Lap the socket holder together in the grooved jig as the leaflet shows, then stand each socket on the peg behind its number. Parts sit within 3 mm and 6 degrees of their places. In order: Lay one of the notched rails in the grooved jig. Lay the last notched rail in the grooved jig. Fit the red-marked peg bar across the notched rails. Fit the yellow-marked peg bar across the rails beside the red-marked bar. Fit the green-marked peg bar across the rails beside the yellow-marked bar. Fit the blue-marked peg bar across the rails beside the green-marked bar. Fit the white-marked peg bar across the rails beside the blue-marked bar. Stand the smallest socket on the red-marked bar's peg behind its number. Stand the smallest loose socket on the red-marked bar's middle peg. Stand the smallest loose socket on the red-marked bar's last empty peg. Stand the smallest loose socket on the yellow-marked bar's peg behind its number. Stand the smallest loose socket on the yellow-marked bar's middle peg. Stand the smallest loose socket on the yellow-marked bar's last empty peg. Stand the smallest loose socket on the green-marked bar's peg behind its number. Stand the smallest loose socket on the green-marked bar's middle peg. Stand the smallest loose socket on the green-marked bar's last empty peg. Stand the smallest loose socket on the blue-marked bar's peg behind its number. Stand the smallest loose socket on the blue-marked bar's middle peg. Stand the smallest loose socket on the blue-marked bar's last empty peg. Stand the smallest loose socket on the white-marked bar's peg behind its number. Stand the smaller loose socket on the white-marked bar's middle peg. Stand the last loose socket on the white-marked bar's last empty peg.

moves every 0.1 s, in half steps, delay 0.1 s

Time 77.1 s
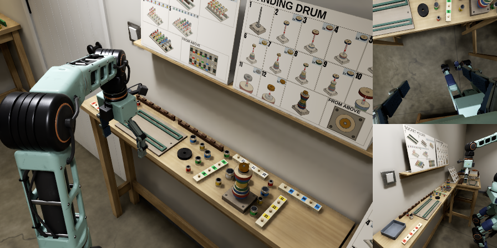C540 R450677439500600500579500438138e440586354

hold
B502502500
B506506500
B511512500
B517518500
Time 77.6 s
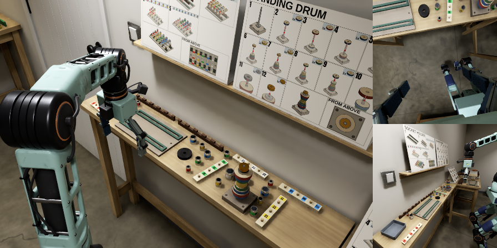C540 R449677441500600500579500438138e440586355

B522524500
B526528500
B530532500
B532534500
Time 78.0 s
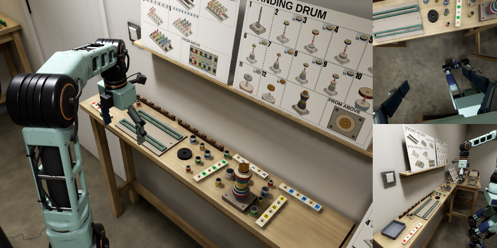C540 R447677455500600500579500438138e438586368

B533535500
B533535500
B532534500
B530532500
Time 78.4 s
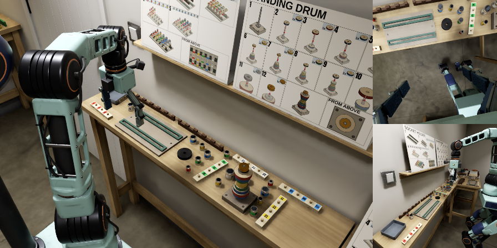C540 R444677476500600500579500438138e435586389

B528530500
B524526500
B519521500
B514515500
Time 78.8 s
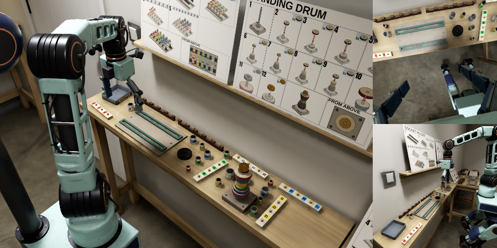C540 R441677493500600500579500438138e432586406

B509509499
hold
hold
hold
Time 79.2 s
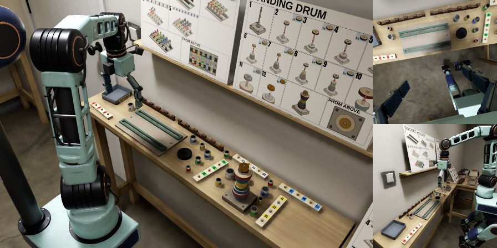C540 R441677497500600500579500438138e431586412

hold
hold
R505512519503500498460
R512528541506502495460
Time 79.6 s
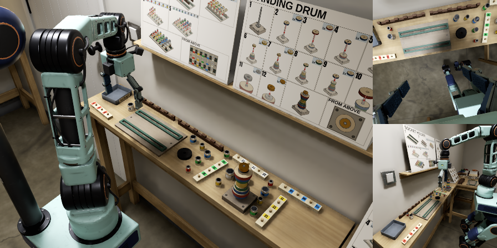C540 R441677497500600500579500438138e431586412

R518544565508502491460
R522552579510502490460
R523556587513504490468
R524558591514504489500
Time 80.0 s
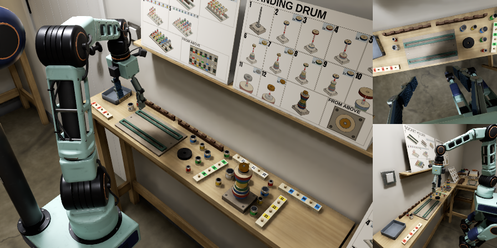C540 R445687512506600506578499437095e430589423

R524558591516502488500
R524556588517502489500
R524556588517504489500
R526556590516504488500
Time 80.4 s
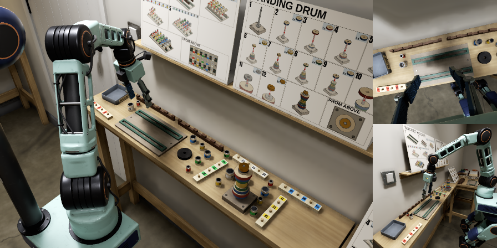C540 R450699531515598515576499435084e428595439

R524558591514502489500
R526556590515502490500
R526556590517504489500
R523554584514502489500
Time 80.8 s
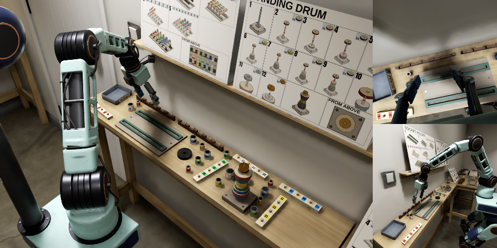C540 R455712550523594524574499433084e427606454

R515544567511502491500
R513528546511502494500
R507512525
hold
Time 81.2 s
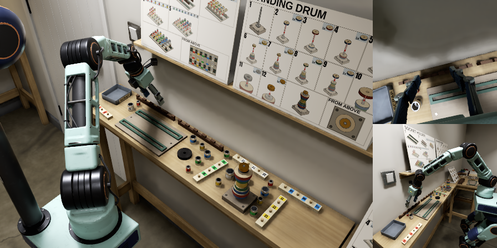C540 R459720563528591530573500432084e425617464

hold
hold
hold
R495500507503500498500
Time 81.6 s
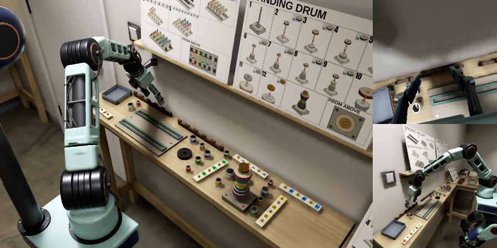C540 R459720564528591531573500432084e425617465

R488500514507500492500
R482500522510500490500
R480500526511500488500
R485500522510500490500
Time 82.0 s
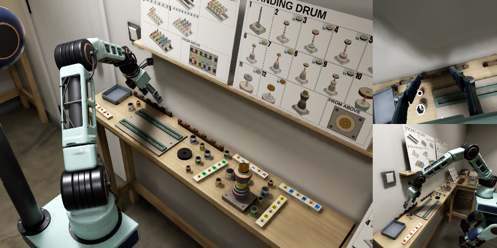C540 R456720567533587536573500432084e420618465

R487500516508500494500
R493500508505500496500
R498500501
hold
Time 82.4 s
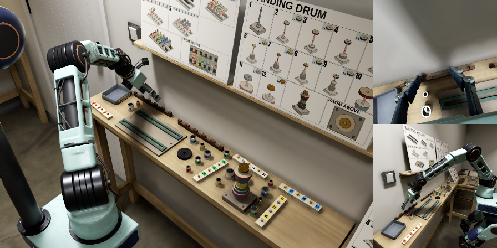C540 R454720570537584540573500432084e415620466

hold
R502520499
R502538499
R500542500
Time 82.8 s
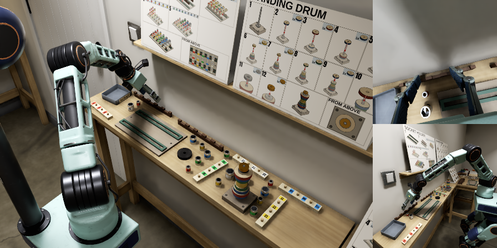C540 R454723570537584540573500432084e414621466

R500532500
R500518500
hold
hold
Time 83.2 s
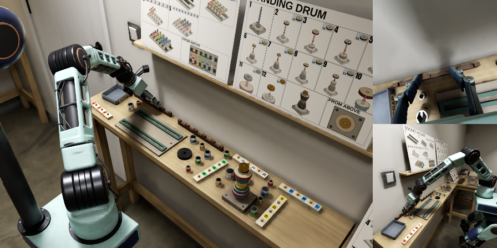C540 R454729570537584540573500432084e414624468

R500500500500500500474
hold
hold
hold
hold
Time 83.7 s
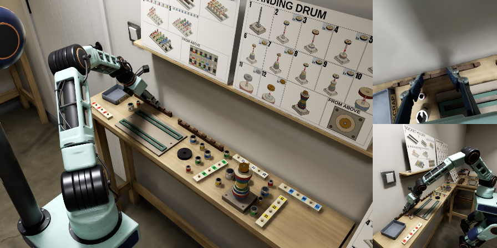C540 R454729570537584540573500432068e414624468

hold
R499496498
R500480497
R501460492
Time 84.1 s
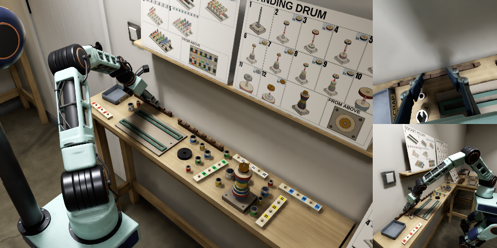C540 R454728570537584540573500432067e413624468

R506446469
R513444443498500501500
R520454423
R523470413
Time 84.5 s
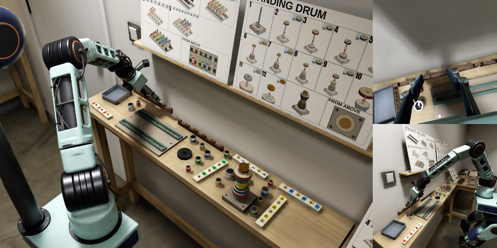C540 R456717561536584540573501432067e414615461

R522486409497502500500
R522498406
R521516411
R520530423498502501500
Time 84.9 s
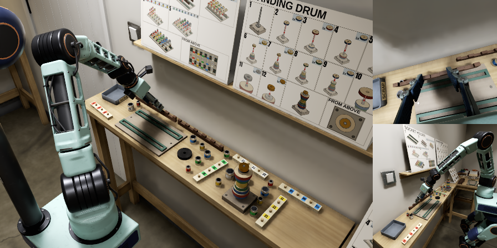C540 R461715542536584539573500432067e415603448

R511536450
R505534478
R501524494497500500500
hold
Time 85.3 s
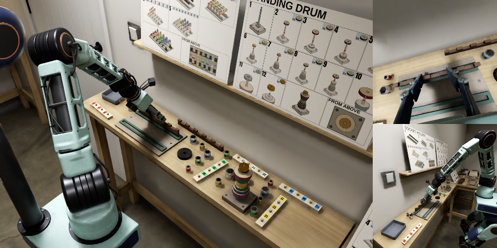C540 R463722532536585539573500431067e414602446

hold
hold
R501500502
R501502502497500500500
R503504500496500498500
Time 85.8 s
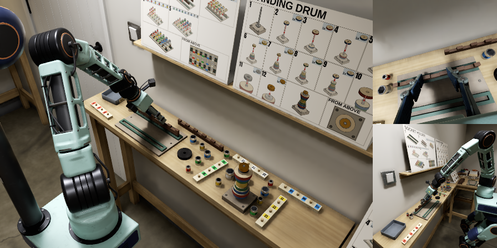C540 R463722533536585538573500431067e414602447

R503506500
R501506502
R501506502
R498506501
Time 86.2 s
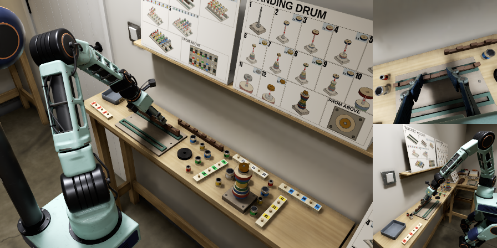C540 R464723533537585537573498431067e414603448

R497504502
R498504501501500502500
R500506500
R500508497502500503500
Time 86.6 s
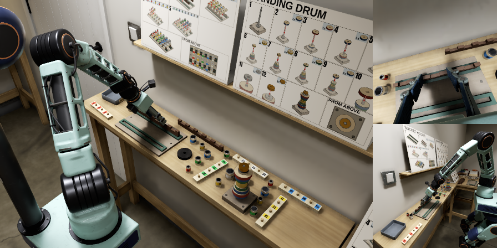C540 R463724533537585537573498431067e414604449

R499508498
R500506500
hold
R500502500
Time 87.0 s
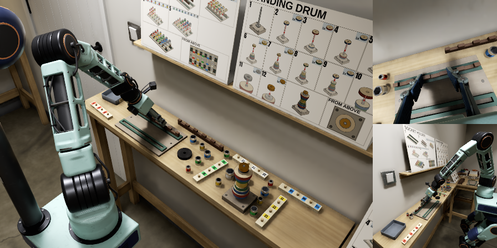C540 R463726533536585538573500431067e415604449

hold
hold
R500502500501500502510
R500502500501500502508
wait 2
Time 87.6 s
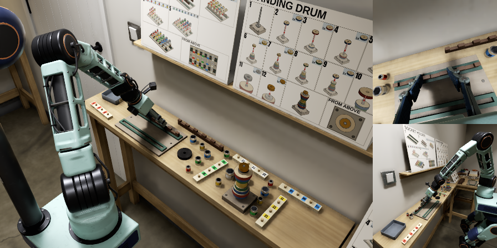C540 R463726533535585538573500431075e415604449

R502488499
R504468499
R524458491498500501509
R557464478497500502500
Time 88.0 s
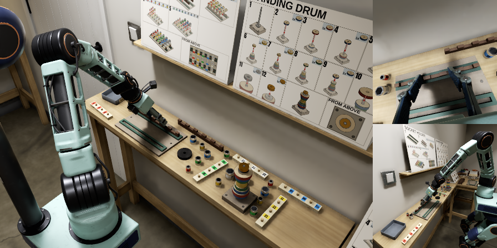C540 R464723533535585538573501431076e416602447

R583480467495502504500
R592494465495502507500
R594502464495502507500
R597504464495502504500
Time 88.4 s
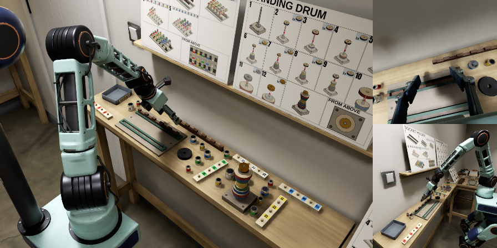C540 R479718527533588535572501431084e429598443

R594504464495502504500
R589506464495502504500
R577504469497502505500
R558504477
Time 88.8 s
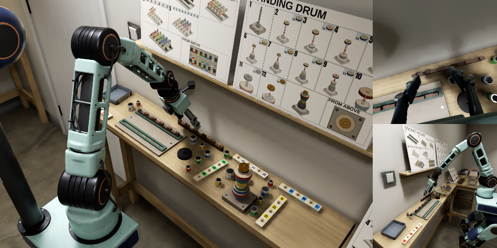C540 R500719519531590532571500430084e445598441

R534502485498500501500
hold
hold
R500500500
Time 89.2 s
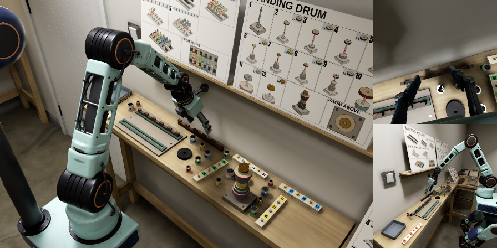C540 R508720516529591530571501429084e451598439

hold
R500510500
R497530502500500497500
R497542502
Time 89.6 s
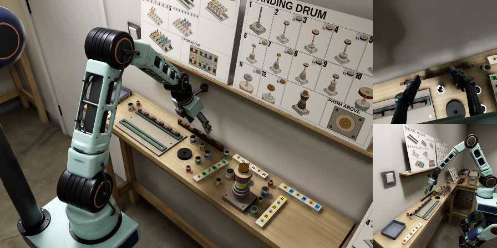C540 R508721516529591530571501429084e451599440

R498538501499500498500
R500526497
R499512498
hold
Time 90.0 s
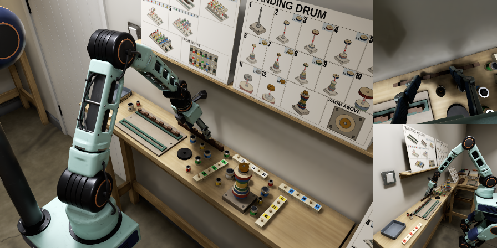C540 R508728516530590530571500429085e452602445

hold
R500500500500500500474
hold
hold
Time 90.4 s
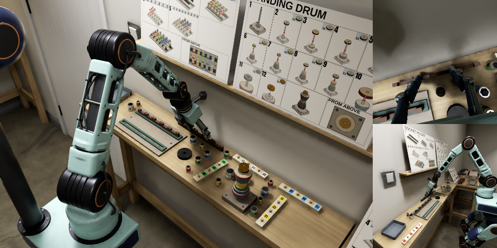C540 R508729516530590530571500429078e452602445

hold
R500500500
hold
R498490501
R498470501
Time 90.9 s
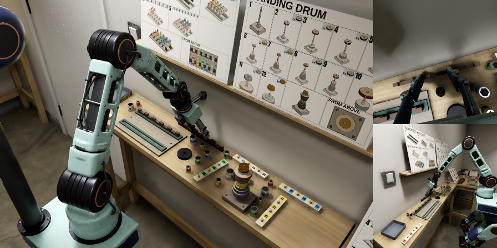C540 R508729516530590530571500429067e452602445

R483450501
R458438502
R436442503499498498500
R420454505
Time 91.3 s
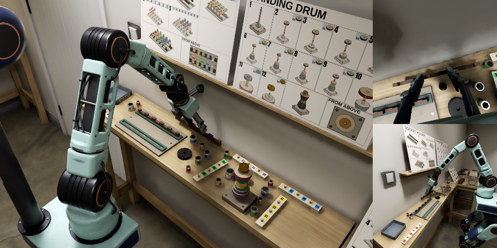C540 R504719516530590530571500429067e447597439

R411472504497496500500
R404484505
R403500501498496501500
R402512499500496500500
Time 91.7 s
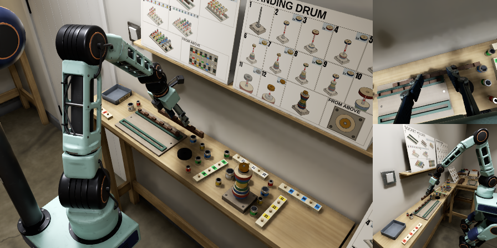C540 R485712517530590530573499431067e436593434

R403518498
R405518499
R406518501500502503500
R409520501
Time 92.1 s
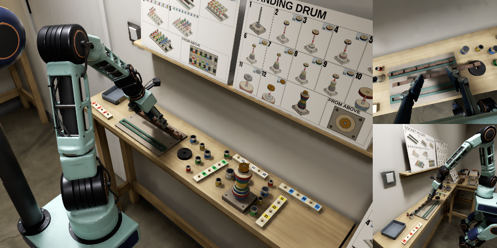C540 R464715517530590531574498432067e426592432

R430524502500502503500
R462530500
R486526501
R497514500
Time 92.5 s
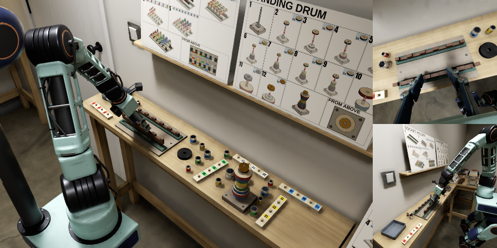C540 R449720517530591530572499431067e418594434

hold
hold
hold
hold
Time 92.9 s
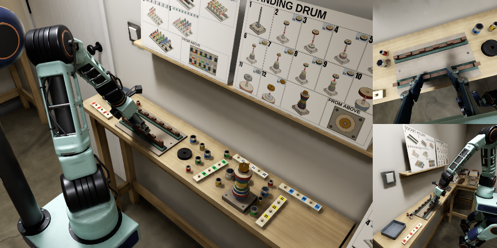C540 R448722517529591530573500431067e418595435

R498500501496500498500
R498504501
R500508500
R500508500
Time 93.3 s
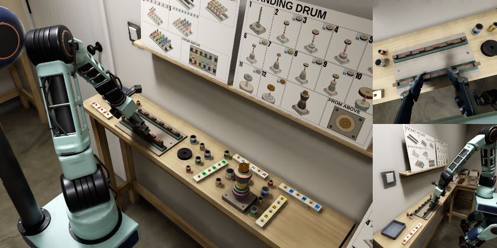C540 R448723517530591528573498431067e418595436

R501506502
R500506503
R498504501
R498504501
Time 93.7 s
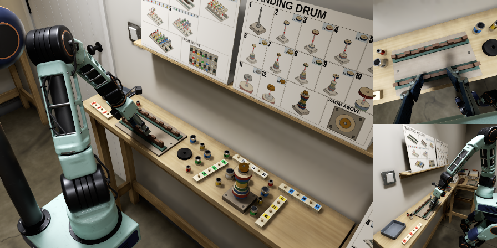C540 R448724517530591529573498431067e417596438

R500506500501500502500
R500508500
R500508497501500502500
R499506498
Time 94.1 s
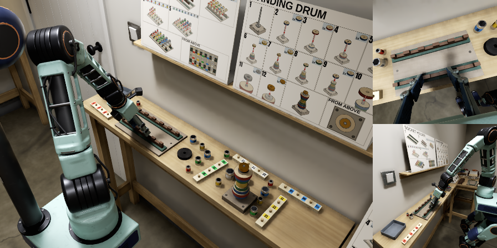C540 R448726517529591529573499431067e417597438

hold
R500502500500500500500
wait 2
R500502500500500500510
R500502500500500500508
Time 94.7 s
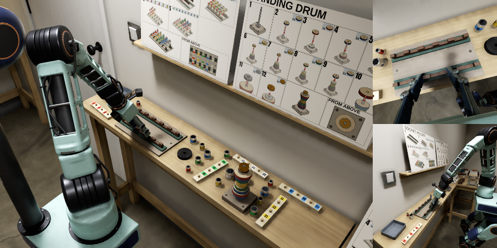C540 R448726517529591530573500431067e417597438

hold
hold
R500488503
R498468504
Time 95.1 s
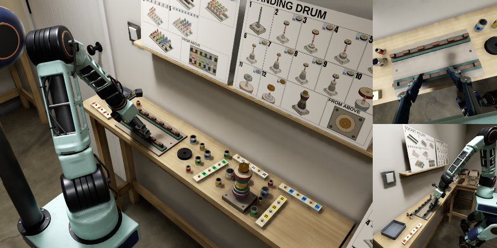C540 R448726517529591530573499431075e417597439

R481458518498500501497
R454464542497502505500
R436480561494502505500
R427492569492502506500
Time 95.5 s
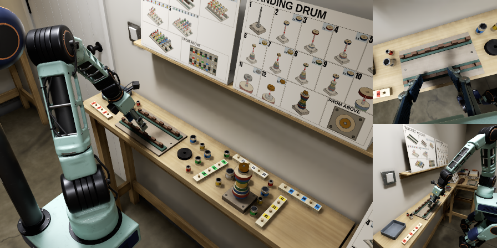C540 R443719521527592529572500431073e418595436

R425500570493502508500
R425504570495502507500
R424506571495502507500
R425506570495502507500
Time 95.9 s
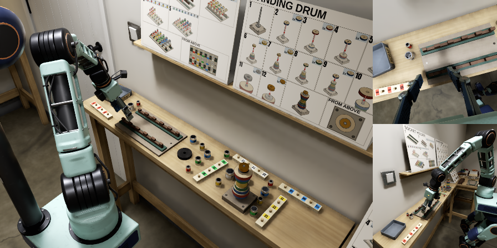C540 R427718536524594523571499429073e414603447

R428504570496502508500
R425504570496502508500
R425504570495502507500
R425504570495502507500
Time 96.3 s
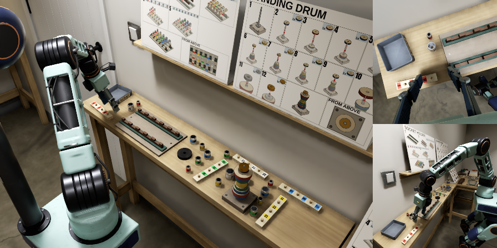C540 R411719551519596518569500428073e409615459

R438504560498502507500
R457502545499500506500
R474500528
R490500513501500502500
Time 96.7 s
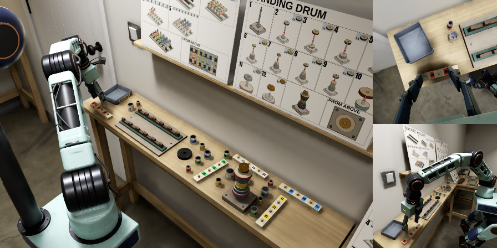C540 R397720563516598514569499427073e406630470

R497500502501500502500
hold
hold
R500520500
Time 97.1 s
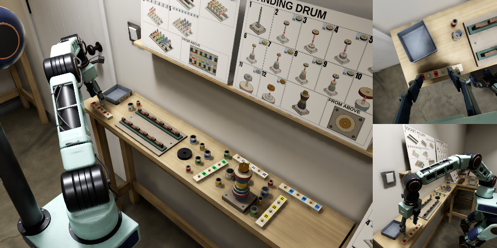C540 R396720564515598514569500427073e406632471

R499538498
R499544498
R500532500
R500516500
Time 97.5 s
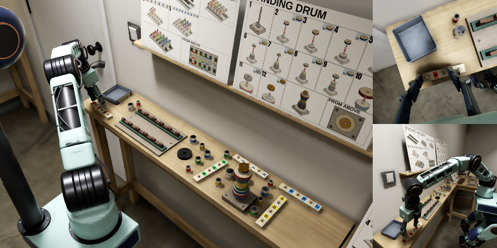C540 R396726564515598514569500427073e405634472

R500506500500500500474
hold
hold
hold
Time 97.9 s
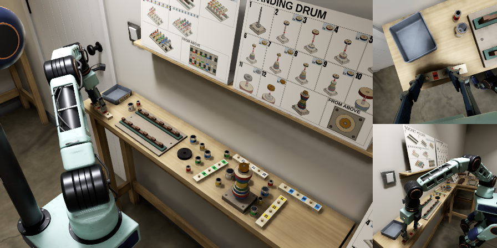C540 R396729564515598514569500427065e405635472

hold
hold
R502496499
R506478498500494500500
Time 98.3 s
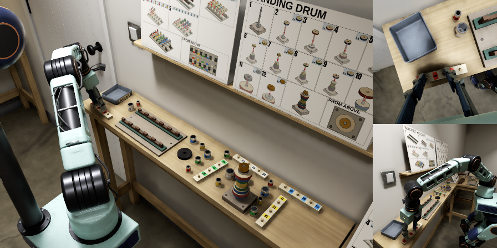C540 R396729564515598514569500427055e405635472

R514460492498484501500
R529452482497466502500
R544460472495450504500
R553468468497442505500
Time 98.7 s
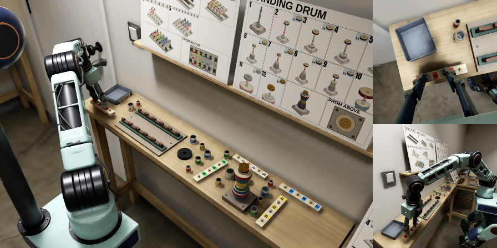C540 R399722562512598515578500437055e409628469

R553474468497440505500
R551478467498440504500
R552480469500440503500
R553480468502440503500
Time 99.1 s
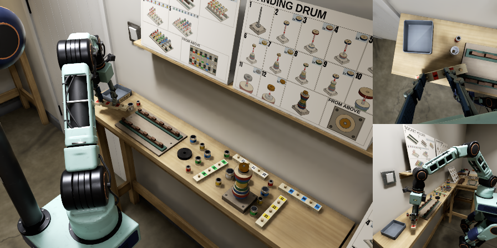C540 R410716555502599517597502476055e423615463

R555480466505440503500
R553480468505440503500
R552482469507442502500
R552486469507442502500
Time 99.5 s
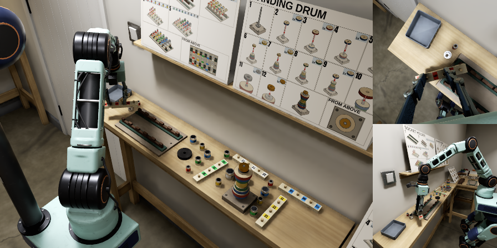C540 R422712549491598519598505521055e437607455

R552492469510442503500
R549510471511444501500
R546530471511448501500
R531542481508466501500
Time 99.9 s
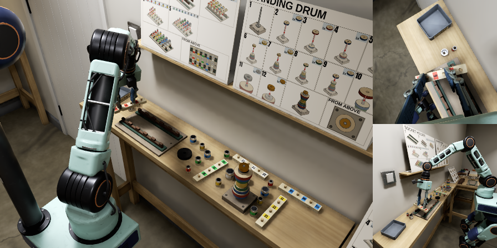C540 R433711542481596520580503560055e450604449

R514544492503484500500
R500528497
hold
hold
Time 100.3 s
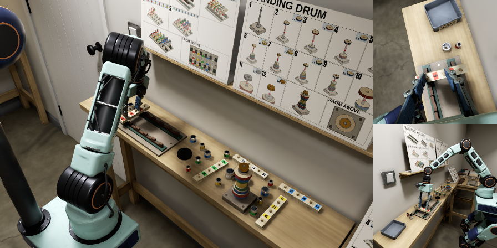C540 R437719539477595520569501573055e457607450

hold
R501500502
R500500500
R499502498
R497506500502500499500
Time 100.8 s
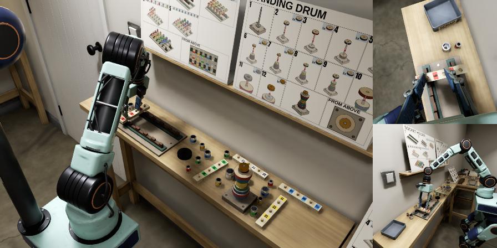C540 R437719539478595520569501573055e457607450

R498510501
R500512500
R502508499
R502504499
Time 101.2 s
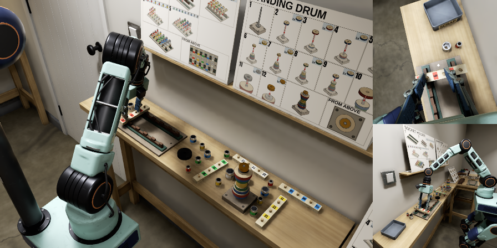C540 R437721539478595521569500573055e457607450

R499502498498500497500
R497504500496500495500
R497504502492500493500
R498504504490500490500
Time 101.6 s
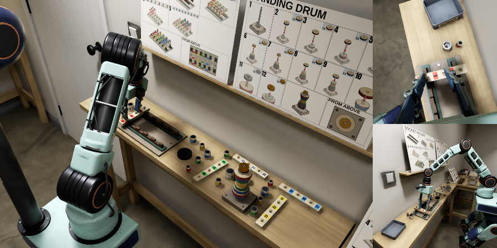C540 R437722539480596519569500573055e455608451

R498504504493500491500
R498504504495500494500
R500506500
R500508500
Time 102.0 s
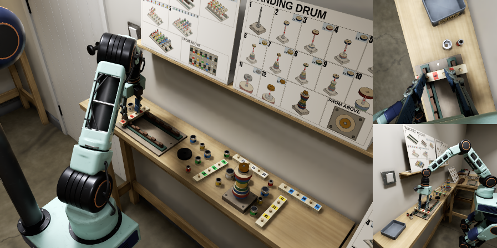C540 R437723540486598513569500573055e452609454

R500506500
R500504500
hold
hold
R500500500
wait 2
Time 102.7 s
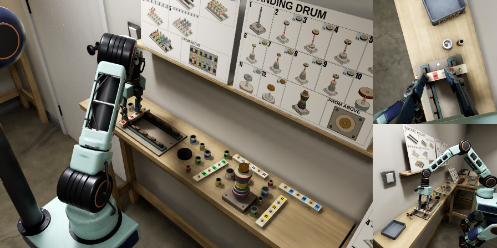C540 R437723540485598513569500573055e452610455

hold
R500500500500500500510
R500500500500500500508
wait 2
R500496500
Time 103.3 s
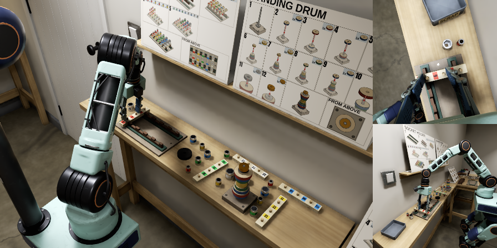C540 R437723540485598513569500573063e452610455

R503476498
R513456487500500500540
R538454462501500502540
R562462440502500503540
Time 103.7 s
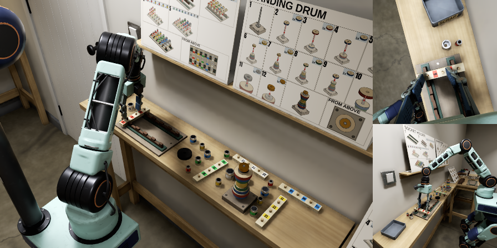C540 R438719539486598513569500573065e452607452

R576474429502500503540
R578484425502500503532
R577488423502500503500
R580490424502502503500
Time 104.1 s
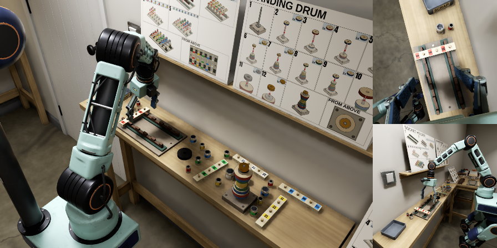C540 R453712525483597516569500573116e457599438

R580490424
R580490424500500503500
R580490424501500504500
R581490422501500504500
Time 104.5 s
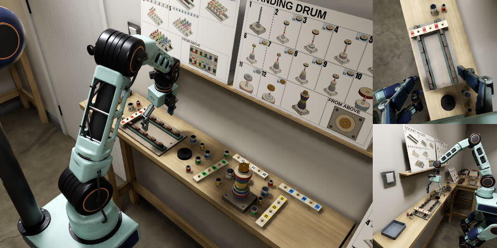C540 R470710508481597518569500572120e460594425

R578488425501500504500
R577486423
R578484422501500502500
R578482422502500503500
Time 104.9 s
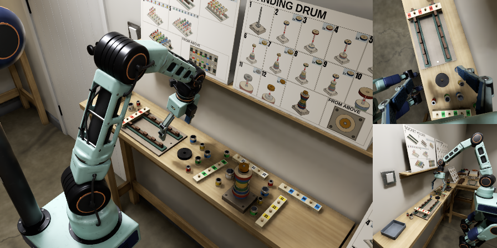C540 R488707492478596520569501572120e463592415

R577480423502500503500
R575478424502500503500
R574474423
R574472423501500502500
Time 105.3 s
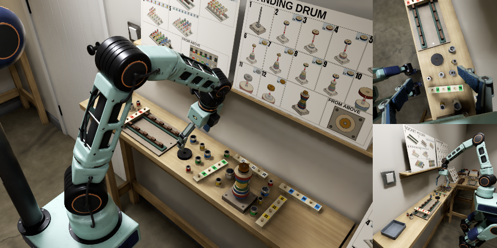C540 R505703475476594523569500572120e465592408

R574468423502500503500
R570466424
R570462424502498503500
R568460425
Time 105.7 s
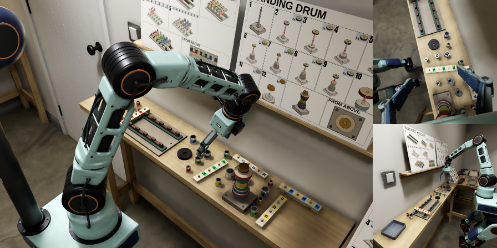C540 R521696458474593525569500572120e468593402

R570462424502500503500
R570470424502500503500
R574490423502498503500
R577514426502500503500
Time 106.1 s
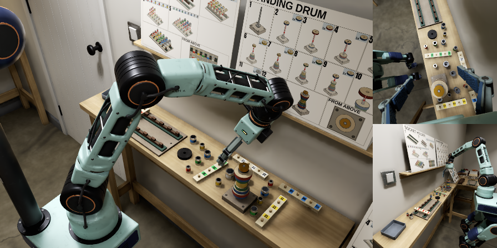C540 R536687442472592527569500573120e475596397

R573542437
R567566446501500502500
R558584461501500502500
R552594472
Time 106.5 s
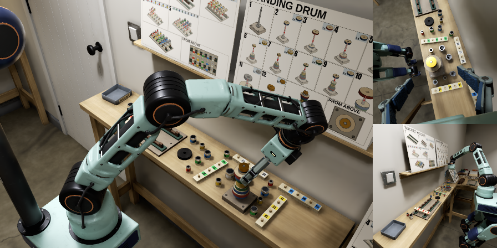C540 R551695427470591528568500573120e489606393

R545598479500502500500
R539594484
R528576490
R517552496
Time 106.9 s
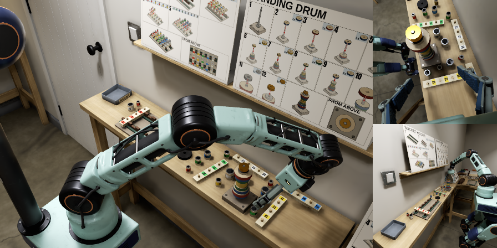C540 R561715422468590529568501573120e502619390

R507526499
R503508500
hold
hold
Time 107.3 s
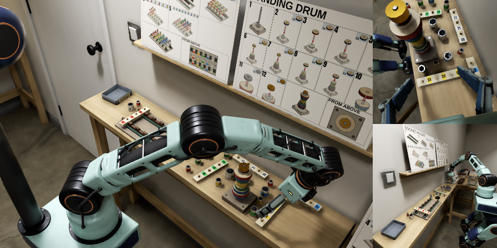C540 R564722422469591529569500573120e505623390

R500518500
R500536500501500502500
R500540500
R500530500
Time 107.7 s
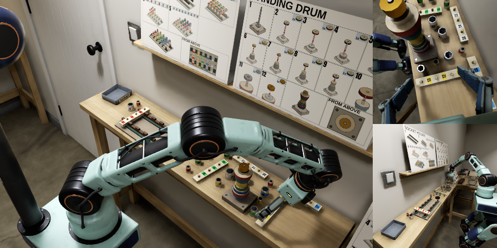C540 R564726422469591529569500573120e507625390

R497516500
R500504500499500498474
hold
hold
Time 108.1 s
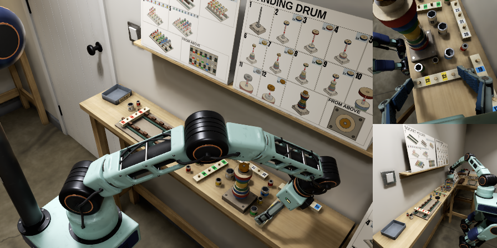C540 R564730421469591529569500573120e508627390

hold
hold
hold
R499496498
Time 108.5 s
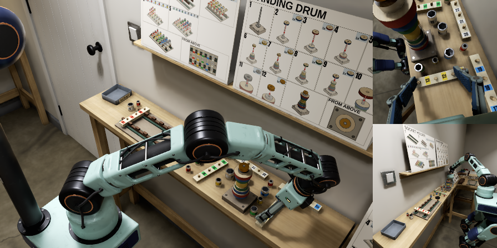C540 R564730422469591529569500573103e508626390

R496476498500502500500
R487454493498504501500
R458442480491510505500
R431442465485516510500
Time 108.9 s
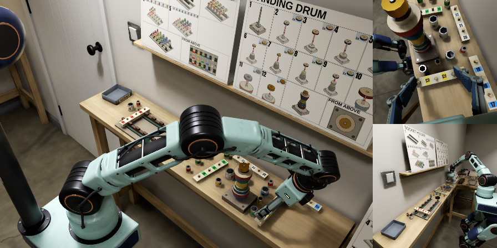C540 R561724420469591528570502571103e505623390

R414452456479520512500
R406464452474522513500
R399474470473530511500
R396478491469540509500
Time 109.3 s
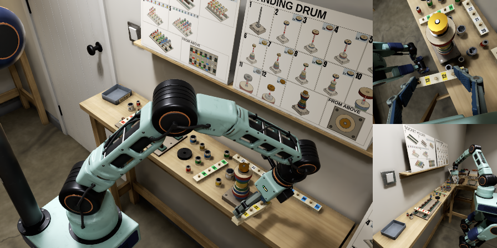C540 R543714411467593519581517557103e491607391

R403482519467546503500
R412488540466550499500
R420494556468554495500
R428496567471554492500
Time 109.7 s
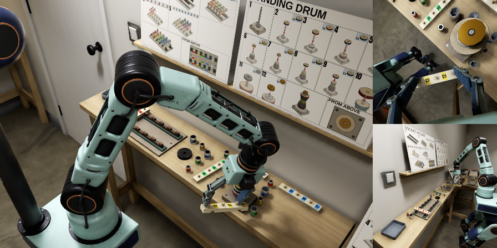C540 R522711416472596507595527519103e473595398

R435498575474554490500
R438500580477556487500
R438502586480558485500
R440502589482558484500
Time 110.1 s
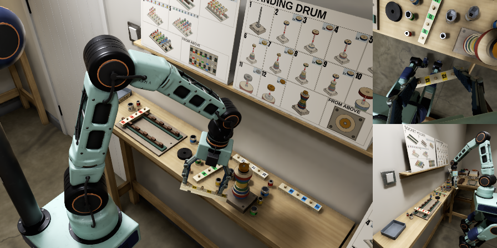C540 R508711433482598498595517474103e458589404

R446502589483558482500
R448502592485558481500
R446504592488558482500
R446504592489558480500
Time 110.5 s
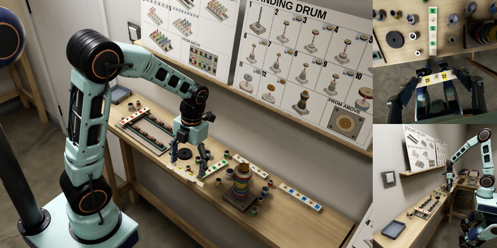C540 R496711452494599490576498436103e450588409

R447504594491558476500
R447504594493558475500
R447504594496556475500
R447504594496556475500
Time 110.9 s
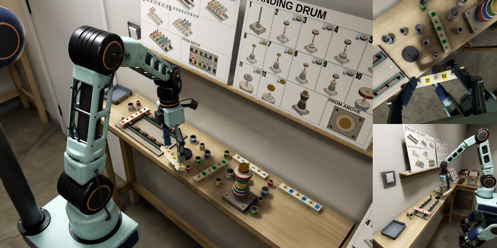C540 R484712473507598483541482411103e449590420

R447504594497556474500
R447504594500556472500
R448504592502554470500
R447504594503552472500
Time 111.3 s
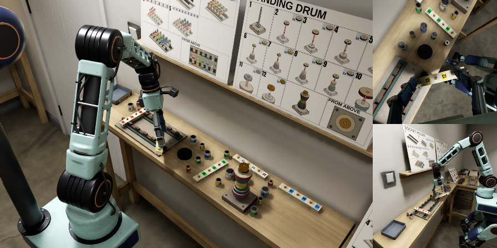C540 R472713493518595476497476403103e446596436

R446504596505552471500
R448504598505552468500
R449504597507548467500
R452506597509542470500
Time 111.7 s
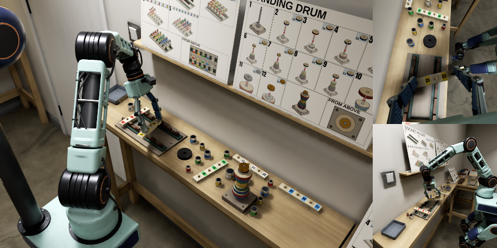C540 R460714514529590468455484412103e438608455

R456508599507536474500
R462514594507528479500
R474528564506518485500
R488534533504508492500
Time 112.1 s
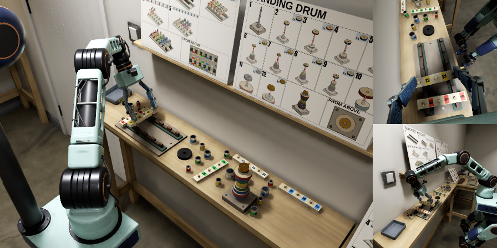C540 R451716534537586464433498426103e428628473

R497524512
hold
hold
hold
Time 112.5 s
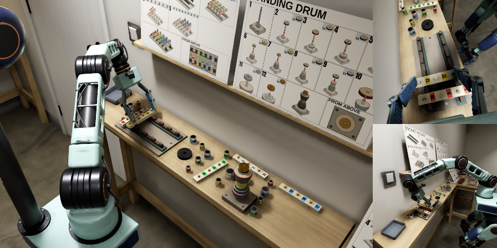C540 R449720536538585465431500427103e426635477

R502500499500502500500
R502502499
R500504497
R500508497
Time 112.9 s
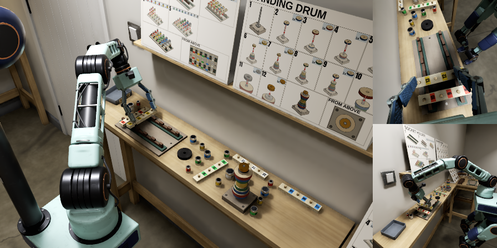C540 R450720536538585464431500428103e427635477

R499510498
R498508501
R498504501
R500502500504500502500
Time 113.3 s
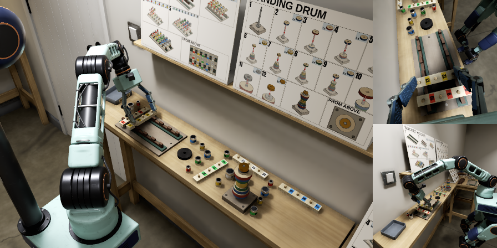C540 R449722536538585464431500428103e426636477

R502502499505500503500
R503502498506500508500
R502504496509500511500
R502504499510500510500
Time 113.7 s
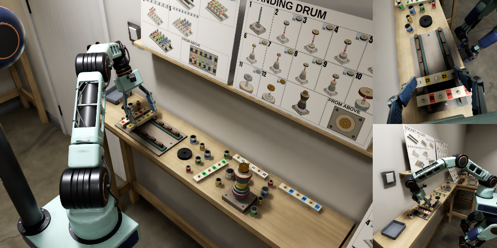C540 R450723536534588468431500428103e428633475

R502504499507500505500
R502506499502500503500
R500508500
hold
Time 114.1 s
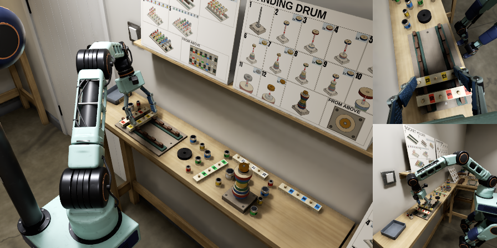C540 R450724535531591472431501428103e430628473

hold
hold
R500502500500500500510
R500502500500500500508
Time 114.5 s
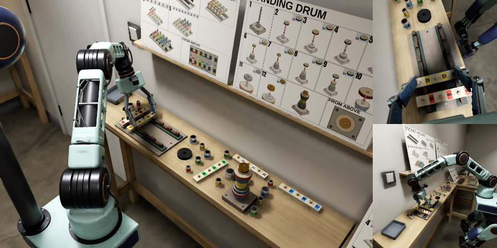C540 R450724535531591471431501428103e430629473

R500500500
hold
R502490499
R502470496
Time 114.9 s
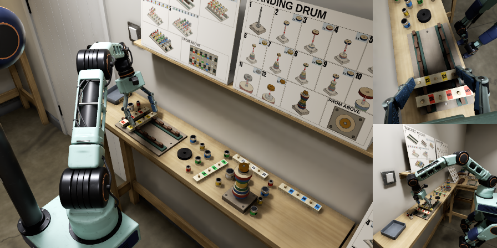C540 R450724535531591471431501428113e430629473

R513458482504500502460
R537464453512502508461e532420441
R555476425517504512500e545398415
R562490414521504514500e544404408
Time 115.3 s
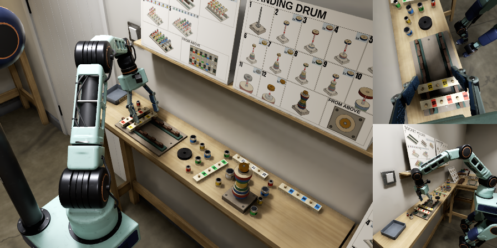C540 R456717528527593477430502428086e433619467

R561500416521504514500e540420409
R563506416520504515500e538438413
R566506416520504515500e536450417
R568506418518504513500e536458420
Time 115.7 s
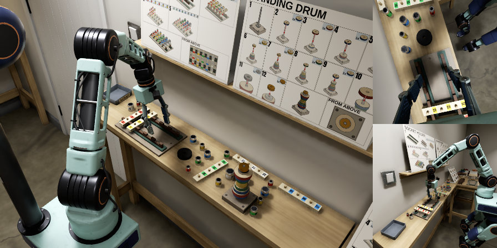C540 R470717510516598492428506431072e442601447

R570504421517504515500e537468427
R573504424517504518500
R578504428515504516500
R582504429515506516500
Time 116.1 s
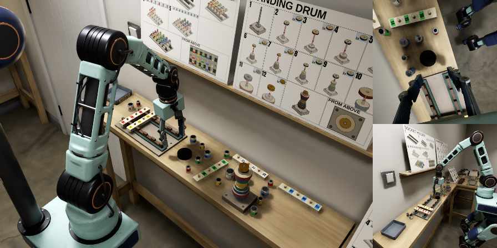C540 R485718493504600505425507434072e450594431

R586504434514506517500
R587504439514506517500
R588504440512504518500
R590502443512504518500
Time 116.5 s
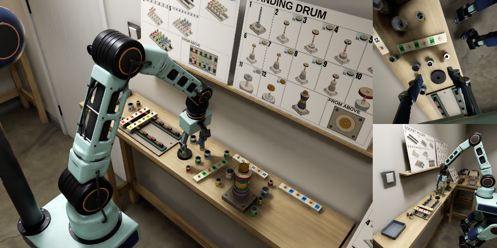C540 R504719480492598516422504438072e460593422

R581504454512504516500
R561504467509502511500
R541502480506500508500
R519502492
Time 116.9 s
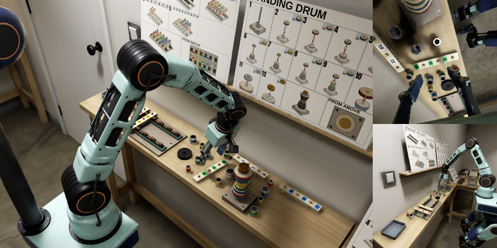C540 R520720471481595524420500439072e473598417

hold
hold
hold
R503504498505500503500
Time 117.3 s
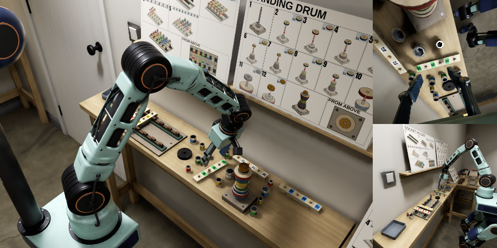C540 R521720470481595525420500439072e475599417

R503512498512500508500
R505526496513500510500
R503536498509500508500
R502534499507500505500
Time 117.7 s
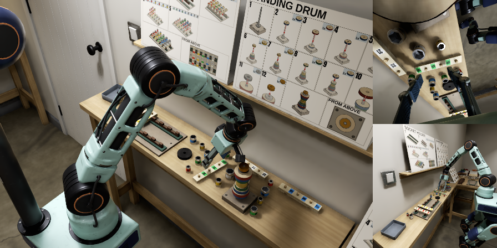C540 R522724469475592532421500439072e480601415

R500528500
R499516498
R498504501499500498474
R500500500
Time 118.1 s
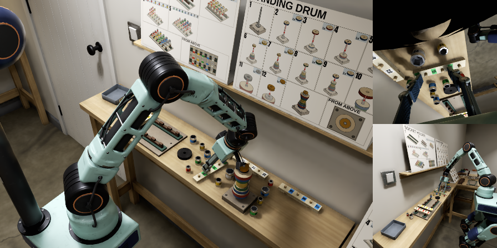C540 R522729469474590534421500439072e484604415

hold
hold
R500500500
hold
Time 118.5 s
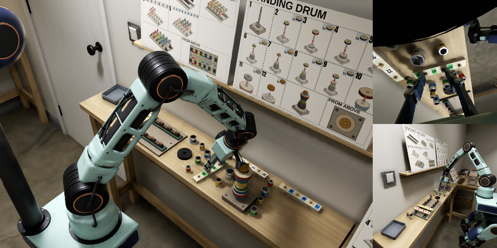C540 R522729469474591533421500439055e484604415

R500496500
R496478501500494497500
R488456504501486494500
R472448510502470486500
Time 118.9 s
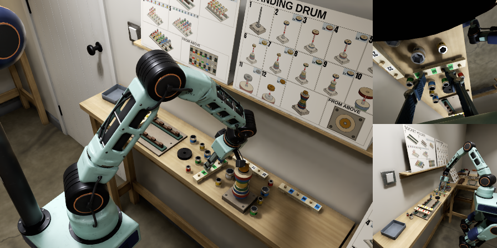C540 R521726470475591533423501437055e483603415

R460454514503454478500
R454462516503446475500
R453468517501444476500
R454476519500444477500
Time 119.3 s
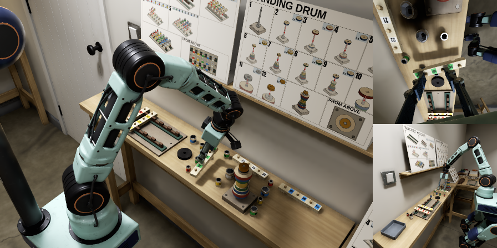C540 R513716472480594527449514415055e472596414

R454480519500444477500
R455480523498442478500
R456482528498442481500
R454486532496442483500
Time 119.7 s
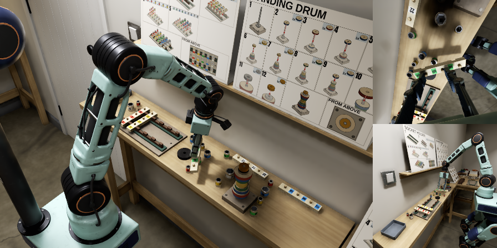C540 R503711477487597519492518402055e462592414

R455490533496442483500
R455492536496440483500
R456492538495440484500
R457494539493440485500
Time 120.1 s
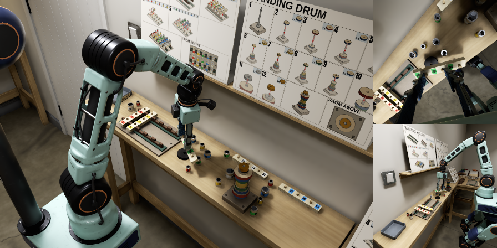C540 R493709484493599511538513408055e457591416

R457496542493440485500
R458498544492440486500e503506523
R457498542490440487500
R460500542488440489500
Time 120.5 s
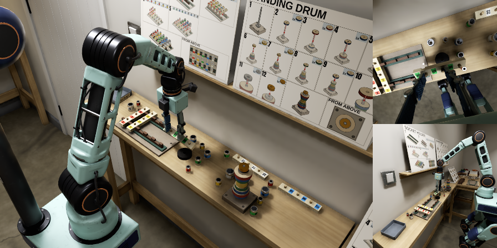C540 R483709493501600504575502434055e456591420

R457500542488440492500
R457502542487440493500
R460502542487440493500
R460504542485440494500
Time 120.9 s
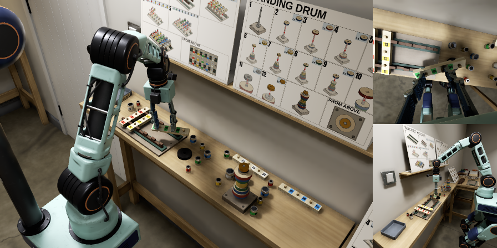C540 R474709502508600496596491475055e457595429

R460504542483440495500
R461508541483440495500
R461508541482442497500
R461510541482442499500
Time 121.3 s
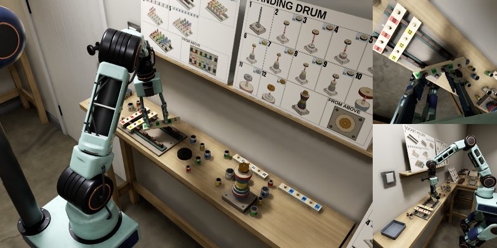C540 R466710511515598488597488521055e458600440

R463514540480442501500
R464520539478442502500
R466524537480448501500
R474532528486462501500
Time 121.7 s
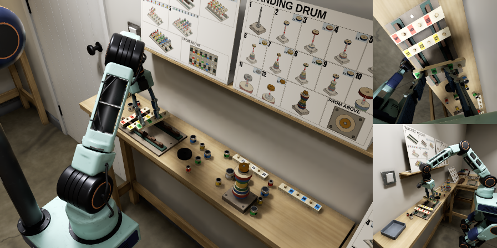C540 R458713520521596480579495561055e457609453

R484534515491476502500
R494522505
R498508501
hold
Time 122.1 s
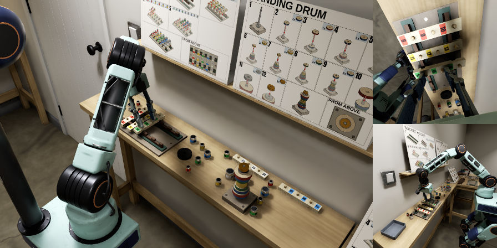C540 R455719523524594477569500572055e456616460

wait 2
R500502500
R500504500e507506502
R500508500
R500510500
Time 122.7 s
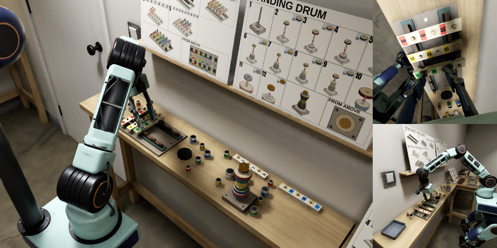C540 R455719523524595478569499572055e456617460

R502508499
R502506499
R500504500499500498500
R500504500496500495500
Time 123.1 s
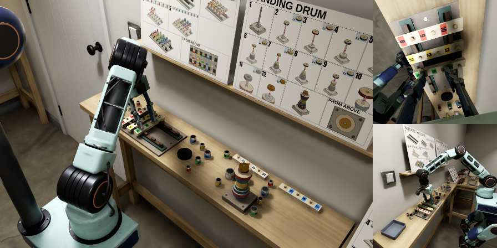C540 R455721523524595478569500572055e457617461

R498504501494500492500
R497502502490500490500
R498504504491500492500
R498506504495500494500
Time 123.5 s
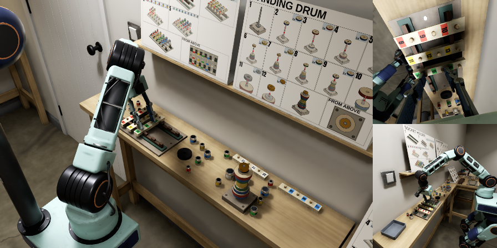C540 R454722523528592473569500572055e454620464

R500506503
R500510500
R500508500
R500502500
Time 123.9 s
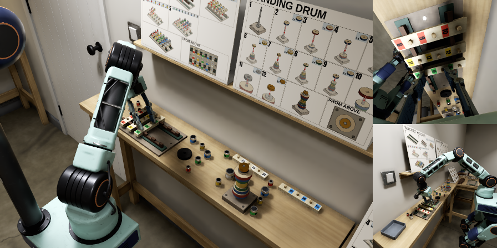C540 R454723524531591471569499572055e453623466

hold
hold
R500502500500500500510
R500502500500500500508
hold
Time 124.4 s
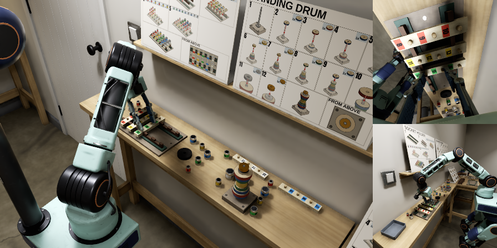C540 R454723524531591471569500572059e453623466

hold
R500492500
R503472498
R516458488504504499509
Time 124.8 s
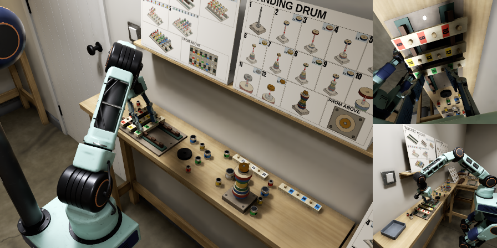C540 R454722523531591471569499572063e453623466

R545460469510512497500
R573472450516520495500
R586486441518524493500
R588494440519524492500
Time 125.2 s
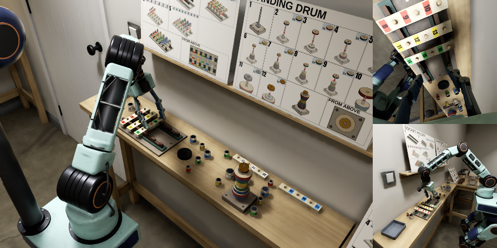C540 R465715516531592476576491564072e456613457

R588500440521524494500
R588500437520526497500
R587500439520526497500e517466435
R586500441519524495500
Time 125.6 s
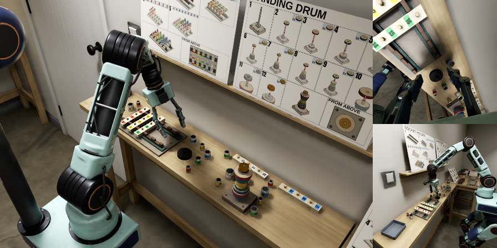C540 R485715503531594485586479546072e460602441

R588498440519524495500
R587498439520526497500
R587500439522526498500
R588500437520526499500
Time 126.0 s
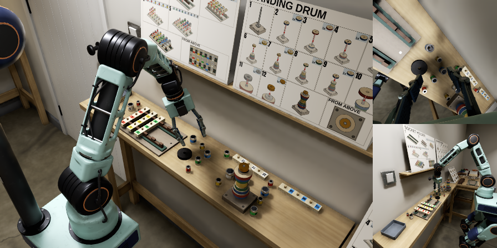C540 R504715490531595494592471525072e461596428

R588498440520526499500
R586498441520526499500
R588498440520526499500
R588500437520526499500
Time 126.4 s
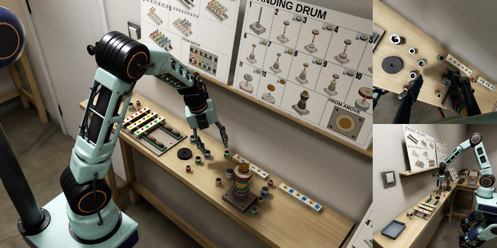C540 R523715477531595502595469502072e463593419

R588498437521526501500
R586498441521526501500
R588500440521526501500
R588502440520526502500
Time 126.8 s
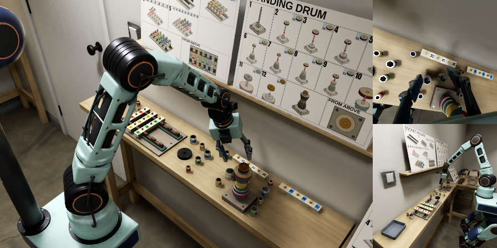C540 R542714464531594511594472479072e468593411

R592500439521526504500
R592502442519524505500e553526448
R590504443519524505500
R592506445519526505500
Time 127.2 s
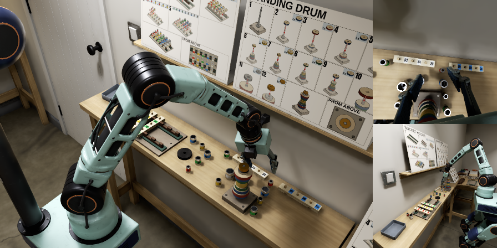C540 R562715451530593520589480458072e478598401

R593508446519526505500
R593512446519524508500
R593514449519522508500
R586516457515520506500
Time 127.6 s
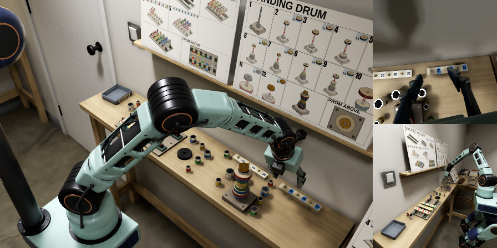C540 R582717439529592527580493440072e490607391

R564514472511516504500
R542510482507512502500
R520504489503506500500
hold
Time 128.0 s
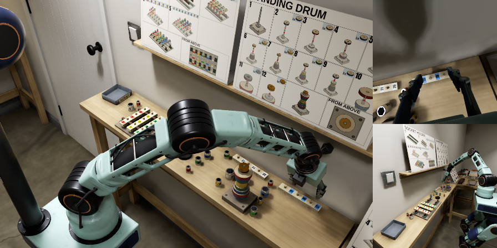C540 R594720434528591531573500432072e500616386

hold
hold
hold
R500520503
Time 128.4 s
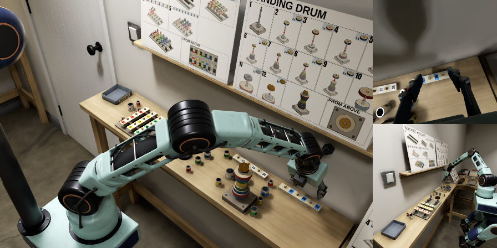C540 R594720433529591531573500432072e500617386

R500540503
R498544501
R500534500
R500518500
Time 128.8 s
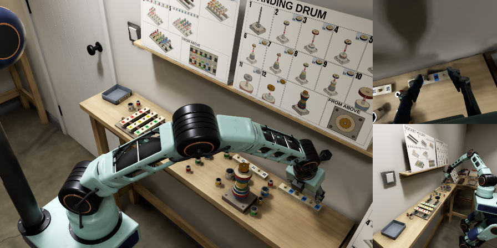C540 R594727434529591531573500432072e502619386

hold
hold
R499500498500500500474
hold
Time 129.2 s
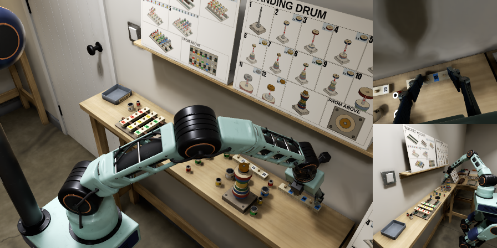C540 R594729434529591531573500432072e503620386

hold
hold
hold
hold
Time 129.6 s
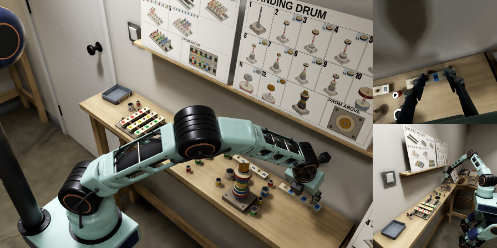C540 R594729434529591531573500432055e503620386

R500496500
R500476500
R493456503501502502500
R469446512501508502500
R442448526501514504500
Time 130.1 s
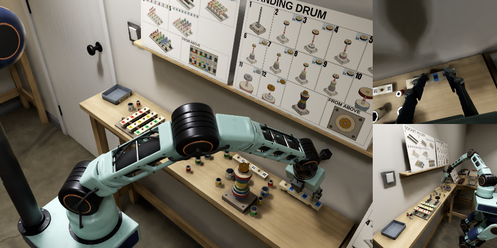C540 R594724434529591531573500431055e501618386

R421462542501520507500
R414478553499524508500
R414488559499526508500
R414488559499526508500
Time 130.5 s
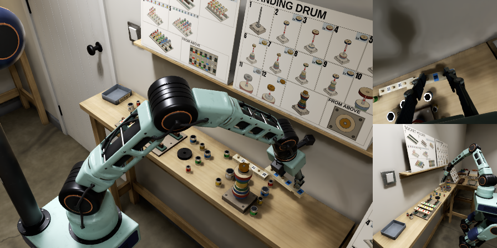C540 R579716442530591527562503422055e489605394

R414490559499526508500
R414490559498526507500
R414490559498526507500
R414492559498528507500
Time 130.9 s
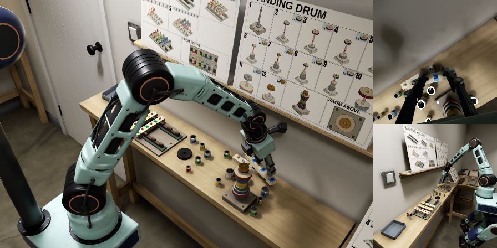C540 R560713455530593521545505411055e475597406

R414494559498530507500e452484539
R414496559498530507500e456488535
R412498557498530507500
R411498558498532507500
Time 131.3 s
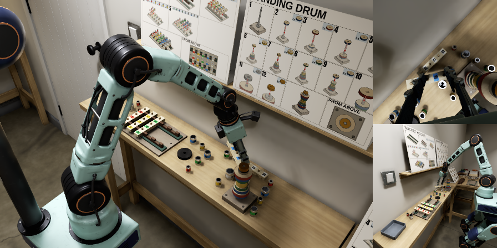C540 R541712467530595513525505403055e464593415

R413498554498532507500
R413498554499532506500
R414500553498532504500
R413500554498534504500
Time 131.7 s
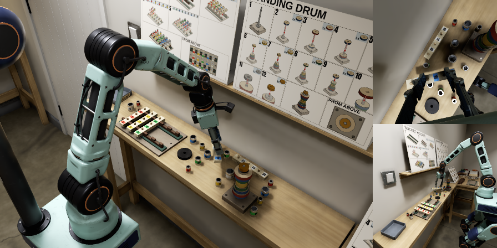C540 R522711479528596505501504400055e455592422

R414502553497532502500
R414502553498532501500
R416502552498532501500
R419502552498532501500
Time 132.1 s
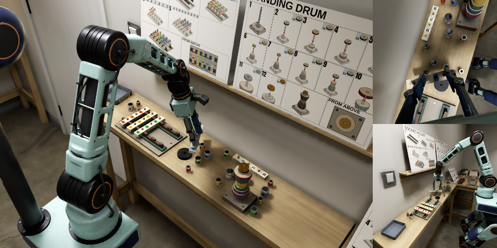C540 R503711491527596496477502403055e449593430

R419504552497532500500
R416504552497534500500
R416502552497534500500
R417504551496532498500
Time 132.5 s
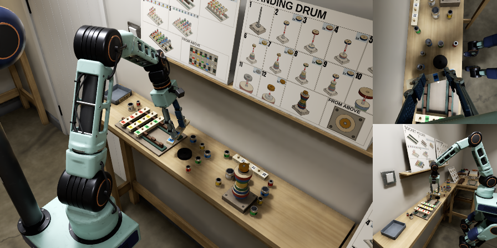C540 R485712502526596487453501412055e444597440

R419510549498530497500
R425518547498528497500e482534551
R448528531499520498500
R474534516500510500500
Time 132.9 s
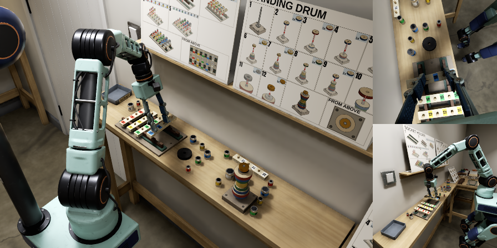C540 R467714512524595479434500425055e439604451

R491522505
hold
hold
hold
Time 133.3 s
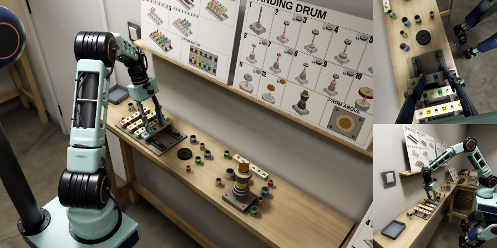C540 R464719514524595478431500428055e438607455

hold
R500502500499500498500
R500504500
R500508503
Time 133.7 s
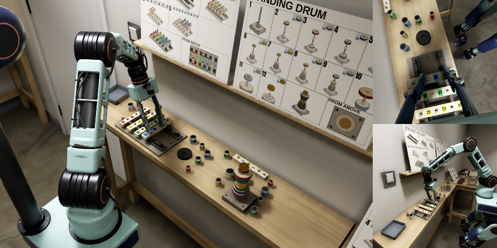C540 R464719514524594477431500428055e438607455

R500510500
R500508500
R502506499
R500506500499500498500
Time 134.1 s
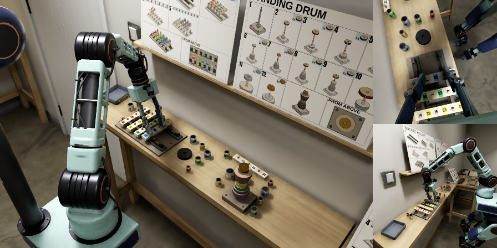C540 R464720514524594477431500428055e438608456

R498506501498500497500
R495506504495500494500
R495506504491500489500
R494508505491500489500
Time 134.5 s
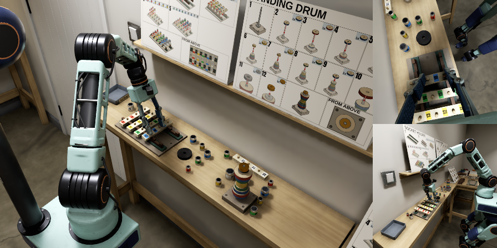C540 R464721514527593474431500427055e437609458

R495510504495500494500
R501508502
R500510500
hold
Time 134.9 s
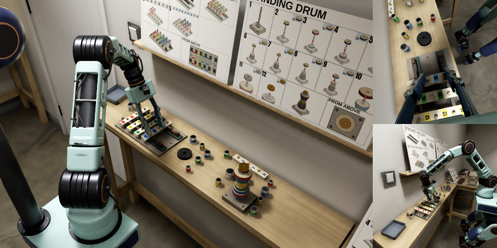C540 R463722515531591471431501427055e435612461

R500508500
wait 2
R501500502
hold
R500502500500500500500
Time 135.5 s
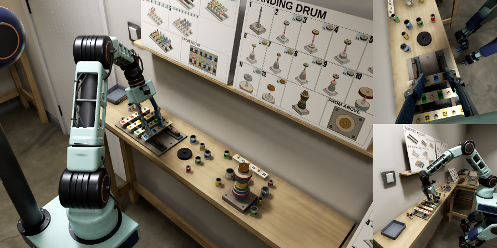C540 R463722515531591471431500427055e435612461

R500502500
hold
hold
R500496500
R500490500
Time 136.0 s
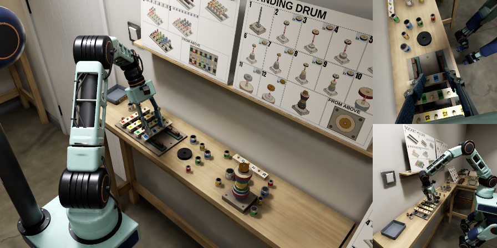C540 R463722515531591471431500427055e435612461

R500488500
R500488500
hold
hold
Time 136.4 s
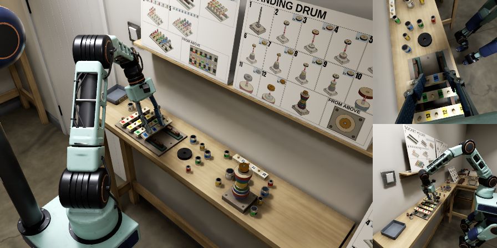C540 R463720515531591471431500427055e435611460

hold
R500500500499500498500
R500500500496500495500
R498500501495500494500
R498500501492500493500
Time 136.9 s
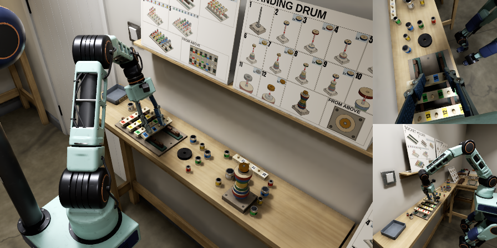C540 R463720515532590470431500427055e434612461

R498500501492500493500
R498502501494500492500
R498502501494500492500
R500500500493500491500
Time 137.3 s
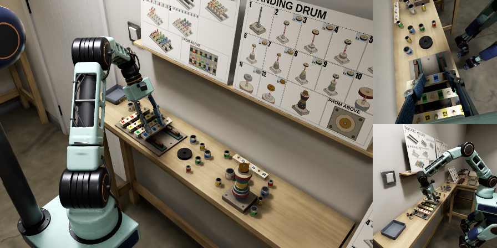C540 R463720515537586465431500427055e432615464

R501500502492500493500
R498500501492500493500
R498500501494500492500
R498502501494500492500
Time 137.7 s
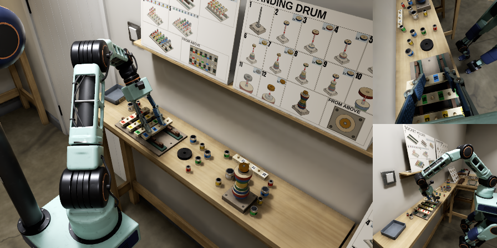C540 R463720516541582461431500428055e430619467

R498500501494500492500
R500502500492500493500
R500500500492500493500
R500502500494500492500
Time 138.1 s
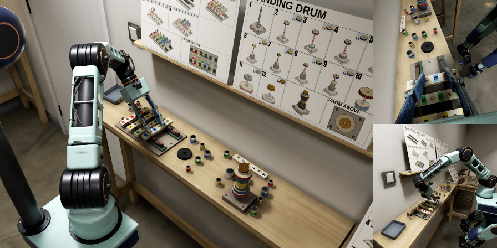C540 R462720516546577457431500428055e428623469

R498500501495500494500
R498500501496500495500
hold
R500504500
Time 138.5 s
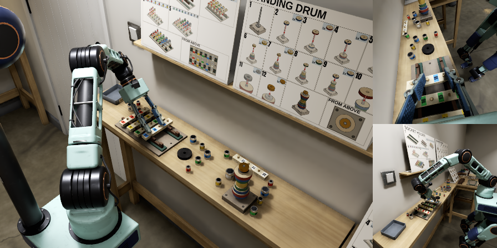C540 R462720516549573453431500428055e426626471

R500506500
R502506499
R502506499
R500506500497500500500
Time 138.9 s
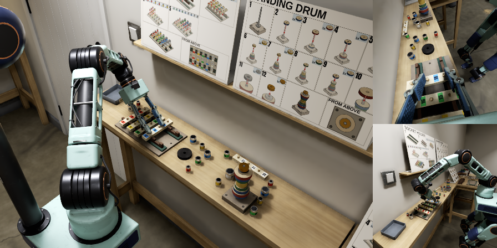C540 R462721516550573453431501428055e426627472

R500508500495500497500
R498508501492500493500
R497508502491500492500
R500510503492500493500
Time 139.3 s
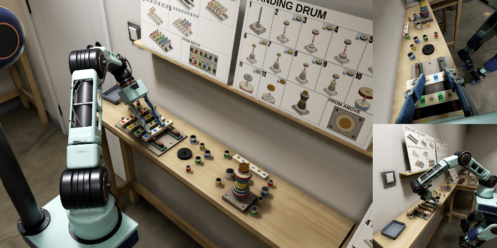C540 R462721516552570451431501428055e425630474

R501510502495500494500
R503512500
R503512498
R500500500
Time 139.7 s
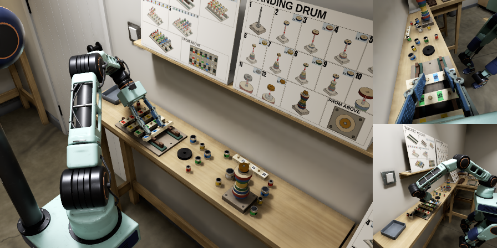C540 R461722517555566448431501428055e423634476

R503500500
hold
hold
hold
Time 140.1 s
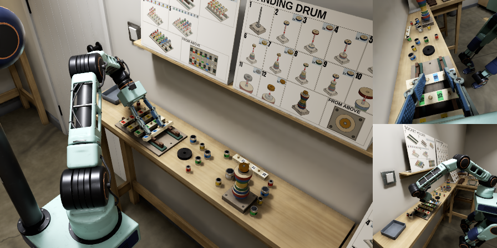C540 R461722517555566449431501428055e423634476

hold
R504500499
R504496499
R504490499
R503486500
R500488500
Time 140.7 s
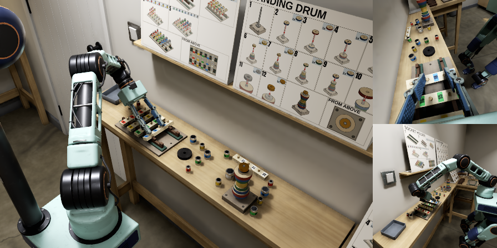C540 R462721517554566448431500428055e423633475

R500494500500500500500
R500498500
hold
hold
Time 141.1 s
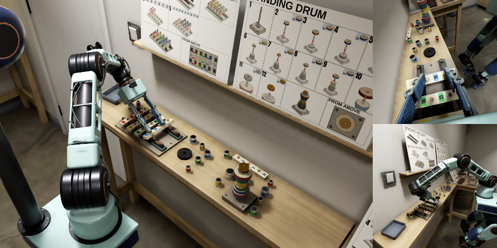C540 R462720517554566448431501428055e423632475

R500500500501500502500
R499500498504500505500
R499500498505500506500
R500498497508500507500
R502500499508500507500
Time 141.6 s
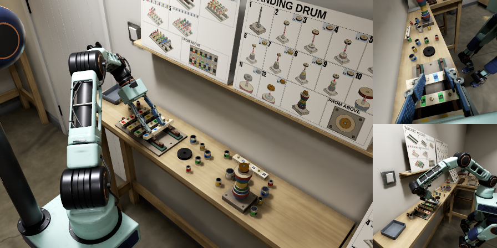C540 R462720516553569450431500428055e424630474

R502498499506502508500
R500500500506500508500
R502500499508500507500
R500498497508500507500
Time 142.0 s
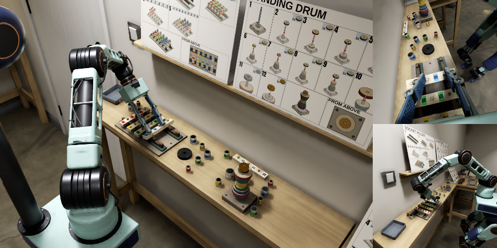C540 R462720516549574453431500428055e426626472

R500498497506500508500
R502500499506500508500
R502500499506500508500
R502500499508500507500
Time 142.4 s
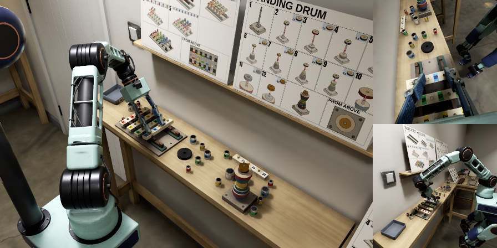C540 R462720516545579458431500428055e428622469

R500498500508500507500
R499498498506500508500
R502500499506500508500
R503500498508500507500
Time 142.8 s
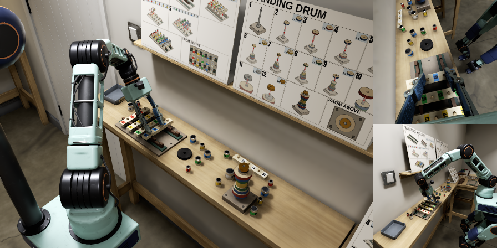C540 R462720516540583462431500428055e430618466

R502498499509500508500
R499498498507500509500
R500500497506500508500
R502500499508500507500
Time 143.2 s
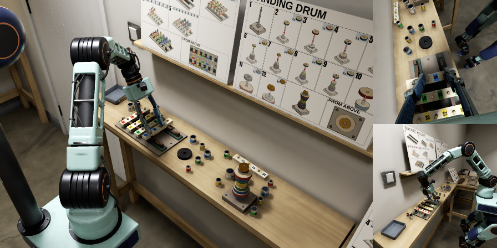C540 R463719515535588467431500428055e432614463

R502500499509502508500
R500498497507502509500
R502500499506500508500
R502498499508500507500
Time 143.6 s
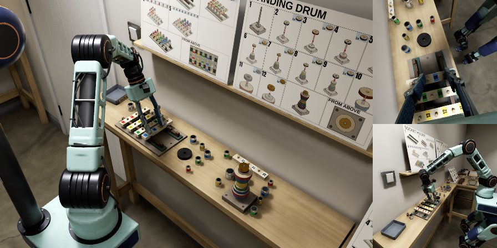C540 R463720515530591472430500428055e434611459

R500498500509500508500
R500500497
R502500499502500503500
R500502500
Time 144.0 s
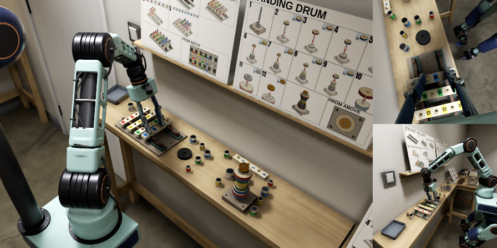C540 R463719514525594476430501428055e436608456

R500506500
R500508500
R500506500
R500506500499500498500
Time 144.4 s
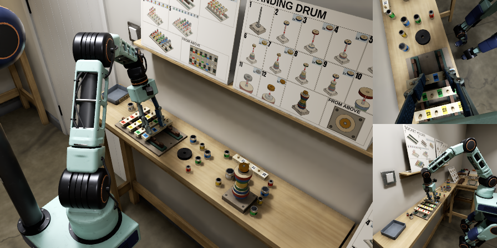C540 R464720514525594477430500428055e437608456

R498506501498500497500
R497506502495500494500
R494506505493500491500
R494508505493500491500
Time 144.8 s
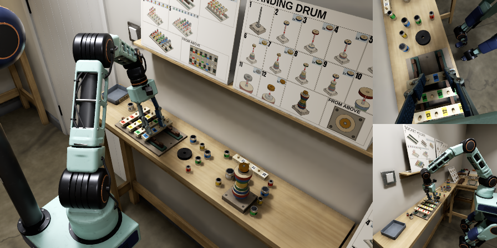C540 R464721514527593475431500428055e436610458

R495510504495500494500
R495512504498500497500
R495514504
R498500501500500500500
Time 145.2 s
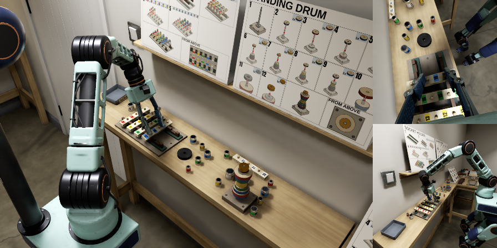C540 R464721515532590470431500428055e434613461

hold
hold
R500500500
hold
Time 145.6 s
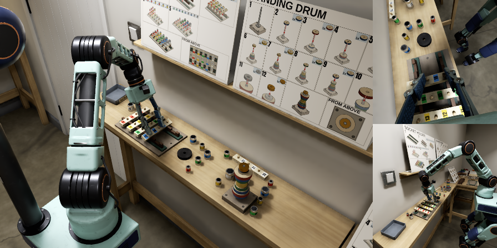C540 R463721515532590470431500428055e433613461

hold
R500492500
R500486500
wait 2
R500500500
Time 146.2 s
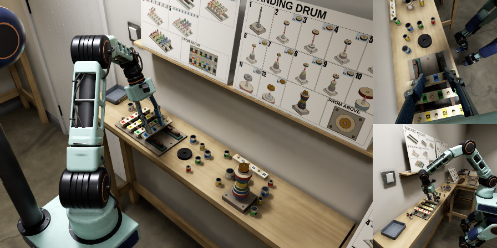C540 R463719515532590470431500428055e433612460

hold
hold
R500500500498500497500
R500500503495500494500
R500502503494500492500
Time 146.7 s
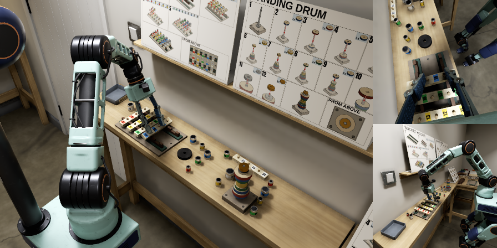C540 R463719515533589469431500428055e433612461

R498502501492502493500
R500500500492502493500
R498500501494500492500
R498500501494500492500
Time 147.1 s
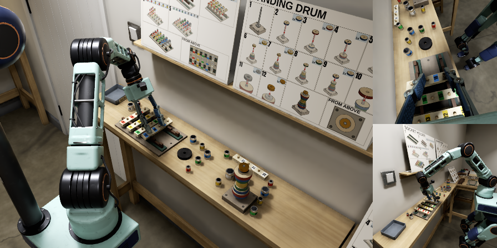C540 R463720515537585464430500428055e431616464

R498502501494500492500
R500500503494502492500
R498500501494502492500
R498500501492500493500
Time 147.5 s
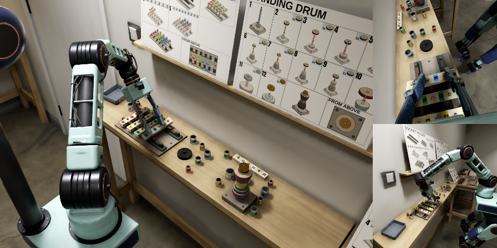C540 R463720515542581459430501429055e429619467

R498500501492500493500
R498502501494500492500
R498502501494500492500
R498502501494500492500
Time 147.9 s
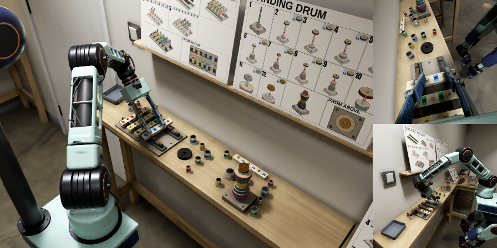C540 R462720516546577455430501429055e427623470

R498500501495500494500
R500500500493502495500
R500500500493502495500
R498502501496500495500
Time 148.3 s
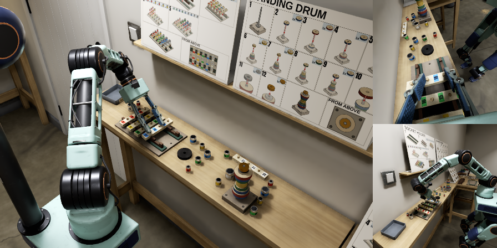C540 R462720516549572452429501430055e425627472

hold
R500502500
R502506499
R502508499
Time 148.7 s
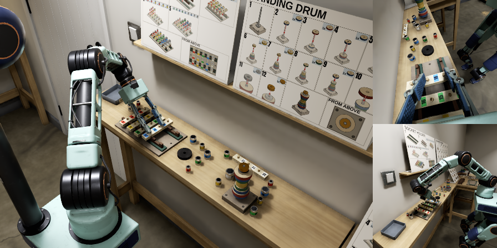C540 R462720516550571451429501429055e424629473

hold
R500506500499500498500
R500508500496500495500
R498508501492500493500
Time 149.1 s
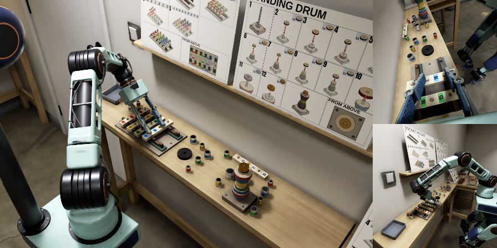C540 R462721516551570450429502429055e424629473

R498508504490500490500
R500510503492500493500
R501510502496500495500
R503512500
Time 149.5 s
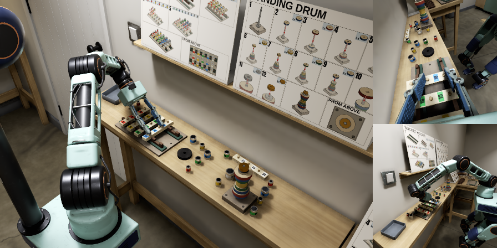C540 R461722517555564446429502430055e422636476

R501500502
R503496500
hold
hold
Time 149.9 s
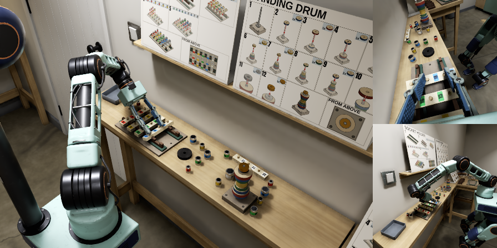C540 R461722517555564446429502430055e422636477

hold
hold
R503492500
R503486500
hold
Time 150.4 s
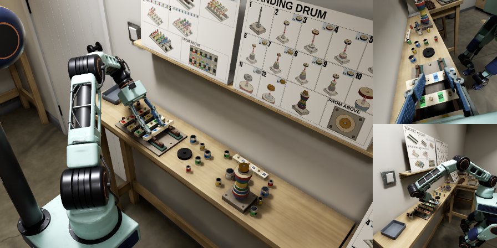C540 R462721517555564446429502430055e422636477

hold
R500500500497500500500
R500500500
R500500500500500500500
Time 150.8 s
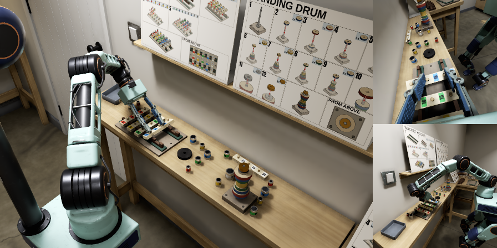C540 R462720517555564446429501429055e422635476

hold
hold
R499500498502500503500
R499500498505500506500
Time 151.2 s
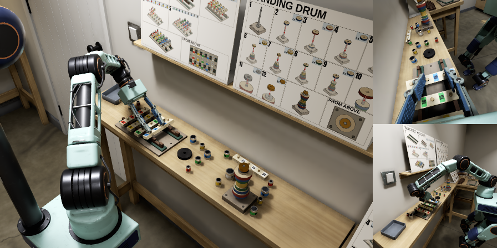C540 R462720517555564446429501429055e422635476

R502500499508500507500
R502498499507500505500
R502500499505500506500
R502500499506500508500
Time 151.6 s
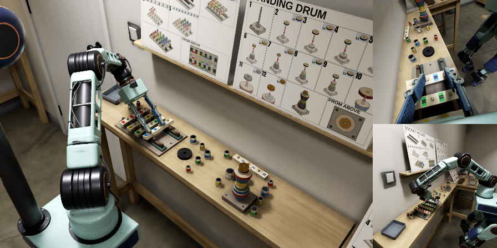C540 R462720516552569449429501429055e423631474

R502500499508500507500
R499498498508500507500
R499498498506500508500
R502500499506500508500
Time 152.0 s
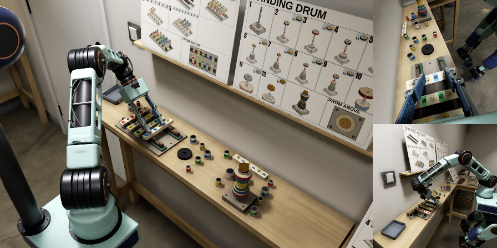C540 R462720516548574453429501429055e425627472

R502500499508500507500
R499500498508500507500
R499498498506500508500
R502498499506500508500
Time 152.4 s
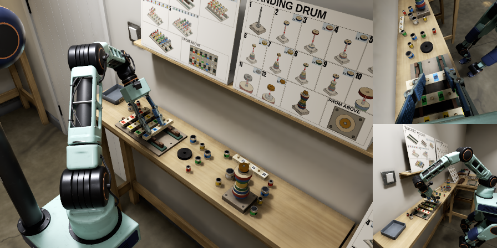C540 R462720516544579457429501429055e427623469

R502500499507500505500
R502500499508500507500
R500500497506500508500
R502498499506500508500
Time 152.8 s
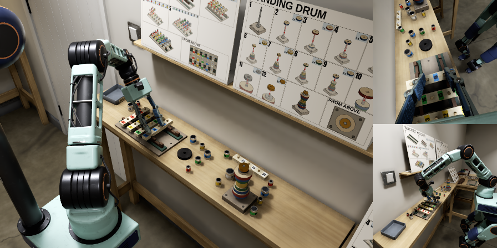C540 R463720516540583461429501429055e428619467

R500500500508500507500
R500498500508500507500
R500498497506500508500
R500498497506500508500
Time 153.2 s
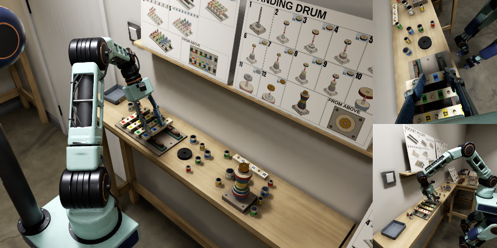C540 R463720515536587466429501429055e430615464

R502500499508500507500
R502500499508500507500
R502500499506500508500
R500498500506500508500
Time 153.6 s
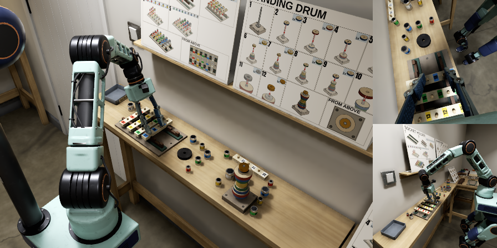C540 R463720515531590470429501429055e432612461

hold
hold
R500504500
R502508499
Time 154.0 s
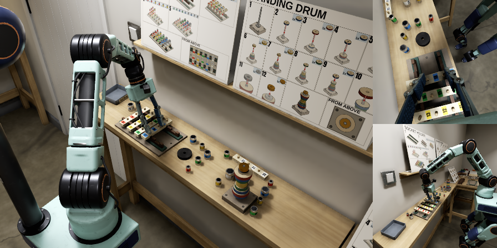C540 R463720515528592472429500429055e434610459

R502508499
hold
R500506500499500498500
R498508501496500495500
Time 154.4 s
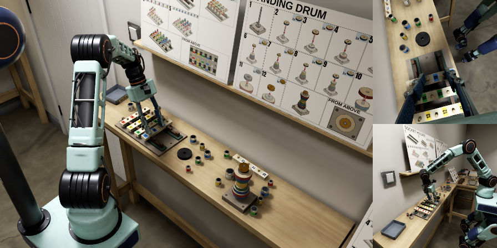C540 R463720515528592472429500429055e434611459

R497508502494500492500
R494508505491500489500
R495510507494500492500
R497512505496500495500
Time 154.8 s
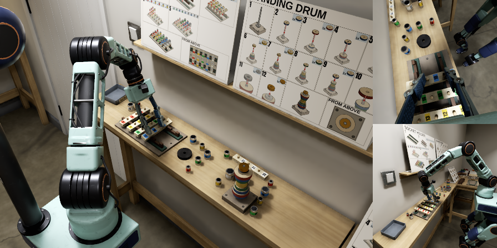C540 R463721515534588467429500429055e432614462

R498500501500500500500
R498498504
hold
hold
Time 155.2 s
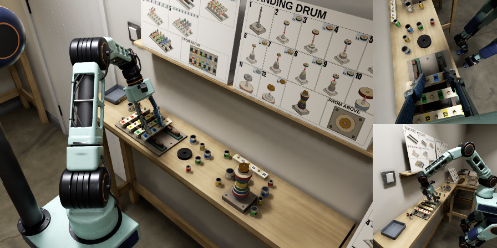C540 R463721515534588466430500429055e431615463

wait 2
R498494501
R498490501500502497500
hold
R500498500500500500500
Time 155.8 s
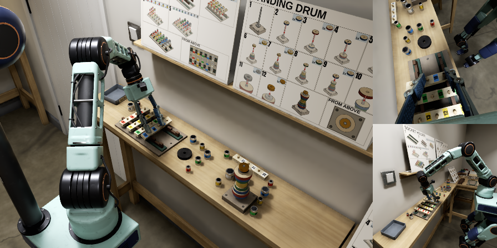C540 R463720515535587466429501430055e431615463

R501500502
hold
hold
R500500500498500497500
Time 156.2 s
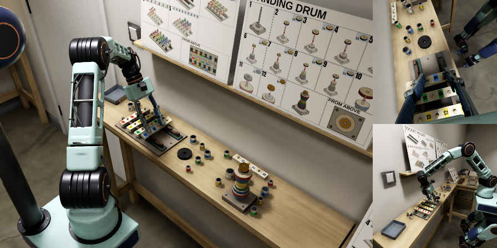C540 R463720516535587466429501430055e431615463

R498500501493500495500
R498502501492500493500
R500502500492500493500
R500500500494502492500
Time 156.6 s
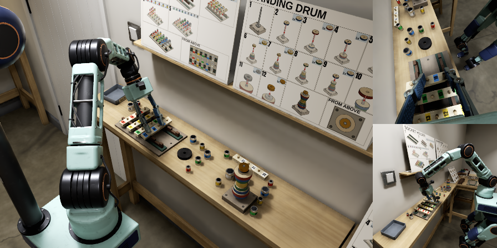C540 R462720516538585462429500430055e430617465

R498500501495502494500
R500502500493500495500
R500500500492500493500
R500500500492500493500
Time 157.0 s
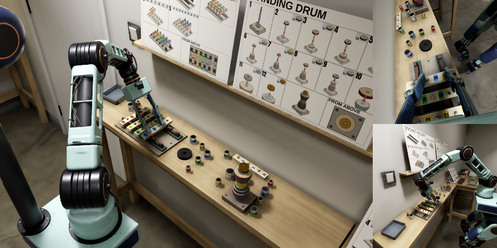C540 R462720516541581458429500430055e428621468

R498500501492500493500
R498502501493502495500
R498502501495502494500
R500500500495500494500
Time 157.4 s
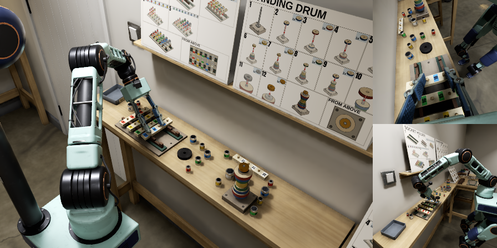C540 R462720516544577454428500431055e426625471

R500500500492500493500
R501500502492500493500
R501502502493500495500
hold
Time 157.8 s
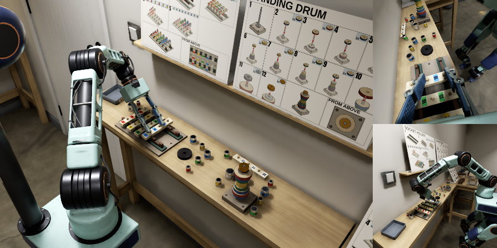C540 R462720516548572450428500431055e425629473

hold
R499504498
R499508498
R500508500
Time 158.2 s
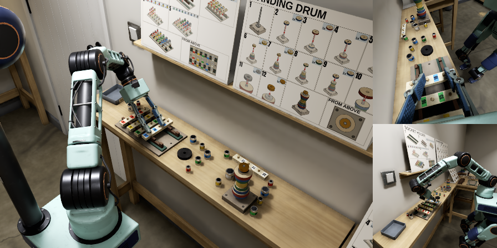C540 R462721516548571449428500431055e424630474

R500506500
R500506500499500498500
R500508500496500495500
R498508501493500491500
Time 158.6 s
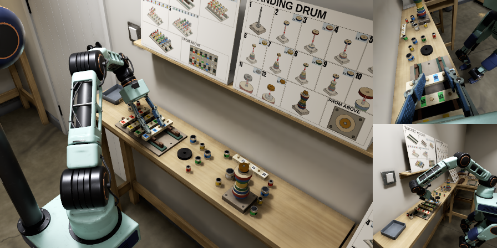C540 R462721516549570448428500431055e424631474

R500508503491500489500
R500510503493500491500
R501510502
R503510500499500498500
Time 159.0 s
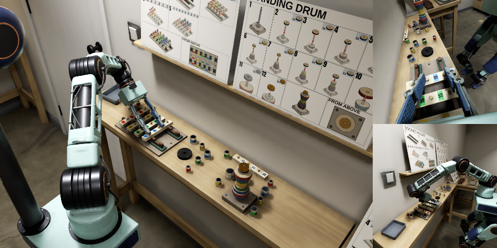C540 R461722517553564444428500431055e422637477

R503512498
hold
R503500500
hold
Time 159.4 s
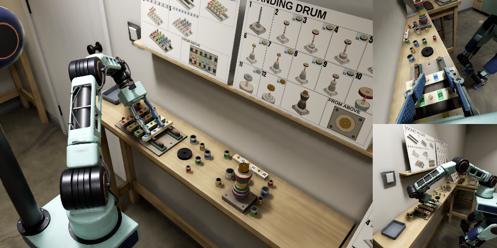C540 R461723517554563444428501431055e422639478

hold
hold
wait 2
R504494499
R504490499
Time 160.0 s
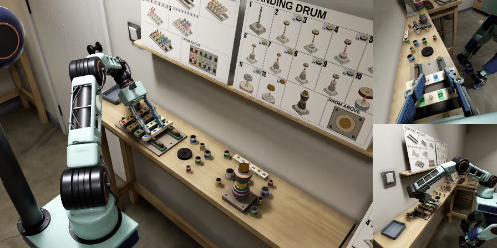C540 R461723517553564444428500431055e422638478

R503486498
R502486499500500497500
R502490499
hold
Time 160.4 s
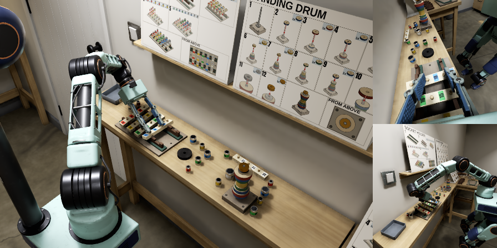C540 R461720517553564445428500431055e422637477

hold
hold
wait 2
R498502501
hold
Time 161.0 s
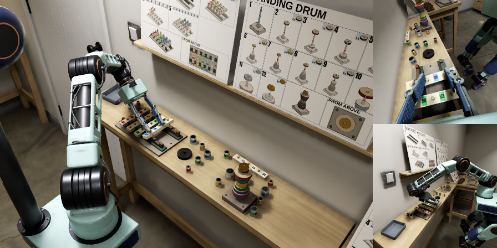C540 R462720517554563444428501431055e422637477

hold
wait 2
R497502500
hold
R496502501
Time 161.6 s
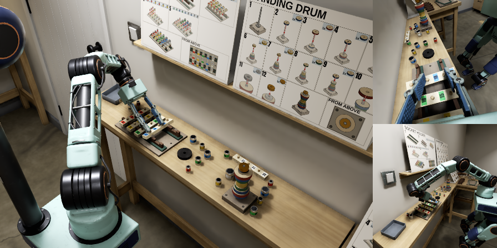C540 R461720517554564444428501431055e421637477

R495502504
R495502504
hold
R498500501
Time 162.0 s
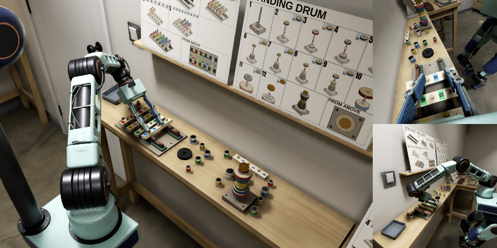C540 R461720518554563444428501431055e421638477

hold
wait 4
R500498500
hold
hold
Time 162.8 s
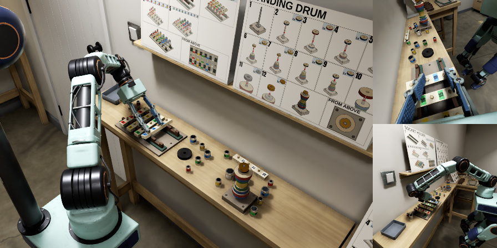C540 R460720518553564444428500431055e421638477

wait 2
R500502500503500498500
R502506499504500499500
hold
R502504499502500503500
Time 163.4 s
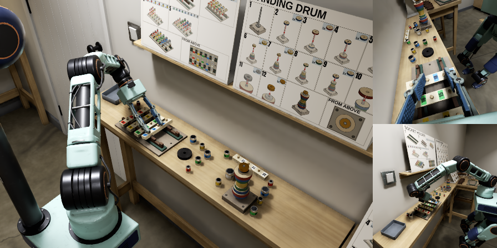C540 R461721518554564446428502431055e421637477

hold
hold
R500500500
hold
R500500500502500503500
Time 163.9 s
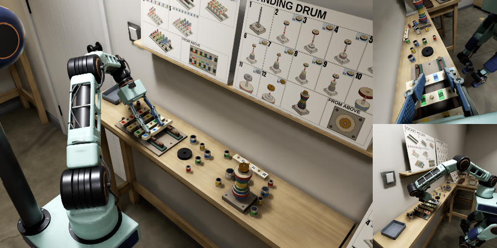C540 R461721517553565446428502431055e421636477

R500500497508502507500
R502502496510502510500
R502500496512500511500
R503500498510500513500
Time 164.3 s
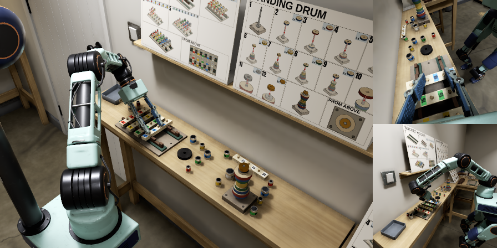C540 R461722517549571450427502432055e423632475

R503500498510500513500
R503504498512500511500
R502504496512500511500
R503502498510500510500
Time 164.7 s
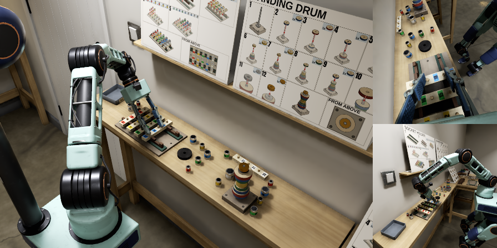C540 R462722516543579456427501431055e426625471

R502504499506500508500
R502506499505500506500
R502506499
R502504499501500502500
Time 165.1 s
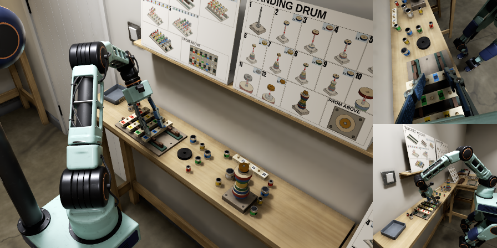C540 R462723516538583460427500431055e428621468

hold
hold
R500502500500500500510
R500502500500500500508
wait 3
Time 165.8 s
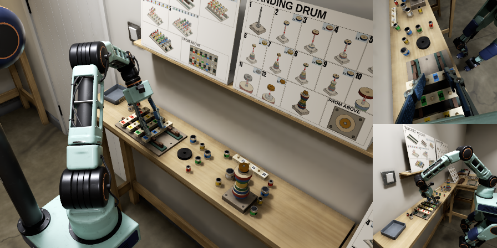C540 R462723516538584460427500431056e429621468

hold
R502490499
R504468499501498502500
R524458486502488506509
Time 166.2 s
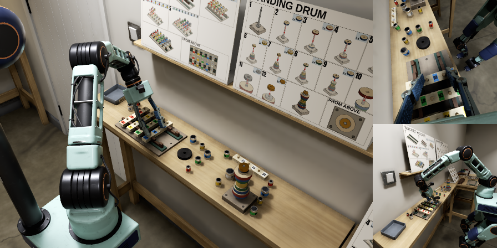C540 R462723516538584460427500431063e429620468

R555464466503474510500
R579480452504462515500
R586492447504456515500
R586502447504456515500
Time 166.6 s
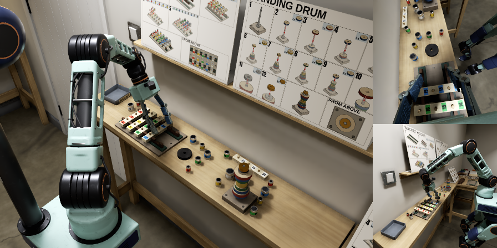C540 R473716510538587469440497420072e434609458

R586504447504456512500
R589504444503454510500
R587504446505454509500
R587504446505454506500
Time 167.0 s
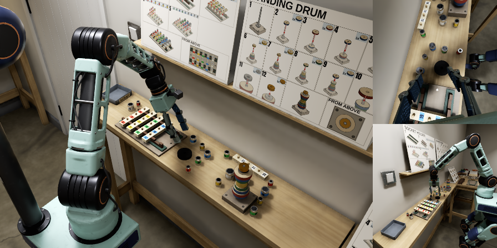C540 R492717498537591484471495404072e442599444

R587504446505454506500
R590504446504452505500
R591504453504454502500
R594504458504454499500
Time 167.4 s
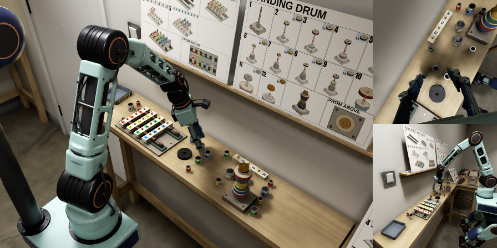C540 R512718486535594500506498400072e450594431

R596504459503456498500
R600504461503456498500
R598504465505456496500
R598504465503458495500
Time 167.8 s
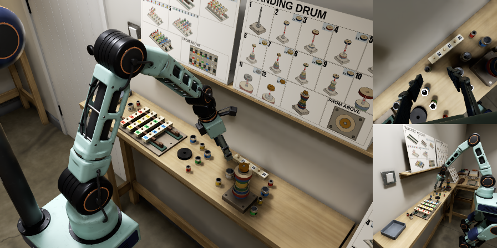C540 R532719478533593514539500408072e463594422

R599504467504458492500e585526430
R586502473505464493500e575528430
R565500479503474495500e554524446
R537500488502484496500e531516468
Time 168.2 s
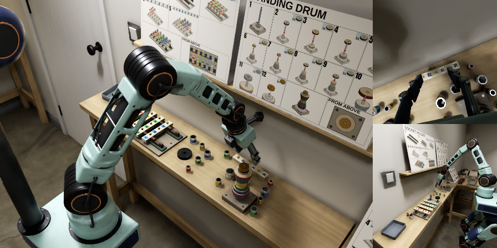C540 R553720471530592527564501424072e480599409

hold
hold
R500500500
hold
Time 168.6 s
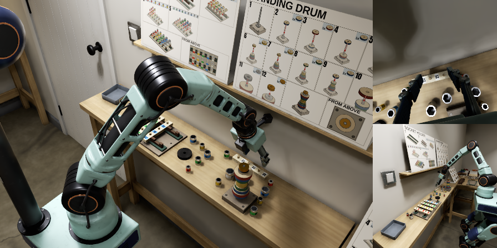C540 R557720470529591530570501428072e484602405

R500512500
R500532500
R500542500499500498500
R500538500
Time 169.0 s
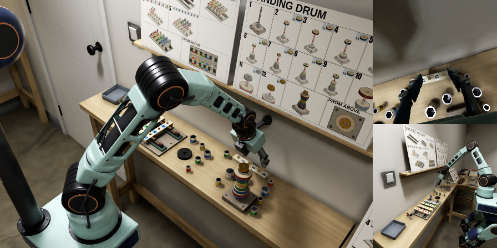C540 R557723470530591529570500428072e485603406

R500524500
R499512498
R499502498500500500474
hold
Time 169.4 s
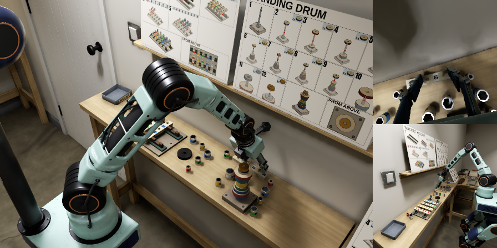C540 R558729470530591529570500428072e487605408

R500500500
hold
hold
hold
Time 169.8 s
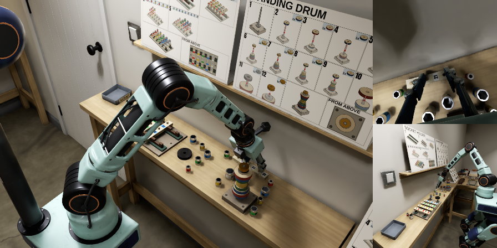C540 R557729470530591529570500428055e487605408

R500488500
R497464500
R481442495501504502500
R452432487501510504500
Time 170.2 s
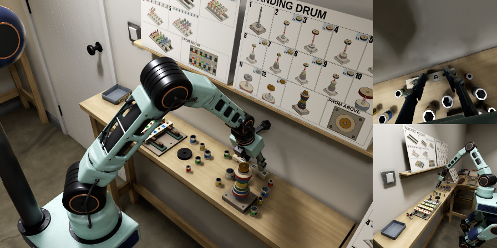C540 R557725470530591529570500428055e486603407

R427440495499520508500
R409460514498532514500
R401482533499542518500
R401496543499548518500
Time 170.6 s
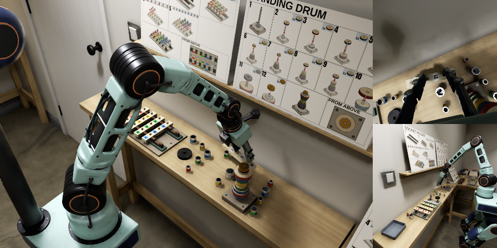C540 R543713469529592525558504419055e470594407

R402500550498550517500
R402502553498550517500
R404502553498552514500
R405502551498556514500e477504536
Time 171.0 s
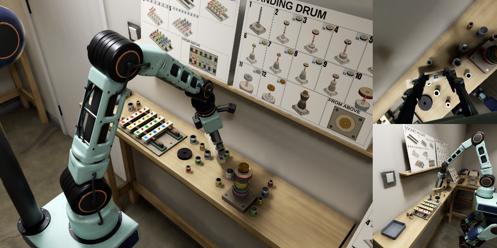C540 R521712479525596514524508403055e459591417

R403502552497556512500e483506537
R404500553497558512500
R404500553497558510500
R406500552496558508500
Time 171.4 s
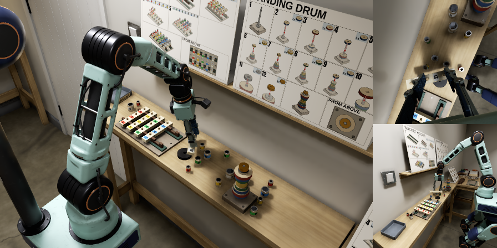C540 R500713491520598503482506402055e454592425

R406502552495560507500
R412508550494558505500
R427520540495546504500
R454530526498528501500
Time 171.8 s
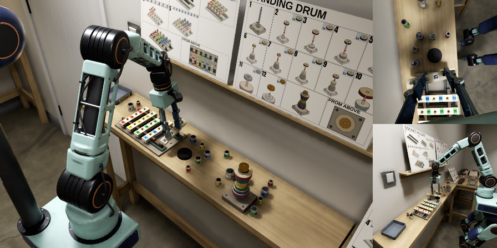C540 R480713502515599491442501419055e449596437

R480528511500514500500
R495514504
hold
hold
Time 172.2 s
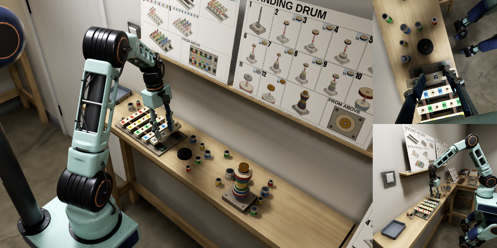C540 R474718505513598488431500428055e448600443

hold
R497504502
R495508504
R495510504500498500500
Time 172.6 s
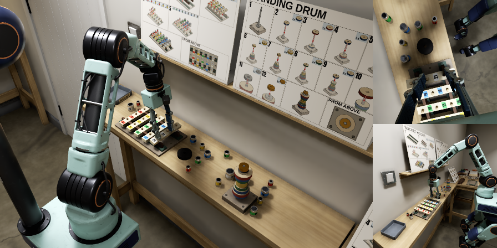C540 R473719505513598488431500428055e448600443

R498508501
R500508500
R502506499499500498500
R502502499493500495500
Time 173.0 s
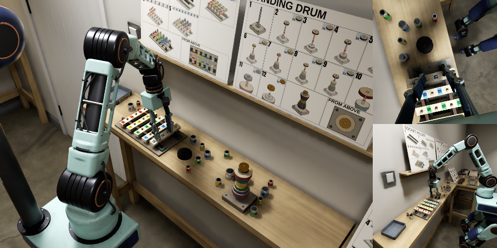C540 R473721506513598488432500427055e449600444

R498500501490500490500
R495502504487500487500
R495504504486500486500
R497504502489500486500
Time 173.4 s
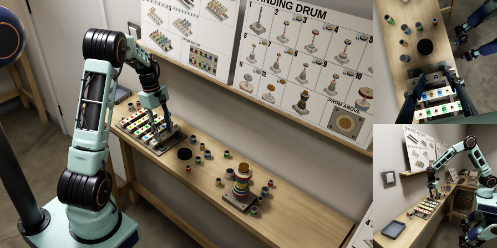C540 R473721506520596480431499427055e446603448

R498504504490500487500
R497504502491500489500
R498506504493500491500
R497506502493500495500
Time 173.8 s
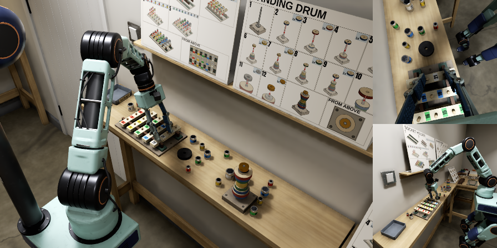C540 R472722507529592473431500427055e443606454

R498506501
R500506500499500498500
R500504500
hold
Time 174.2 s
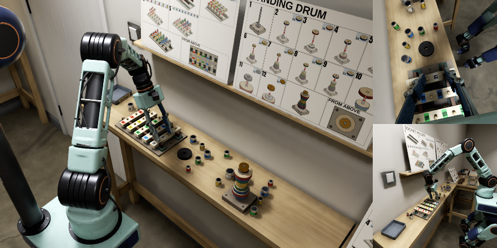C540 R472723507531591471431500427055e442608456

hold
R500500500
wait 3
R500500500500500500510
R500500500500500500508
hold
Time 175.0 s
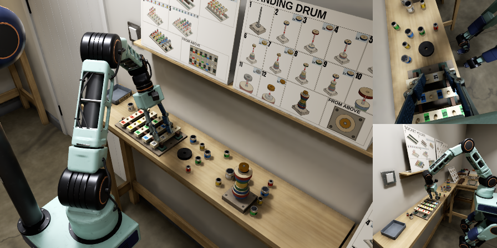C540 R472723507531591471431500427060e441608456

hold
R500494500
R503476498500498500500
R515460490500490503471
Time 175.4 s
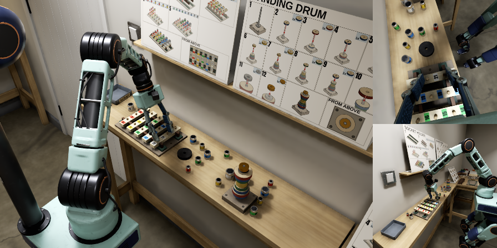C540 R472722507531591471432500427063e441608456

R544460472500474510500
R572470458502460516500
R583484449504452517500
R584492448502448516500
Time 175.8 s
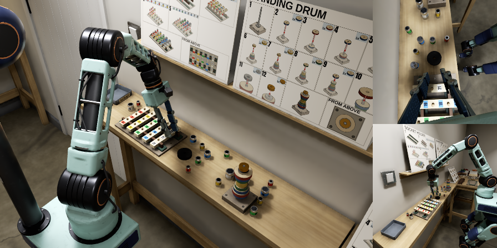C540 R483714501529593479449496414034e445601446

R584498448503446513500
R585498450504446512500
R587498449506446511500
R587498449505446509500
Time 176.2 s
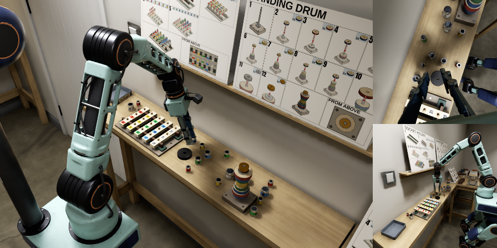C540 R502714490525597492488495401034e452595432

R586498447505446506500
R586498447505444503500
R588498447508444501500
R587500449507446499500
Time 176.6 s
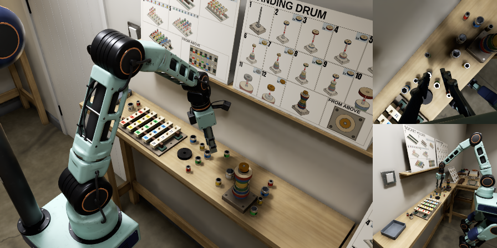C540 R520714478520598506528500404034e460593421

R587504446507444497500
R586506447507444497500e561516439
R587508449509446495500
R587510449509446493500
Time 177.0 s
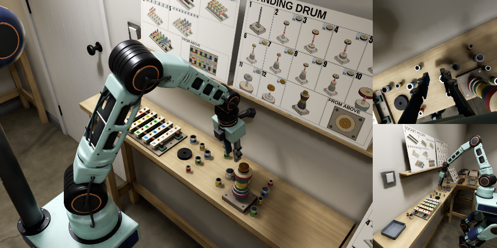C540 R539715467516597520564505424034e471595410

R584512448511446491500
R584514448511448488500
R586516447513450487500
R576516454513454487500
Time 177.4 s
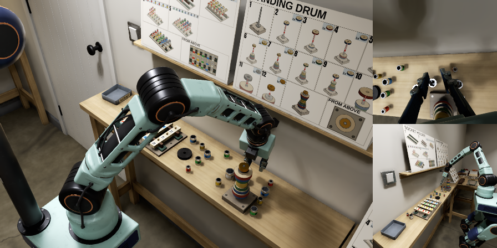C540 R558717456512594533589505455034e486602394

R558512467508464488500
R538508477505476491500
R517504489
hold
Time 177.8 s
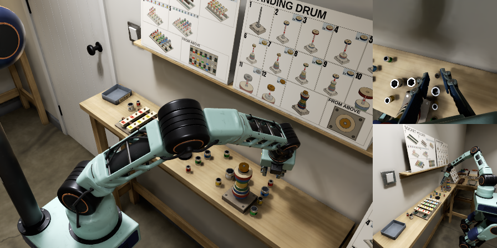C540 R569720449509591541597501477034e496613382

hold
R500512503
R500528503
R500540503
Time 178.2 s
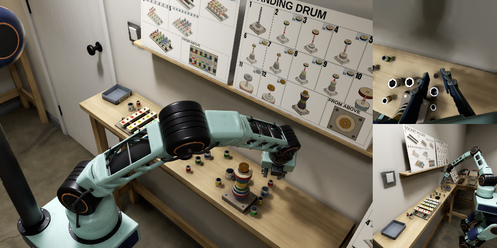C540 R569722449510591541597500477034e496614381

R498542501
R499534498
R500524500499500498500
R500512500
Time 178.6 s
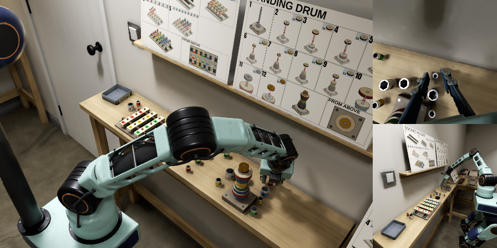C540 R569729449510591541597500477034e500617381

hold
hold
R502498499500500500476
R500500500
hold
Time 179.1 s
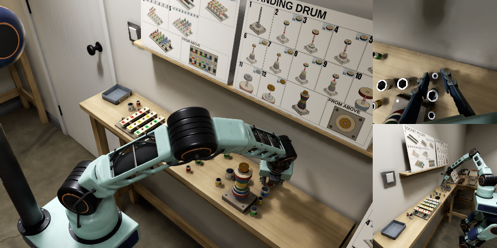C540 R569730449510591541597500477033e500618382

hold
hold
hold
R500496500
R498476501
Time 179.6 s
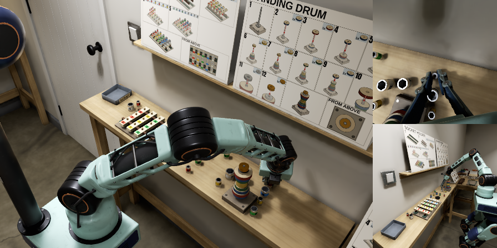C540 R569731449510591541597500477016e500618382

R494454505
R472438517
R449436533500502500500
R427454546500504500500
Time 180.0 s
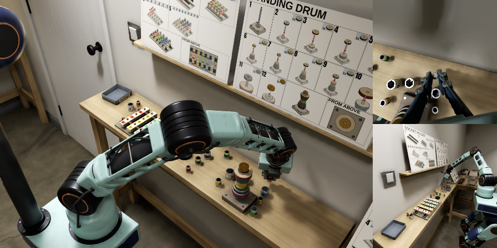C540 R567722451510591541597500477016e496612382

R414474553498504501500
R411492556500504503500
R408496558501504502500
R408498558500504500500
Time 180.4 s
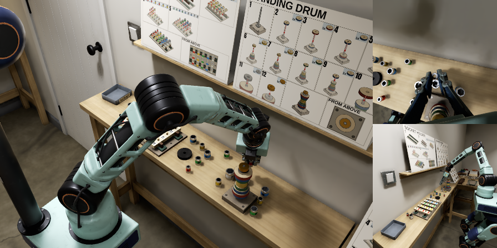C540 R549715462512591540596499473016e484602389

R408496558500504500500
R410496557501504502500
R410498557500504503500
R410498557498504501500
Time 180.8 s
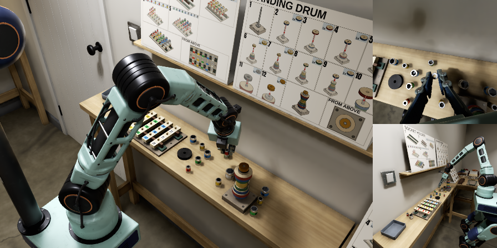C540 R529714474513591540595499470016e474595397

R408498558500504500500
R410496557500504500500
R411496556501504502500
R410498557501504502500
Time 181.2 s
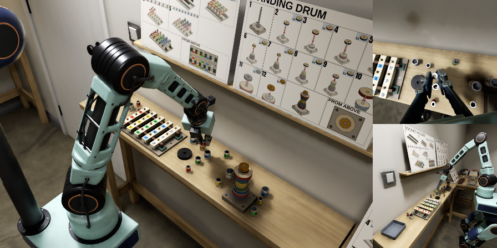C540 R510714486515591539594499466016e463591406

R408498558500504500500
R408498558500504500500
R410496557501504502500
R408496558501504502500
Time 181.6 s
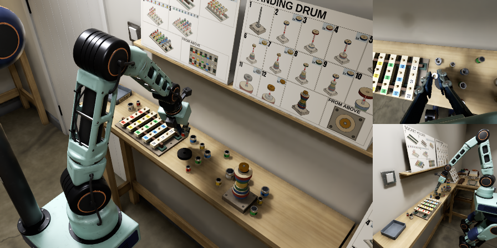C540 R490713499516591538593499463016e452589414

R409496560500504500500
R408498558500504500500
R408498558501504502500
R407498556501506502500e476508537
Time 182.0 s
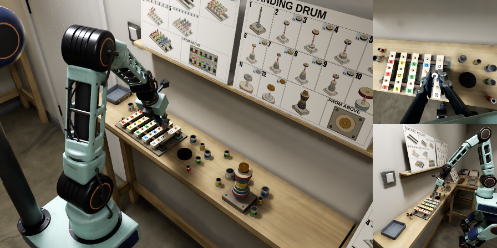C540 R470713511518591538592499460016e444589421

R408498558
R410498557501504502500
R410498557501504502500
R411502556500504500500
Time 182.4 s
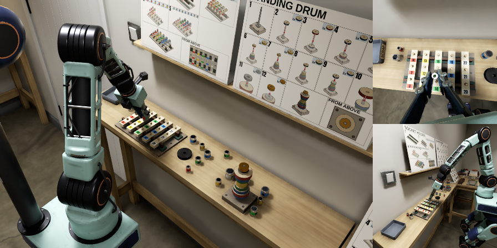C540 R451712523519591538590499457016e438591430

R419510552500504500500
R445520536
R469528519503502500500
R488518507
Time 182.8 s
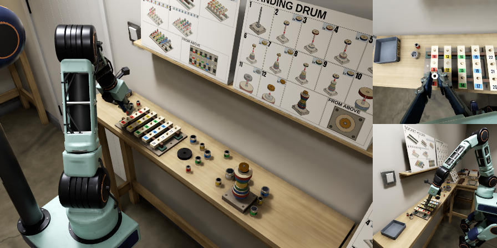C540 R434714534520591536589498454016e432596440

R496506501501500502500
hold
hold
hold
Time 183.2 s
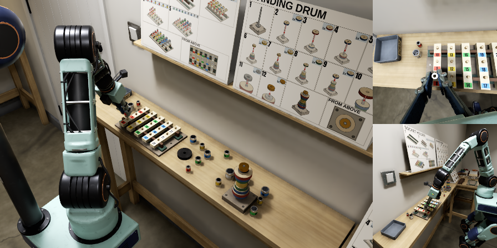C540 R432717535520591538589500454016e430597442

R503502500
R504504499
R504508499
R502510499
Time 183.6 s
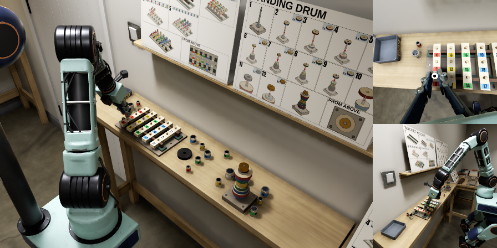C540 R433717535520591537589500454016e431597442

R498512501
R498512501
R500512500
R502510499
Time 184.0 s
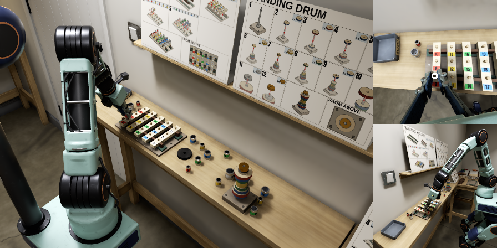C540 R433720535520591537589500454016e430598443

R502508499
R500506500
hold
hold
R500502500500500500510
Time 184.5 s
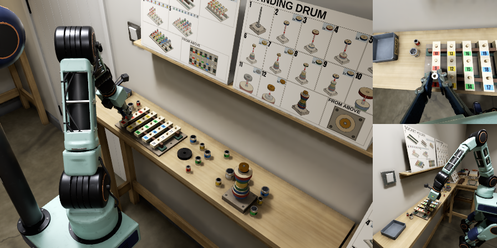C540 R433721535520590538589500454016e430598444

R500502500500500500508
hold
hold
R500494500
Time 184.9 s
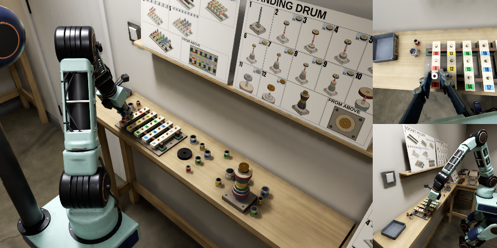C540 R433722535520590538589500454024e430599444

R500474500
R508458491498502501500
R534458465495504504500
R556470442494506505509
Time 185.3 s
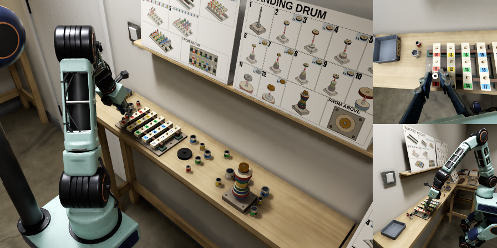C540 R433717534520591537588500453024e431597441

R569488429492508506500
R569502427491508507500
R572510427491508507500
R574510426491510507500
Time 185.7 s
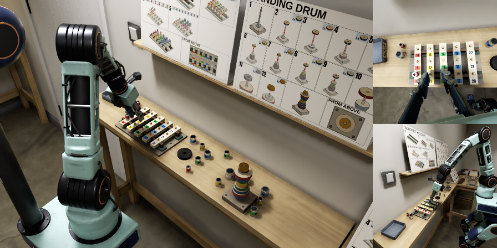C540 R447713520517593532586501449033e437591430

R573510424491510507500
R571510425489508506500
R573510424489508506500
R571510425489510506500
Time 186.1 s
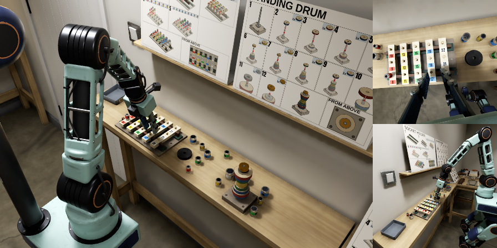C540 R463715504514596525582503443033e442589422

R571508425491510505500
R572508427491510505500
R573510424489510506500
R571510425489508506500
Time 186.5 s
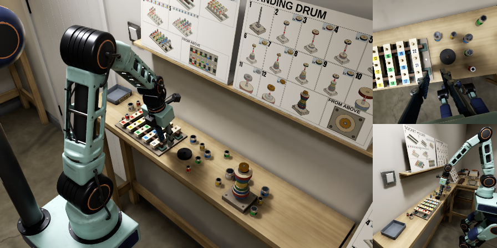C540 R478717488511598517578503438033e446588417

R569510429490508503500
R564508433490508503500
R550506450493506503500
R534504465494506502500
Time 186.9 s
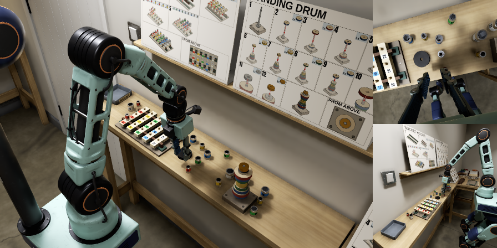C540 R493719473507599510574501433033e451588415

R515502483
hold
hold
R500514503
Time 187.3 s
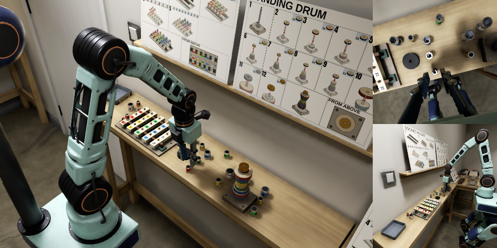C540 R498720468506600507572501431033e453589414

R498528504
R500538503
R500538500
R499532498
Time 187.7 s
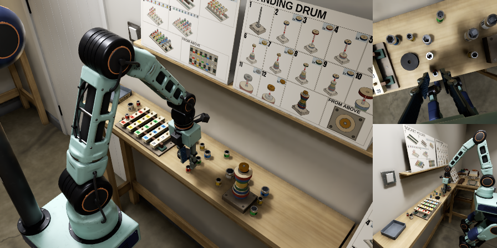C540 R498725469507600507572500431033e455590417

R498522501500498497500
R498510501
R500502500500500500500
hold
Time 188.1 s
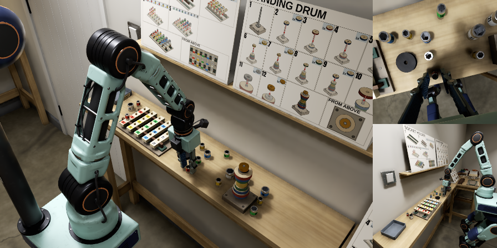C540 R497730469508599507573499432033e458592420

hold
hold
R500500500500500500476
hold
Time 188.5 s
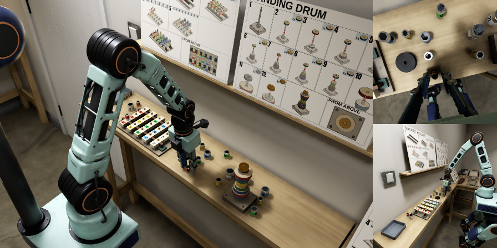C540 R497730468507599507573500431033e458592420

hold
hold
hold
hold
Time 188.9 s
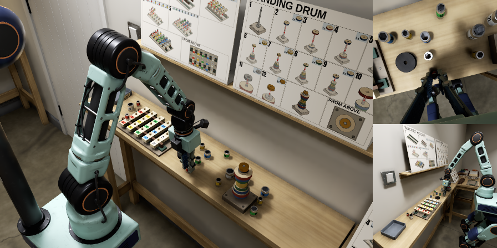C540 R498730468507599507573500431016e458592420

R500486503
R497464505
R486446521
R467440545
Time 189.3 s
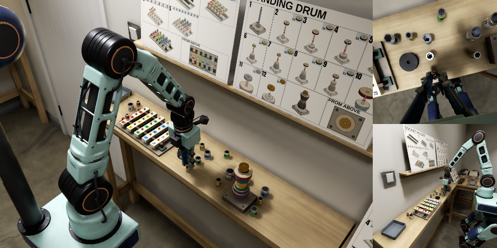C540 R497725469507599507573500431016e456591418

R450448568
R439468584
R436484590
R434490591
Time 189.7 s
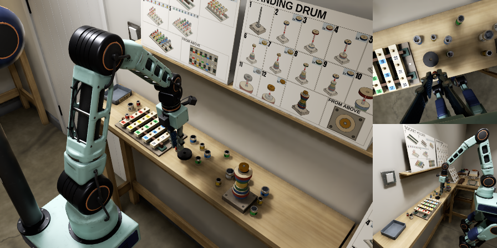C540 R486716484507600507573499431016e450589419

R435490588e503514539
R433490589
R434492591
R436492590
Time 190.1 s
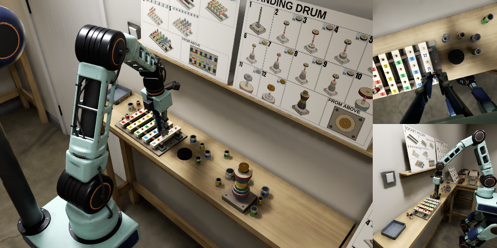C540 R471713504508600506573499431016e449592428

R436490590
R436490590503498500500
R435490588
R434490591
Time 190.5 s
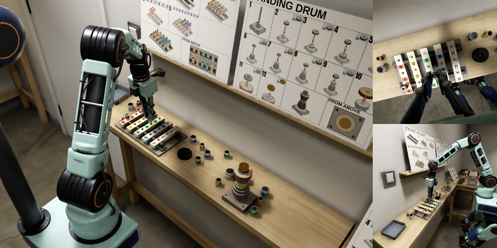C540 R457711523507599507573499432016e448598440

R436496590
R438506586
R451518567
R473534537
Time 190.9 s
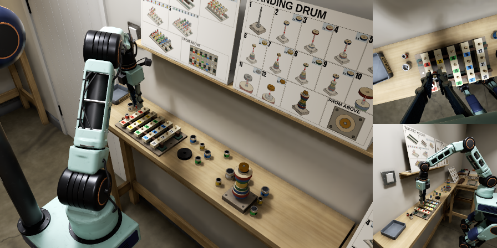C540 R443711541508599507573499432016e443607454

R493534511
R500516500
R500502497500500500500
hold
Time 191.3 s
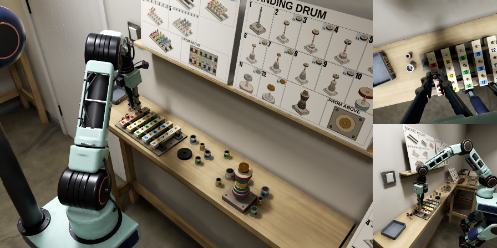C540 R441717544508599508573500432016e442611459

R500500500
hold
R500502500
R500506500
R500510500
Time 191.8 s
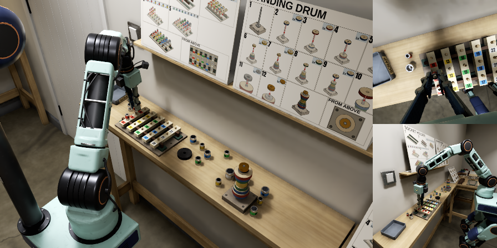C540 R441717544508599507573499432016e442611459

R500512500
R502512499
R502512499
R500510500
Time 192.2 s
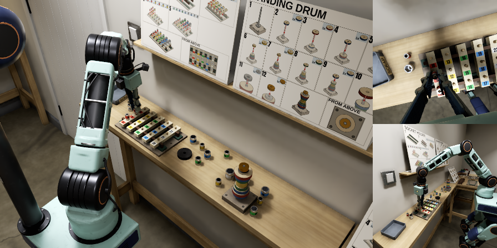C540 R441719544508599507573499432016e442612460

R500510500
R500510500
hold
hold
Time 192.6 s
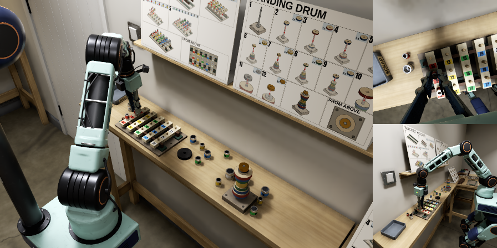C540 R441721544508599507573499432016e442612460

R500500500
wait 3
R500500500500500500510
R500500500500500500508
hold
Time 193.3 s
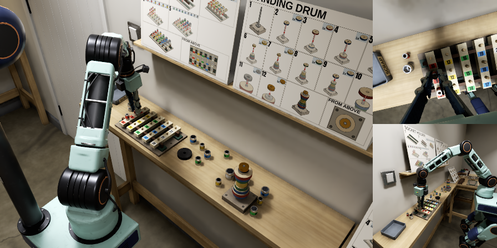C540 R441721544508599507573499432021e442612460

hold
R501496502
R500476503
R499460511502500499509
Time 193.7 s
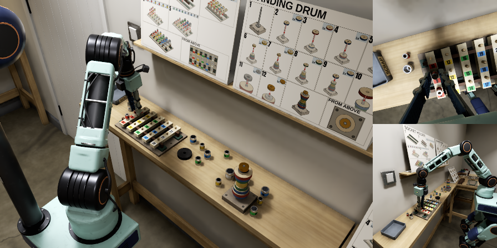C540 R441720544508599507573499432024e442612460

R496466547507500492500
R495486581513500487500
R493512597514500486500
R494524595517500486500
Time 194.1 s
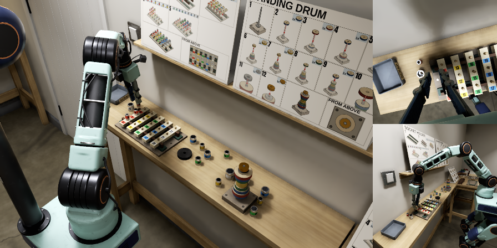C540 R440715556514598513573499432027e439615463

R494526576516500488500
R496518552511500491500
R500508526
R502502509504500499500
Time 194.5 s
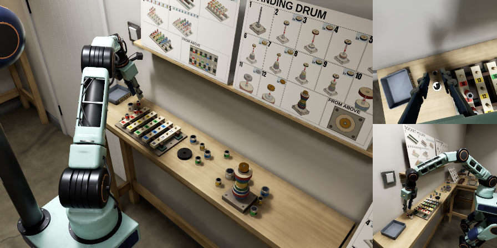C540 R439719570521596521573499432033e433625471

R500500500
hold
R500504500
R502516499
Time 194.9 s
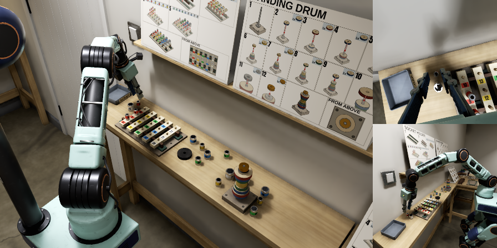C540 R439719570521595522573500432033e433626471

R500530497
R500538500
R500540500
R500534500
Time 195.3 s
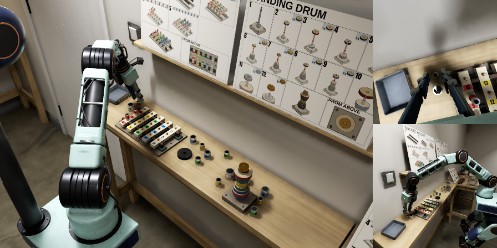C540 R439726570521595522573500432033e433627472

R499524498
hold
R500502500
hold
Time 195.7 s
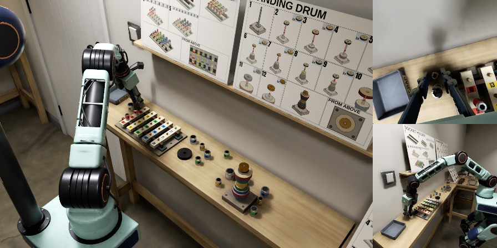C540 R439730570521595522573500432033e433629474

R500500500500500500476
hold
hold
hold
hold
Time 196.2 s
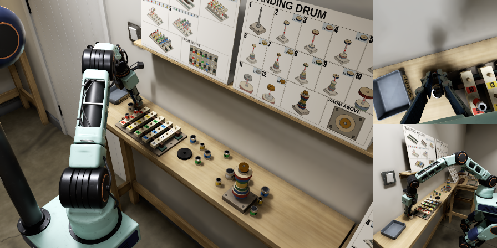C540 R439730570521595522573500432016e433629474

hold
R502494499
R503474495
R507452487
R520438464
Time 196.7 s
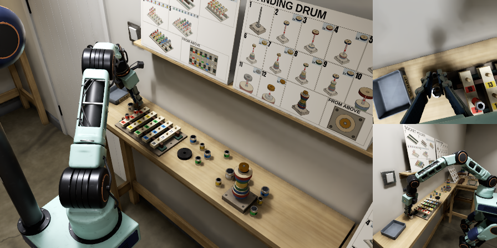C540 R439728570521595522573500432016e433628473

R531434442499500498500
R537440424
R535462426497498500500
R525500452
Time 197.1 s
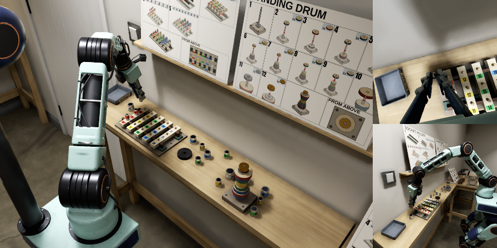C540 R445714559522595523573500432016e436613462

R512526480
R502526499
hold
hold
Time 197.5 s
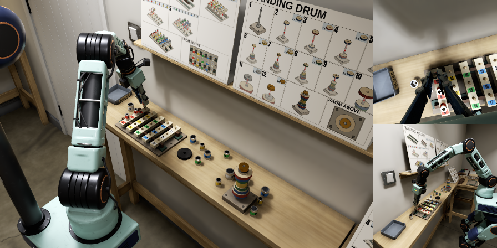C540 R449717552521595522574499432016e437610458

hold
hold
R499502498
R499504498501500502500
R499508498
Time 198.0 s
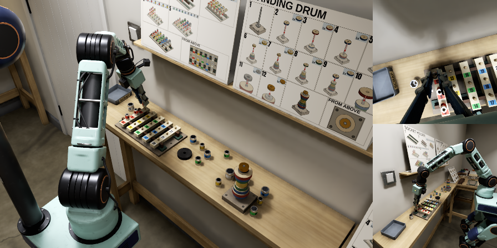C540 R449717552521595522574499432016e437610458

R499510498
R500512500
R500512500
R500510500
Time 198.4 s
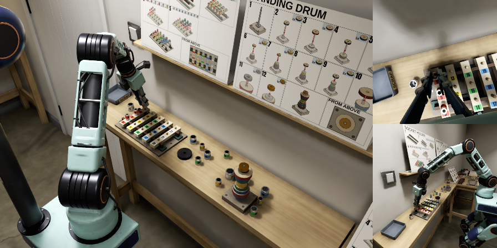C540 R449719552521595523574500432016e437610459

R500510500
R500510500
hold
hold
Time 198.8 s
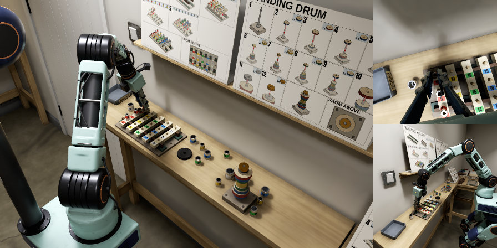C540 R449721552521595523574500432016e437611460

hold
R500502500500500500510
R500502500500500500508
hold
hold
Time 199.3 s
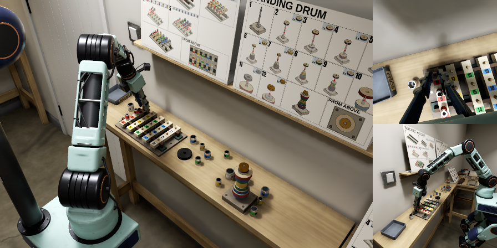C540 R449721552521595523574500432024e437611459

R500488500
R502466499
R515450483500506503509
R537450453501516507500
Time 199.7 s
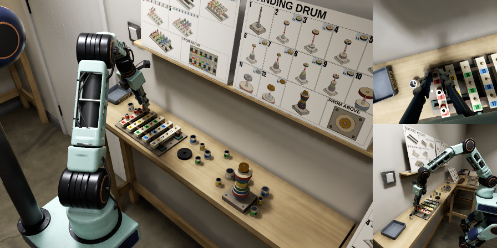C540 R449717552521595523573500432024e437610458

R557462427500524510500
R563478416500528510500
R567490414499530511500
R568494412499530511500
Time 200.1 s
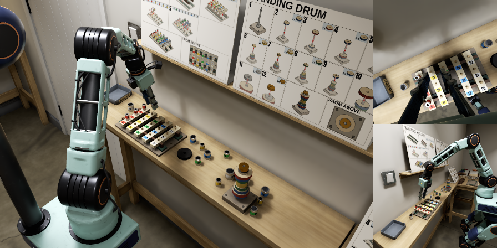C540 R461710536518596520560506420033e441601447

R570494411497530510500
R567494411497530510500
R565492412497530510500
R570492411497530510500
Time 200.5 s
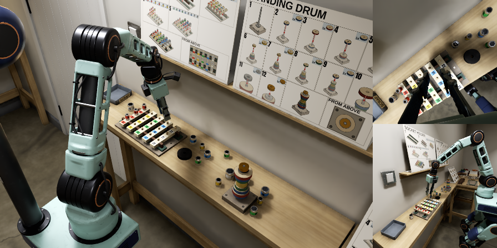C540 R476708517514598516540509409033e445594435

R568490412497530510500
R568488412496530508500
R567486414496528508500
R568484412496528508500
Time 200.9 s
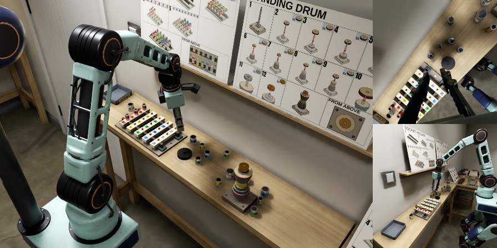C540 R491706498511599513518510402033e447591425

R568482412498530507500
R568478415497530505500
R566476416495528507500
R569472417497528505500
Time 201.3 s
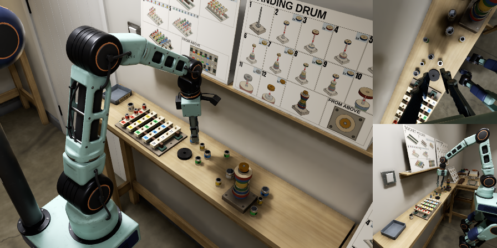C540 R505701480508599509496509401033e449589417

R566470416497526505500
R565468418497526505500
R566466419497526505500
R567464421495526504500
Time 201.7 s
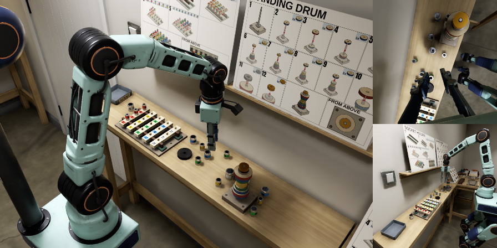C540 R520694462504600506476507403033e450588413

R567462421497526502500
R566464422497526502500
R569468419497526502500
R574482420495528504500e544514498
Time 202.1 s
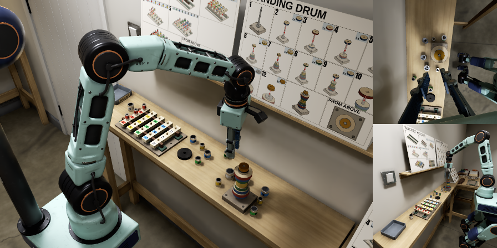C540 R535686444503600504457505410033e454589411

R574506426495530504500
R573538437497528502500
R562568459498524501500
R548592477498520501500
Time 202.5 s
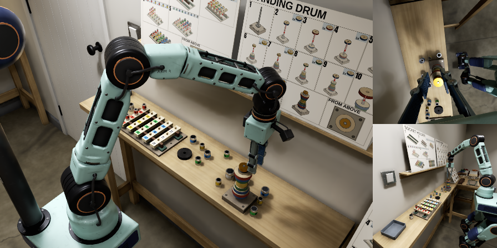C540 R550690430500600501439501420033e466593412

R533602497499514498500
R520606509499508498500
R510594515499506498500
R506572513
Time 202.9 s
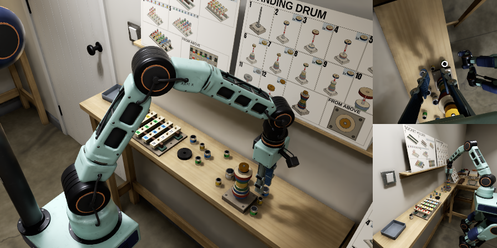C540 R557712429499600500432500427033e479601416

R502544512
R501518507
R500504503
hold
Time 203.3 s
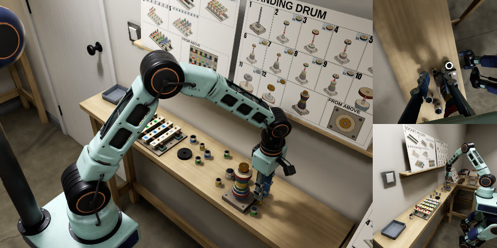C540 R557720431500600500431500427033e483605419

hold
R500522500502500499494
R500544500
R500550500
R500538500
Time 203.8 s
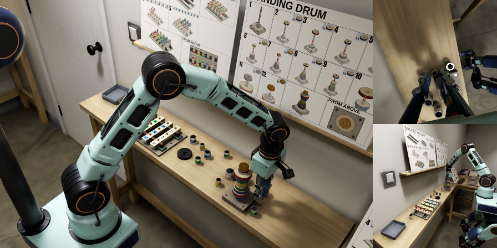C540 R557725431500600501431501427027e485606420

R500520500
hold
hold
R500500500500500500483
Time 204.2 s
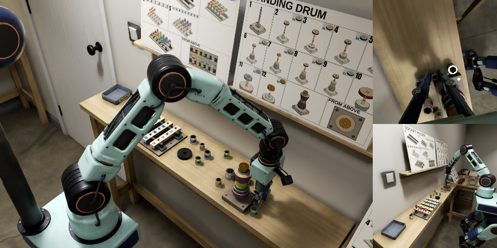C540 R557730431500600501431501427027e487608420

hold
hold
hold
hold
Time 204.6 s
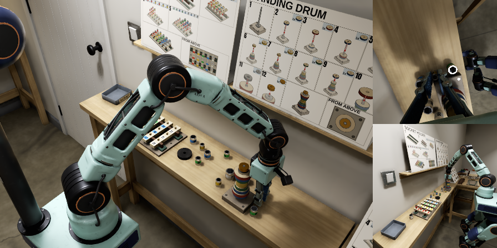C540 R557730431500600501431501427016e487608420

hold
R500496500
R500476500500500500490
R499452498
R492428493
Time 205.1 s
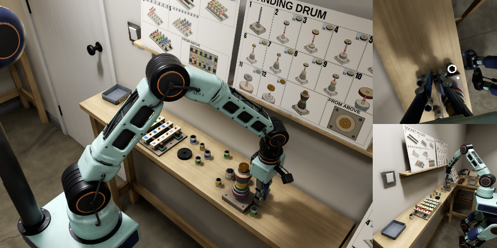C540 R557727431500600501431501427016e486607420

R483416482
R462438459498502501500
R439470436
R424492430
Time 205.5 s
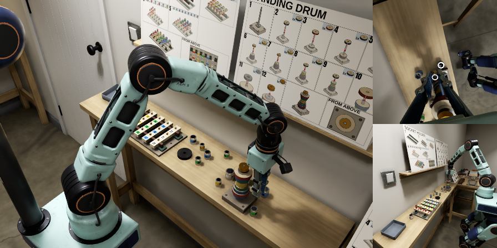C540 R552712425501600500431501428016e477599416

R415498442
R408500481497498502500
R408500525497496502500
R417498559495494504500
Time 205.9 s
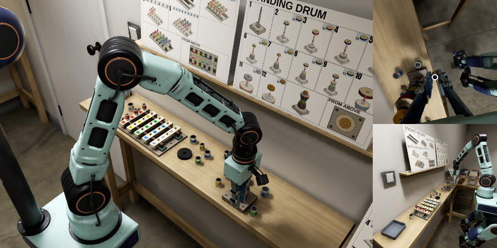C540 R533712417501600500431500427016e463591409

R427498576497494505500
R435498585498494504500
R440496589498494504500
R443496589498494504500
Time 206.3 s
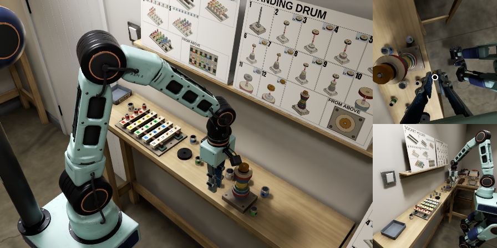C540 R517711433499600497435497424016e453588409

R444498591501494504500
R444498591500494503500
R442496590500494503500
R439496590501494502500
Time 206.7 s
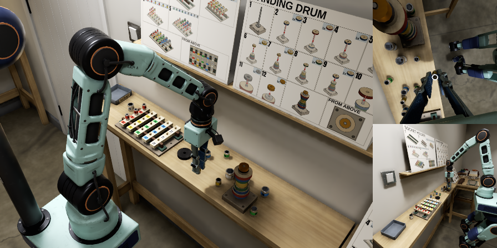C540 R505711452497600495438495422016e450588413

R437496588501494502500
R438498586501496502500
R436498587501494502500
R434498584503494500500
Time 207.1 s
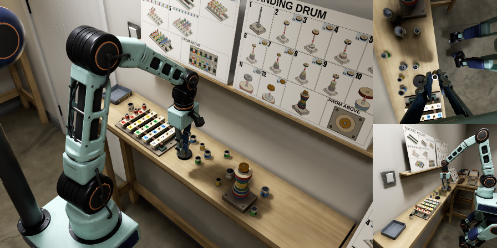C540 R491710471497600495441494419016e448589418

R431496583503494500500
R432496582503494500500
R432498582503494500500
R430498582504494499500
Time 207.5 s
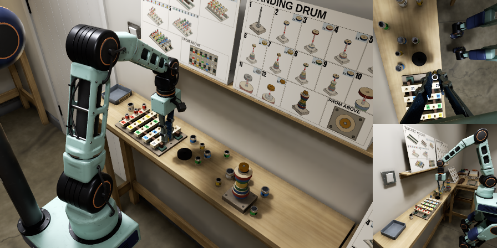C540 R476709489497600496445495417016e446591425

R428498580504494499500
R430496579504496499500
R428498580503496498500
R428498580503494498500
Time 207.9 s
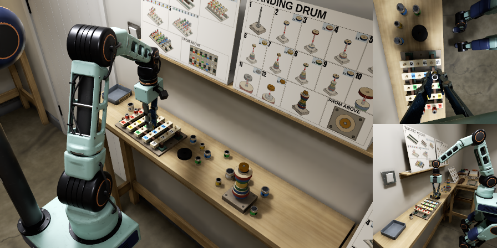C540 R461709507498600498448497415016e443594433

R428500580504494499500
R432510575504494499500e490526549
R438520567
R461532544503498500500
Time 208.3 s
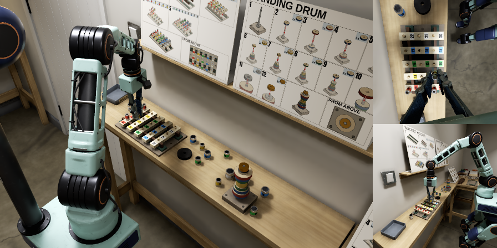C540 R445710523500600499452499412016e440599444

R484538518
R501526502
hold
hold
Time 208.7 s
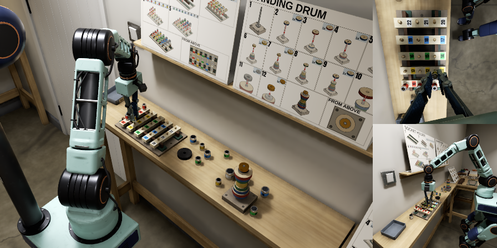C540 R442716527500600500452500412016e439603450

hold
R500500500
R500502500
R502504499
R502506499
R502510499
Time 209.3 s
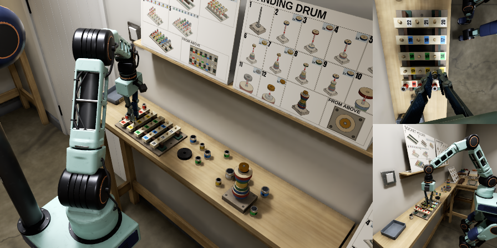C540 R442717527500600500452500412016e439603450

R499512498
R499512498
R500510500502500499500
R500512500
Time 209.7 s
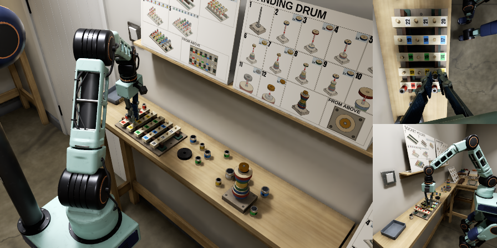C540 R442719527500600500452500412016e439604451

R500512500
hold
hold
R498502501
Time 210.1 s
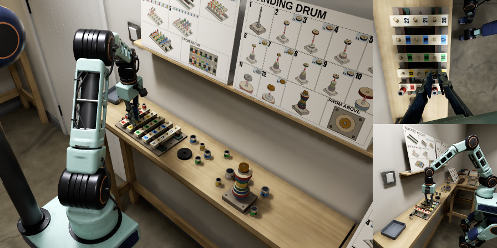C540 R442721527500600501452501412016e439604452

hold
R500502500500500500510
R500502500500500500508
hold
hold
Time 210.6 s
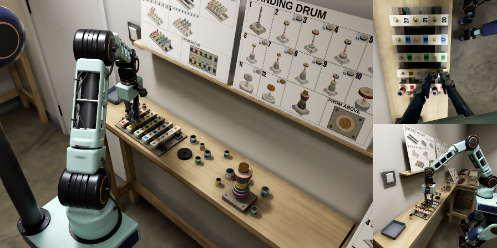C540 R442721527500600501452501412024e439604452

R500492500
R502472499
R513456494499496498510
R548458480501484494500
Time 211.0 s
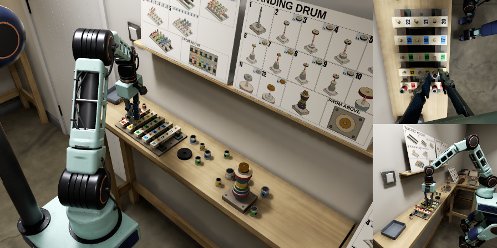C540 R442717526501600501453501412024e439603451

R581474466503472490500
R597492458503468488500
R599506457502468486500
R599512457499468486500
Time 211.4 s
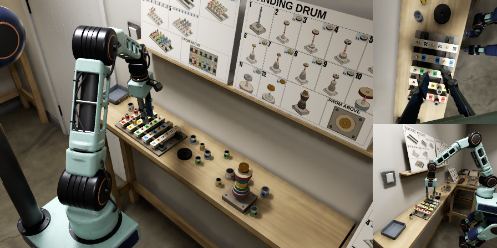C540 R459713519508600503471505404034e442598443

R600512456499466486500
R600512456498466484500
R599510457498468484500
R597510458498470484500
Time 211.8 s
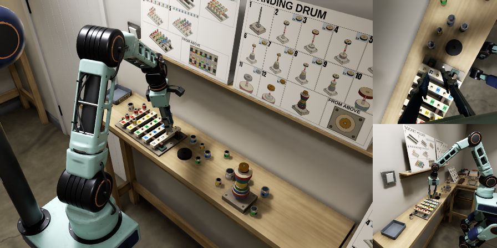C540 R481716510517598506497506400034e447596438

R596512457496470485500
R596512457496468485500
R587510461496472485500
R569508468496478488500
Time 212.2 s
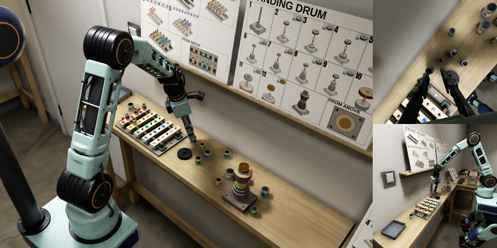C540 R502718501526596508521503402034e452596435

R545504482497486493500
R521502491499494496500
hold
hold
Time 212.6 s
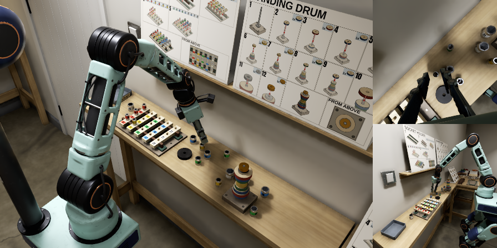C540 R510719498529595509529500404034e455596433

hold
R501514502
R501528502
R501540502497500500500
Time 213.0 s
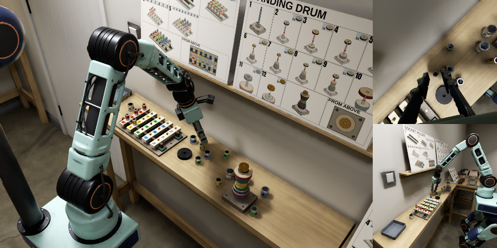C540 R510721498530595509529500404034e455596434

R500540500e515516522
R498534501500502500500
R500522500
R499512498
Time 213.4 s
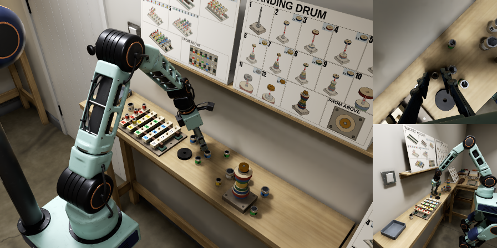C540 R510729498530595508528499404034e458599439

hold
R500500500
R500500500500500500477
hold
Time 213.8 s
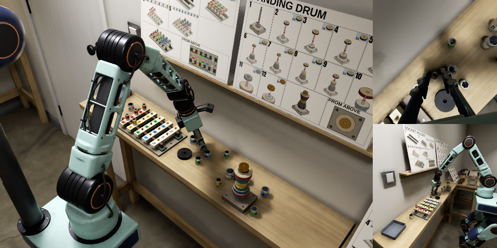C540 R510730498530595508528499404034e458600439

hold
hold
hold
hold
R501496502
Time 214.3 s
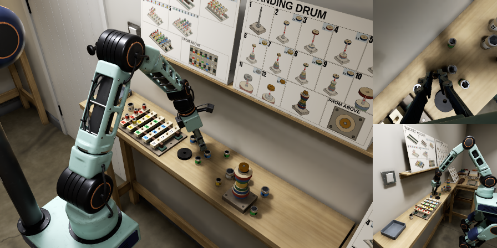C540 R510730498530595508528499404018e458600439

R500478503500500500490
R494458505
R472442517
R450440530
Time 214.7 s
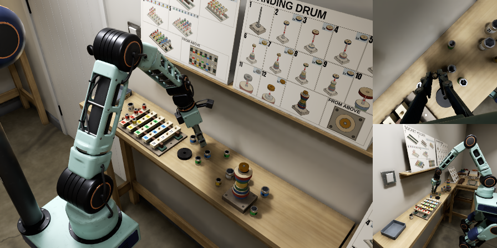C540 R509724498530595508528500404017e457598437

R430454543
R422470550
R417482553
R414488553500498500500
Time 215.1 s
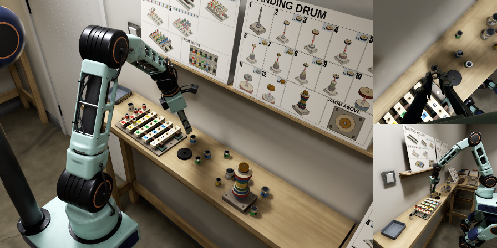C540 R494715508530595508528499404017e449595435

R417490553
R417490553
R414490553
R414488553
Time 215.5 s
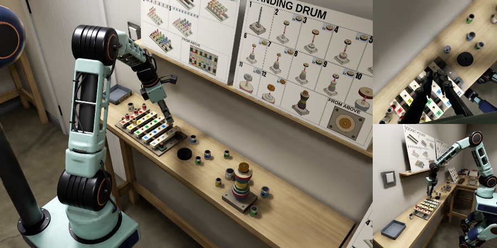C540 R476712519530595508529499404017e443597440

R414488556
R417492553
R419502552
R427512546
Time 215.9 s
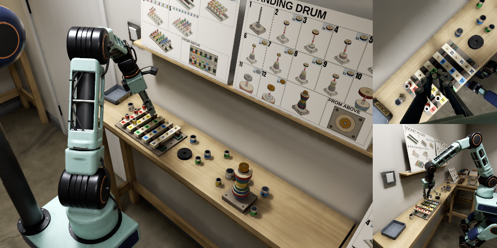C540 R457710531530595508529499404017e437600447

R456526528
R483534511
R498524501
hold
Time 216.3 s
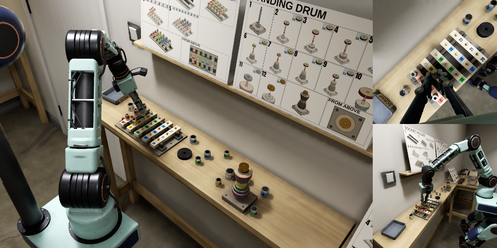C540 R449716536530595508529499404017e433605453

hold
hold
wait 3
R500502500
R500506500e508504504
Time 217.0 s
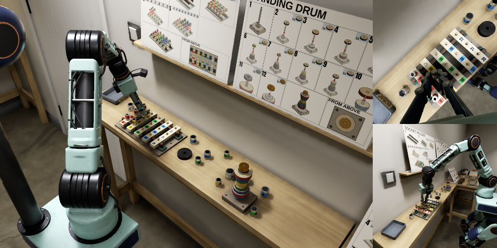C540 R449716536530595509529500404017e433605454

R500510500
R502512499498500501500
R500512500
R500512500
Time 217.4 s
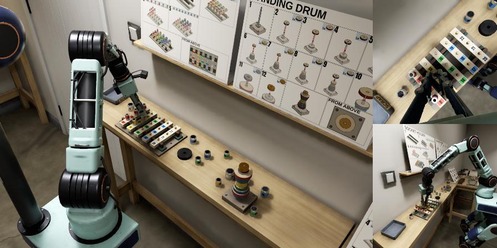C540 R449718536530595508529499404017e434606454

R500510500
R500510500
R500510500
hold
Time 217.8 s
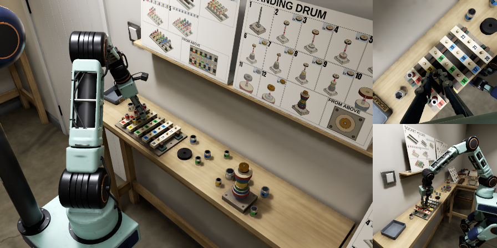C540 R449721536530595508529499404017e434607455

hold
R500502500500500500510
R500502500500500500508
hold
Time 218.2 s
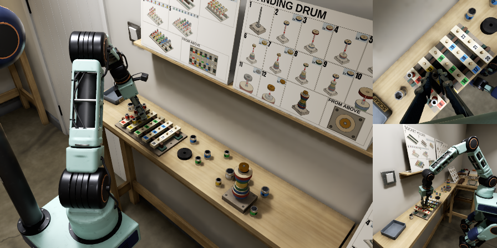C540 R449721536530595508529499404022e434607456

hold
R500492500
R502472499
R510454487500500500510
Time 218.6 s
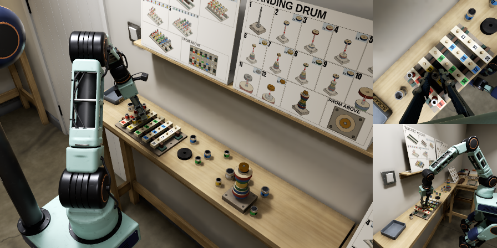C540 R449720536530595508529499404025e434607455

R534456460500504500500
R559472433500506500500
R570490421500508500500
R573502416500508500500
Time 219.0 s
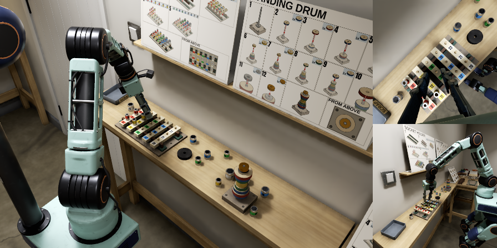C540 R458712526530595508526500404035e436600447

R573508416498508501500
R572508417498508501500
R573508419499508498500
R572508417499508498500
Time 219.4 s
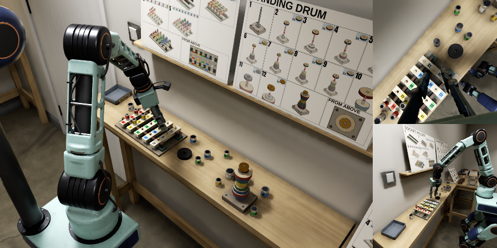C540 R474714507530595506521500402035e440594436

R570508418500508500500
R572508417500508500500
R572508417500508500500
R572508417500508500500
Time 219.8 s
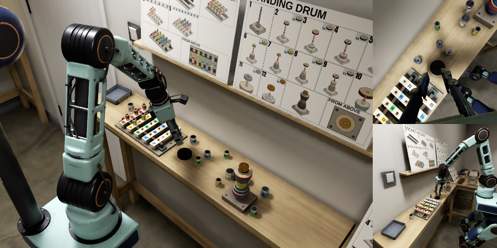C540 R490716490530595505515500401035e443591427

R572508417499508498500
R572508417499508498500
R572508420500508500500
R573508419500508500500
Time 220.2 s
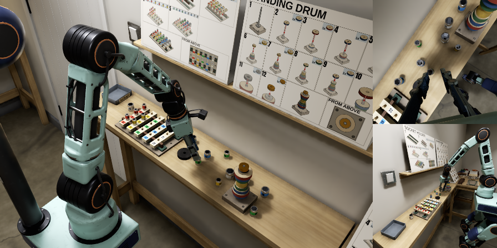C540 R506717472530595503509500400035e446589420

R570508418499508498500
R567506424499508498500
R549504443
R534502463
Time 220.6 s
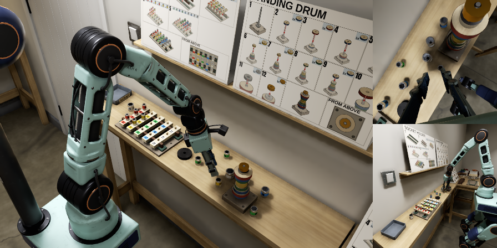C540 R520719455530595502504501400035e451589416

R516502482499502498500
R506500495
hold
hold
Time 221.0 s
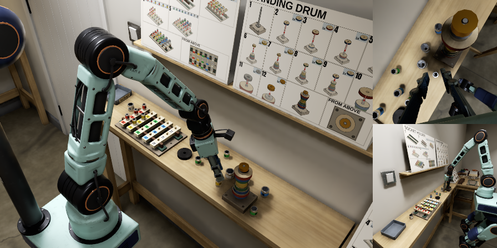C540 R524719452531595501503500400035e452589416

R498514501
R498528501498500501500
R500538500
R501538502
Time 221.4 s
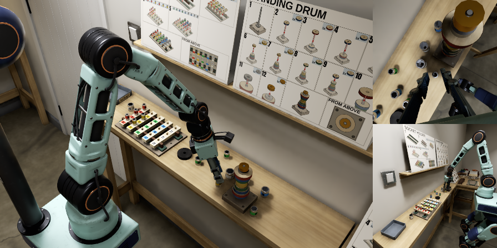C540 R524723452530595500503500400035e454590418

R498532501
R498524501
R499512498
hold
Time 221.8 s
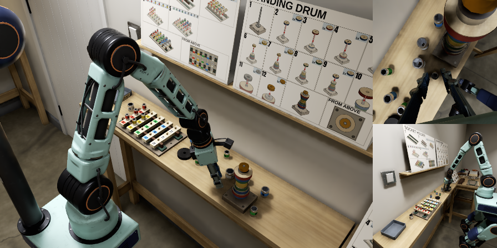C540 R523730452530595500503499400035e458592423

hold
R500500500500500500477
hold
hold
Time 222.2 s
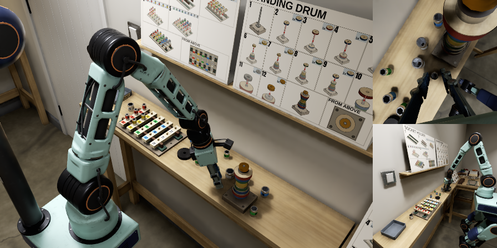C540 R523730452530595500503499400030e458593423

hold
hold
hold
R500496500
R498476504500500500490
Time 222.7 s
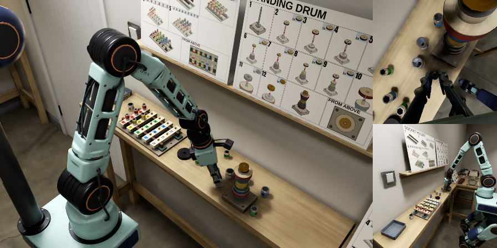C540 R523730452530595500503499400019e458593423

R493456511
R476448534
R458452559
R447466578
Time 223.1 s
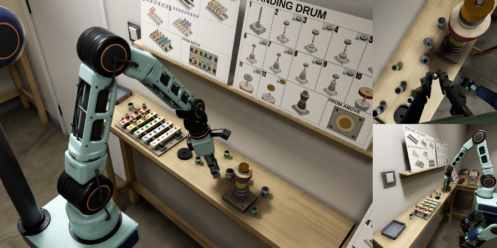C540 R520721457530595501503500400019e453590419

R441480586
R441490586
R439490587e492506525
R439490587
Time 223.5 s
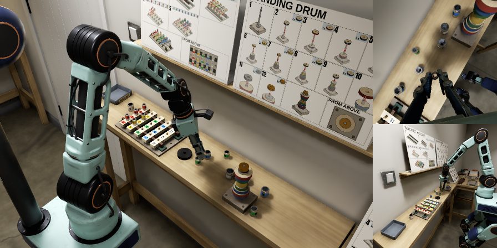C540 R507716475531595500503499400019e447590422

R439492584
R439492587
R439490587
R441490586
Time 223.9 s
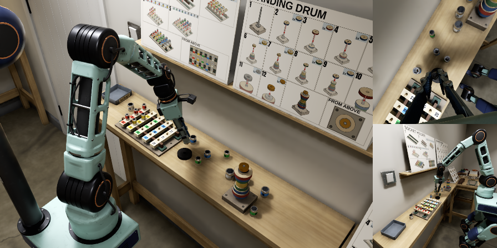C540 R493714494531595500503499400019e445592430

R439490587
R441492586
R439492587
R439492587
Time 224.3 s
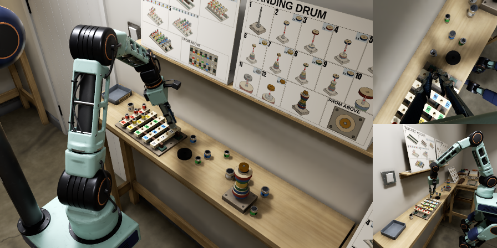C540 R480712512531595500503499400019e442596439

R440490589
R440490589
R441492586
R439502584
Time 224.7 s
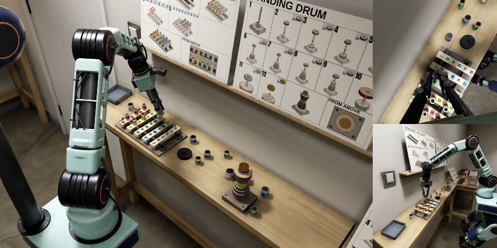C540 R467710531531595500503499400019e439604451

R447514575
R467528549
R487534518
R500524503
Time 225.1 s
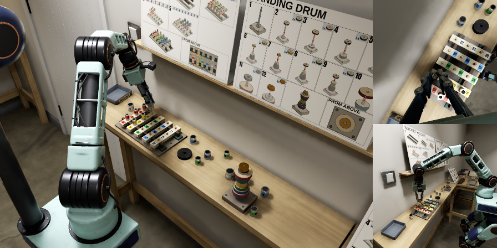C540 R457714544531595500503499400019e434614462

hold
hold
hold
hold
R500502500499500498500
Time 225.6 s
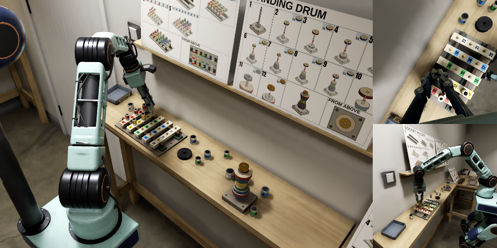C540 R457716544531595501503500400019e434615463

R499506498
R499510498
R500512500
R500512500
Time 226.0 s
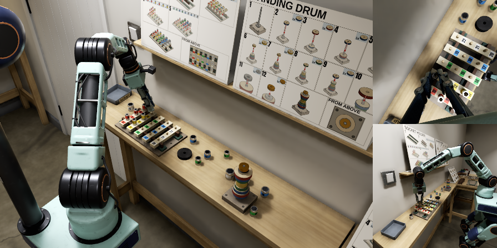C540 R457718544531595500503499400019e434615464

R500512500
R500512500
R500512500
R500508500
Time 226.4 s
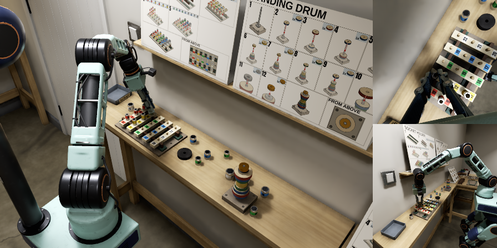C540 R457720544531595500503499400019e434616464

hold
hold
R500502500500500500510
R500502500500500500508
hold
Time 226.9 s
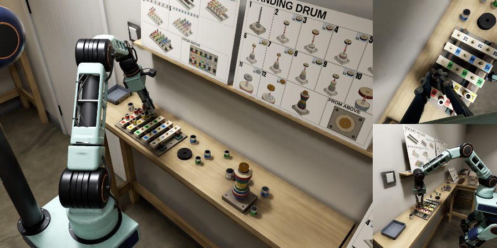C540 R457721544531595500503499400021e434617465

hold
R500494500
R500474500
R508456494500498500510
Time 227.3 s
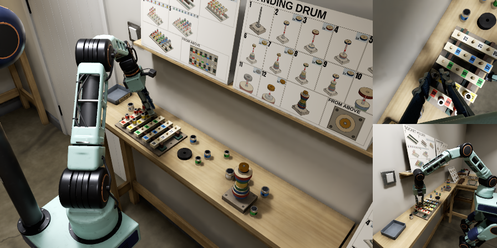C540 R457721544531595500503499400027e434616465

R533456468502496499500
R559470443502494496500e524448447
R573490429503492495500
R577504426503490495500
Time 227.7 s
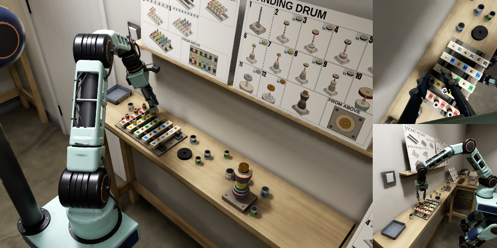C540 R464713538533594502506500400037e436609457

R575510424501490494500
R574510426501492494500
R578510425501492494500
R577508426500492497500
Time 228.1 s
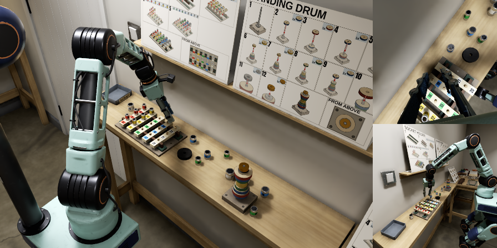C540 R481714522536593507513502401037e441600446

R578506428499492498500
R578506430498494497500
R584506435498494497500
R588508440500492497500
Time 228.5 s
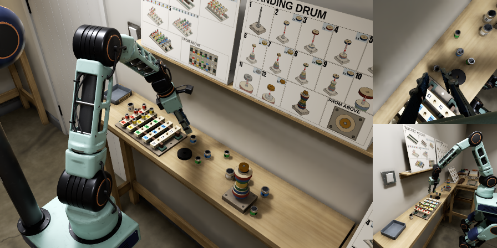C540 R498716506538592509519502402037e445596437

R592508445500492497500
R591508448499494496500
R591508450499494496500
R586508454500492497500
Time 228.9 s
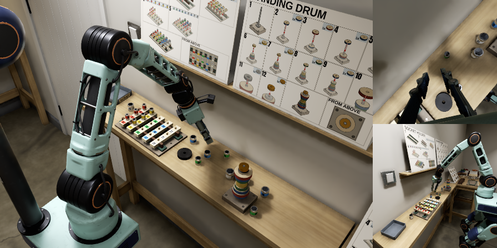C540 R517717494539591511525501403037e453595433

R569506465500494497500
R547504478
R521502491
R507500497
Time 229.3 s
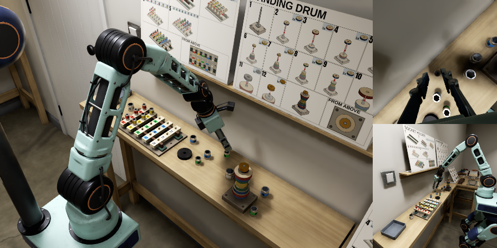C540 R532719487540591512529501404037e460596430

hold
hold
R500514500499500498500
R500530500
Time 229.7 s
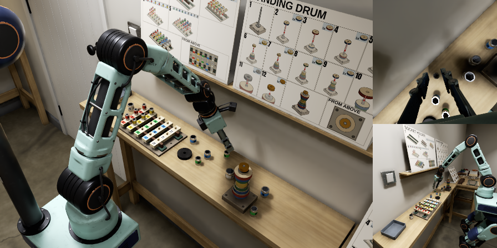C540 R533719486540591512529500404037e460596430

R498540501
R499540498
R498532501
R500522500
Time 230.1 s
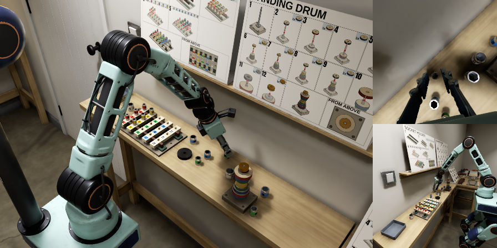C540 R533727486541591512529500404037e462599436

R500510500
R500504500
hold
R500500500500500500477
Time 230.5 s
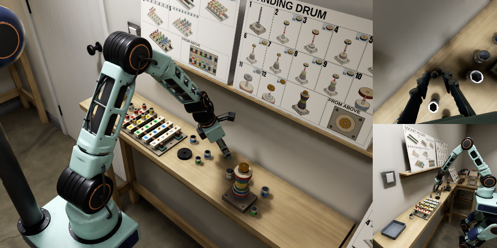C540 R533730486541591512529500404037e462601438

hold
hold
hold
hold
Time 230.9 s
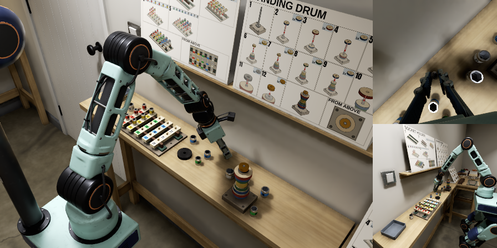C540 R533730486541591512529500404020e462601438

hold
R500496500
R497478502500500500490
R488458504e491480469
R460446514
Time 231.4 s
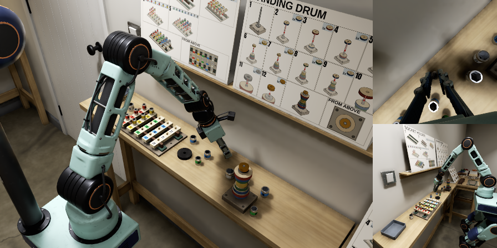C540 R533728487541591512529500404020e462600437

R433448525
R412462534
R406478536
R405486538
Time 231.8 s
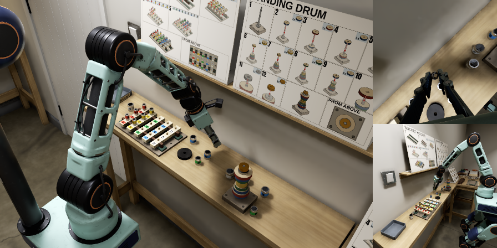C540 R520717491541590512529500404020e453594431

R403488539
R402490537
R402490537
R402488537
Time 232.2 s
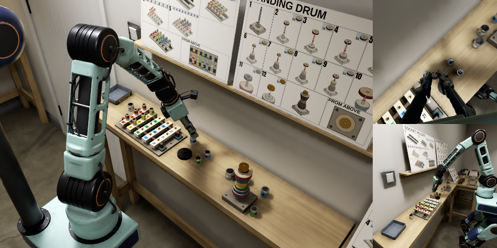C540 R499715500541590512528500404020e443592431

R403488539
R403488539
R403490539
R400490539
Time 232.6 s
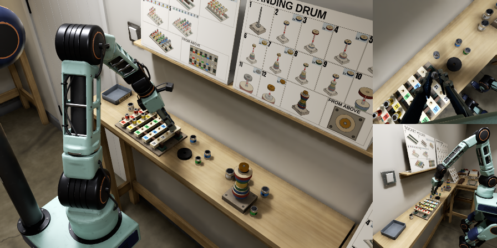C540 R478712508541590512528500404020e436592433

R405492538
R406498536500498500500
R415510535
R443526522
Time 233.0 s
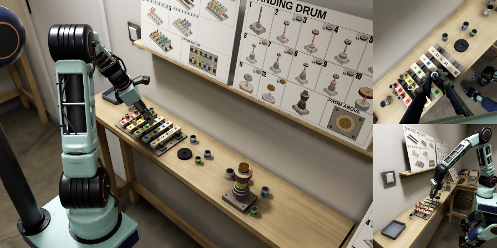C540 R457710516541590512529499404020e430594437

R478536507
R498524501
hold
R500500500
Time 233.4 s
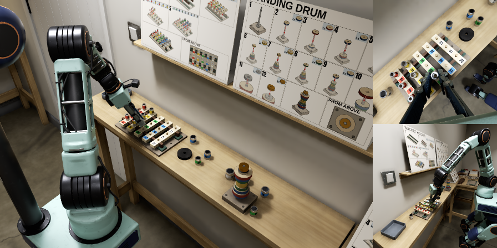C540 R449716518541590512529499404020e427597442

hold
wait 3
R501502502
R501506502
R500510500
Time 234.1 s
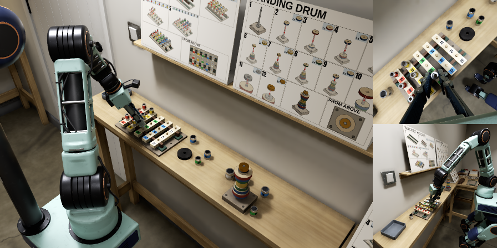C540 R449716519541590512529500404020e427597442

R500512500
R502512499
R500510497e507504505
R499510498
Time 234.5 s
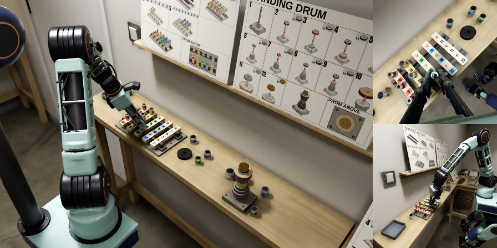C540 R449719519541590512529500404020e427598443

R500510500
R498508501
hold
hold
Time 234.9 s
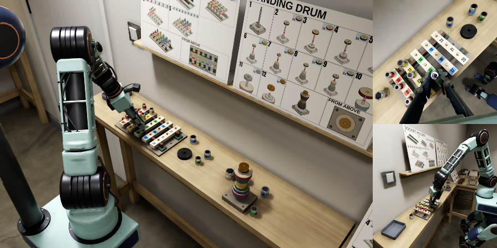C540 R449721519541590512529500404020e427599445

R500502500500500500510
R500502500500500500508
hold
hold
R500496500
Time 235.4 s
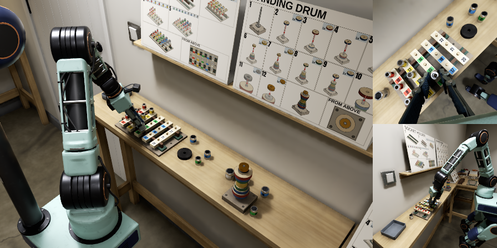C540 R449721519541590512529500404028e427599445

R500476500
R508458494500500503510
R536458474499500506500
R566472455497500510500
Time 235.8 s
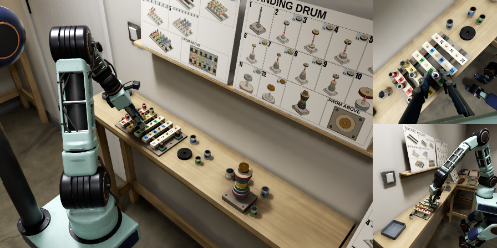C540 R450716518541591512529500404030e428597442

R582490445496500514500
R583504444496502514500
R582512442496502514500
R583514441496500514500
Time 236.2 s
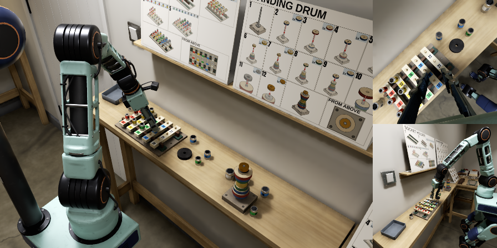C540 R466713507532594510529500404038e436592432

R585512440496500514500
R583512441496500514500
R585514440496502514500
R585514443496502511500
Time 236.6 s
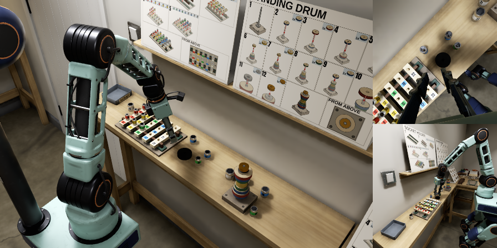C540 R484716495522597507529500404038e445591427

R583512444496500511500
R574512446496500511500
R560510457497500510500
R540506473498500507500
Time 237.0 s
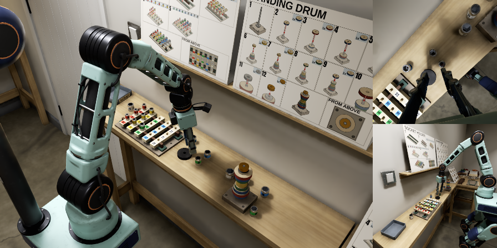C540 R501719482513599504528501404038e454592425

R517502486
R505500496
R500500500
hold
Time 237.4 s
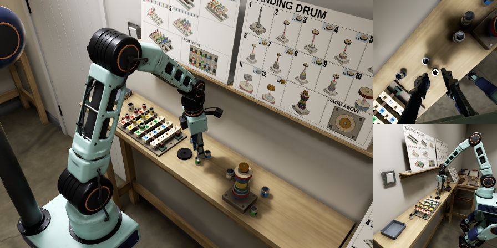C540 R507720479509600504528501404038e458593424

hold
R500504500
R500522500
R498542501497498500500
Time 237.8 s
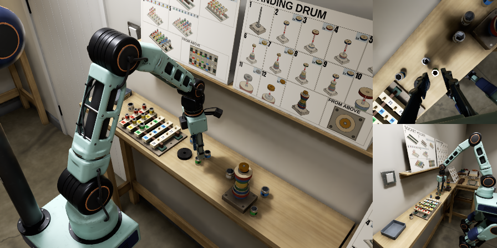C540 R507721479510599503528501404038e458593425

R497546500
R500536500
R500520497
hold
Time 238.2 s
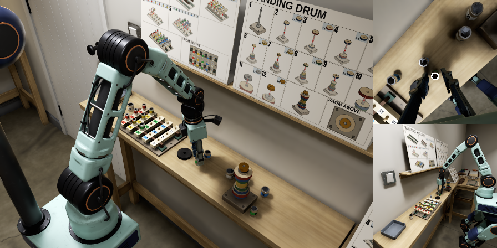C540 R507729479510600502529499404038e461596429

R500500500
R500498500500500500477
hold
R500500500
hold
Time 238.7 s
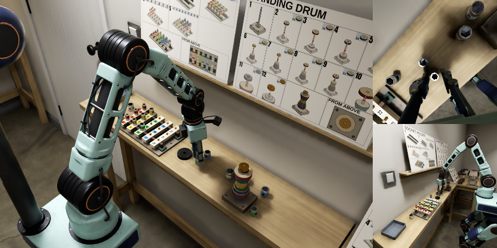C540 R507729479510600502529499404031e461597430

hold
hold
R498498501
R494480505500500500490
R487460513
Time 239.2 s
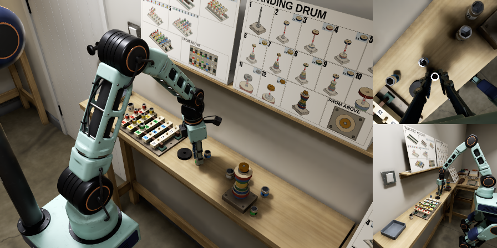C540 R507729479510600502529499404021e461596430

R467454536
R445460559
R432468572
R428474573
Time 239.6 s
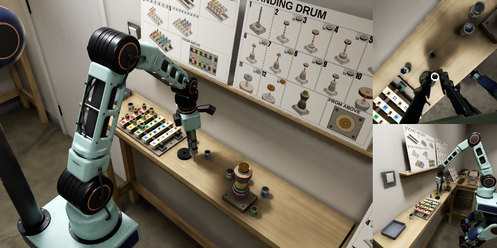C540 R500721486510599502529499404021e456594428

R428478573
R427480576
R429480575
R429480575
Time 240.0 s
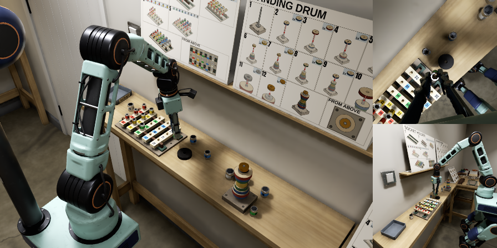C540 R484715502510599502529499404021e450595434

R427480576
R426482574e487518536
R429490572
R436502567
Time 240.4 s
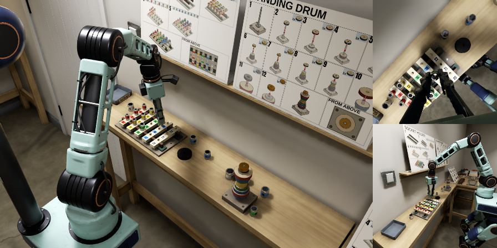C540 R468711518510599502529499404021e446598441

R458522544
R485534517
R500524503
hold
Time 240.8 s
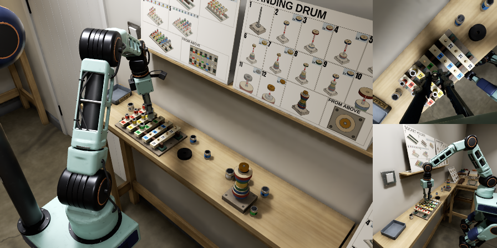C540 R458715528510599502529499404021e444603449

hold
hold
R502500499
R502502499
R502504499502500499500
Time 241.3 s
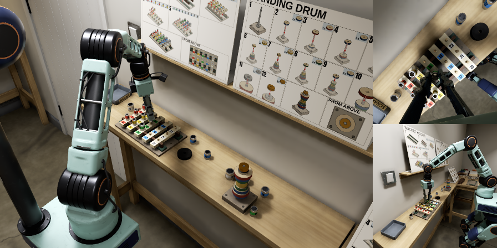C540 R458716528510599502529499404021e444603449

R500508500
R500510500
R500512500
R500512500
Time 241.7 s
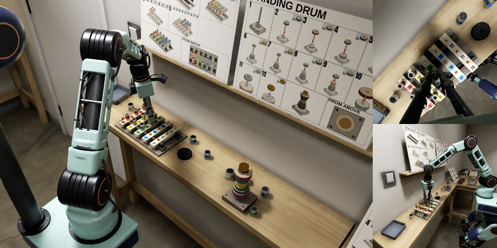C540 R459718528510599503529500404021e444604450

R500510500
R500510500
R500510500
hold
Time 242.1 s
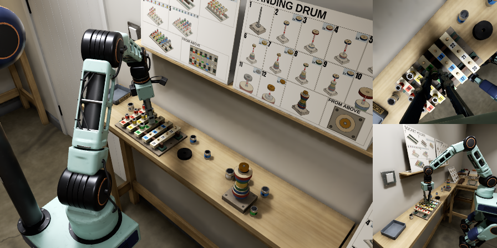C540 R459720528510599503529500404021e444604451

hold
R499502498500500500510
R499502498500500500508
hold
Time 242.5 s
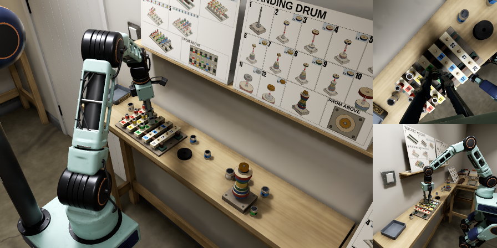C540 R459721527510599503529500404024e444604451

hold
R501492502
R502470499
R510454487501494502510
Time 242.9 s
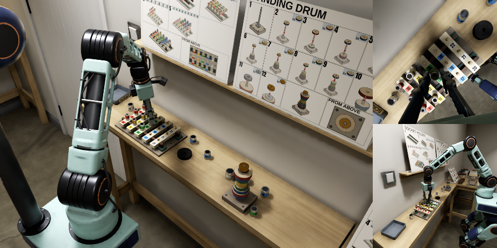C540 R459719528510599503529500404029e444604451

R528456458500482503500
R546472433500470503500
R553492422501466504500
R555504418502464503500
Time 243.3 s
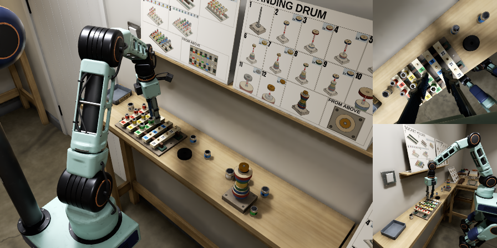C540 R466712517508600505544501410039e446598441

R555508418502464503500
R553508419502464503500
R553510419501464502500
R553510419501464502500
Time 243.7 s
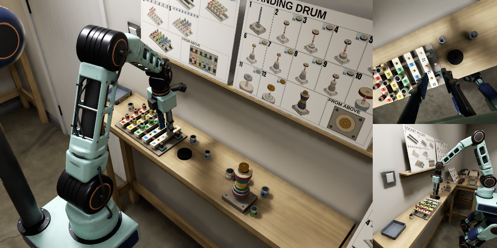C540 R478713500504599509566505425039e450592428

R552510420501464502500
R553508419503464500500
R552508418503464500500
R549506417503464500500
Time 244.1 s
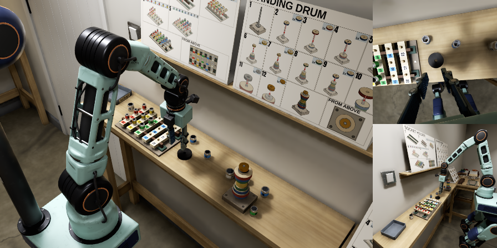C540 R489715482500599512584507446039e453590417

R549506417504464499500
R548506416504464499500
R548504413504464499500
R548504413504464499500
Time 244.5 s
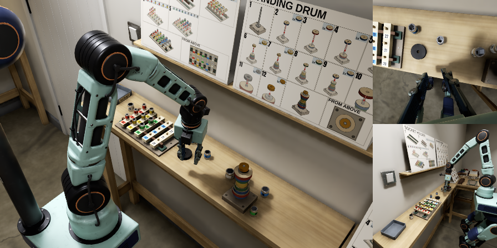C540 R500717464496599516595509470039e455589409

R545502415504466499500
R544502414506466498500
R541500411506464498500
R541498411506464498500
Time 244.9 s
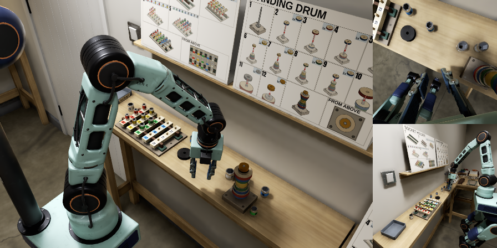C540 R510717445492598520600509496039e458589403

R544498411507464497500
R546500417507464497500
R553500422507466497500
R564502433507466497500
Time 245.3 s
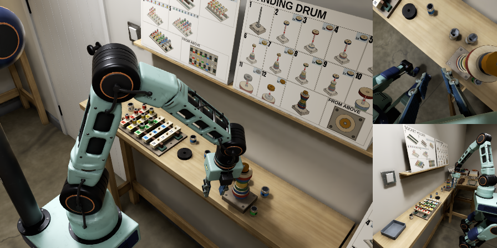C540 R520717427488597523597506523039e463590397

R579504445507466497500e565532463
R591508463507470497500
R599510490505476496500
R591512512505482496500
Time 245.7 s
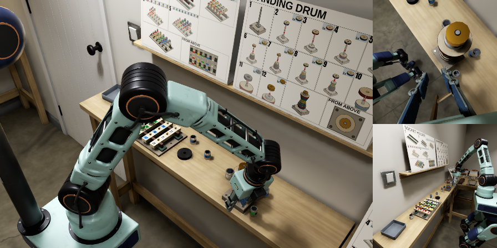C540 R538718416484595526589502545039e477597389

R569510522503488498500
R542506518500494497500
R520502512
hold
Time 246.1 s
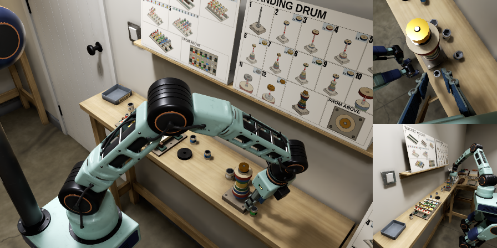C540 R551719420483595526585501553039e489605389

hold
hold
R500522503
R498544504
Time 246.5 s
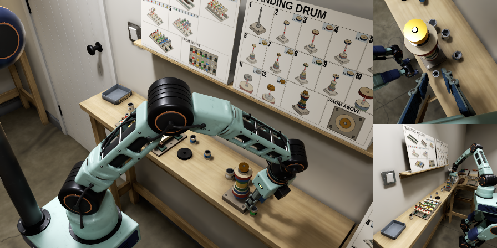C540 R551720420484595526585500552039e489606389

R497550502
R500538500
R500520500
hold
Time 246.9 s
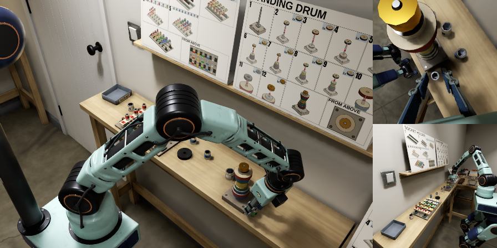C540 R551729420483595526585501552039e493609389

hold
R500500500502500499477
hold
hold
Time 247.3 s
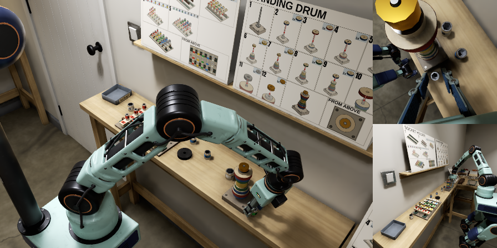C540 R551729420484595526585500552036e493609389

hold
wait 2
R500496500
R496476498499500498490
R486456496
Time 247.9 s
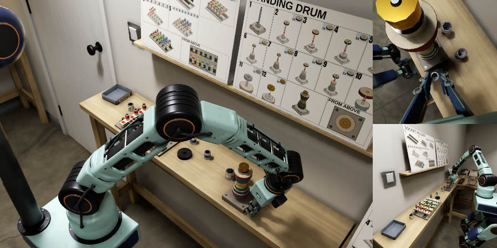C540 R551729420484595527585500552023e493609388

R453450486500502500500
R420460480501506502500
R403472493500508500500
R400484516498508501500
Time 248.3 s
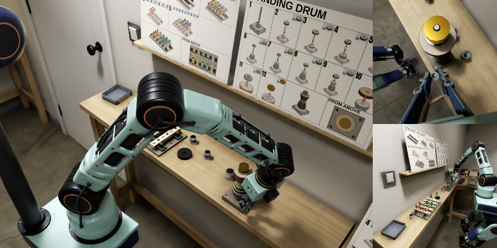C540 R541720418486595527586499550022e482600388

R411492548498508501500
R426494574500510503500
R439494590500510503500
R446494596500510500500
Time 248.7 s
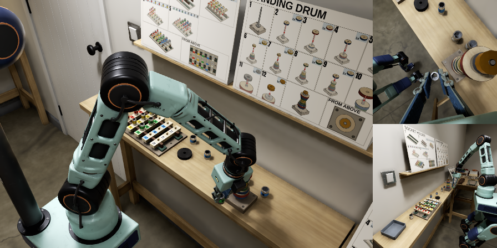C540 R522717427488595527590499544022e467592392

R452494600500510500500
R453494601501512502500
R456494602501512502500
R456494602501510502500
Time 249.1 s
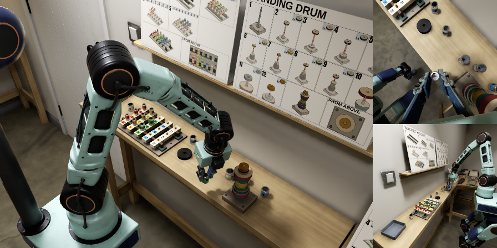C540 R511716448490596527593500537022e461589399

R455492600500510500500
R455492600502512499500
R453492599503512500500
R453490599503510500500
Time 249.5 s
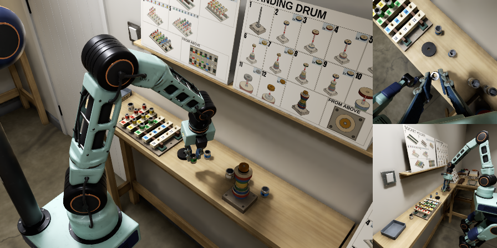C540 R501715470492596528596499529022e458589406

R452490600503510500500
R451490598503510500500
R452488600501512502500
R451488598501512502500
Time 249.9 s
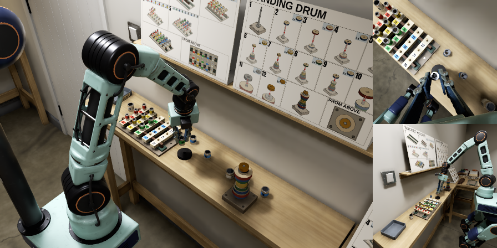C540 R490713491494596529598499521022e458590414

R451488598503510500500
R449488597502510499500
R451488598502512499500
R449490597503512500500
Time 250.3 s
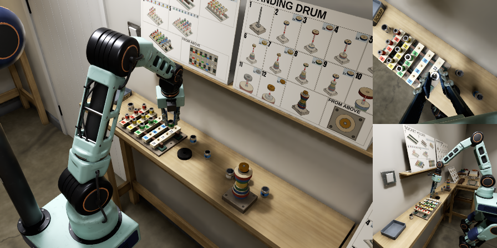C540 R479710513497596529599500513022e457593425

R451498596503510500500
R455510587503510500500
R469528558
R487536523
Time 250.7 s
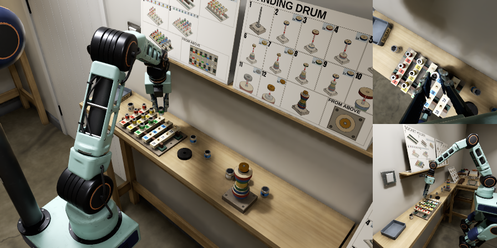C540 R468710533499596529600500505022e454598438

R500526503
hold
hold
hold
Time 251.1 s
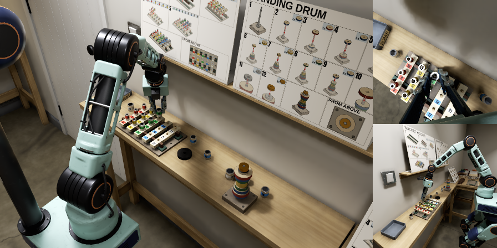C540 R467716536499595531600500504022e455601442

hold
R500502500
R499506498501500502500
R499510498
R502510499
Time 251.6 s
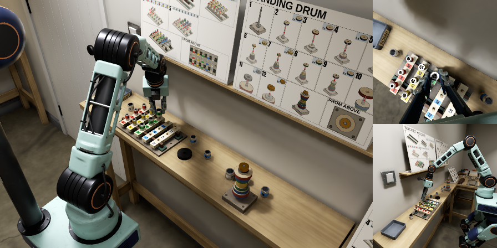C540 R467717536499595531600500504022e455601442

R500510500
R500510500
R500512500
R500512500
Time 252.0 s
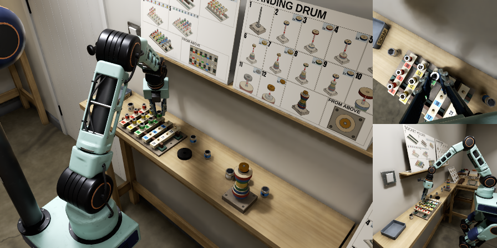C540 R467719536499595531600500504022e456602443

R500508500
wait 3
R500502500
hold
hold
R502502499500500500510
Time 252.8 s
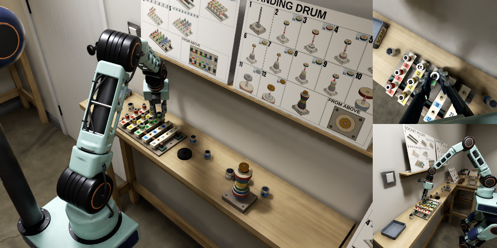C540 R467720536499595531600500504022e456602444

R502502499500500500508
R500502500
hold
R500490500
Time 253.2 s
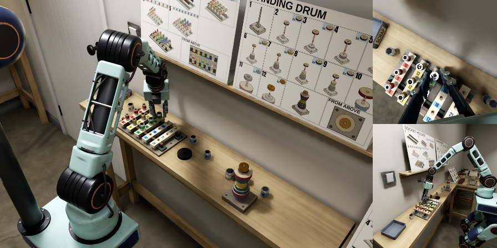C540 R467721536499595531600500504031e456602444

R500468500
R510456487500502500500
R532464459497508500500
R552482433497510500510
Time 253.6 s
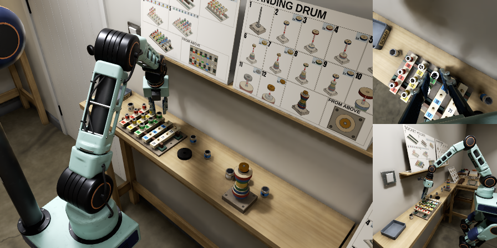C540 R468715535499595531600500503031e455600440

R560500421497512500500
R564514420496512501500
R567518424494512499500
R571514425496510498500
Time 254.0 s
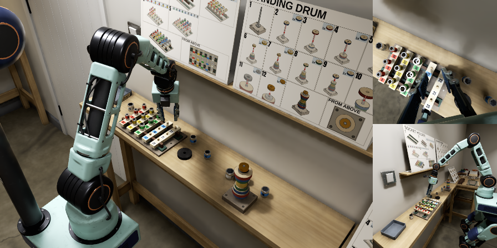C540 R480714519501596529600500495041e457596431

R574512426496510498500
R576512429494510499500
R578510430494512499500
R576510432494512502500
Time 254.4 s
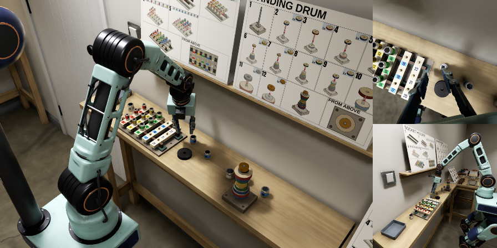C540 R496717503504596526599499487041e460594425

R573508434494512502500
R566508442494510502500
R549508456494508502500
R531506475496506501500
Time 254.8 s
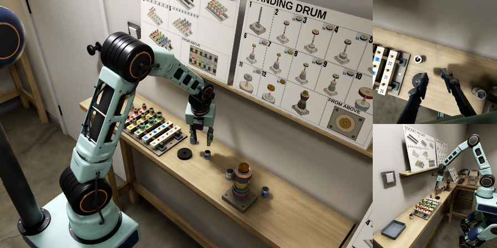C540 R512719489505597522598500479041e465595421

R513502490
hold
hold
hold
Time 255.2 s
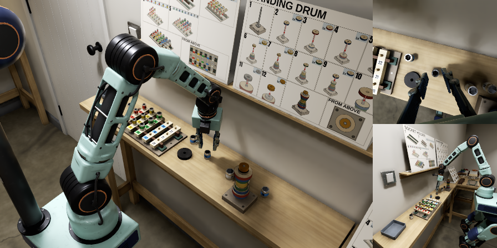C540 R516720486505598520597500477041e467596421

R501522502
R501542502
R500548500
R500536500
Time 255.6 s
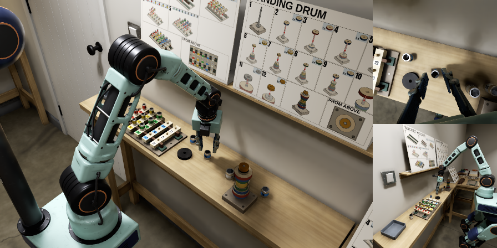C540 R516724486505598520597500477041e469597422

R498518501
R498506501
hold
hold
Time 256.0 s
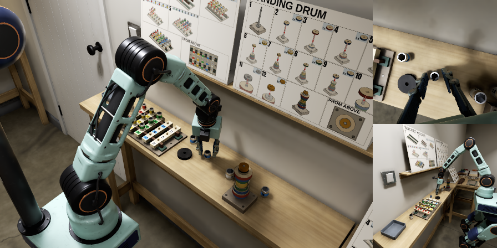C540 R516729486505598520597500477041e472599424

R500500500500500500476
hold
hold
hold
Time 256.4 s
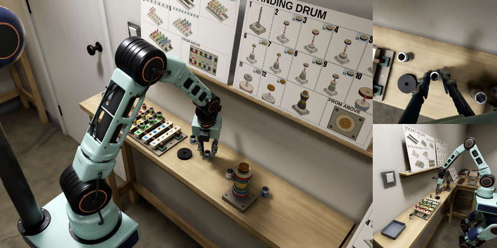C540 R516729486505598520597500477025e472599424

hold
hold
R500496500500500500491
R493478503
R479458509
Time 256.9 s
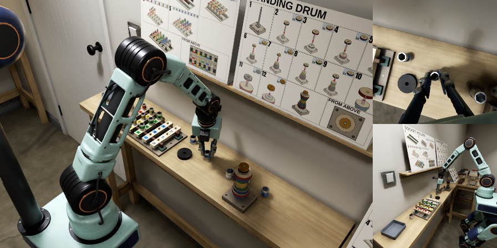C540 R516729486505598520597500477023e471599424

R451450522
R422456534
R404466541
R400472541
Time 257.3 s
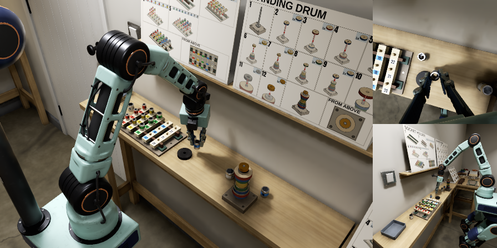C540 R503719492505598520597500476023e462594422

R400474544
R400476544498498501500
R401478543
R400478544
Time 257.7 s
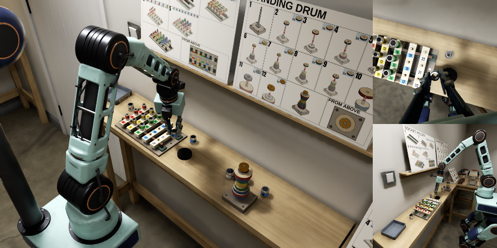C540 R481713501505598519597499477023e451591423

R401484543
R407496541
R439518526
R473534511
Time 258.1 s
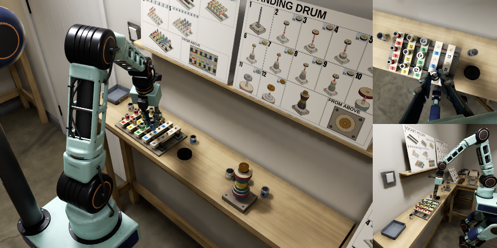C540 R461711510505598519597499477023e445591425

R494526502
hold
hold
hold
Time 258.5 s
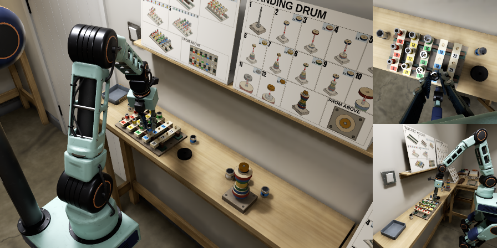C540 R459716510505598519597500477023e445592429

hold
R500502500
R500502500502500499500
R501506502
R501508502
R500510500
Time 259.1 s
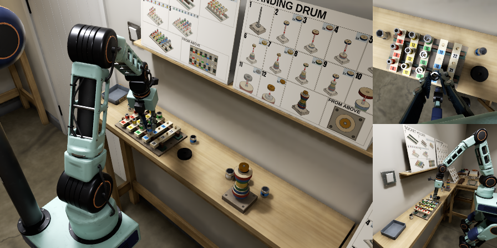C540 R459716510505598520597499477023e445592429

R499512498
R500512500
R500510500
R500510500
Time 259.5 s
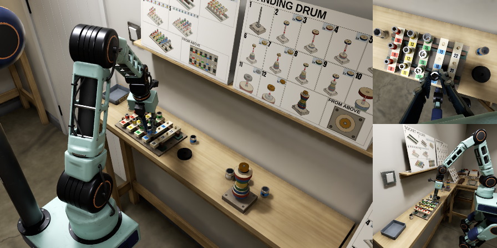C540 R459719510506598520597499477023e445593431

R500510500
hold
hold
R500500500
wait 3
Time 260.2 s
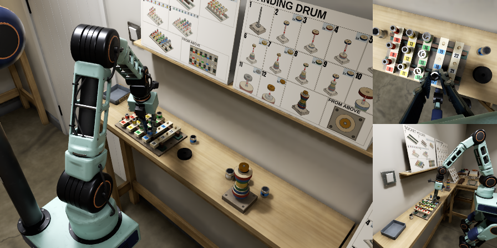C540 R459720510505598520597499477023e446593431

R500500500500500500510
R500500500500500500508
hold
hold
R500496500
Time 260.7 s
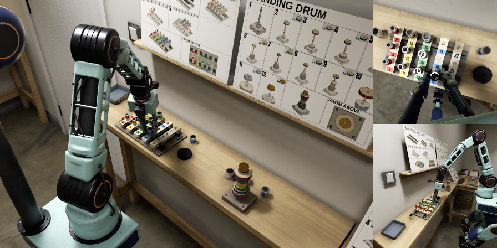C540 R459720510505598520597499477031e446593431

R500480500
R507462499
R534454498503500500500
R563460496504500499510
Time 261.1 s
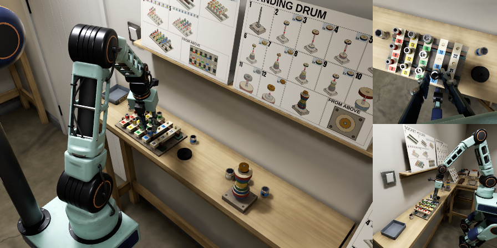C540 R460716510506598520597499477031e445592429

R585484494506500498500
R593510495506500498500
R597524494507500499500
R596526495507502499500
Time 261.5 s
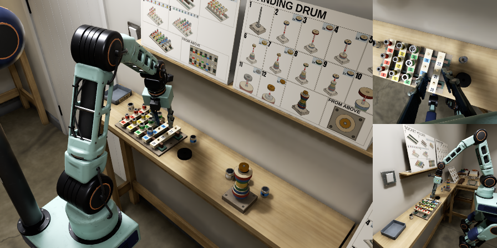C540 R476712509506597524597499477041e450592426

R592526493506502498500
R585524494506500498500
R567518495
R545512495503500498500
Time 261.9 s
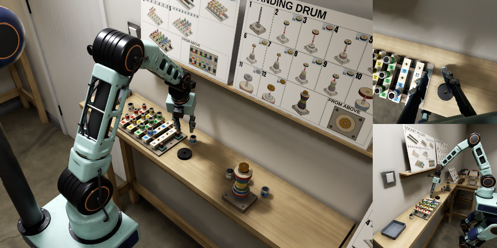C540 R496718508506596529597500477041e460595427

R519506498
hold
R501500502
hold
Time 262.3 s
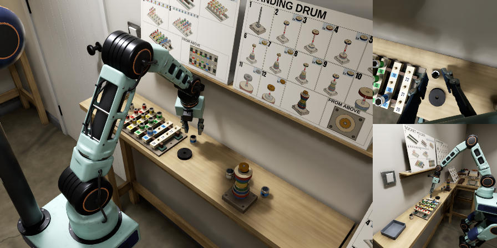C540 R502719508507595530597500477041e464597427

R500506500
R499524498
R499542498
R500546500
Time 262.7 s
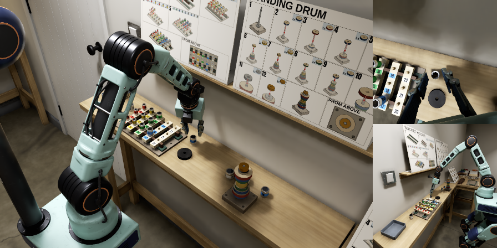C540 R502723508507595530597500477041e465597428

R500536500
R500520500
hold
hold
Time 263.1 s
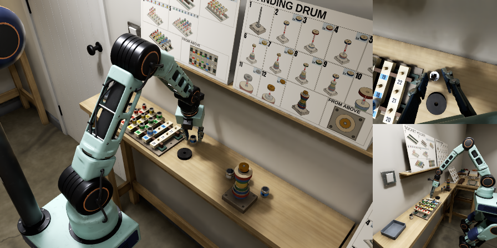C540 R502729508507595530597500477041e468600432

R500500500500500500477
hold
hold
hold
hold
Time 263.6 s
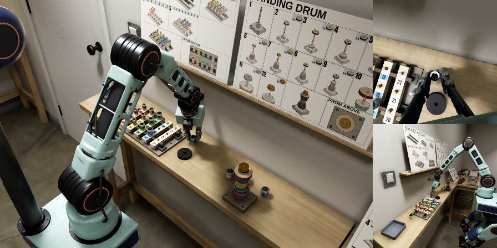C540 R502729508507595530597500477025e468600432

hold
R498494501498500501491
R497478500
R491460505
R469446509
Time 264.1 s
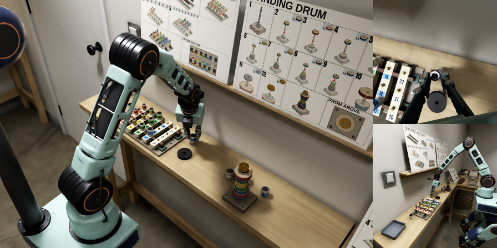C540 R502726508507595529597500477025e467600431

R447442517
R429450523
R419460526500500500500
R413470529
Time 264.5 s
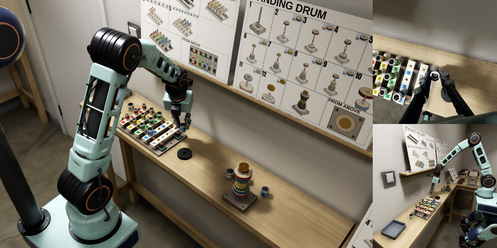C540 R490715512507595529597500477025e458595428

R413478529
R414490527
R426504523
R456520512
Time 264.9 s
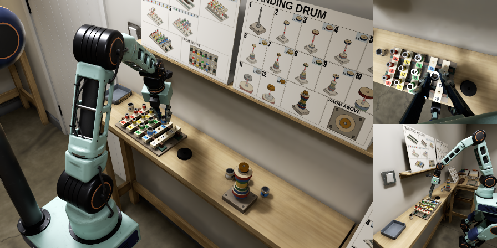C540 R471711517508595529597499477025e448592428

R485528504
R500520500
hold
R500500500
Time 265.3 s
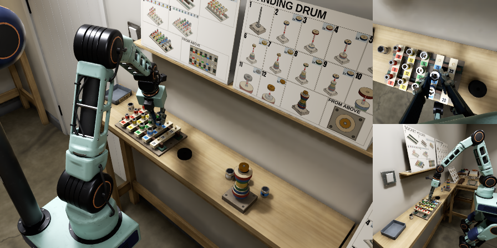C540 R467716519507595529597500477025e447593431

hold
hold
R500502500502500499500
R498504501
R498506501
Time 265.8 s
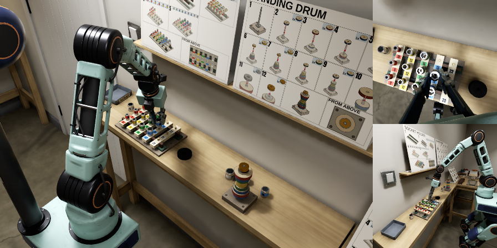C540 R467716519507595530597500477025e447593431

R500510500
R500512500
R500512500
R500510500
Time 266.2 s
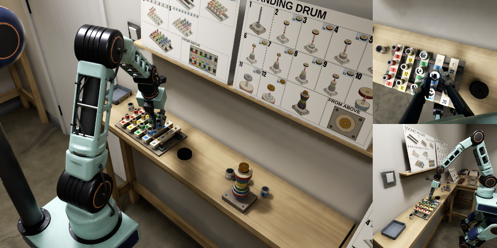C540 R467718519508595530597499477025e447594433

R500510500
R500510500
hold
hold
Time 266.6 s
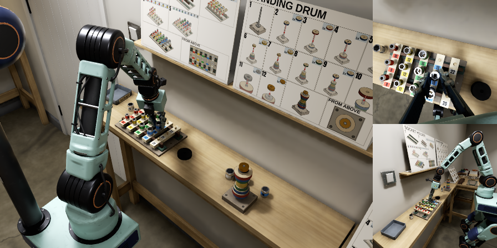C540 R467720519508595530597499477025e448595434

R500502500500500500510
R500502500500500500508
hold
hold
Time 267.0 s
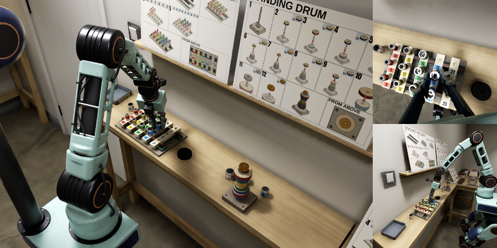C540 R467721519508595530597499477031e448595434

R500498500
R502480499
R505458496500500500504
R528454478502500499500
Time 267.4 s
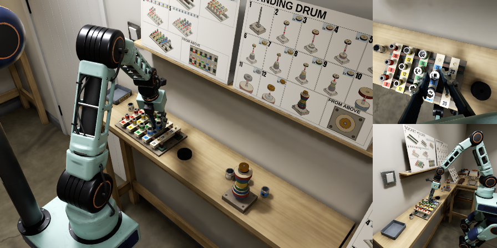C540 R467719519508595530597499477033e448594433

R555464454
R575482437
R580498434502500499500
R583506434
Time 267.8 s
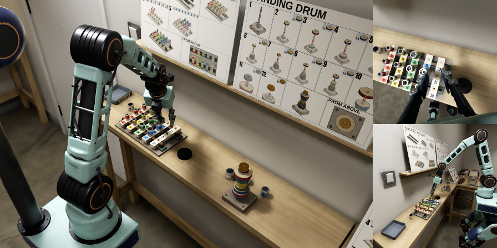C540 R478711510508595531597499477037e449591423

R582508432500502497500
R583508434
R583508434
R583506434502500499500
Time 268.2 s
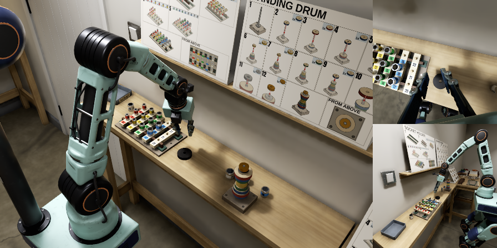C540 R496713496510594532597498476037e453590417

R581502435
R584500435
R587498436500502497500
R587496436
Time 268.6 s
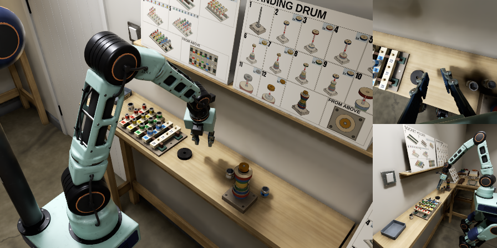C540 R514713482510594533597498476037e460590411

R584494438502502499500
R586492441
R589488442500504500500
R586486441
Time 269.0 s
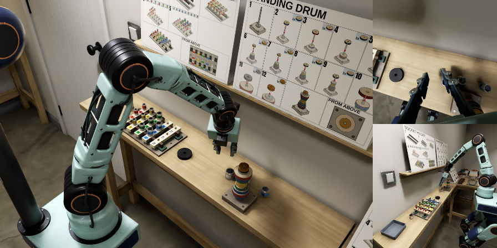C540 R533712469511593534597498475037e467593406

R585488440
R585494437500502500500
R581502435
R569522432497498502500
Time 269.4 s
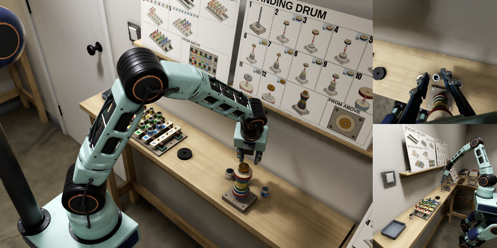C540 R551710456511593534596499473037e476596402

R550538432494496502500
R529544446494496502500
R508538465496496501500
R498524484496498501500
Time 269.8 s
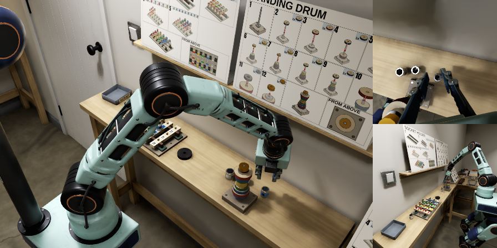C540 R563716442508595532597500476037e486603399

hold
hold
hold
R498524501500500500496
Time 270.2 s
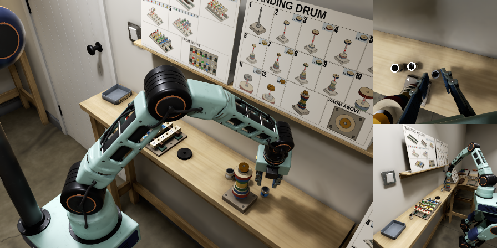C540 R563719440507595530597500477037e487604398

R500544503
R500548503
R500536500
R499520498
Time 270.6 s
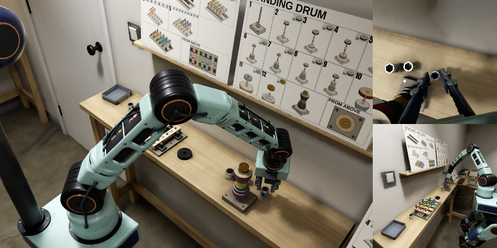C540 R563726440507595530597501477033e491607399

R500506500
hold
R500500500500500500487
hold
hold
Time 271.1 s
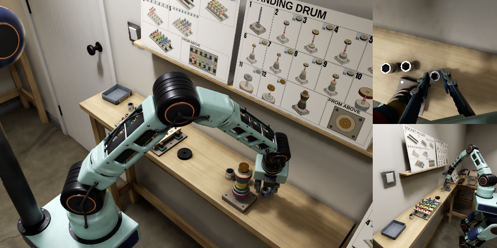C540 R563729440507595530597500477033e492608399

hold
hold
hold
R500496500
R500474500
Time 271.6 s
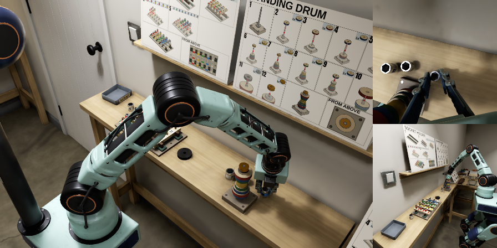C540 R563729440507595530597500477026e492608398

R500448503500500500490
R494426515
R484420531500500500500
R465448559
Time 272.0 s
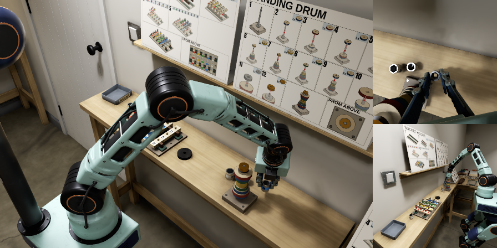C540 R562719441507595530597500477026e487604399

R448484582
R435500588
R426498580502500499500
R416496575
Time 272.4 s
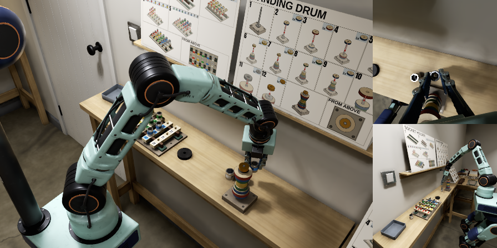C540 R552713457507595530597500477026e479599405

R414496571
R411496568
R409494565
R409492565
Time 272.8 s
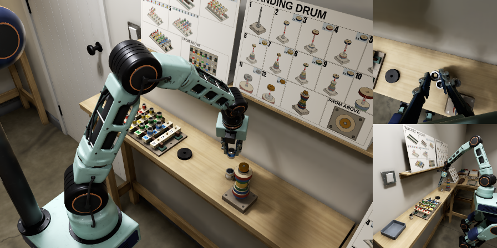C540 R533712472508595530597499476026e469594410

R410492564
R412494566
R412492566500498500500
R414492569
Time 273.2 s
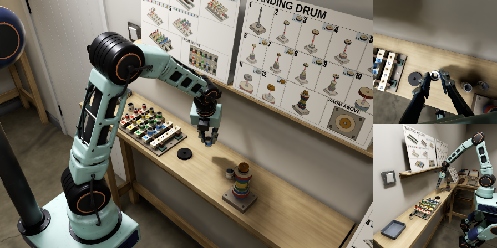C540 R513711486508595530597499476026e460591414

R415492573
R417494576
R423494580
R428494583500500503500
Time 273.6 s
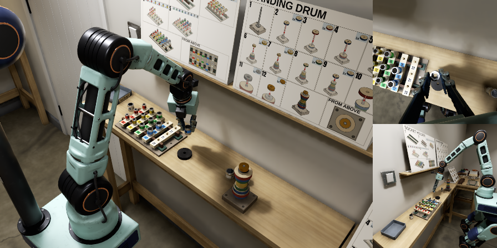C540 R495709502508595530597499477026e453590419

R435494588
R440504591
R448518582
R467532552
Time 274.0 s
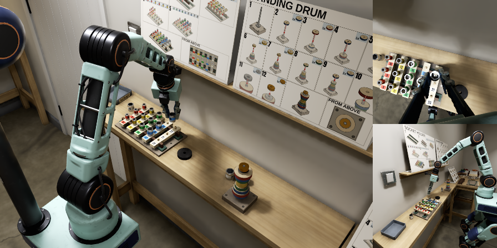C540 R480709520508595529597499477026e452594430

R486538521
R498526504
hold
hold
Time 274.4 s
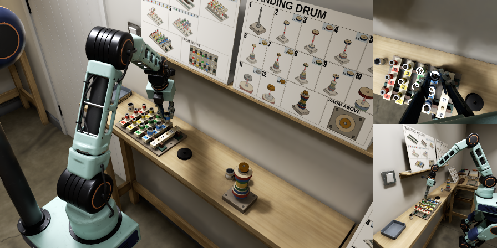C540 R476715528508595530597499477026e452597437

R499500498
hold
R500502500
R502504499
R502506499501500502500
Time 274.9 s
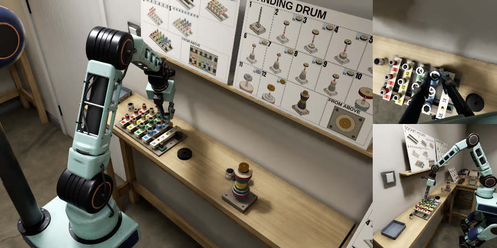C540 R475716527507595530597500477026e452598438

R499510498
R499512498
R500510500
R500510500
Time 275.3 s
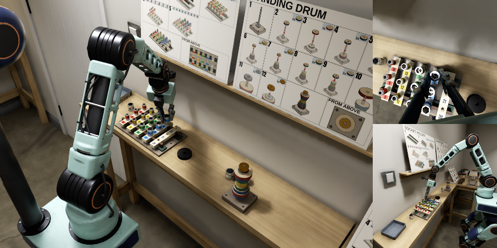C540 R475718527507595530597500477026e453598438

R500510500
R500510500
R500506500
hold
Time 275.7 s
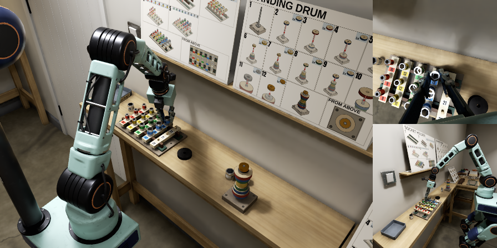C540 R475720527507595530597500477026e453599439

hold
R500502500500500500510
R500502500500500500508
hold
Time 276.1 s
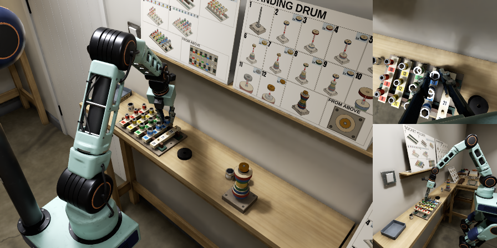C540 R475720527507595530597500477034e453599439

hold
R500490500
R498468501
R483452511498504501510
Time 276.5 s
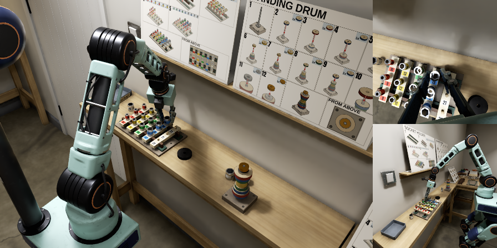C540 R475719527507595530597500477034e453599439

R454452529497514502500
R427466546496522501500
R413482554496524501500
R410494557495526504500
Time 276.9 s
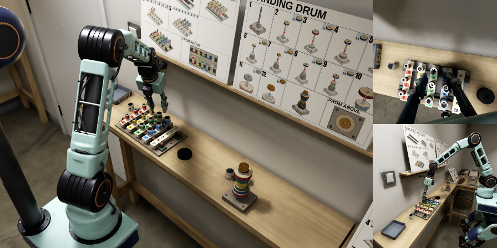C540 R464710534509596527594501466044e447597439

R411500558495528504500
R412504566494528505500
R417510569492528506500
R432520572489528509500
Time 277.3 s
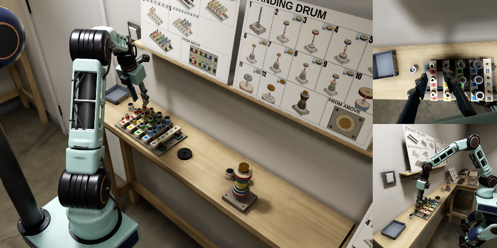C540 R445710547511597520585501447044e437604451

R442532575487526510500
R458540566487520510500
R473540547492514506500
R486530527498508504500
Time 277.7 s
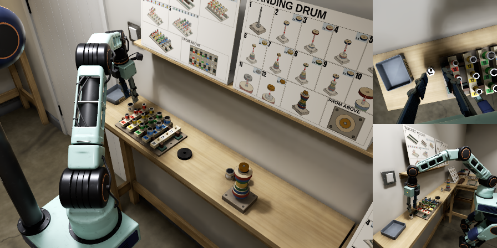C540 R433717562508599508574500433044e431622469

R495512509501502502500
hold
R501498502
hold
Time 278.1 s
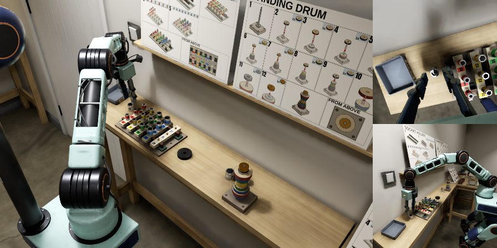C540 R432720563507599508573500431044e431628473

hold
R500522500
R498542501499500498500
R498546501
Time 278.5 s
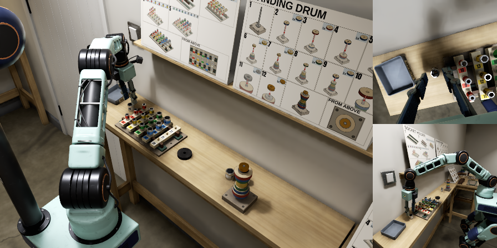C540 R432723564507599508573500431044e431628473

R500534503500500500500
R502518499
hold
R500500500
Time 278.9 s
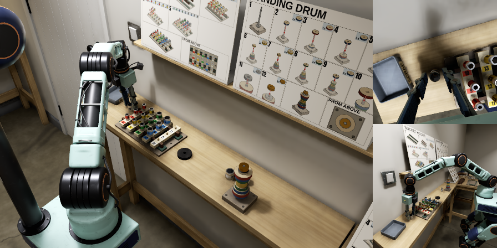C540 R432729564507599507573500431044e431632475

hold
R500500500500500500476
hold
hold
hold
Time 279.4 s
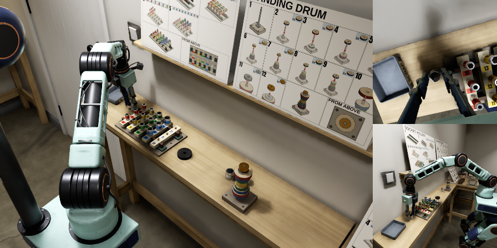C540 R432729564507599507573500431033e431632475

hold
hold
R500488500
R500464500500500500490
R501436494
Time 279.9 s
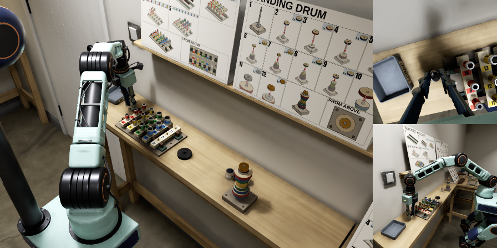C540 R432728564507599507573500431027e431631475

R502416480500498500500
R508420455
R513444423500496497500
R524466404
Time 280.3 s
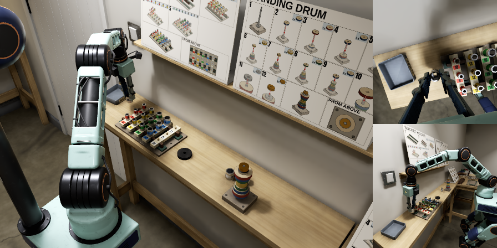C540 R433713559507599508573500432027e431621468

R537478402
R552488408
R564494413496500501500
R569496417497502502500
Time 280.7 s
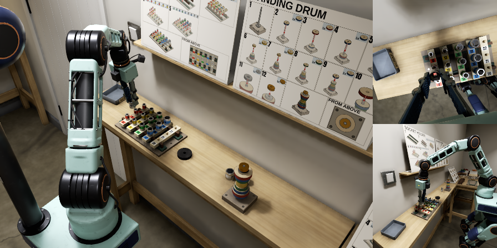C540 R440708539508599509574500433027e434604451

R572498417497502502500
R569500414496502501500
R565500412497502500500
R558508413
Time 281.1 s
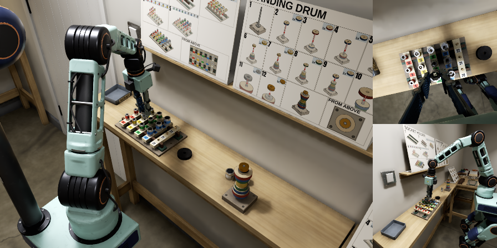C540 R456707521507599508574500432027e439596439

R554516414
R539528433
R521538465
R505536491
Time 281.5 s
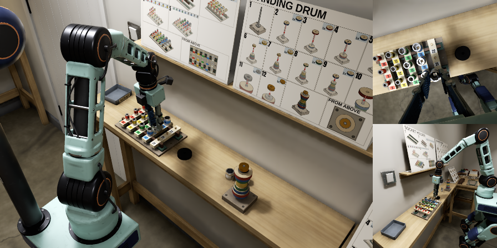C540 R467711504506599508573501432027e441591429

hold
R500502500
hold
hold
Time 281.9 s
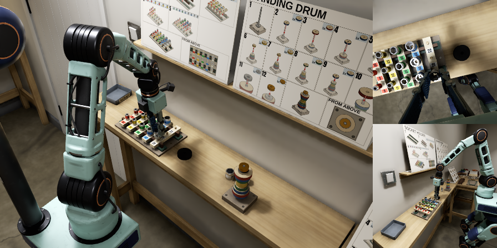C540 R468715502507600507573500432027e442592431

hold
R500502500502500499500
R500506500
R500508500
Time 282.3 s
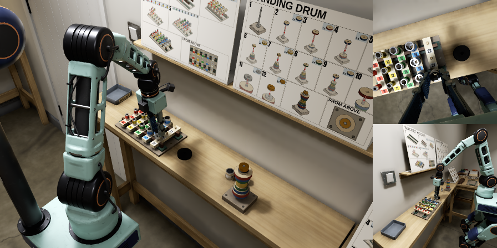C540 R468716502507599508573500432027e442592431

R500510500
R500512500
R500512500
R500510500
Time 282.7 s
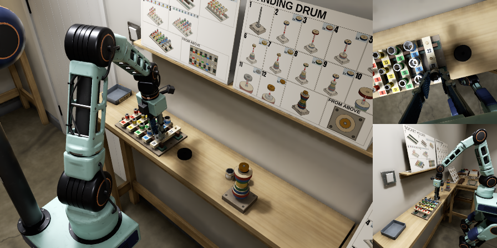C540 R468718502507599508573500432027e442593432

R500510500
hold
R500502500
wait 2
R500502500500500500510
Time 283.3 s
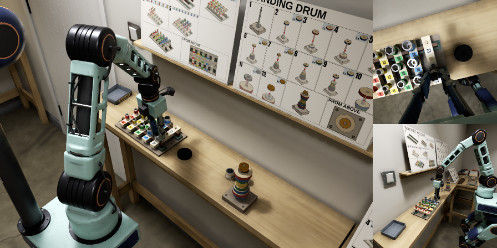C540 R468720502507599508573500432027e443593433

R500502500500500500508
hold
hold
R500494500
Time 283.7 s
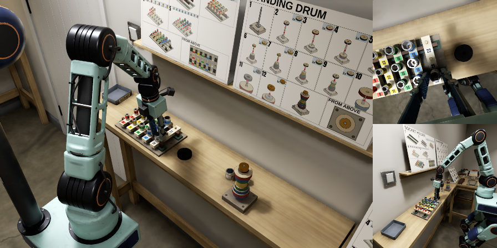C540 R468720502507599508573500432035e443593433

R500474500
R511456494500500500510
R540458476502498499500
R570474459
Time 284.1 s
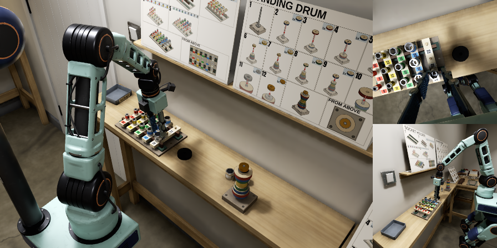C540 R470714501508599508574500432042e442592430

R585492450502496499500
R590502449503496498500
R591508448503496498500
R590510449
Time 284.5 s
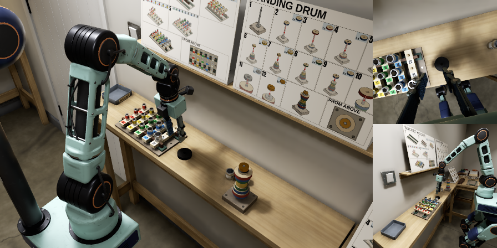C540 R488712491508599511575501434046e446590423

R590512449500496497500
R590512449502496496500
R588510447503496498500
R590510446503496498500
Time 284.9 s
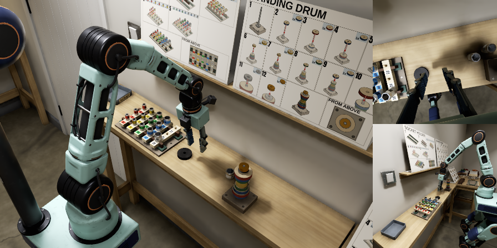C540 R508715480509599512577501437046e452591422

R591510448502496496500
R590510449502498496500
R590510449502498496500
R588510447502496496500
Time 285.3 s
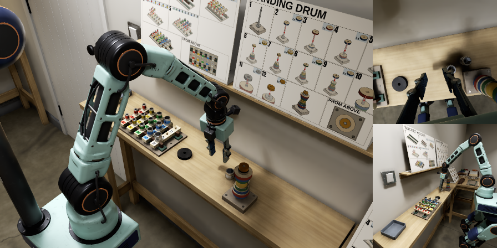C540 R527717469510598515579501439046e461593420

R587510449503496498500
R579510455
R561508464500498497500
R538504477500498497500
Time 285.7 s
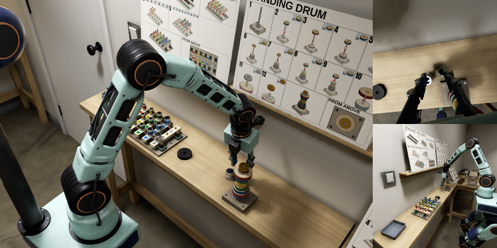C540 R545719458511598517580501441046e473597417

R517502489
R506500498
hold
hold
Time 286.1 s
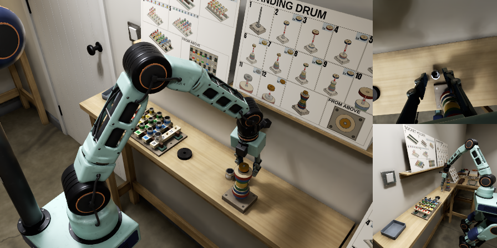C540 R549720456512598517581501441046e476599416

R498518501
R498534501499500498500
R498536501
R500526500
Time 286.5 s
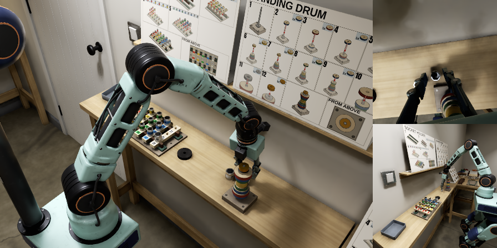C540 R549724457512598516581500441046e477600417

R500514500
hold
hold
R500500500500500500476
hold
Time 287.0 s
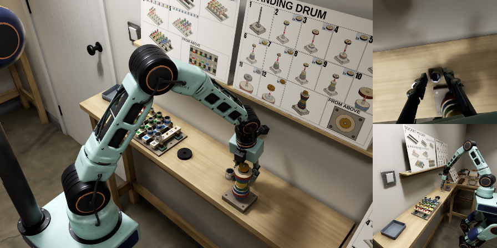C540 R549727457512598516581500441046e479601418

hold
hold
hold
hold
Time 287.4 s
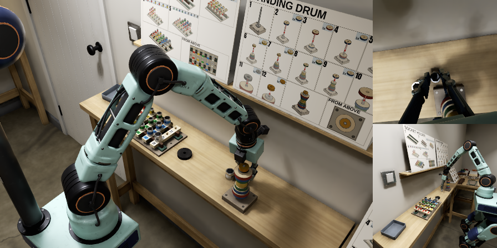C540 R549727457512598516581500441028e479601418

R500496500500500500492
R498476501
R494454505
R472438520
R449436538500502500500
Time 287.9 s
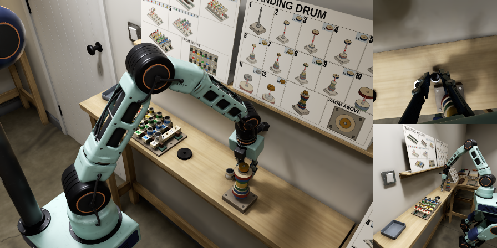C540 R548722457512598517581500441028e476599417

R430452556500504500500
R420474564498504501500
R416486567498504501500
R414490566501504502500
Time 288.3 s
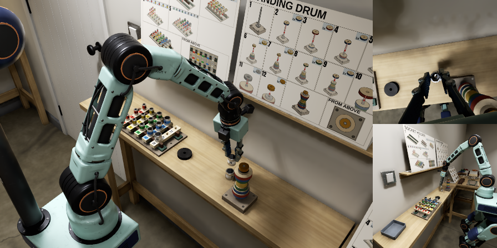C540 R534712468513598516580499439028e463593418

R414490566501504502500
R414492566501504502500
R414492566500504500500
R414490566500504500500
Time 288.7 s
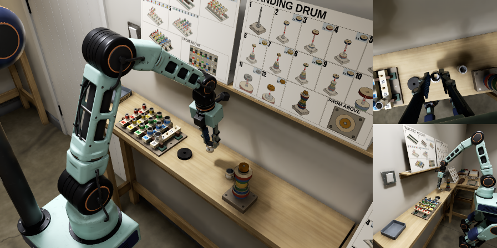C540 R516710482514598516577499437028e454591420

R417490566501504502500
R416490567501504502500
R414492566501504502500
R414494566501504502500
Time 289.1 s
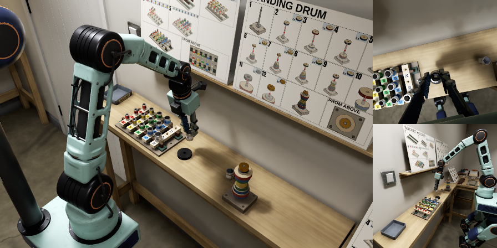C540 R497708496514598515575499434028e448590424

R416502565
R425510560500504500500
R453526537
R481536515
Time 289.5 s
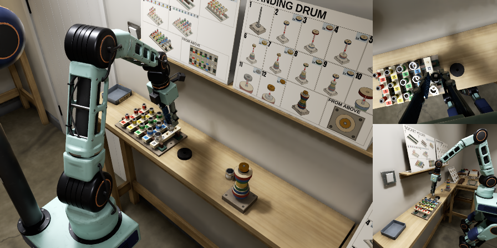C540 R479708510515598514573499432028e443592430

R496526501
R499508498
hold
hold
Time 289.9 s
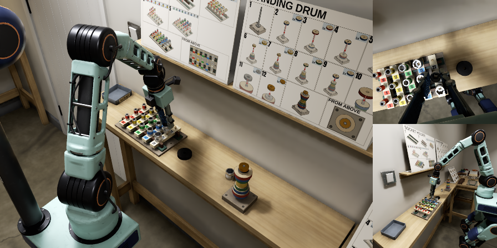C540 R476713512515598515573499432028e443594433

hold
R501500502
R501504502
R501508502
R502510499
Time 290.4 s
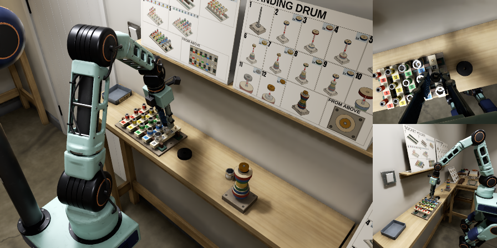C540 R477714512515598515573499432028e443594434

R502510499
R500510500
R500510500
R500510500
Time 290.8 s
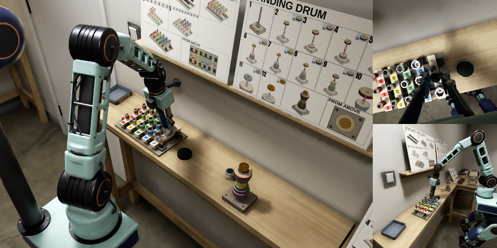C540 R477716512515598515573499432028e444594435

R500510500
hold
hold
R500502500500500500510
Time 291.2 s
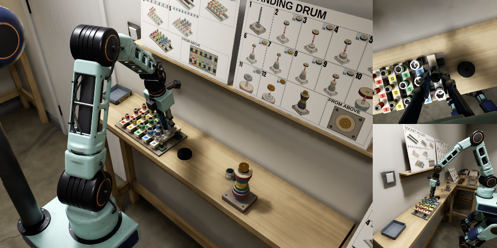C540 R477718512515598515573499432028e444595436

R500502500500500500508
hold
hold
R500494500
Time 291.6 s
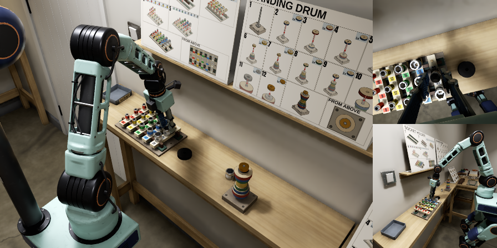C540 R477718512515598515573499432036e444595436

R502474499
R508456491500504500510
R537458466499516498500
R566476442499526498500
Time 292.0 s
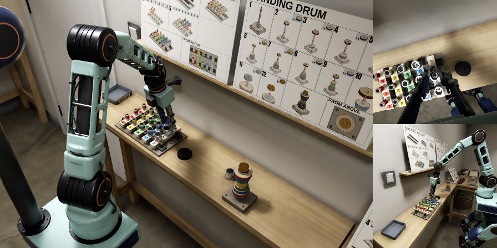C540 R478712510515598514571499430040e443593433

R580498431500530497500
R584512425500534497500
R582516427500534497500
R582516427500532497500
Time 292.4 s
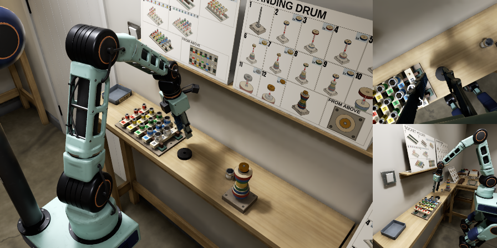C540 R495712495520597511553499415046e445591427

R584516425501532494500
R582516427501534494500
R581516428501534494500
R581516428502532493500
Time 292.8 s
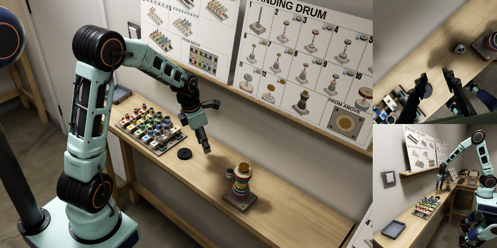C540 R514715480524597506530498405046e449592426

R582516427502532493500
R574514433503528495500
R558512448502522496500
R541506465502516496500
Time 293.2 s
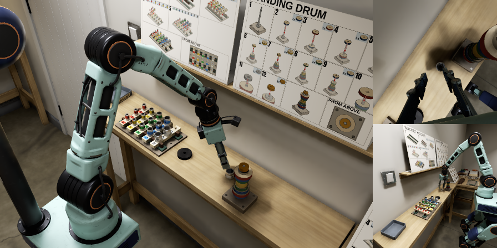C540 R530719465529596502508500400046e454593427

R519504482
hold
R500500500499500498500
hold
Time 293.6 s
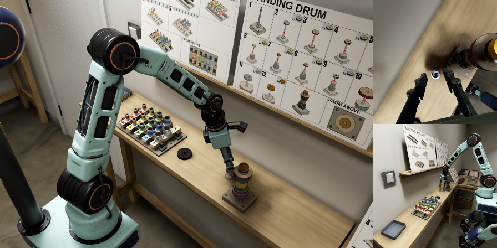C540 R534719461530595501503500400046e457594427

hold
R500520500
R500542500
R500546500
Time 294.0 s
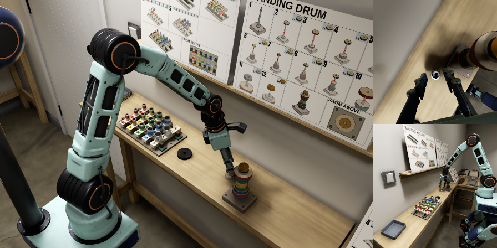C540 R534722461531595501503500400046e457595428

R500534500
R499520498
hold
hold
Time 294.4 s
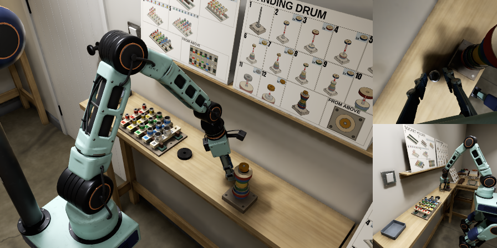C540 R534729461531595501503500400046e460597432

R500500500500502500477
hold
hold
hold
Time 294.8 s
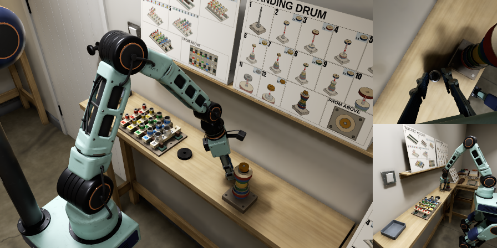C540 R534729461531595501502500400031e460598432

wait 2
R498496501
R495480507500500500490
R488462514
R469454535
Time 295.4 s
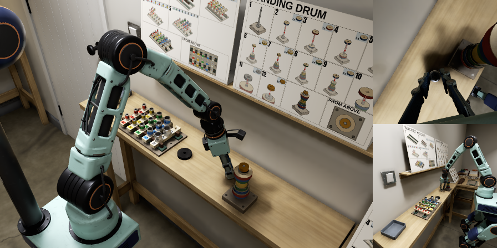C540 R534727462531595501502500400030e459597432

R451458560
R439468574
R437478576
R436482577500498500500
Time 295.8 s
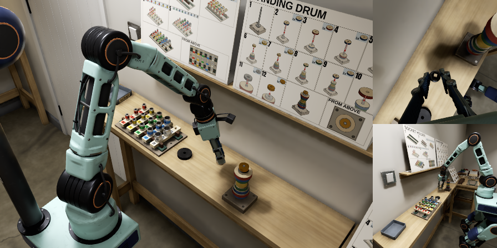C540 R524718473531595501502500400030e451594432

R434482578
R434482578
R433482576
R433482576
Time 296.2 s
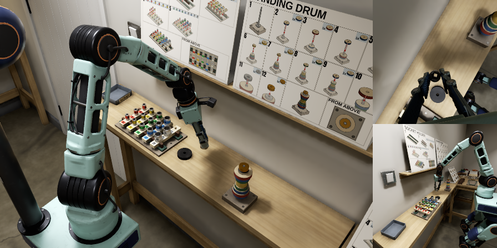C540 R510714490531595501503500400030e443595435

R436484577
R434484578
R434486578
R436492577
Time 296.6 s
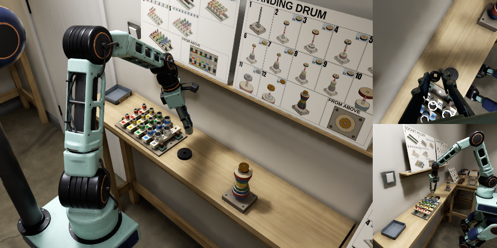C540 R496711506531595500503499400030e438597441

R441504567
R464522542
R487532516
R500524503
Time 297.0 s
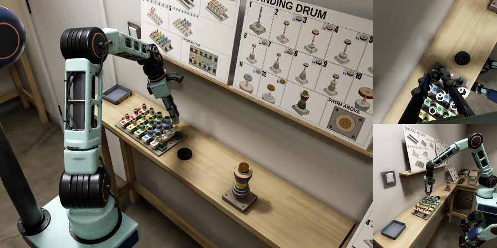C540 R483712520531595500503499400030e433602449

R502508499
hold
hold
R500500500
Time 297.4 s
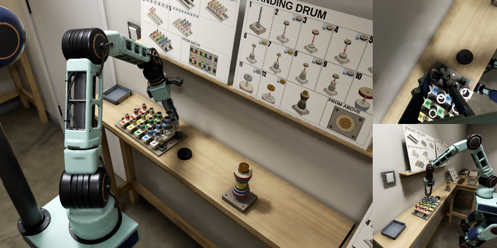C540 R483715520531595501503500400030e434603450

R500502500
R500504500
R500506500
R500508500
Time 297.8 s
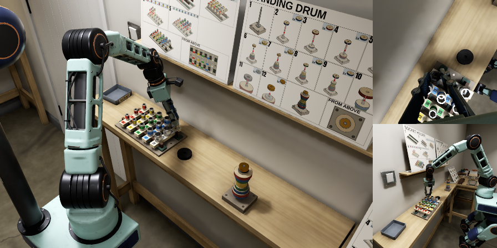C540 R484716520531595501503500400030e434603450

R500510500
R502512499
R500512500
R500510500
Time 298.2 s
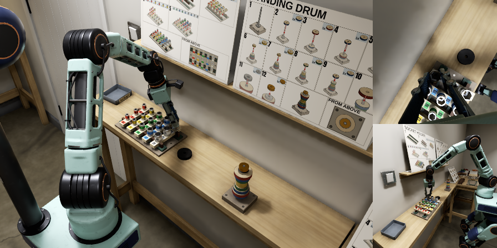C540 R484718520531595501503500400030e434604451

R500510500
hold
R500502500
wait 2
R500502500500500500510
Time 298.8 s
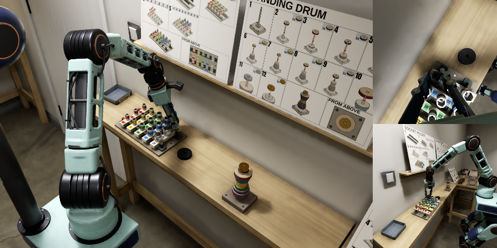C540 R484720520531595501503500400030e434604452

R500502500500500500508
hold
hold
R500492500
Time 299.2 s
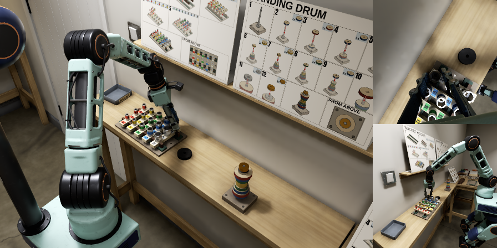C540 R484720520531595501503500400038e434604452

R500476500
R498458497
R488440489
R477428477500500500532
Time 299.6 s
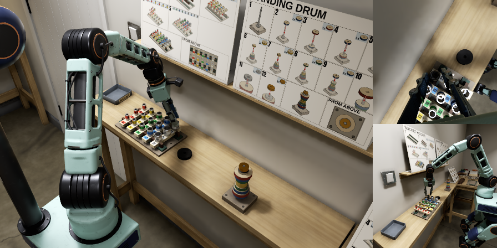C540 R483714519531595501503500400038e434603450

R469424468
R466428463
R464436462
R467446465
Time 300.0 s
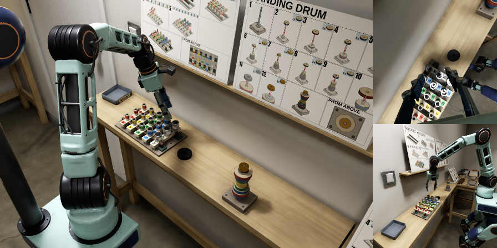C540 R476698513531595502503501400068e431595437

R474460474
R483476482
R492490493
hold
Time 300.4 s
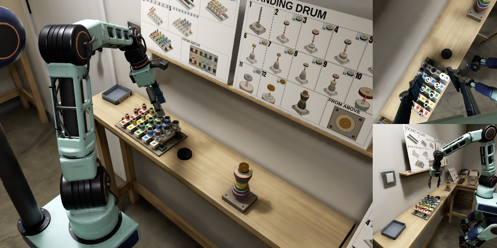C540 R472690507531595501503500400070e430590427

hold
hold
hold
hold
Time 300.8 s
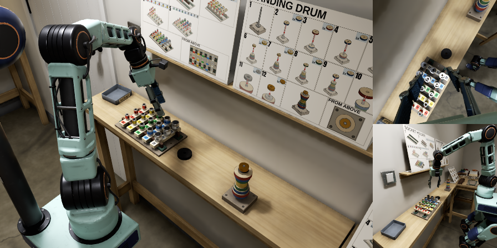C540 R472690507531595501503500400070e430590428

hold
hold
hold
hold
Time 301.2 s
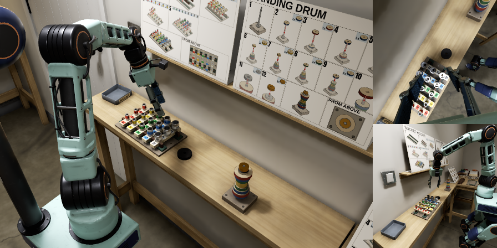C540 R472690507531595501503500400070e430590428

hold
hold
hold
hold
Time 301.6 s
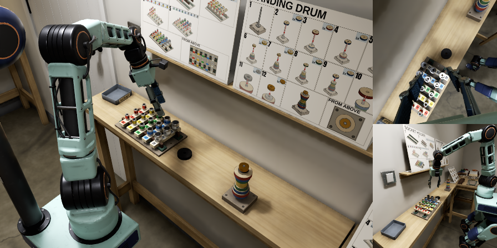C540 R472690507531595501503500400070e430590428

done
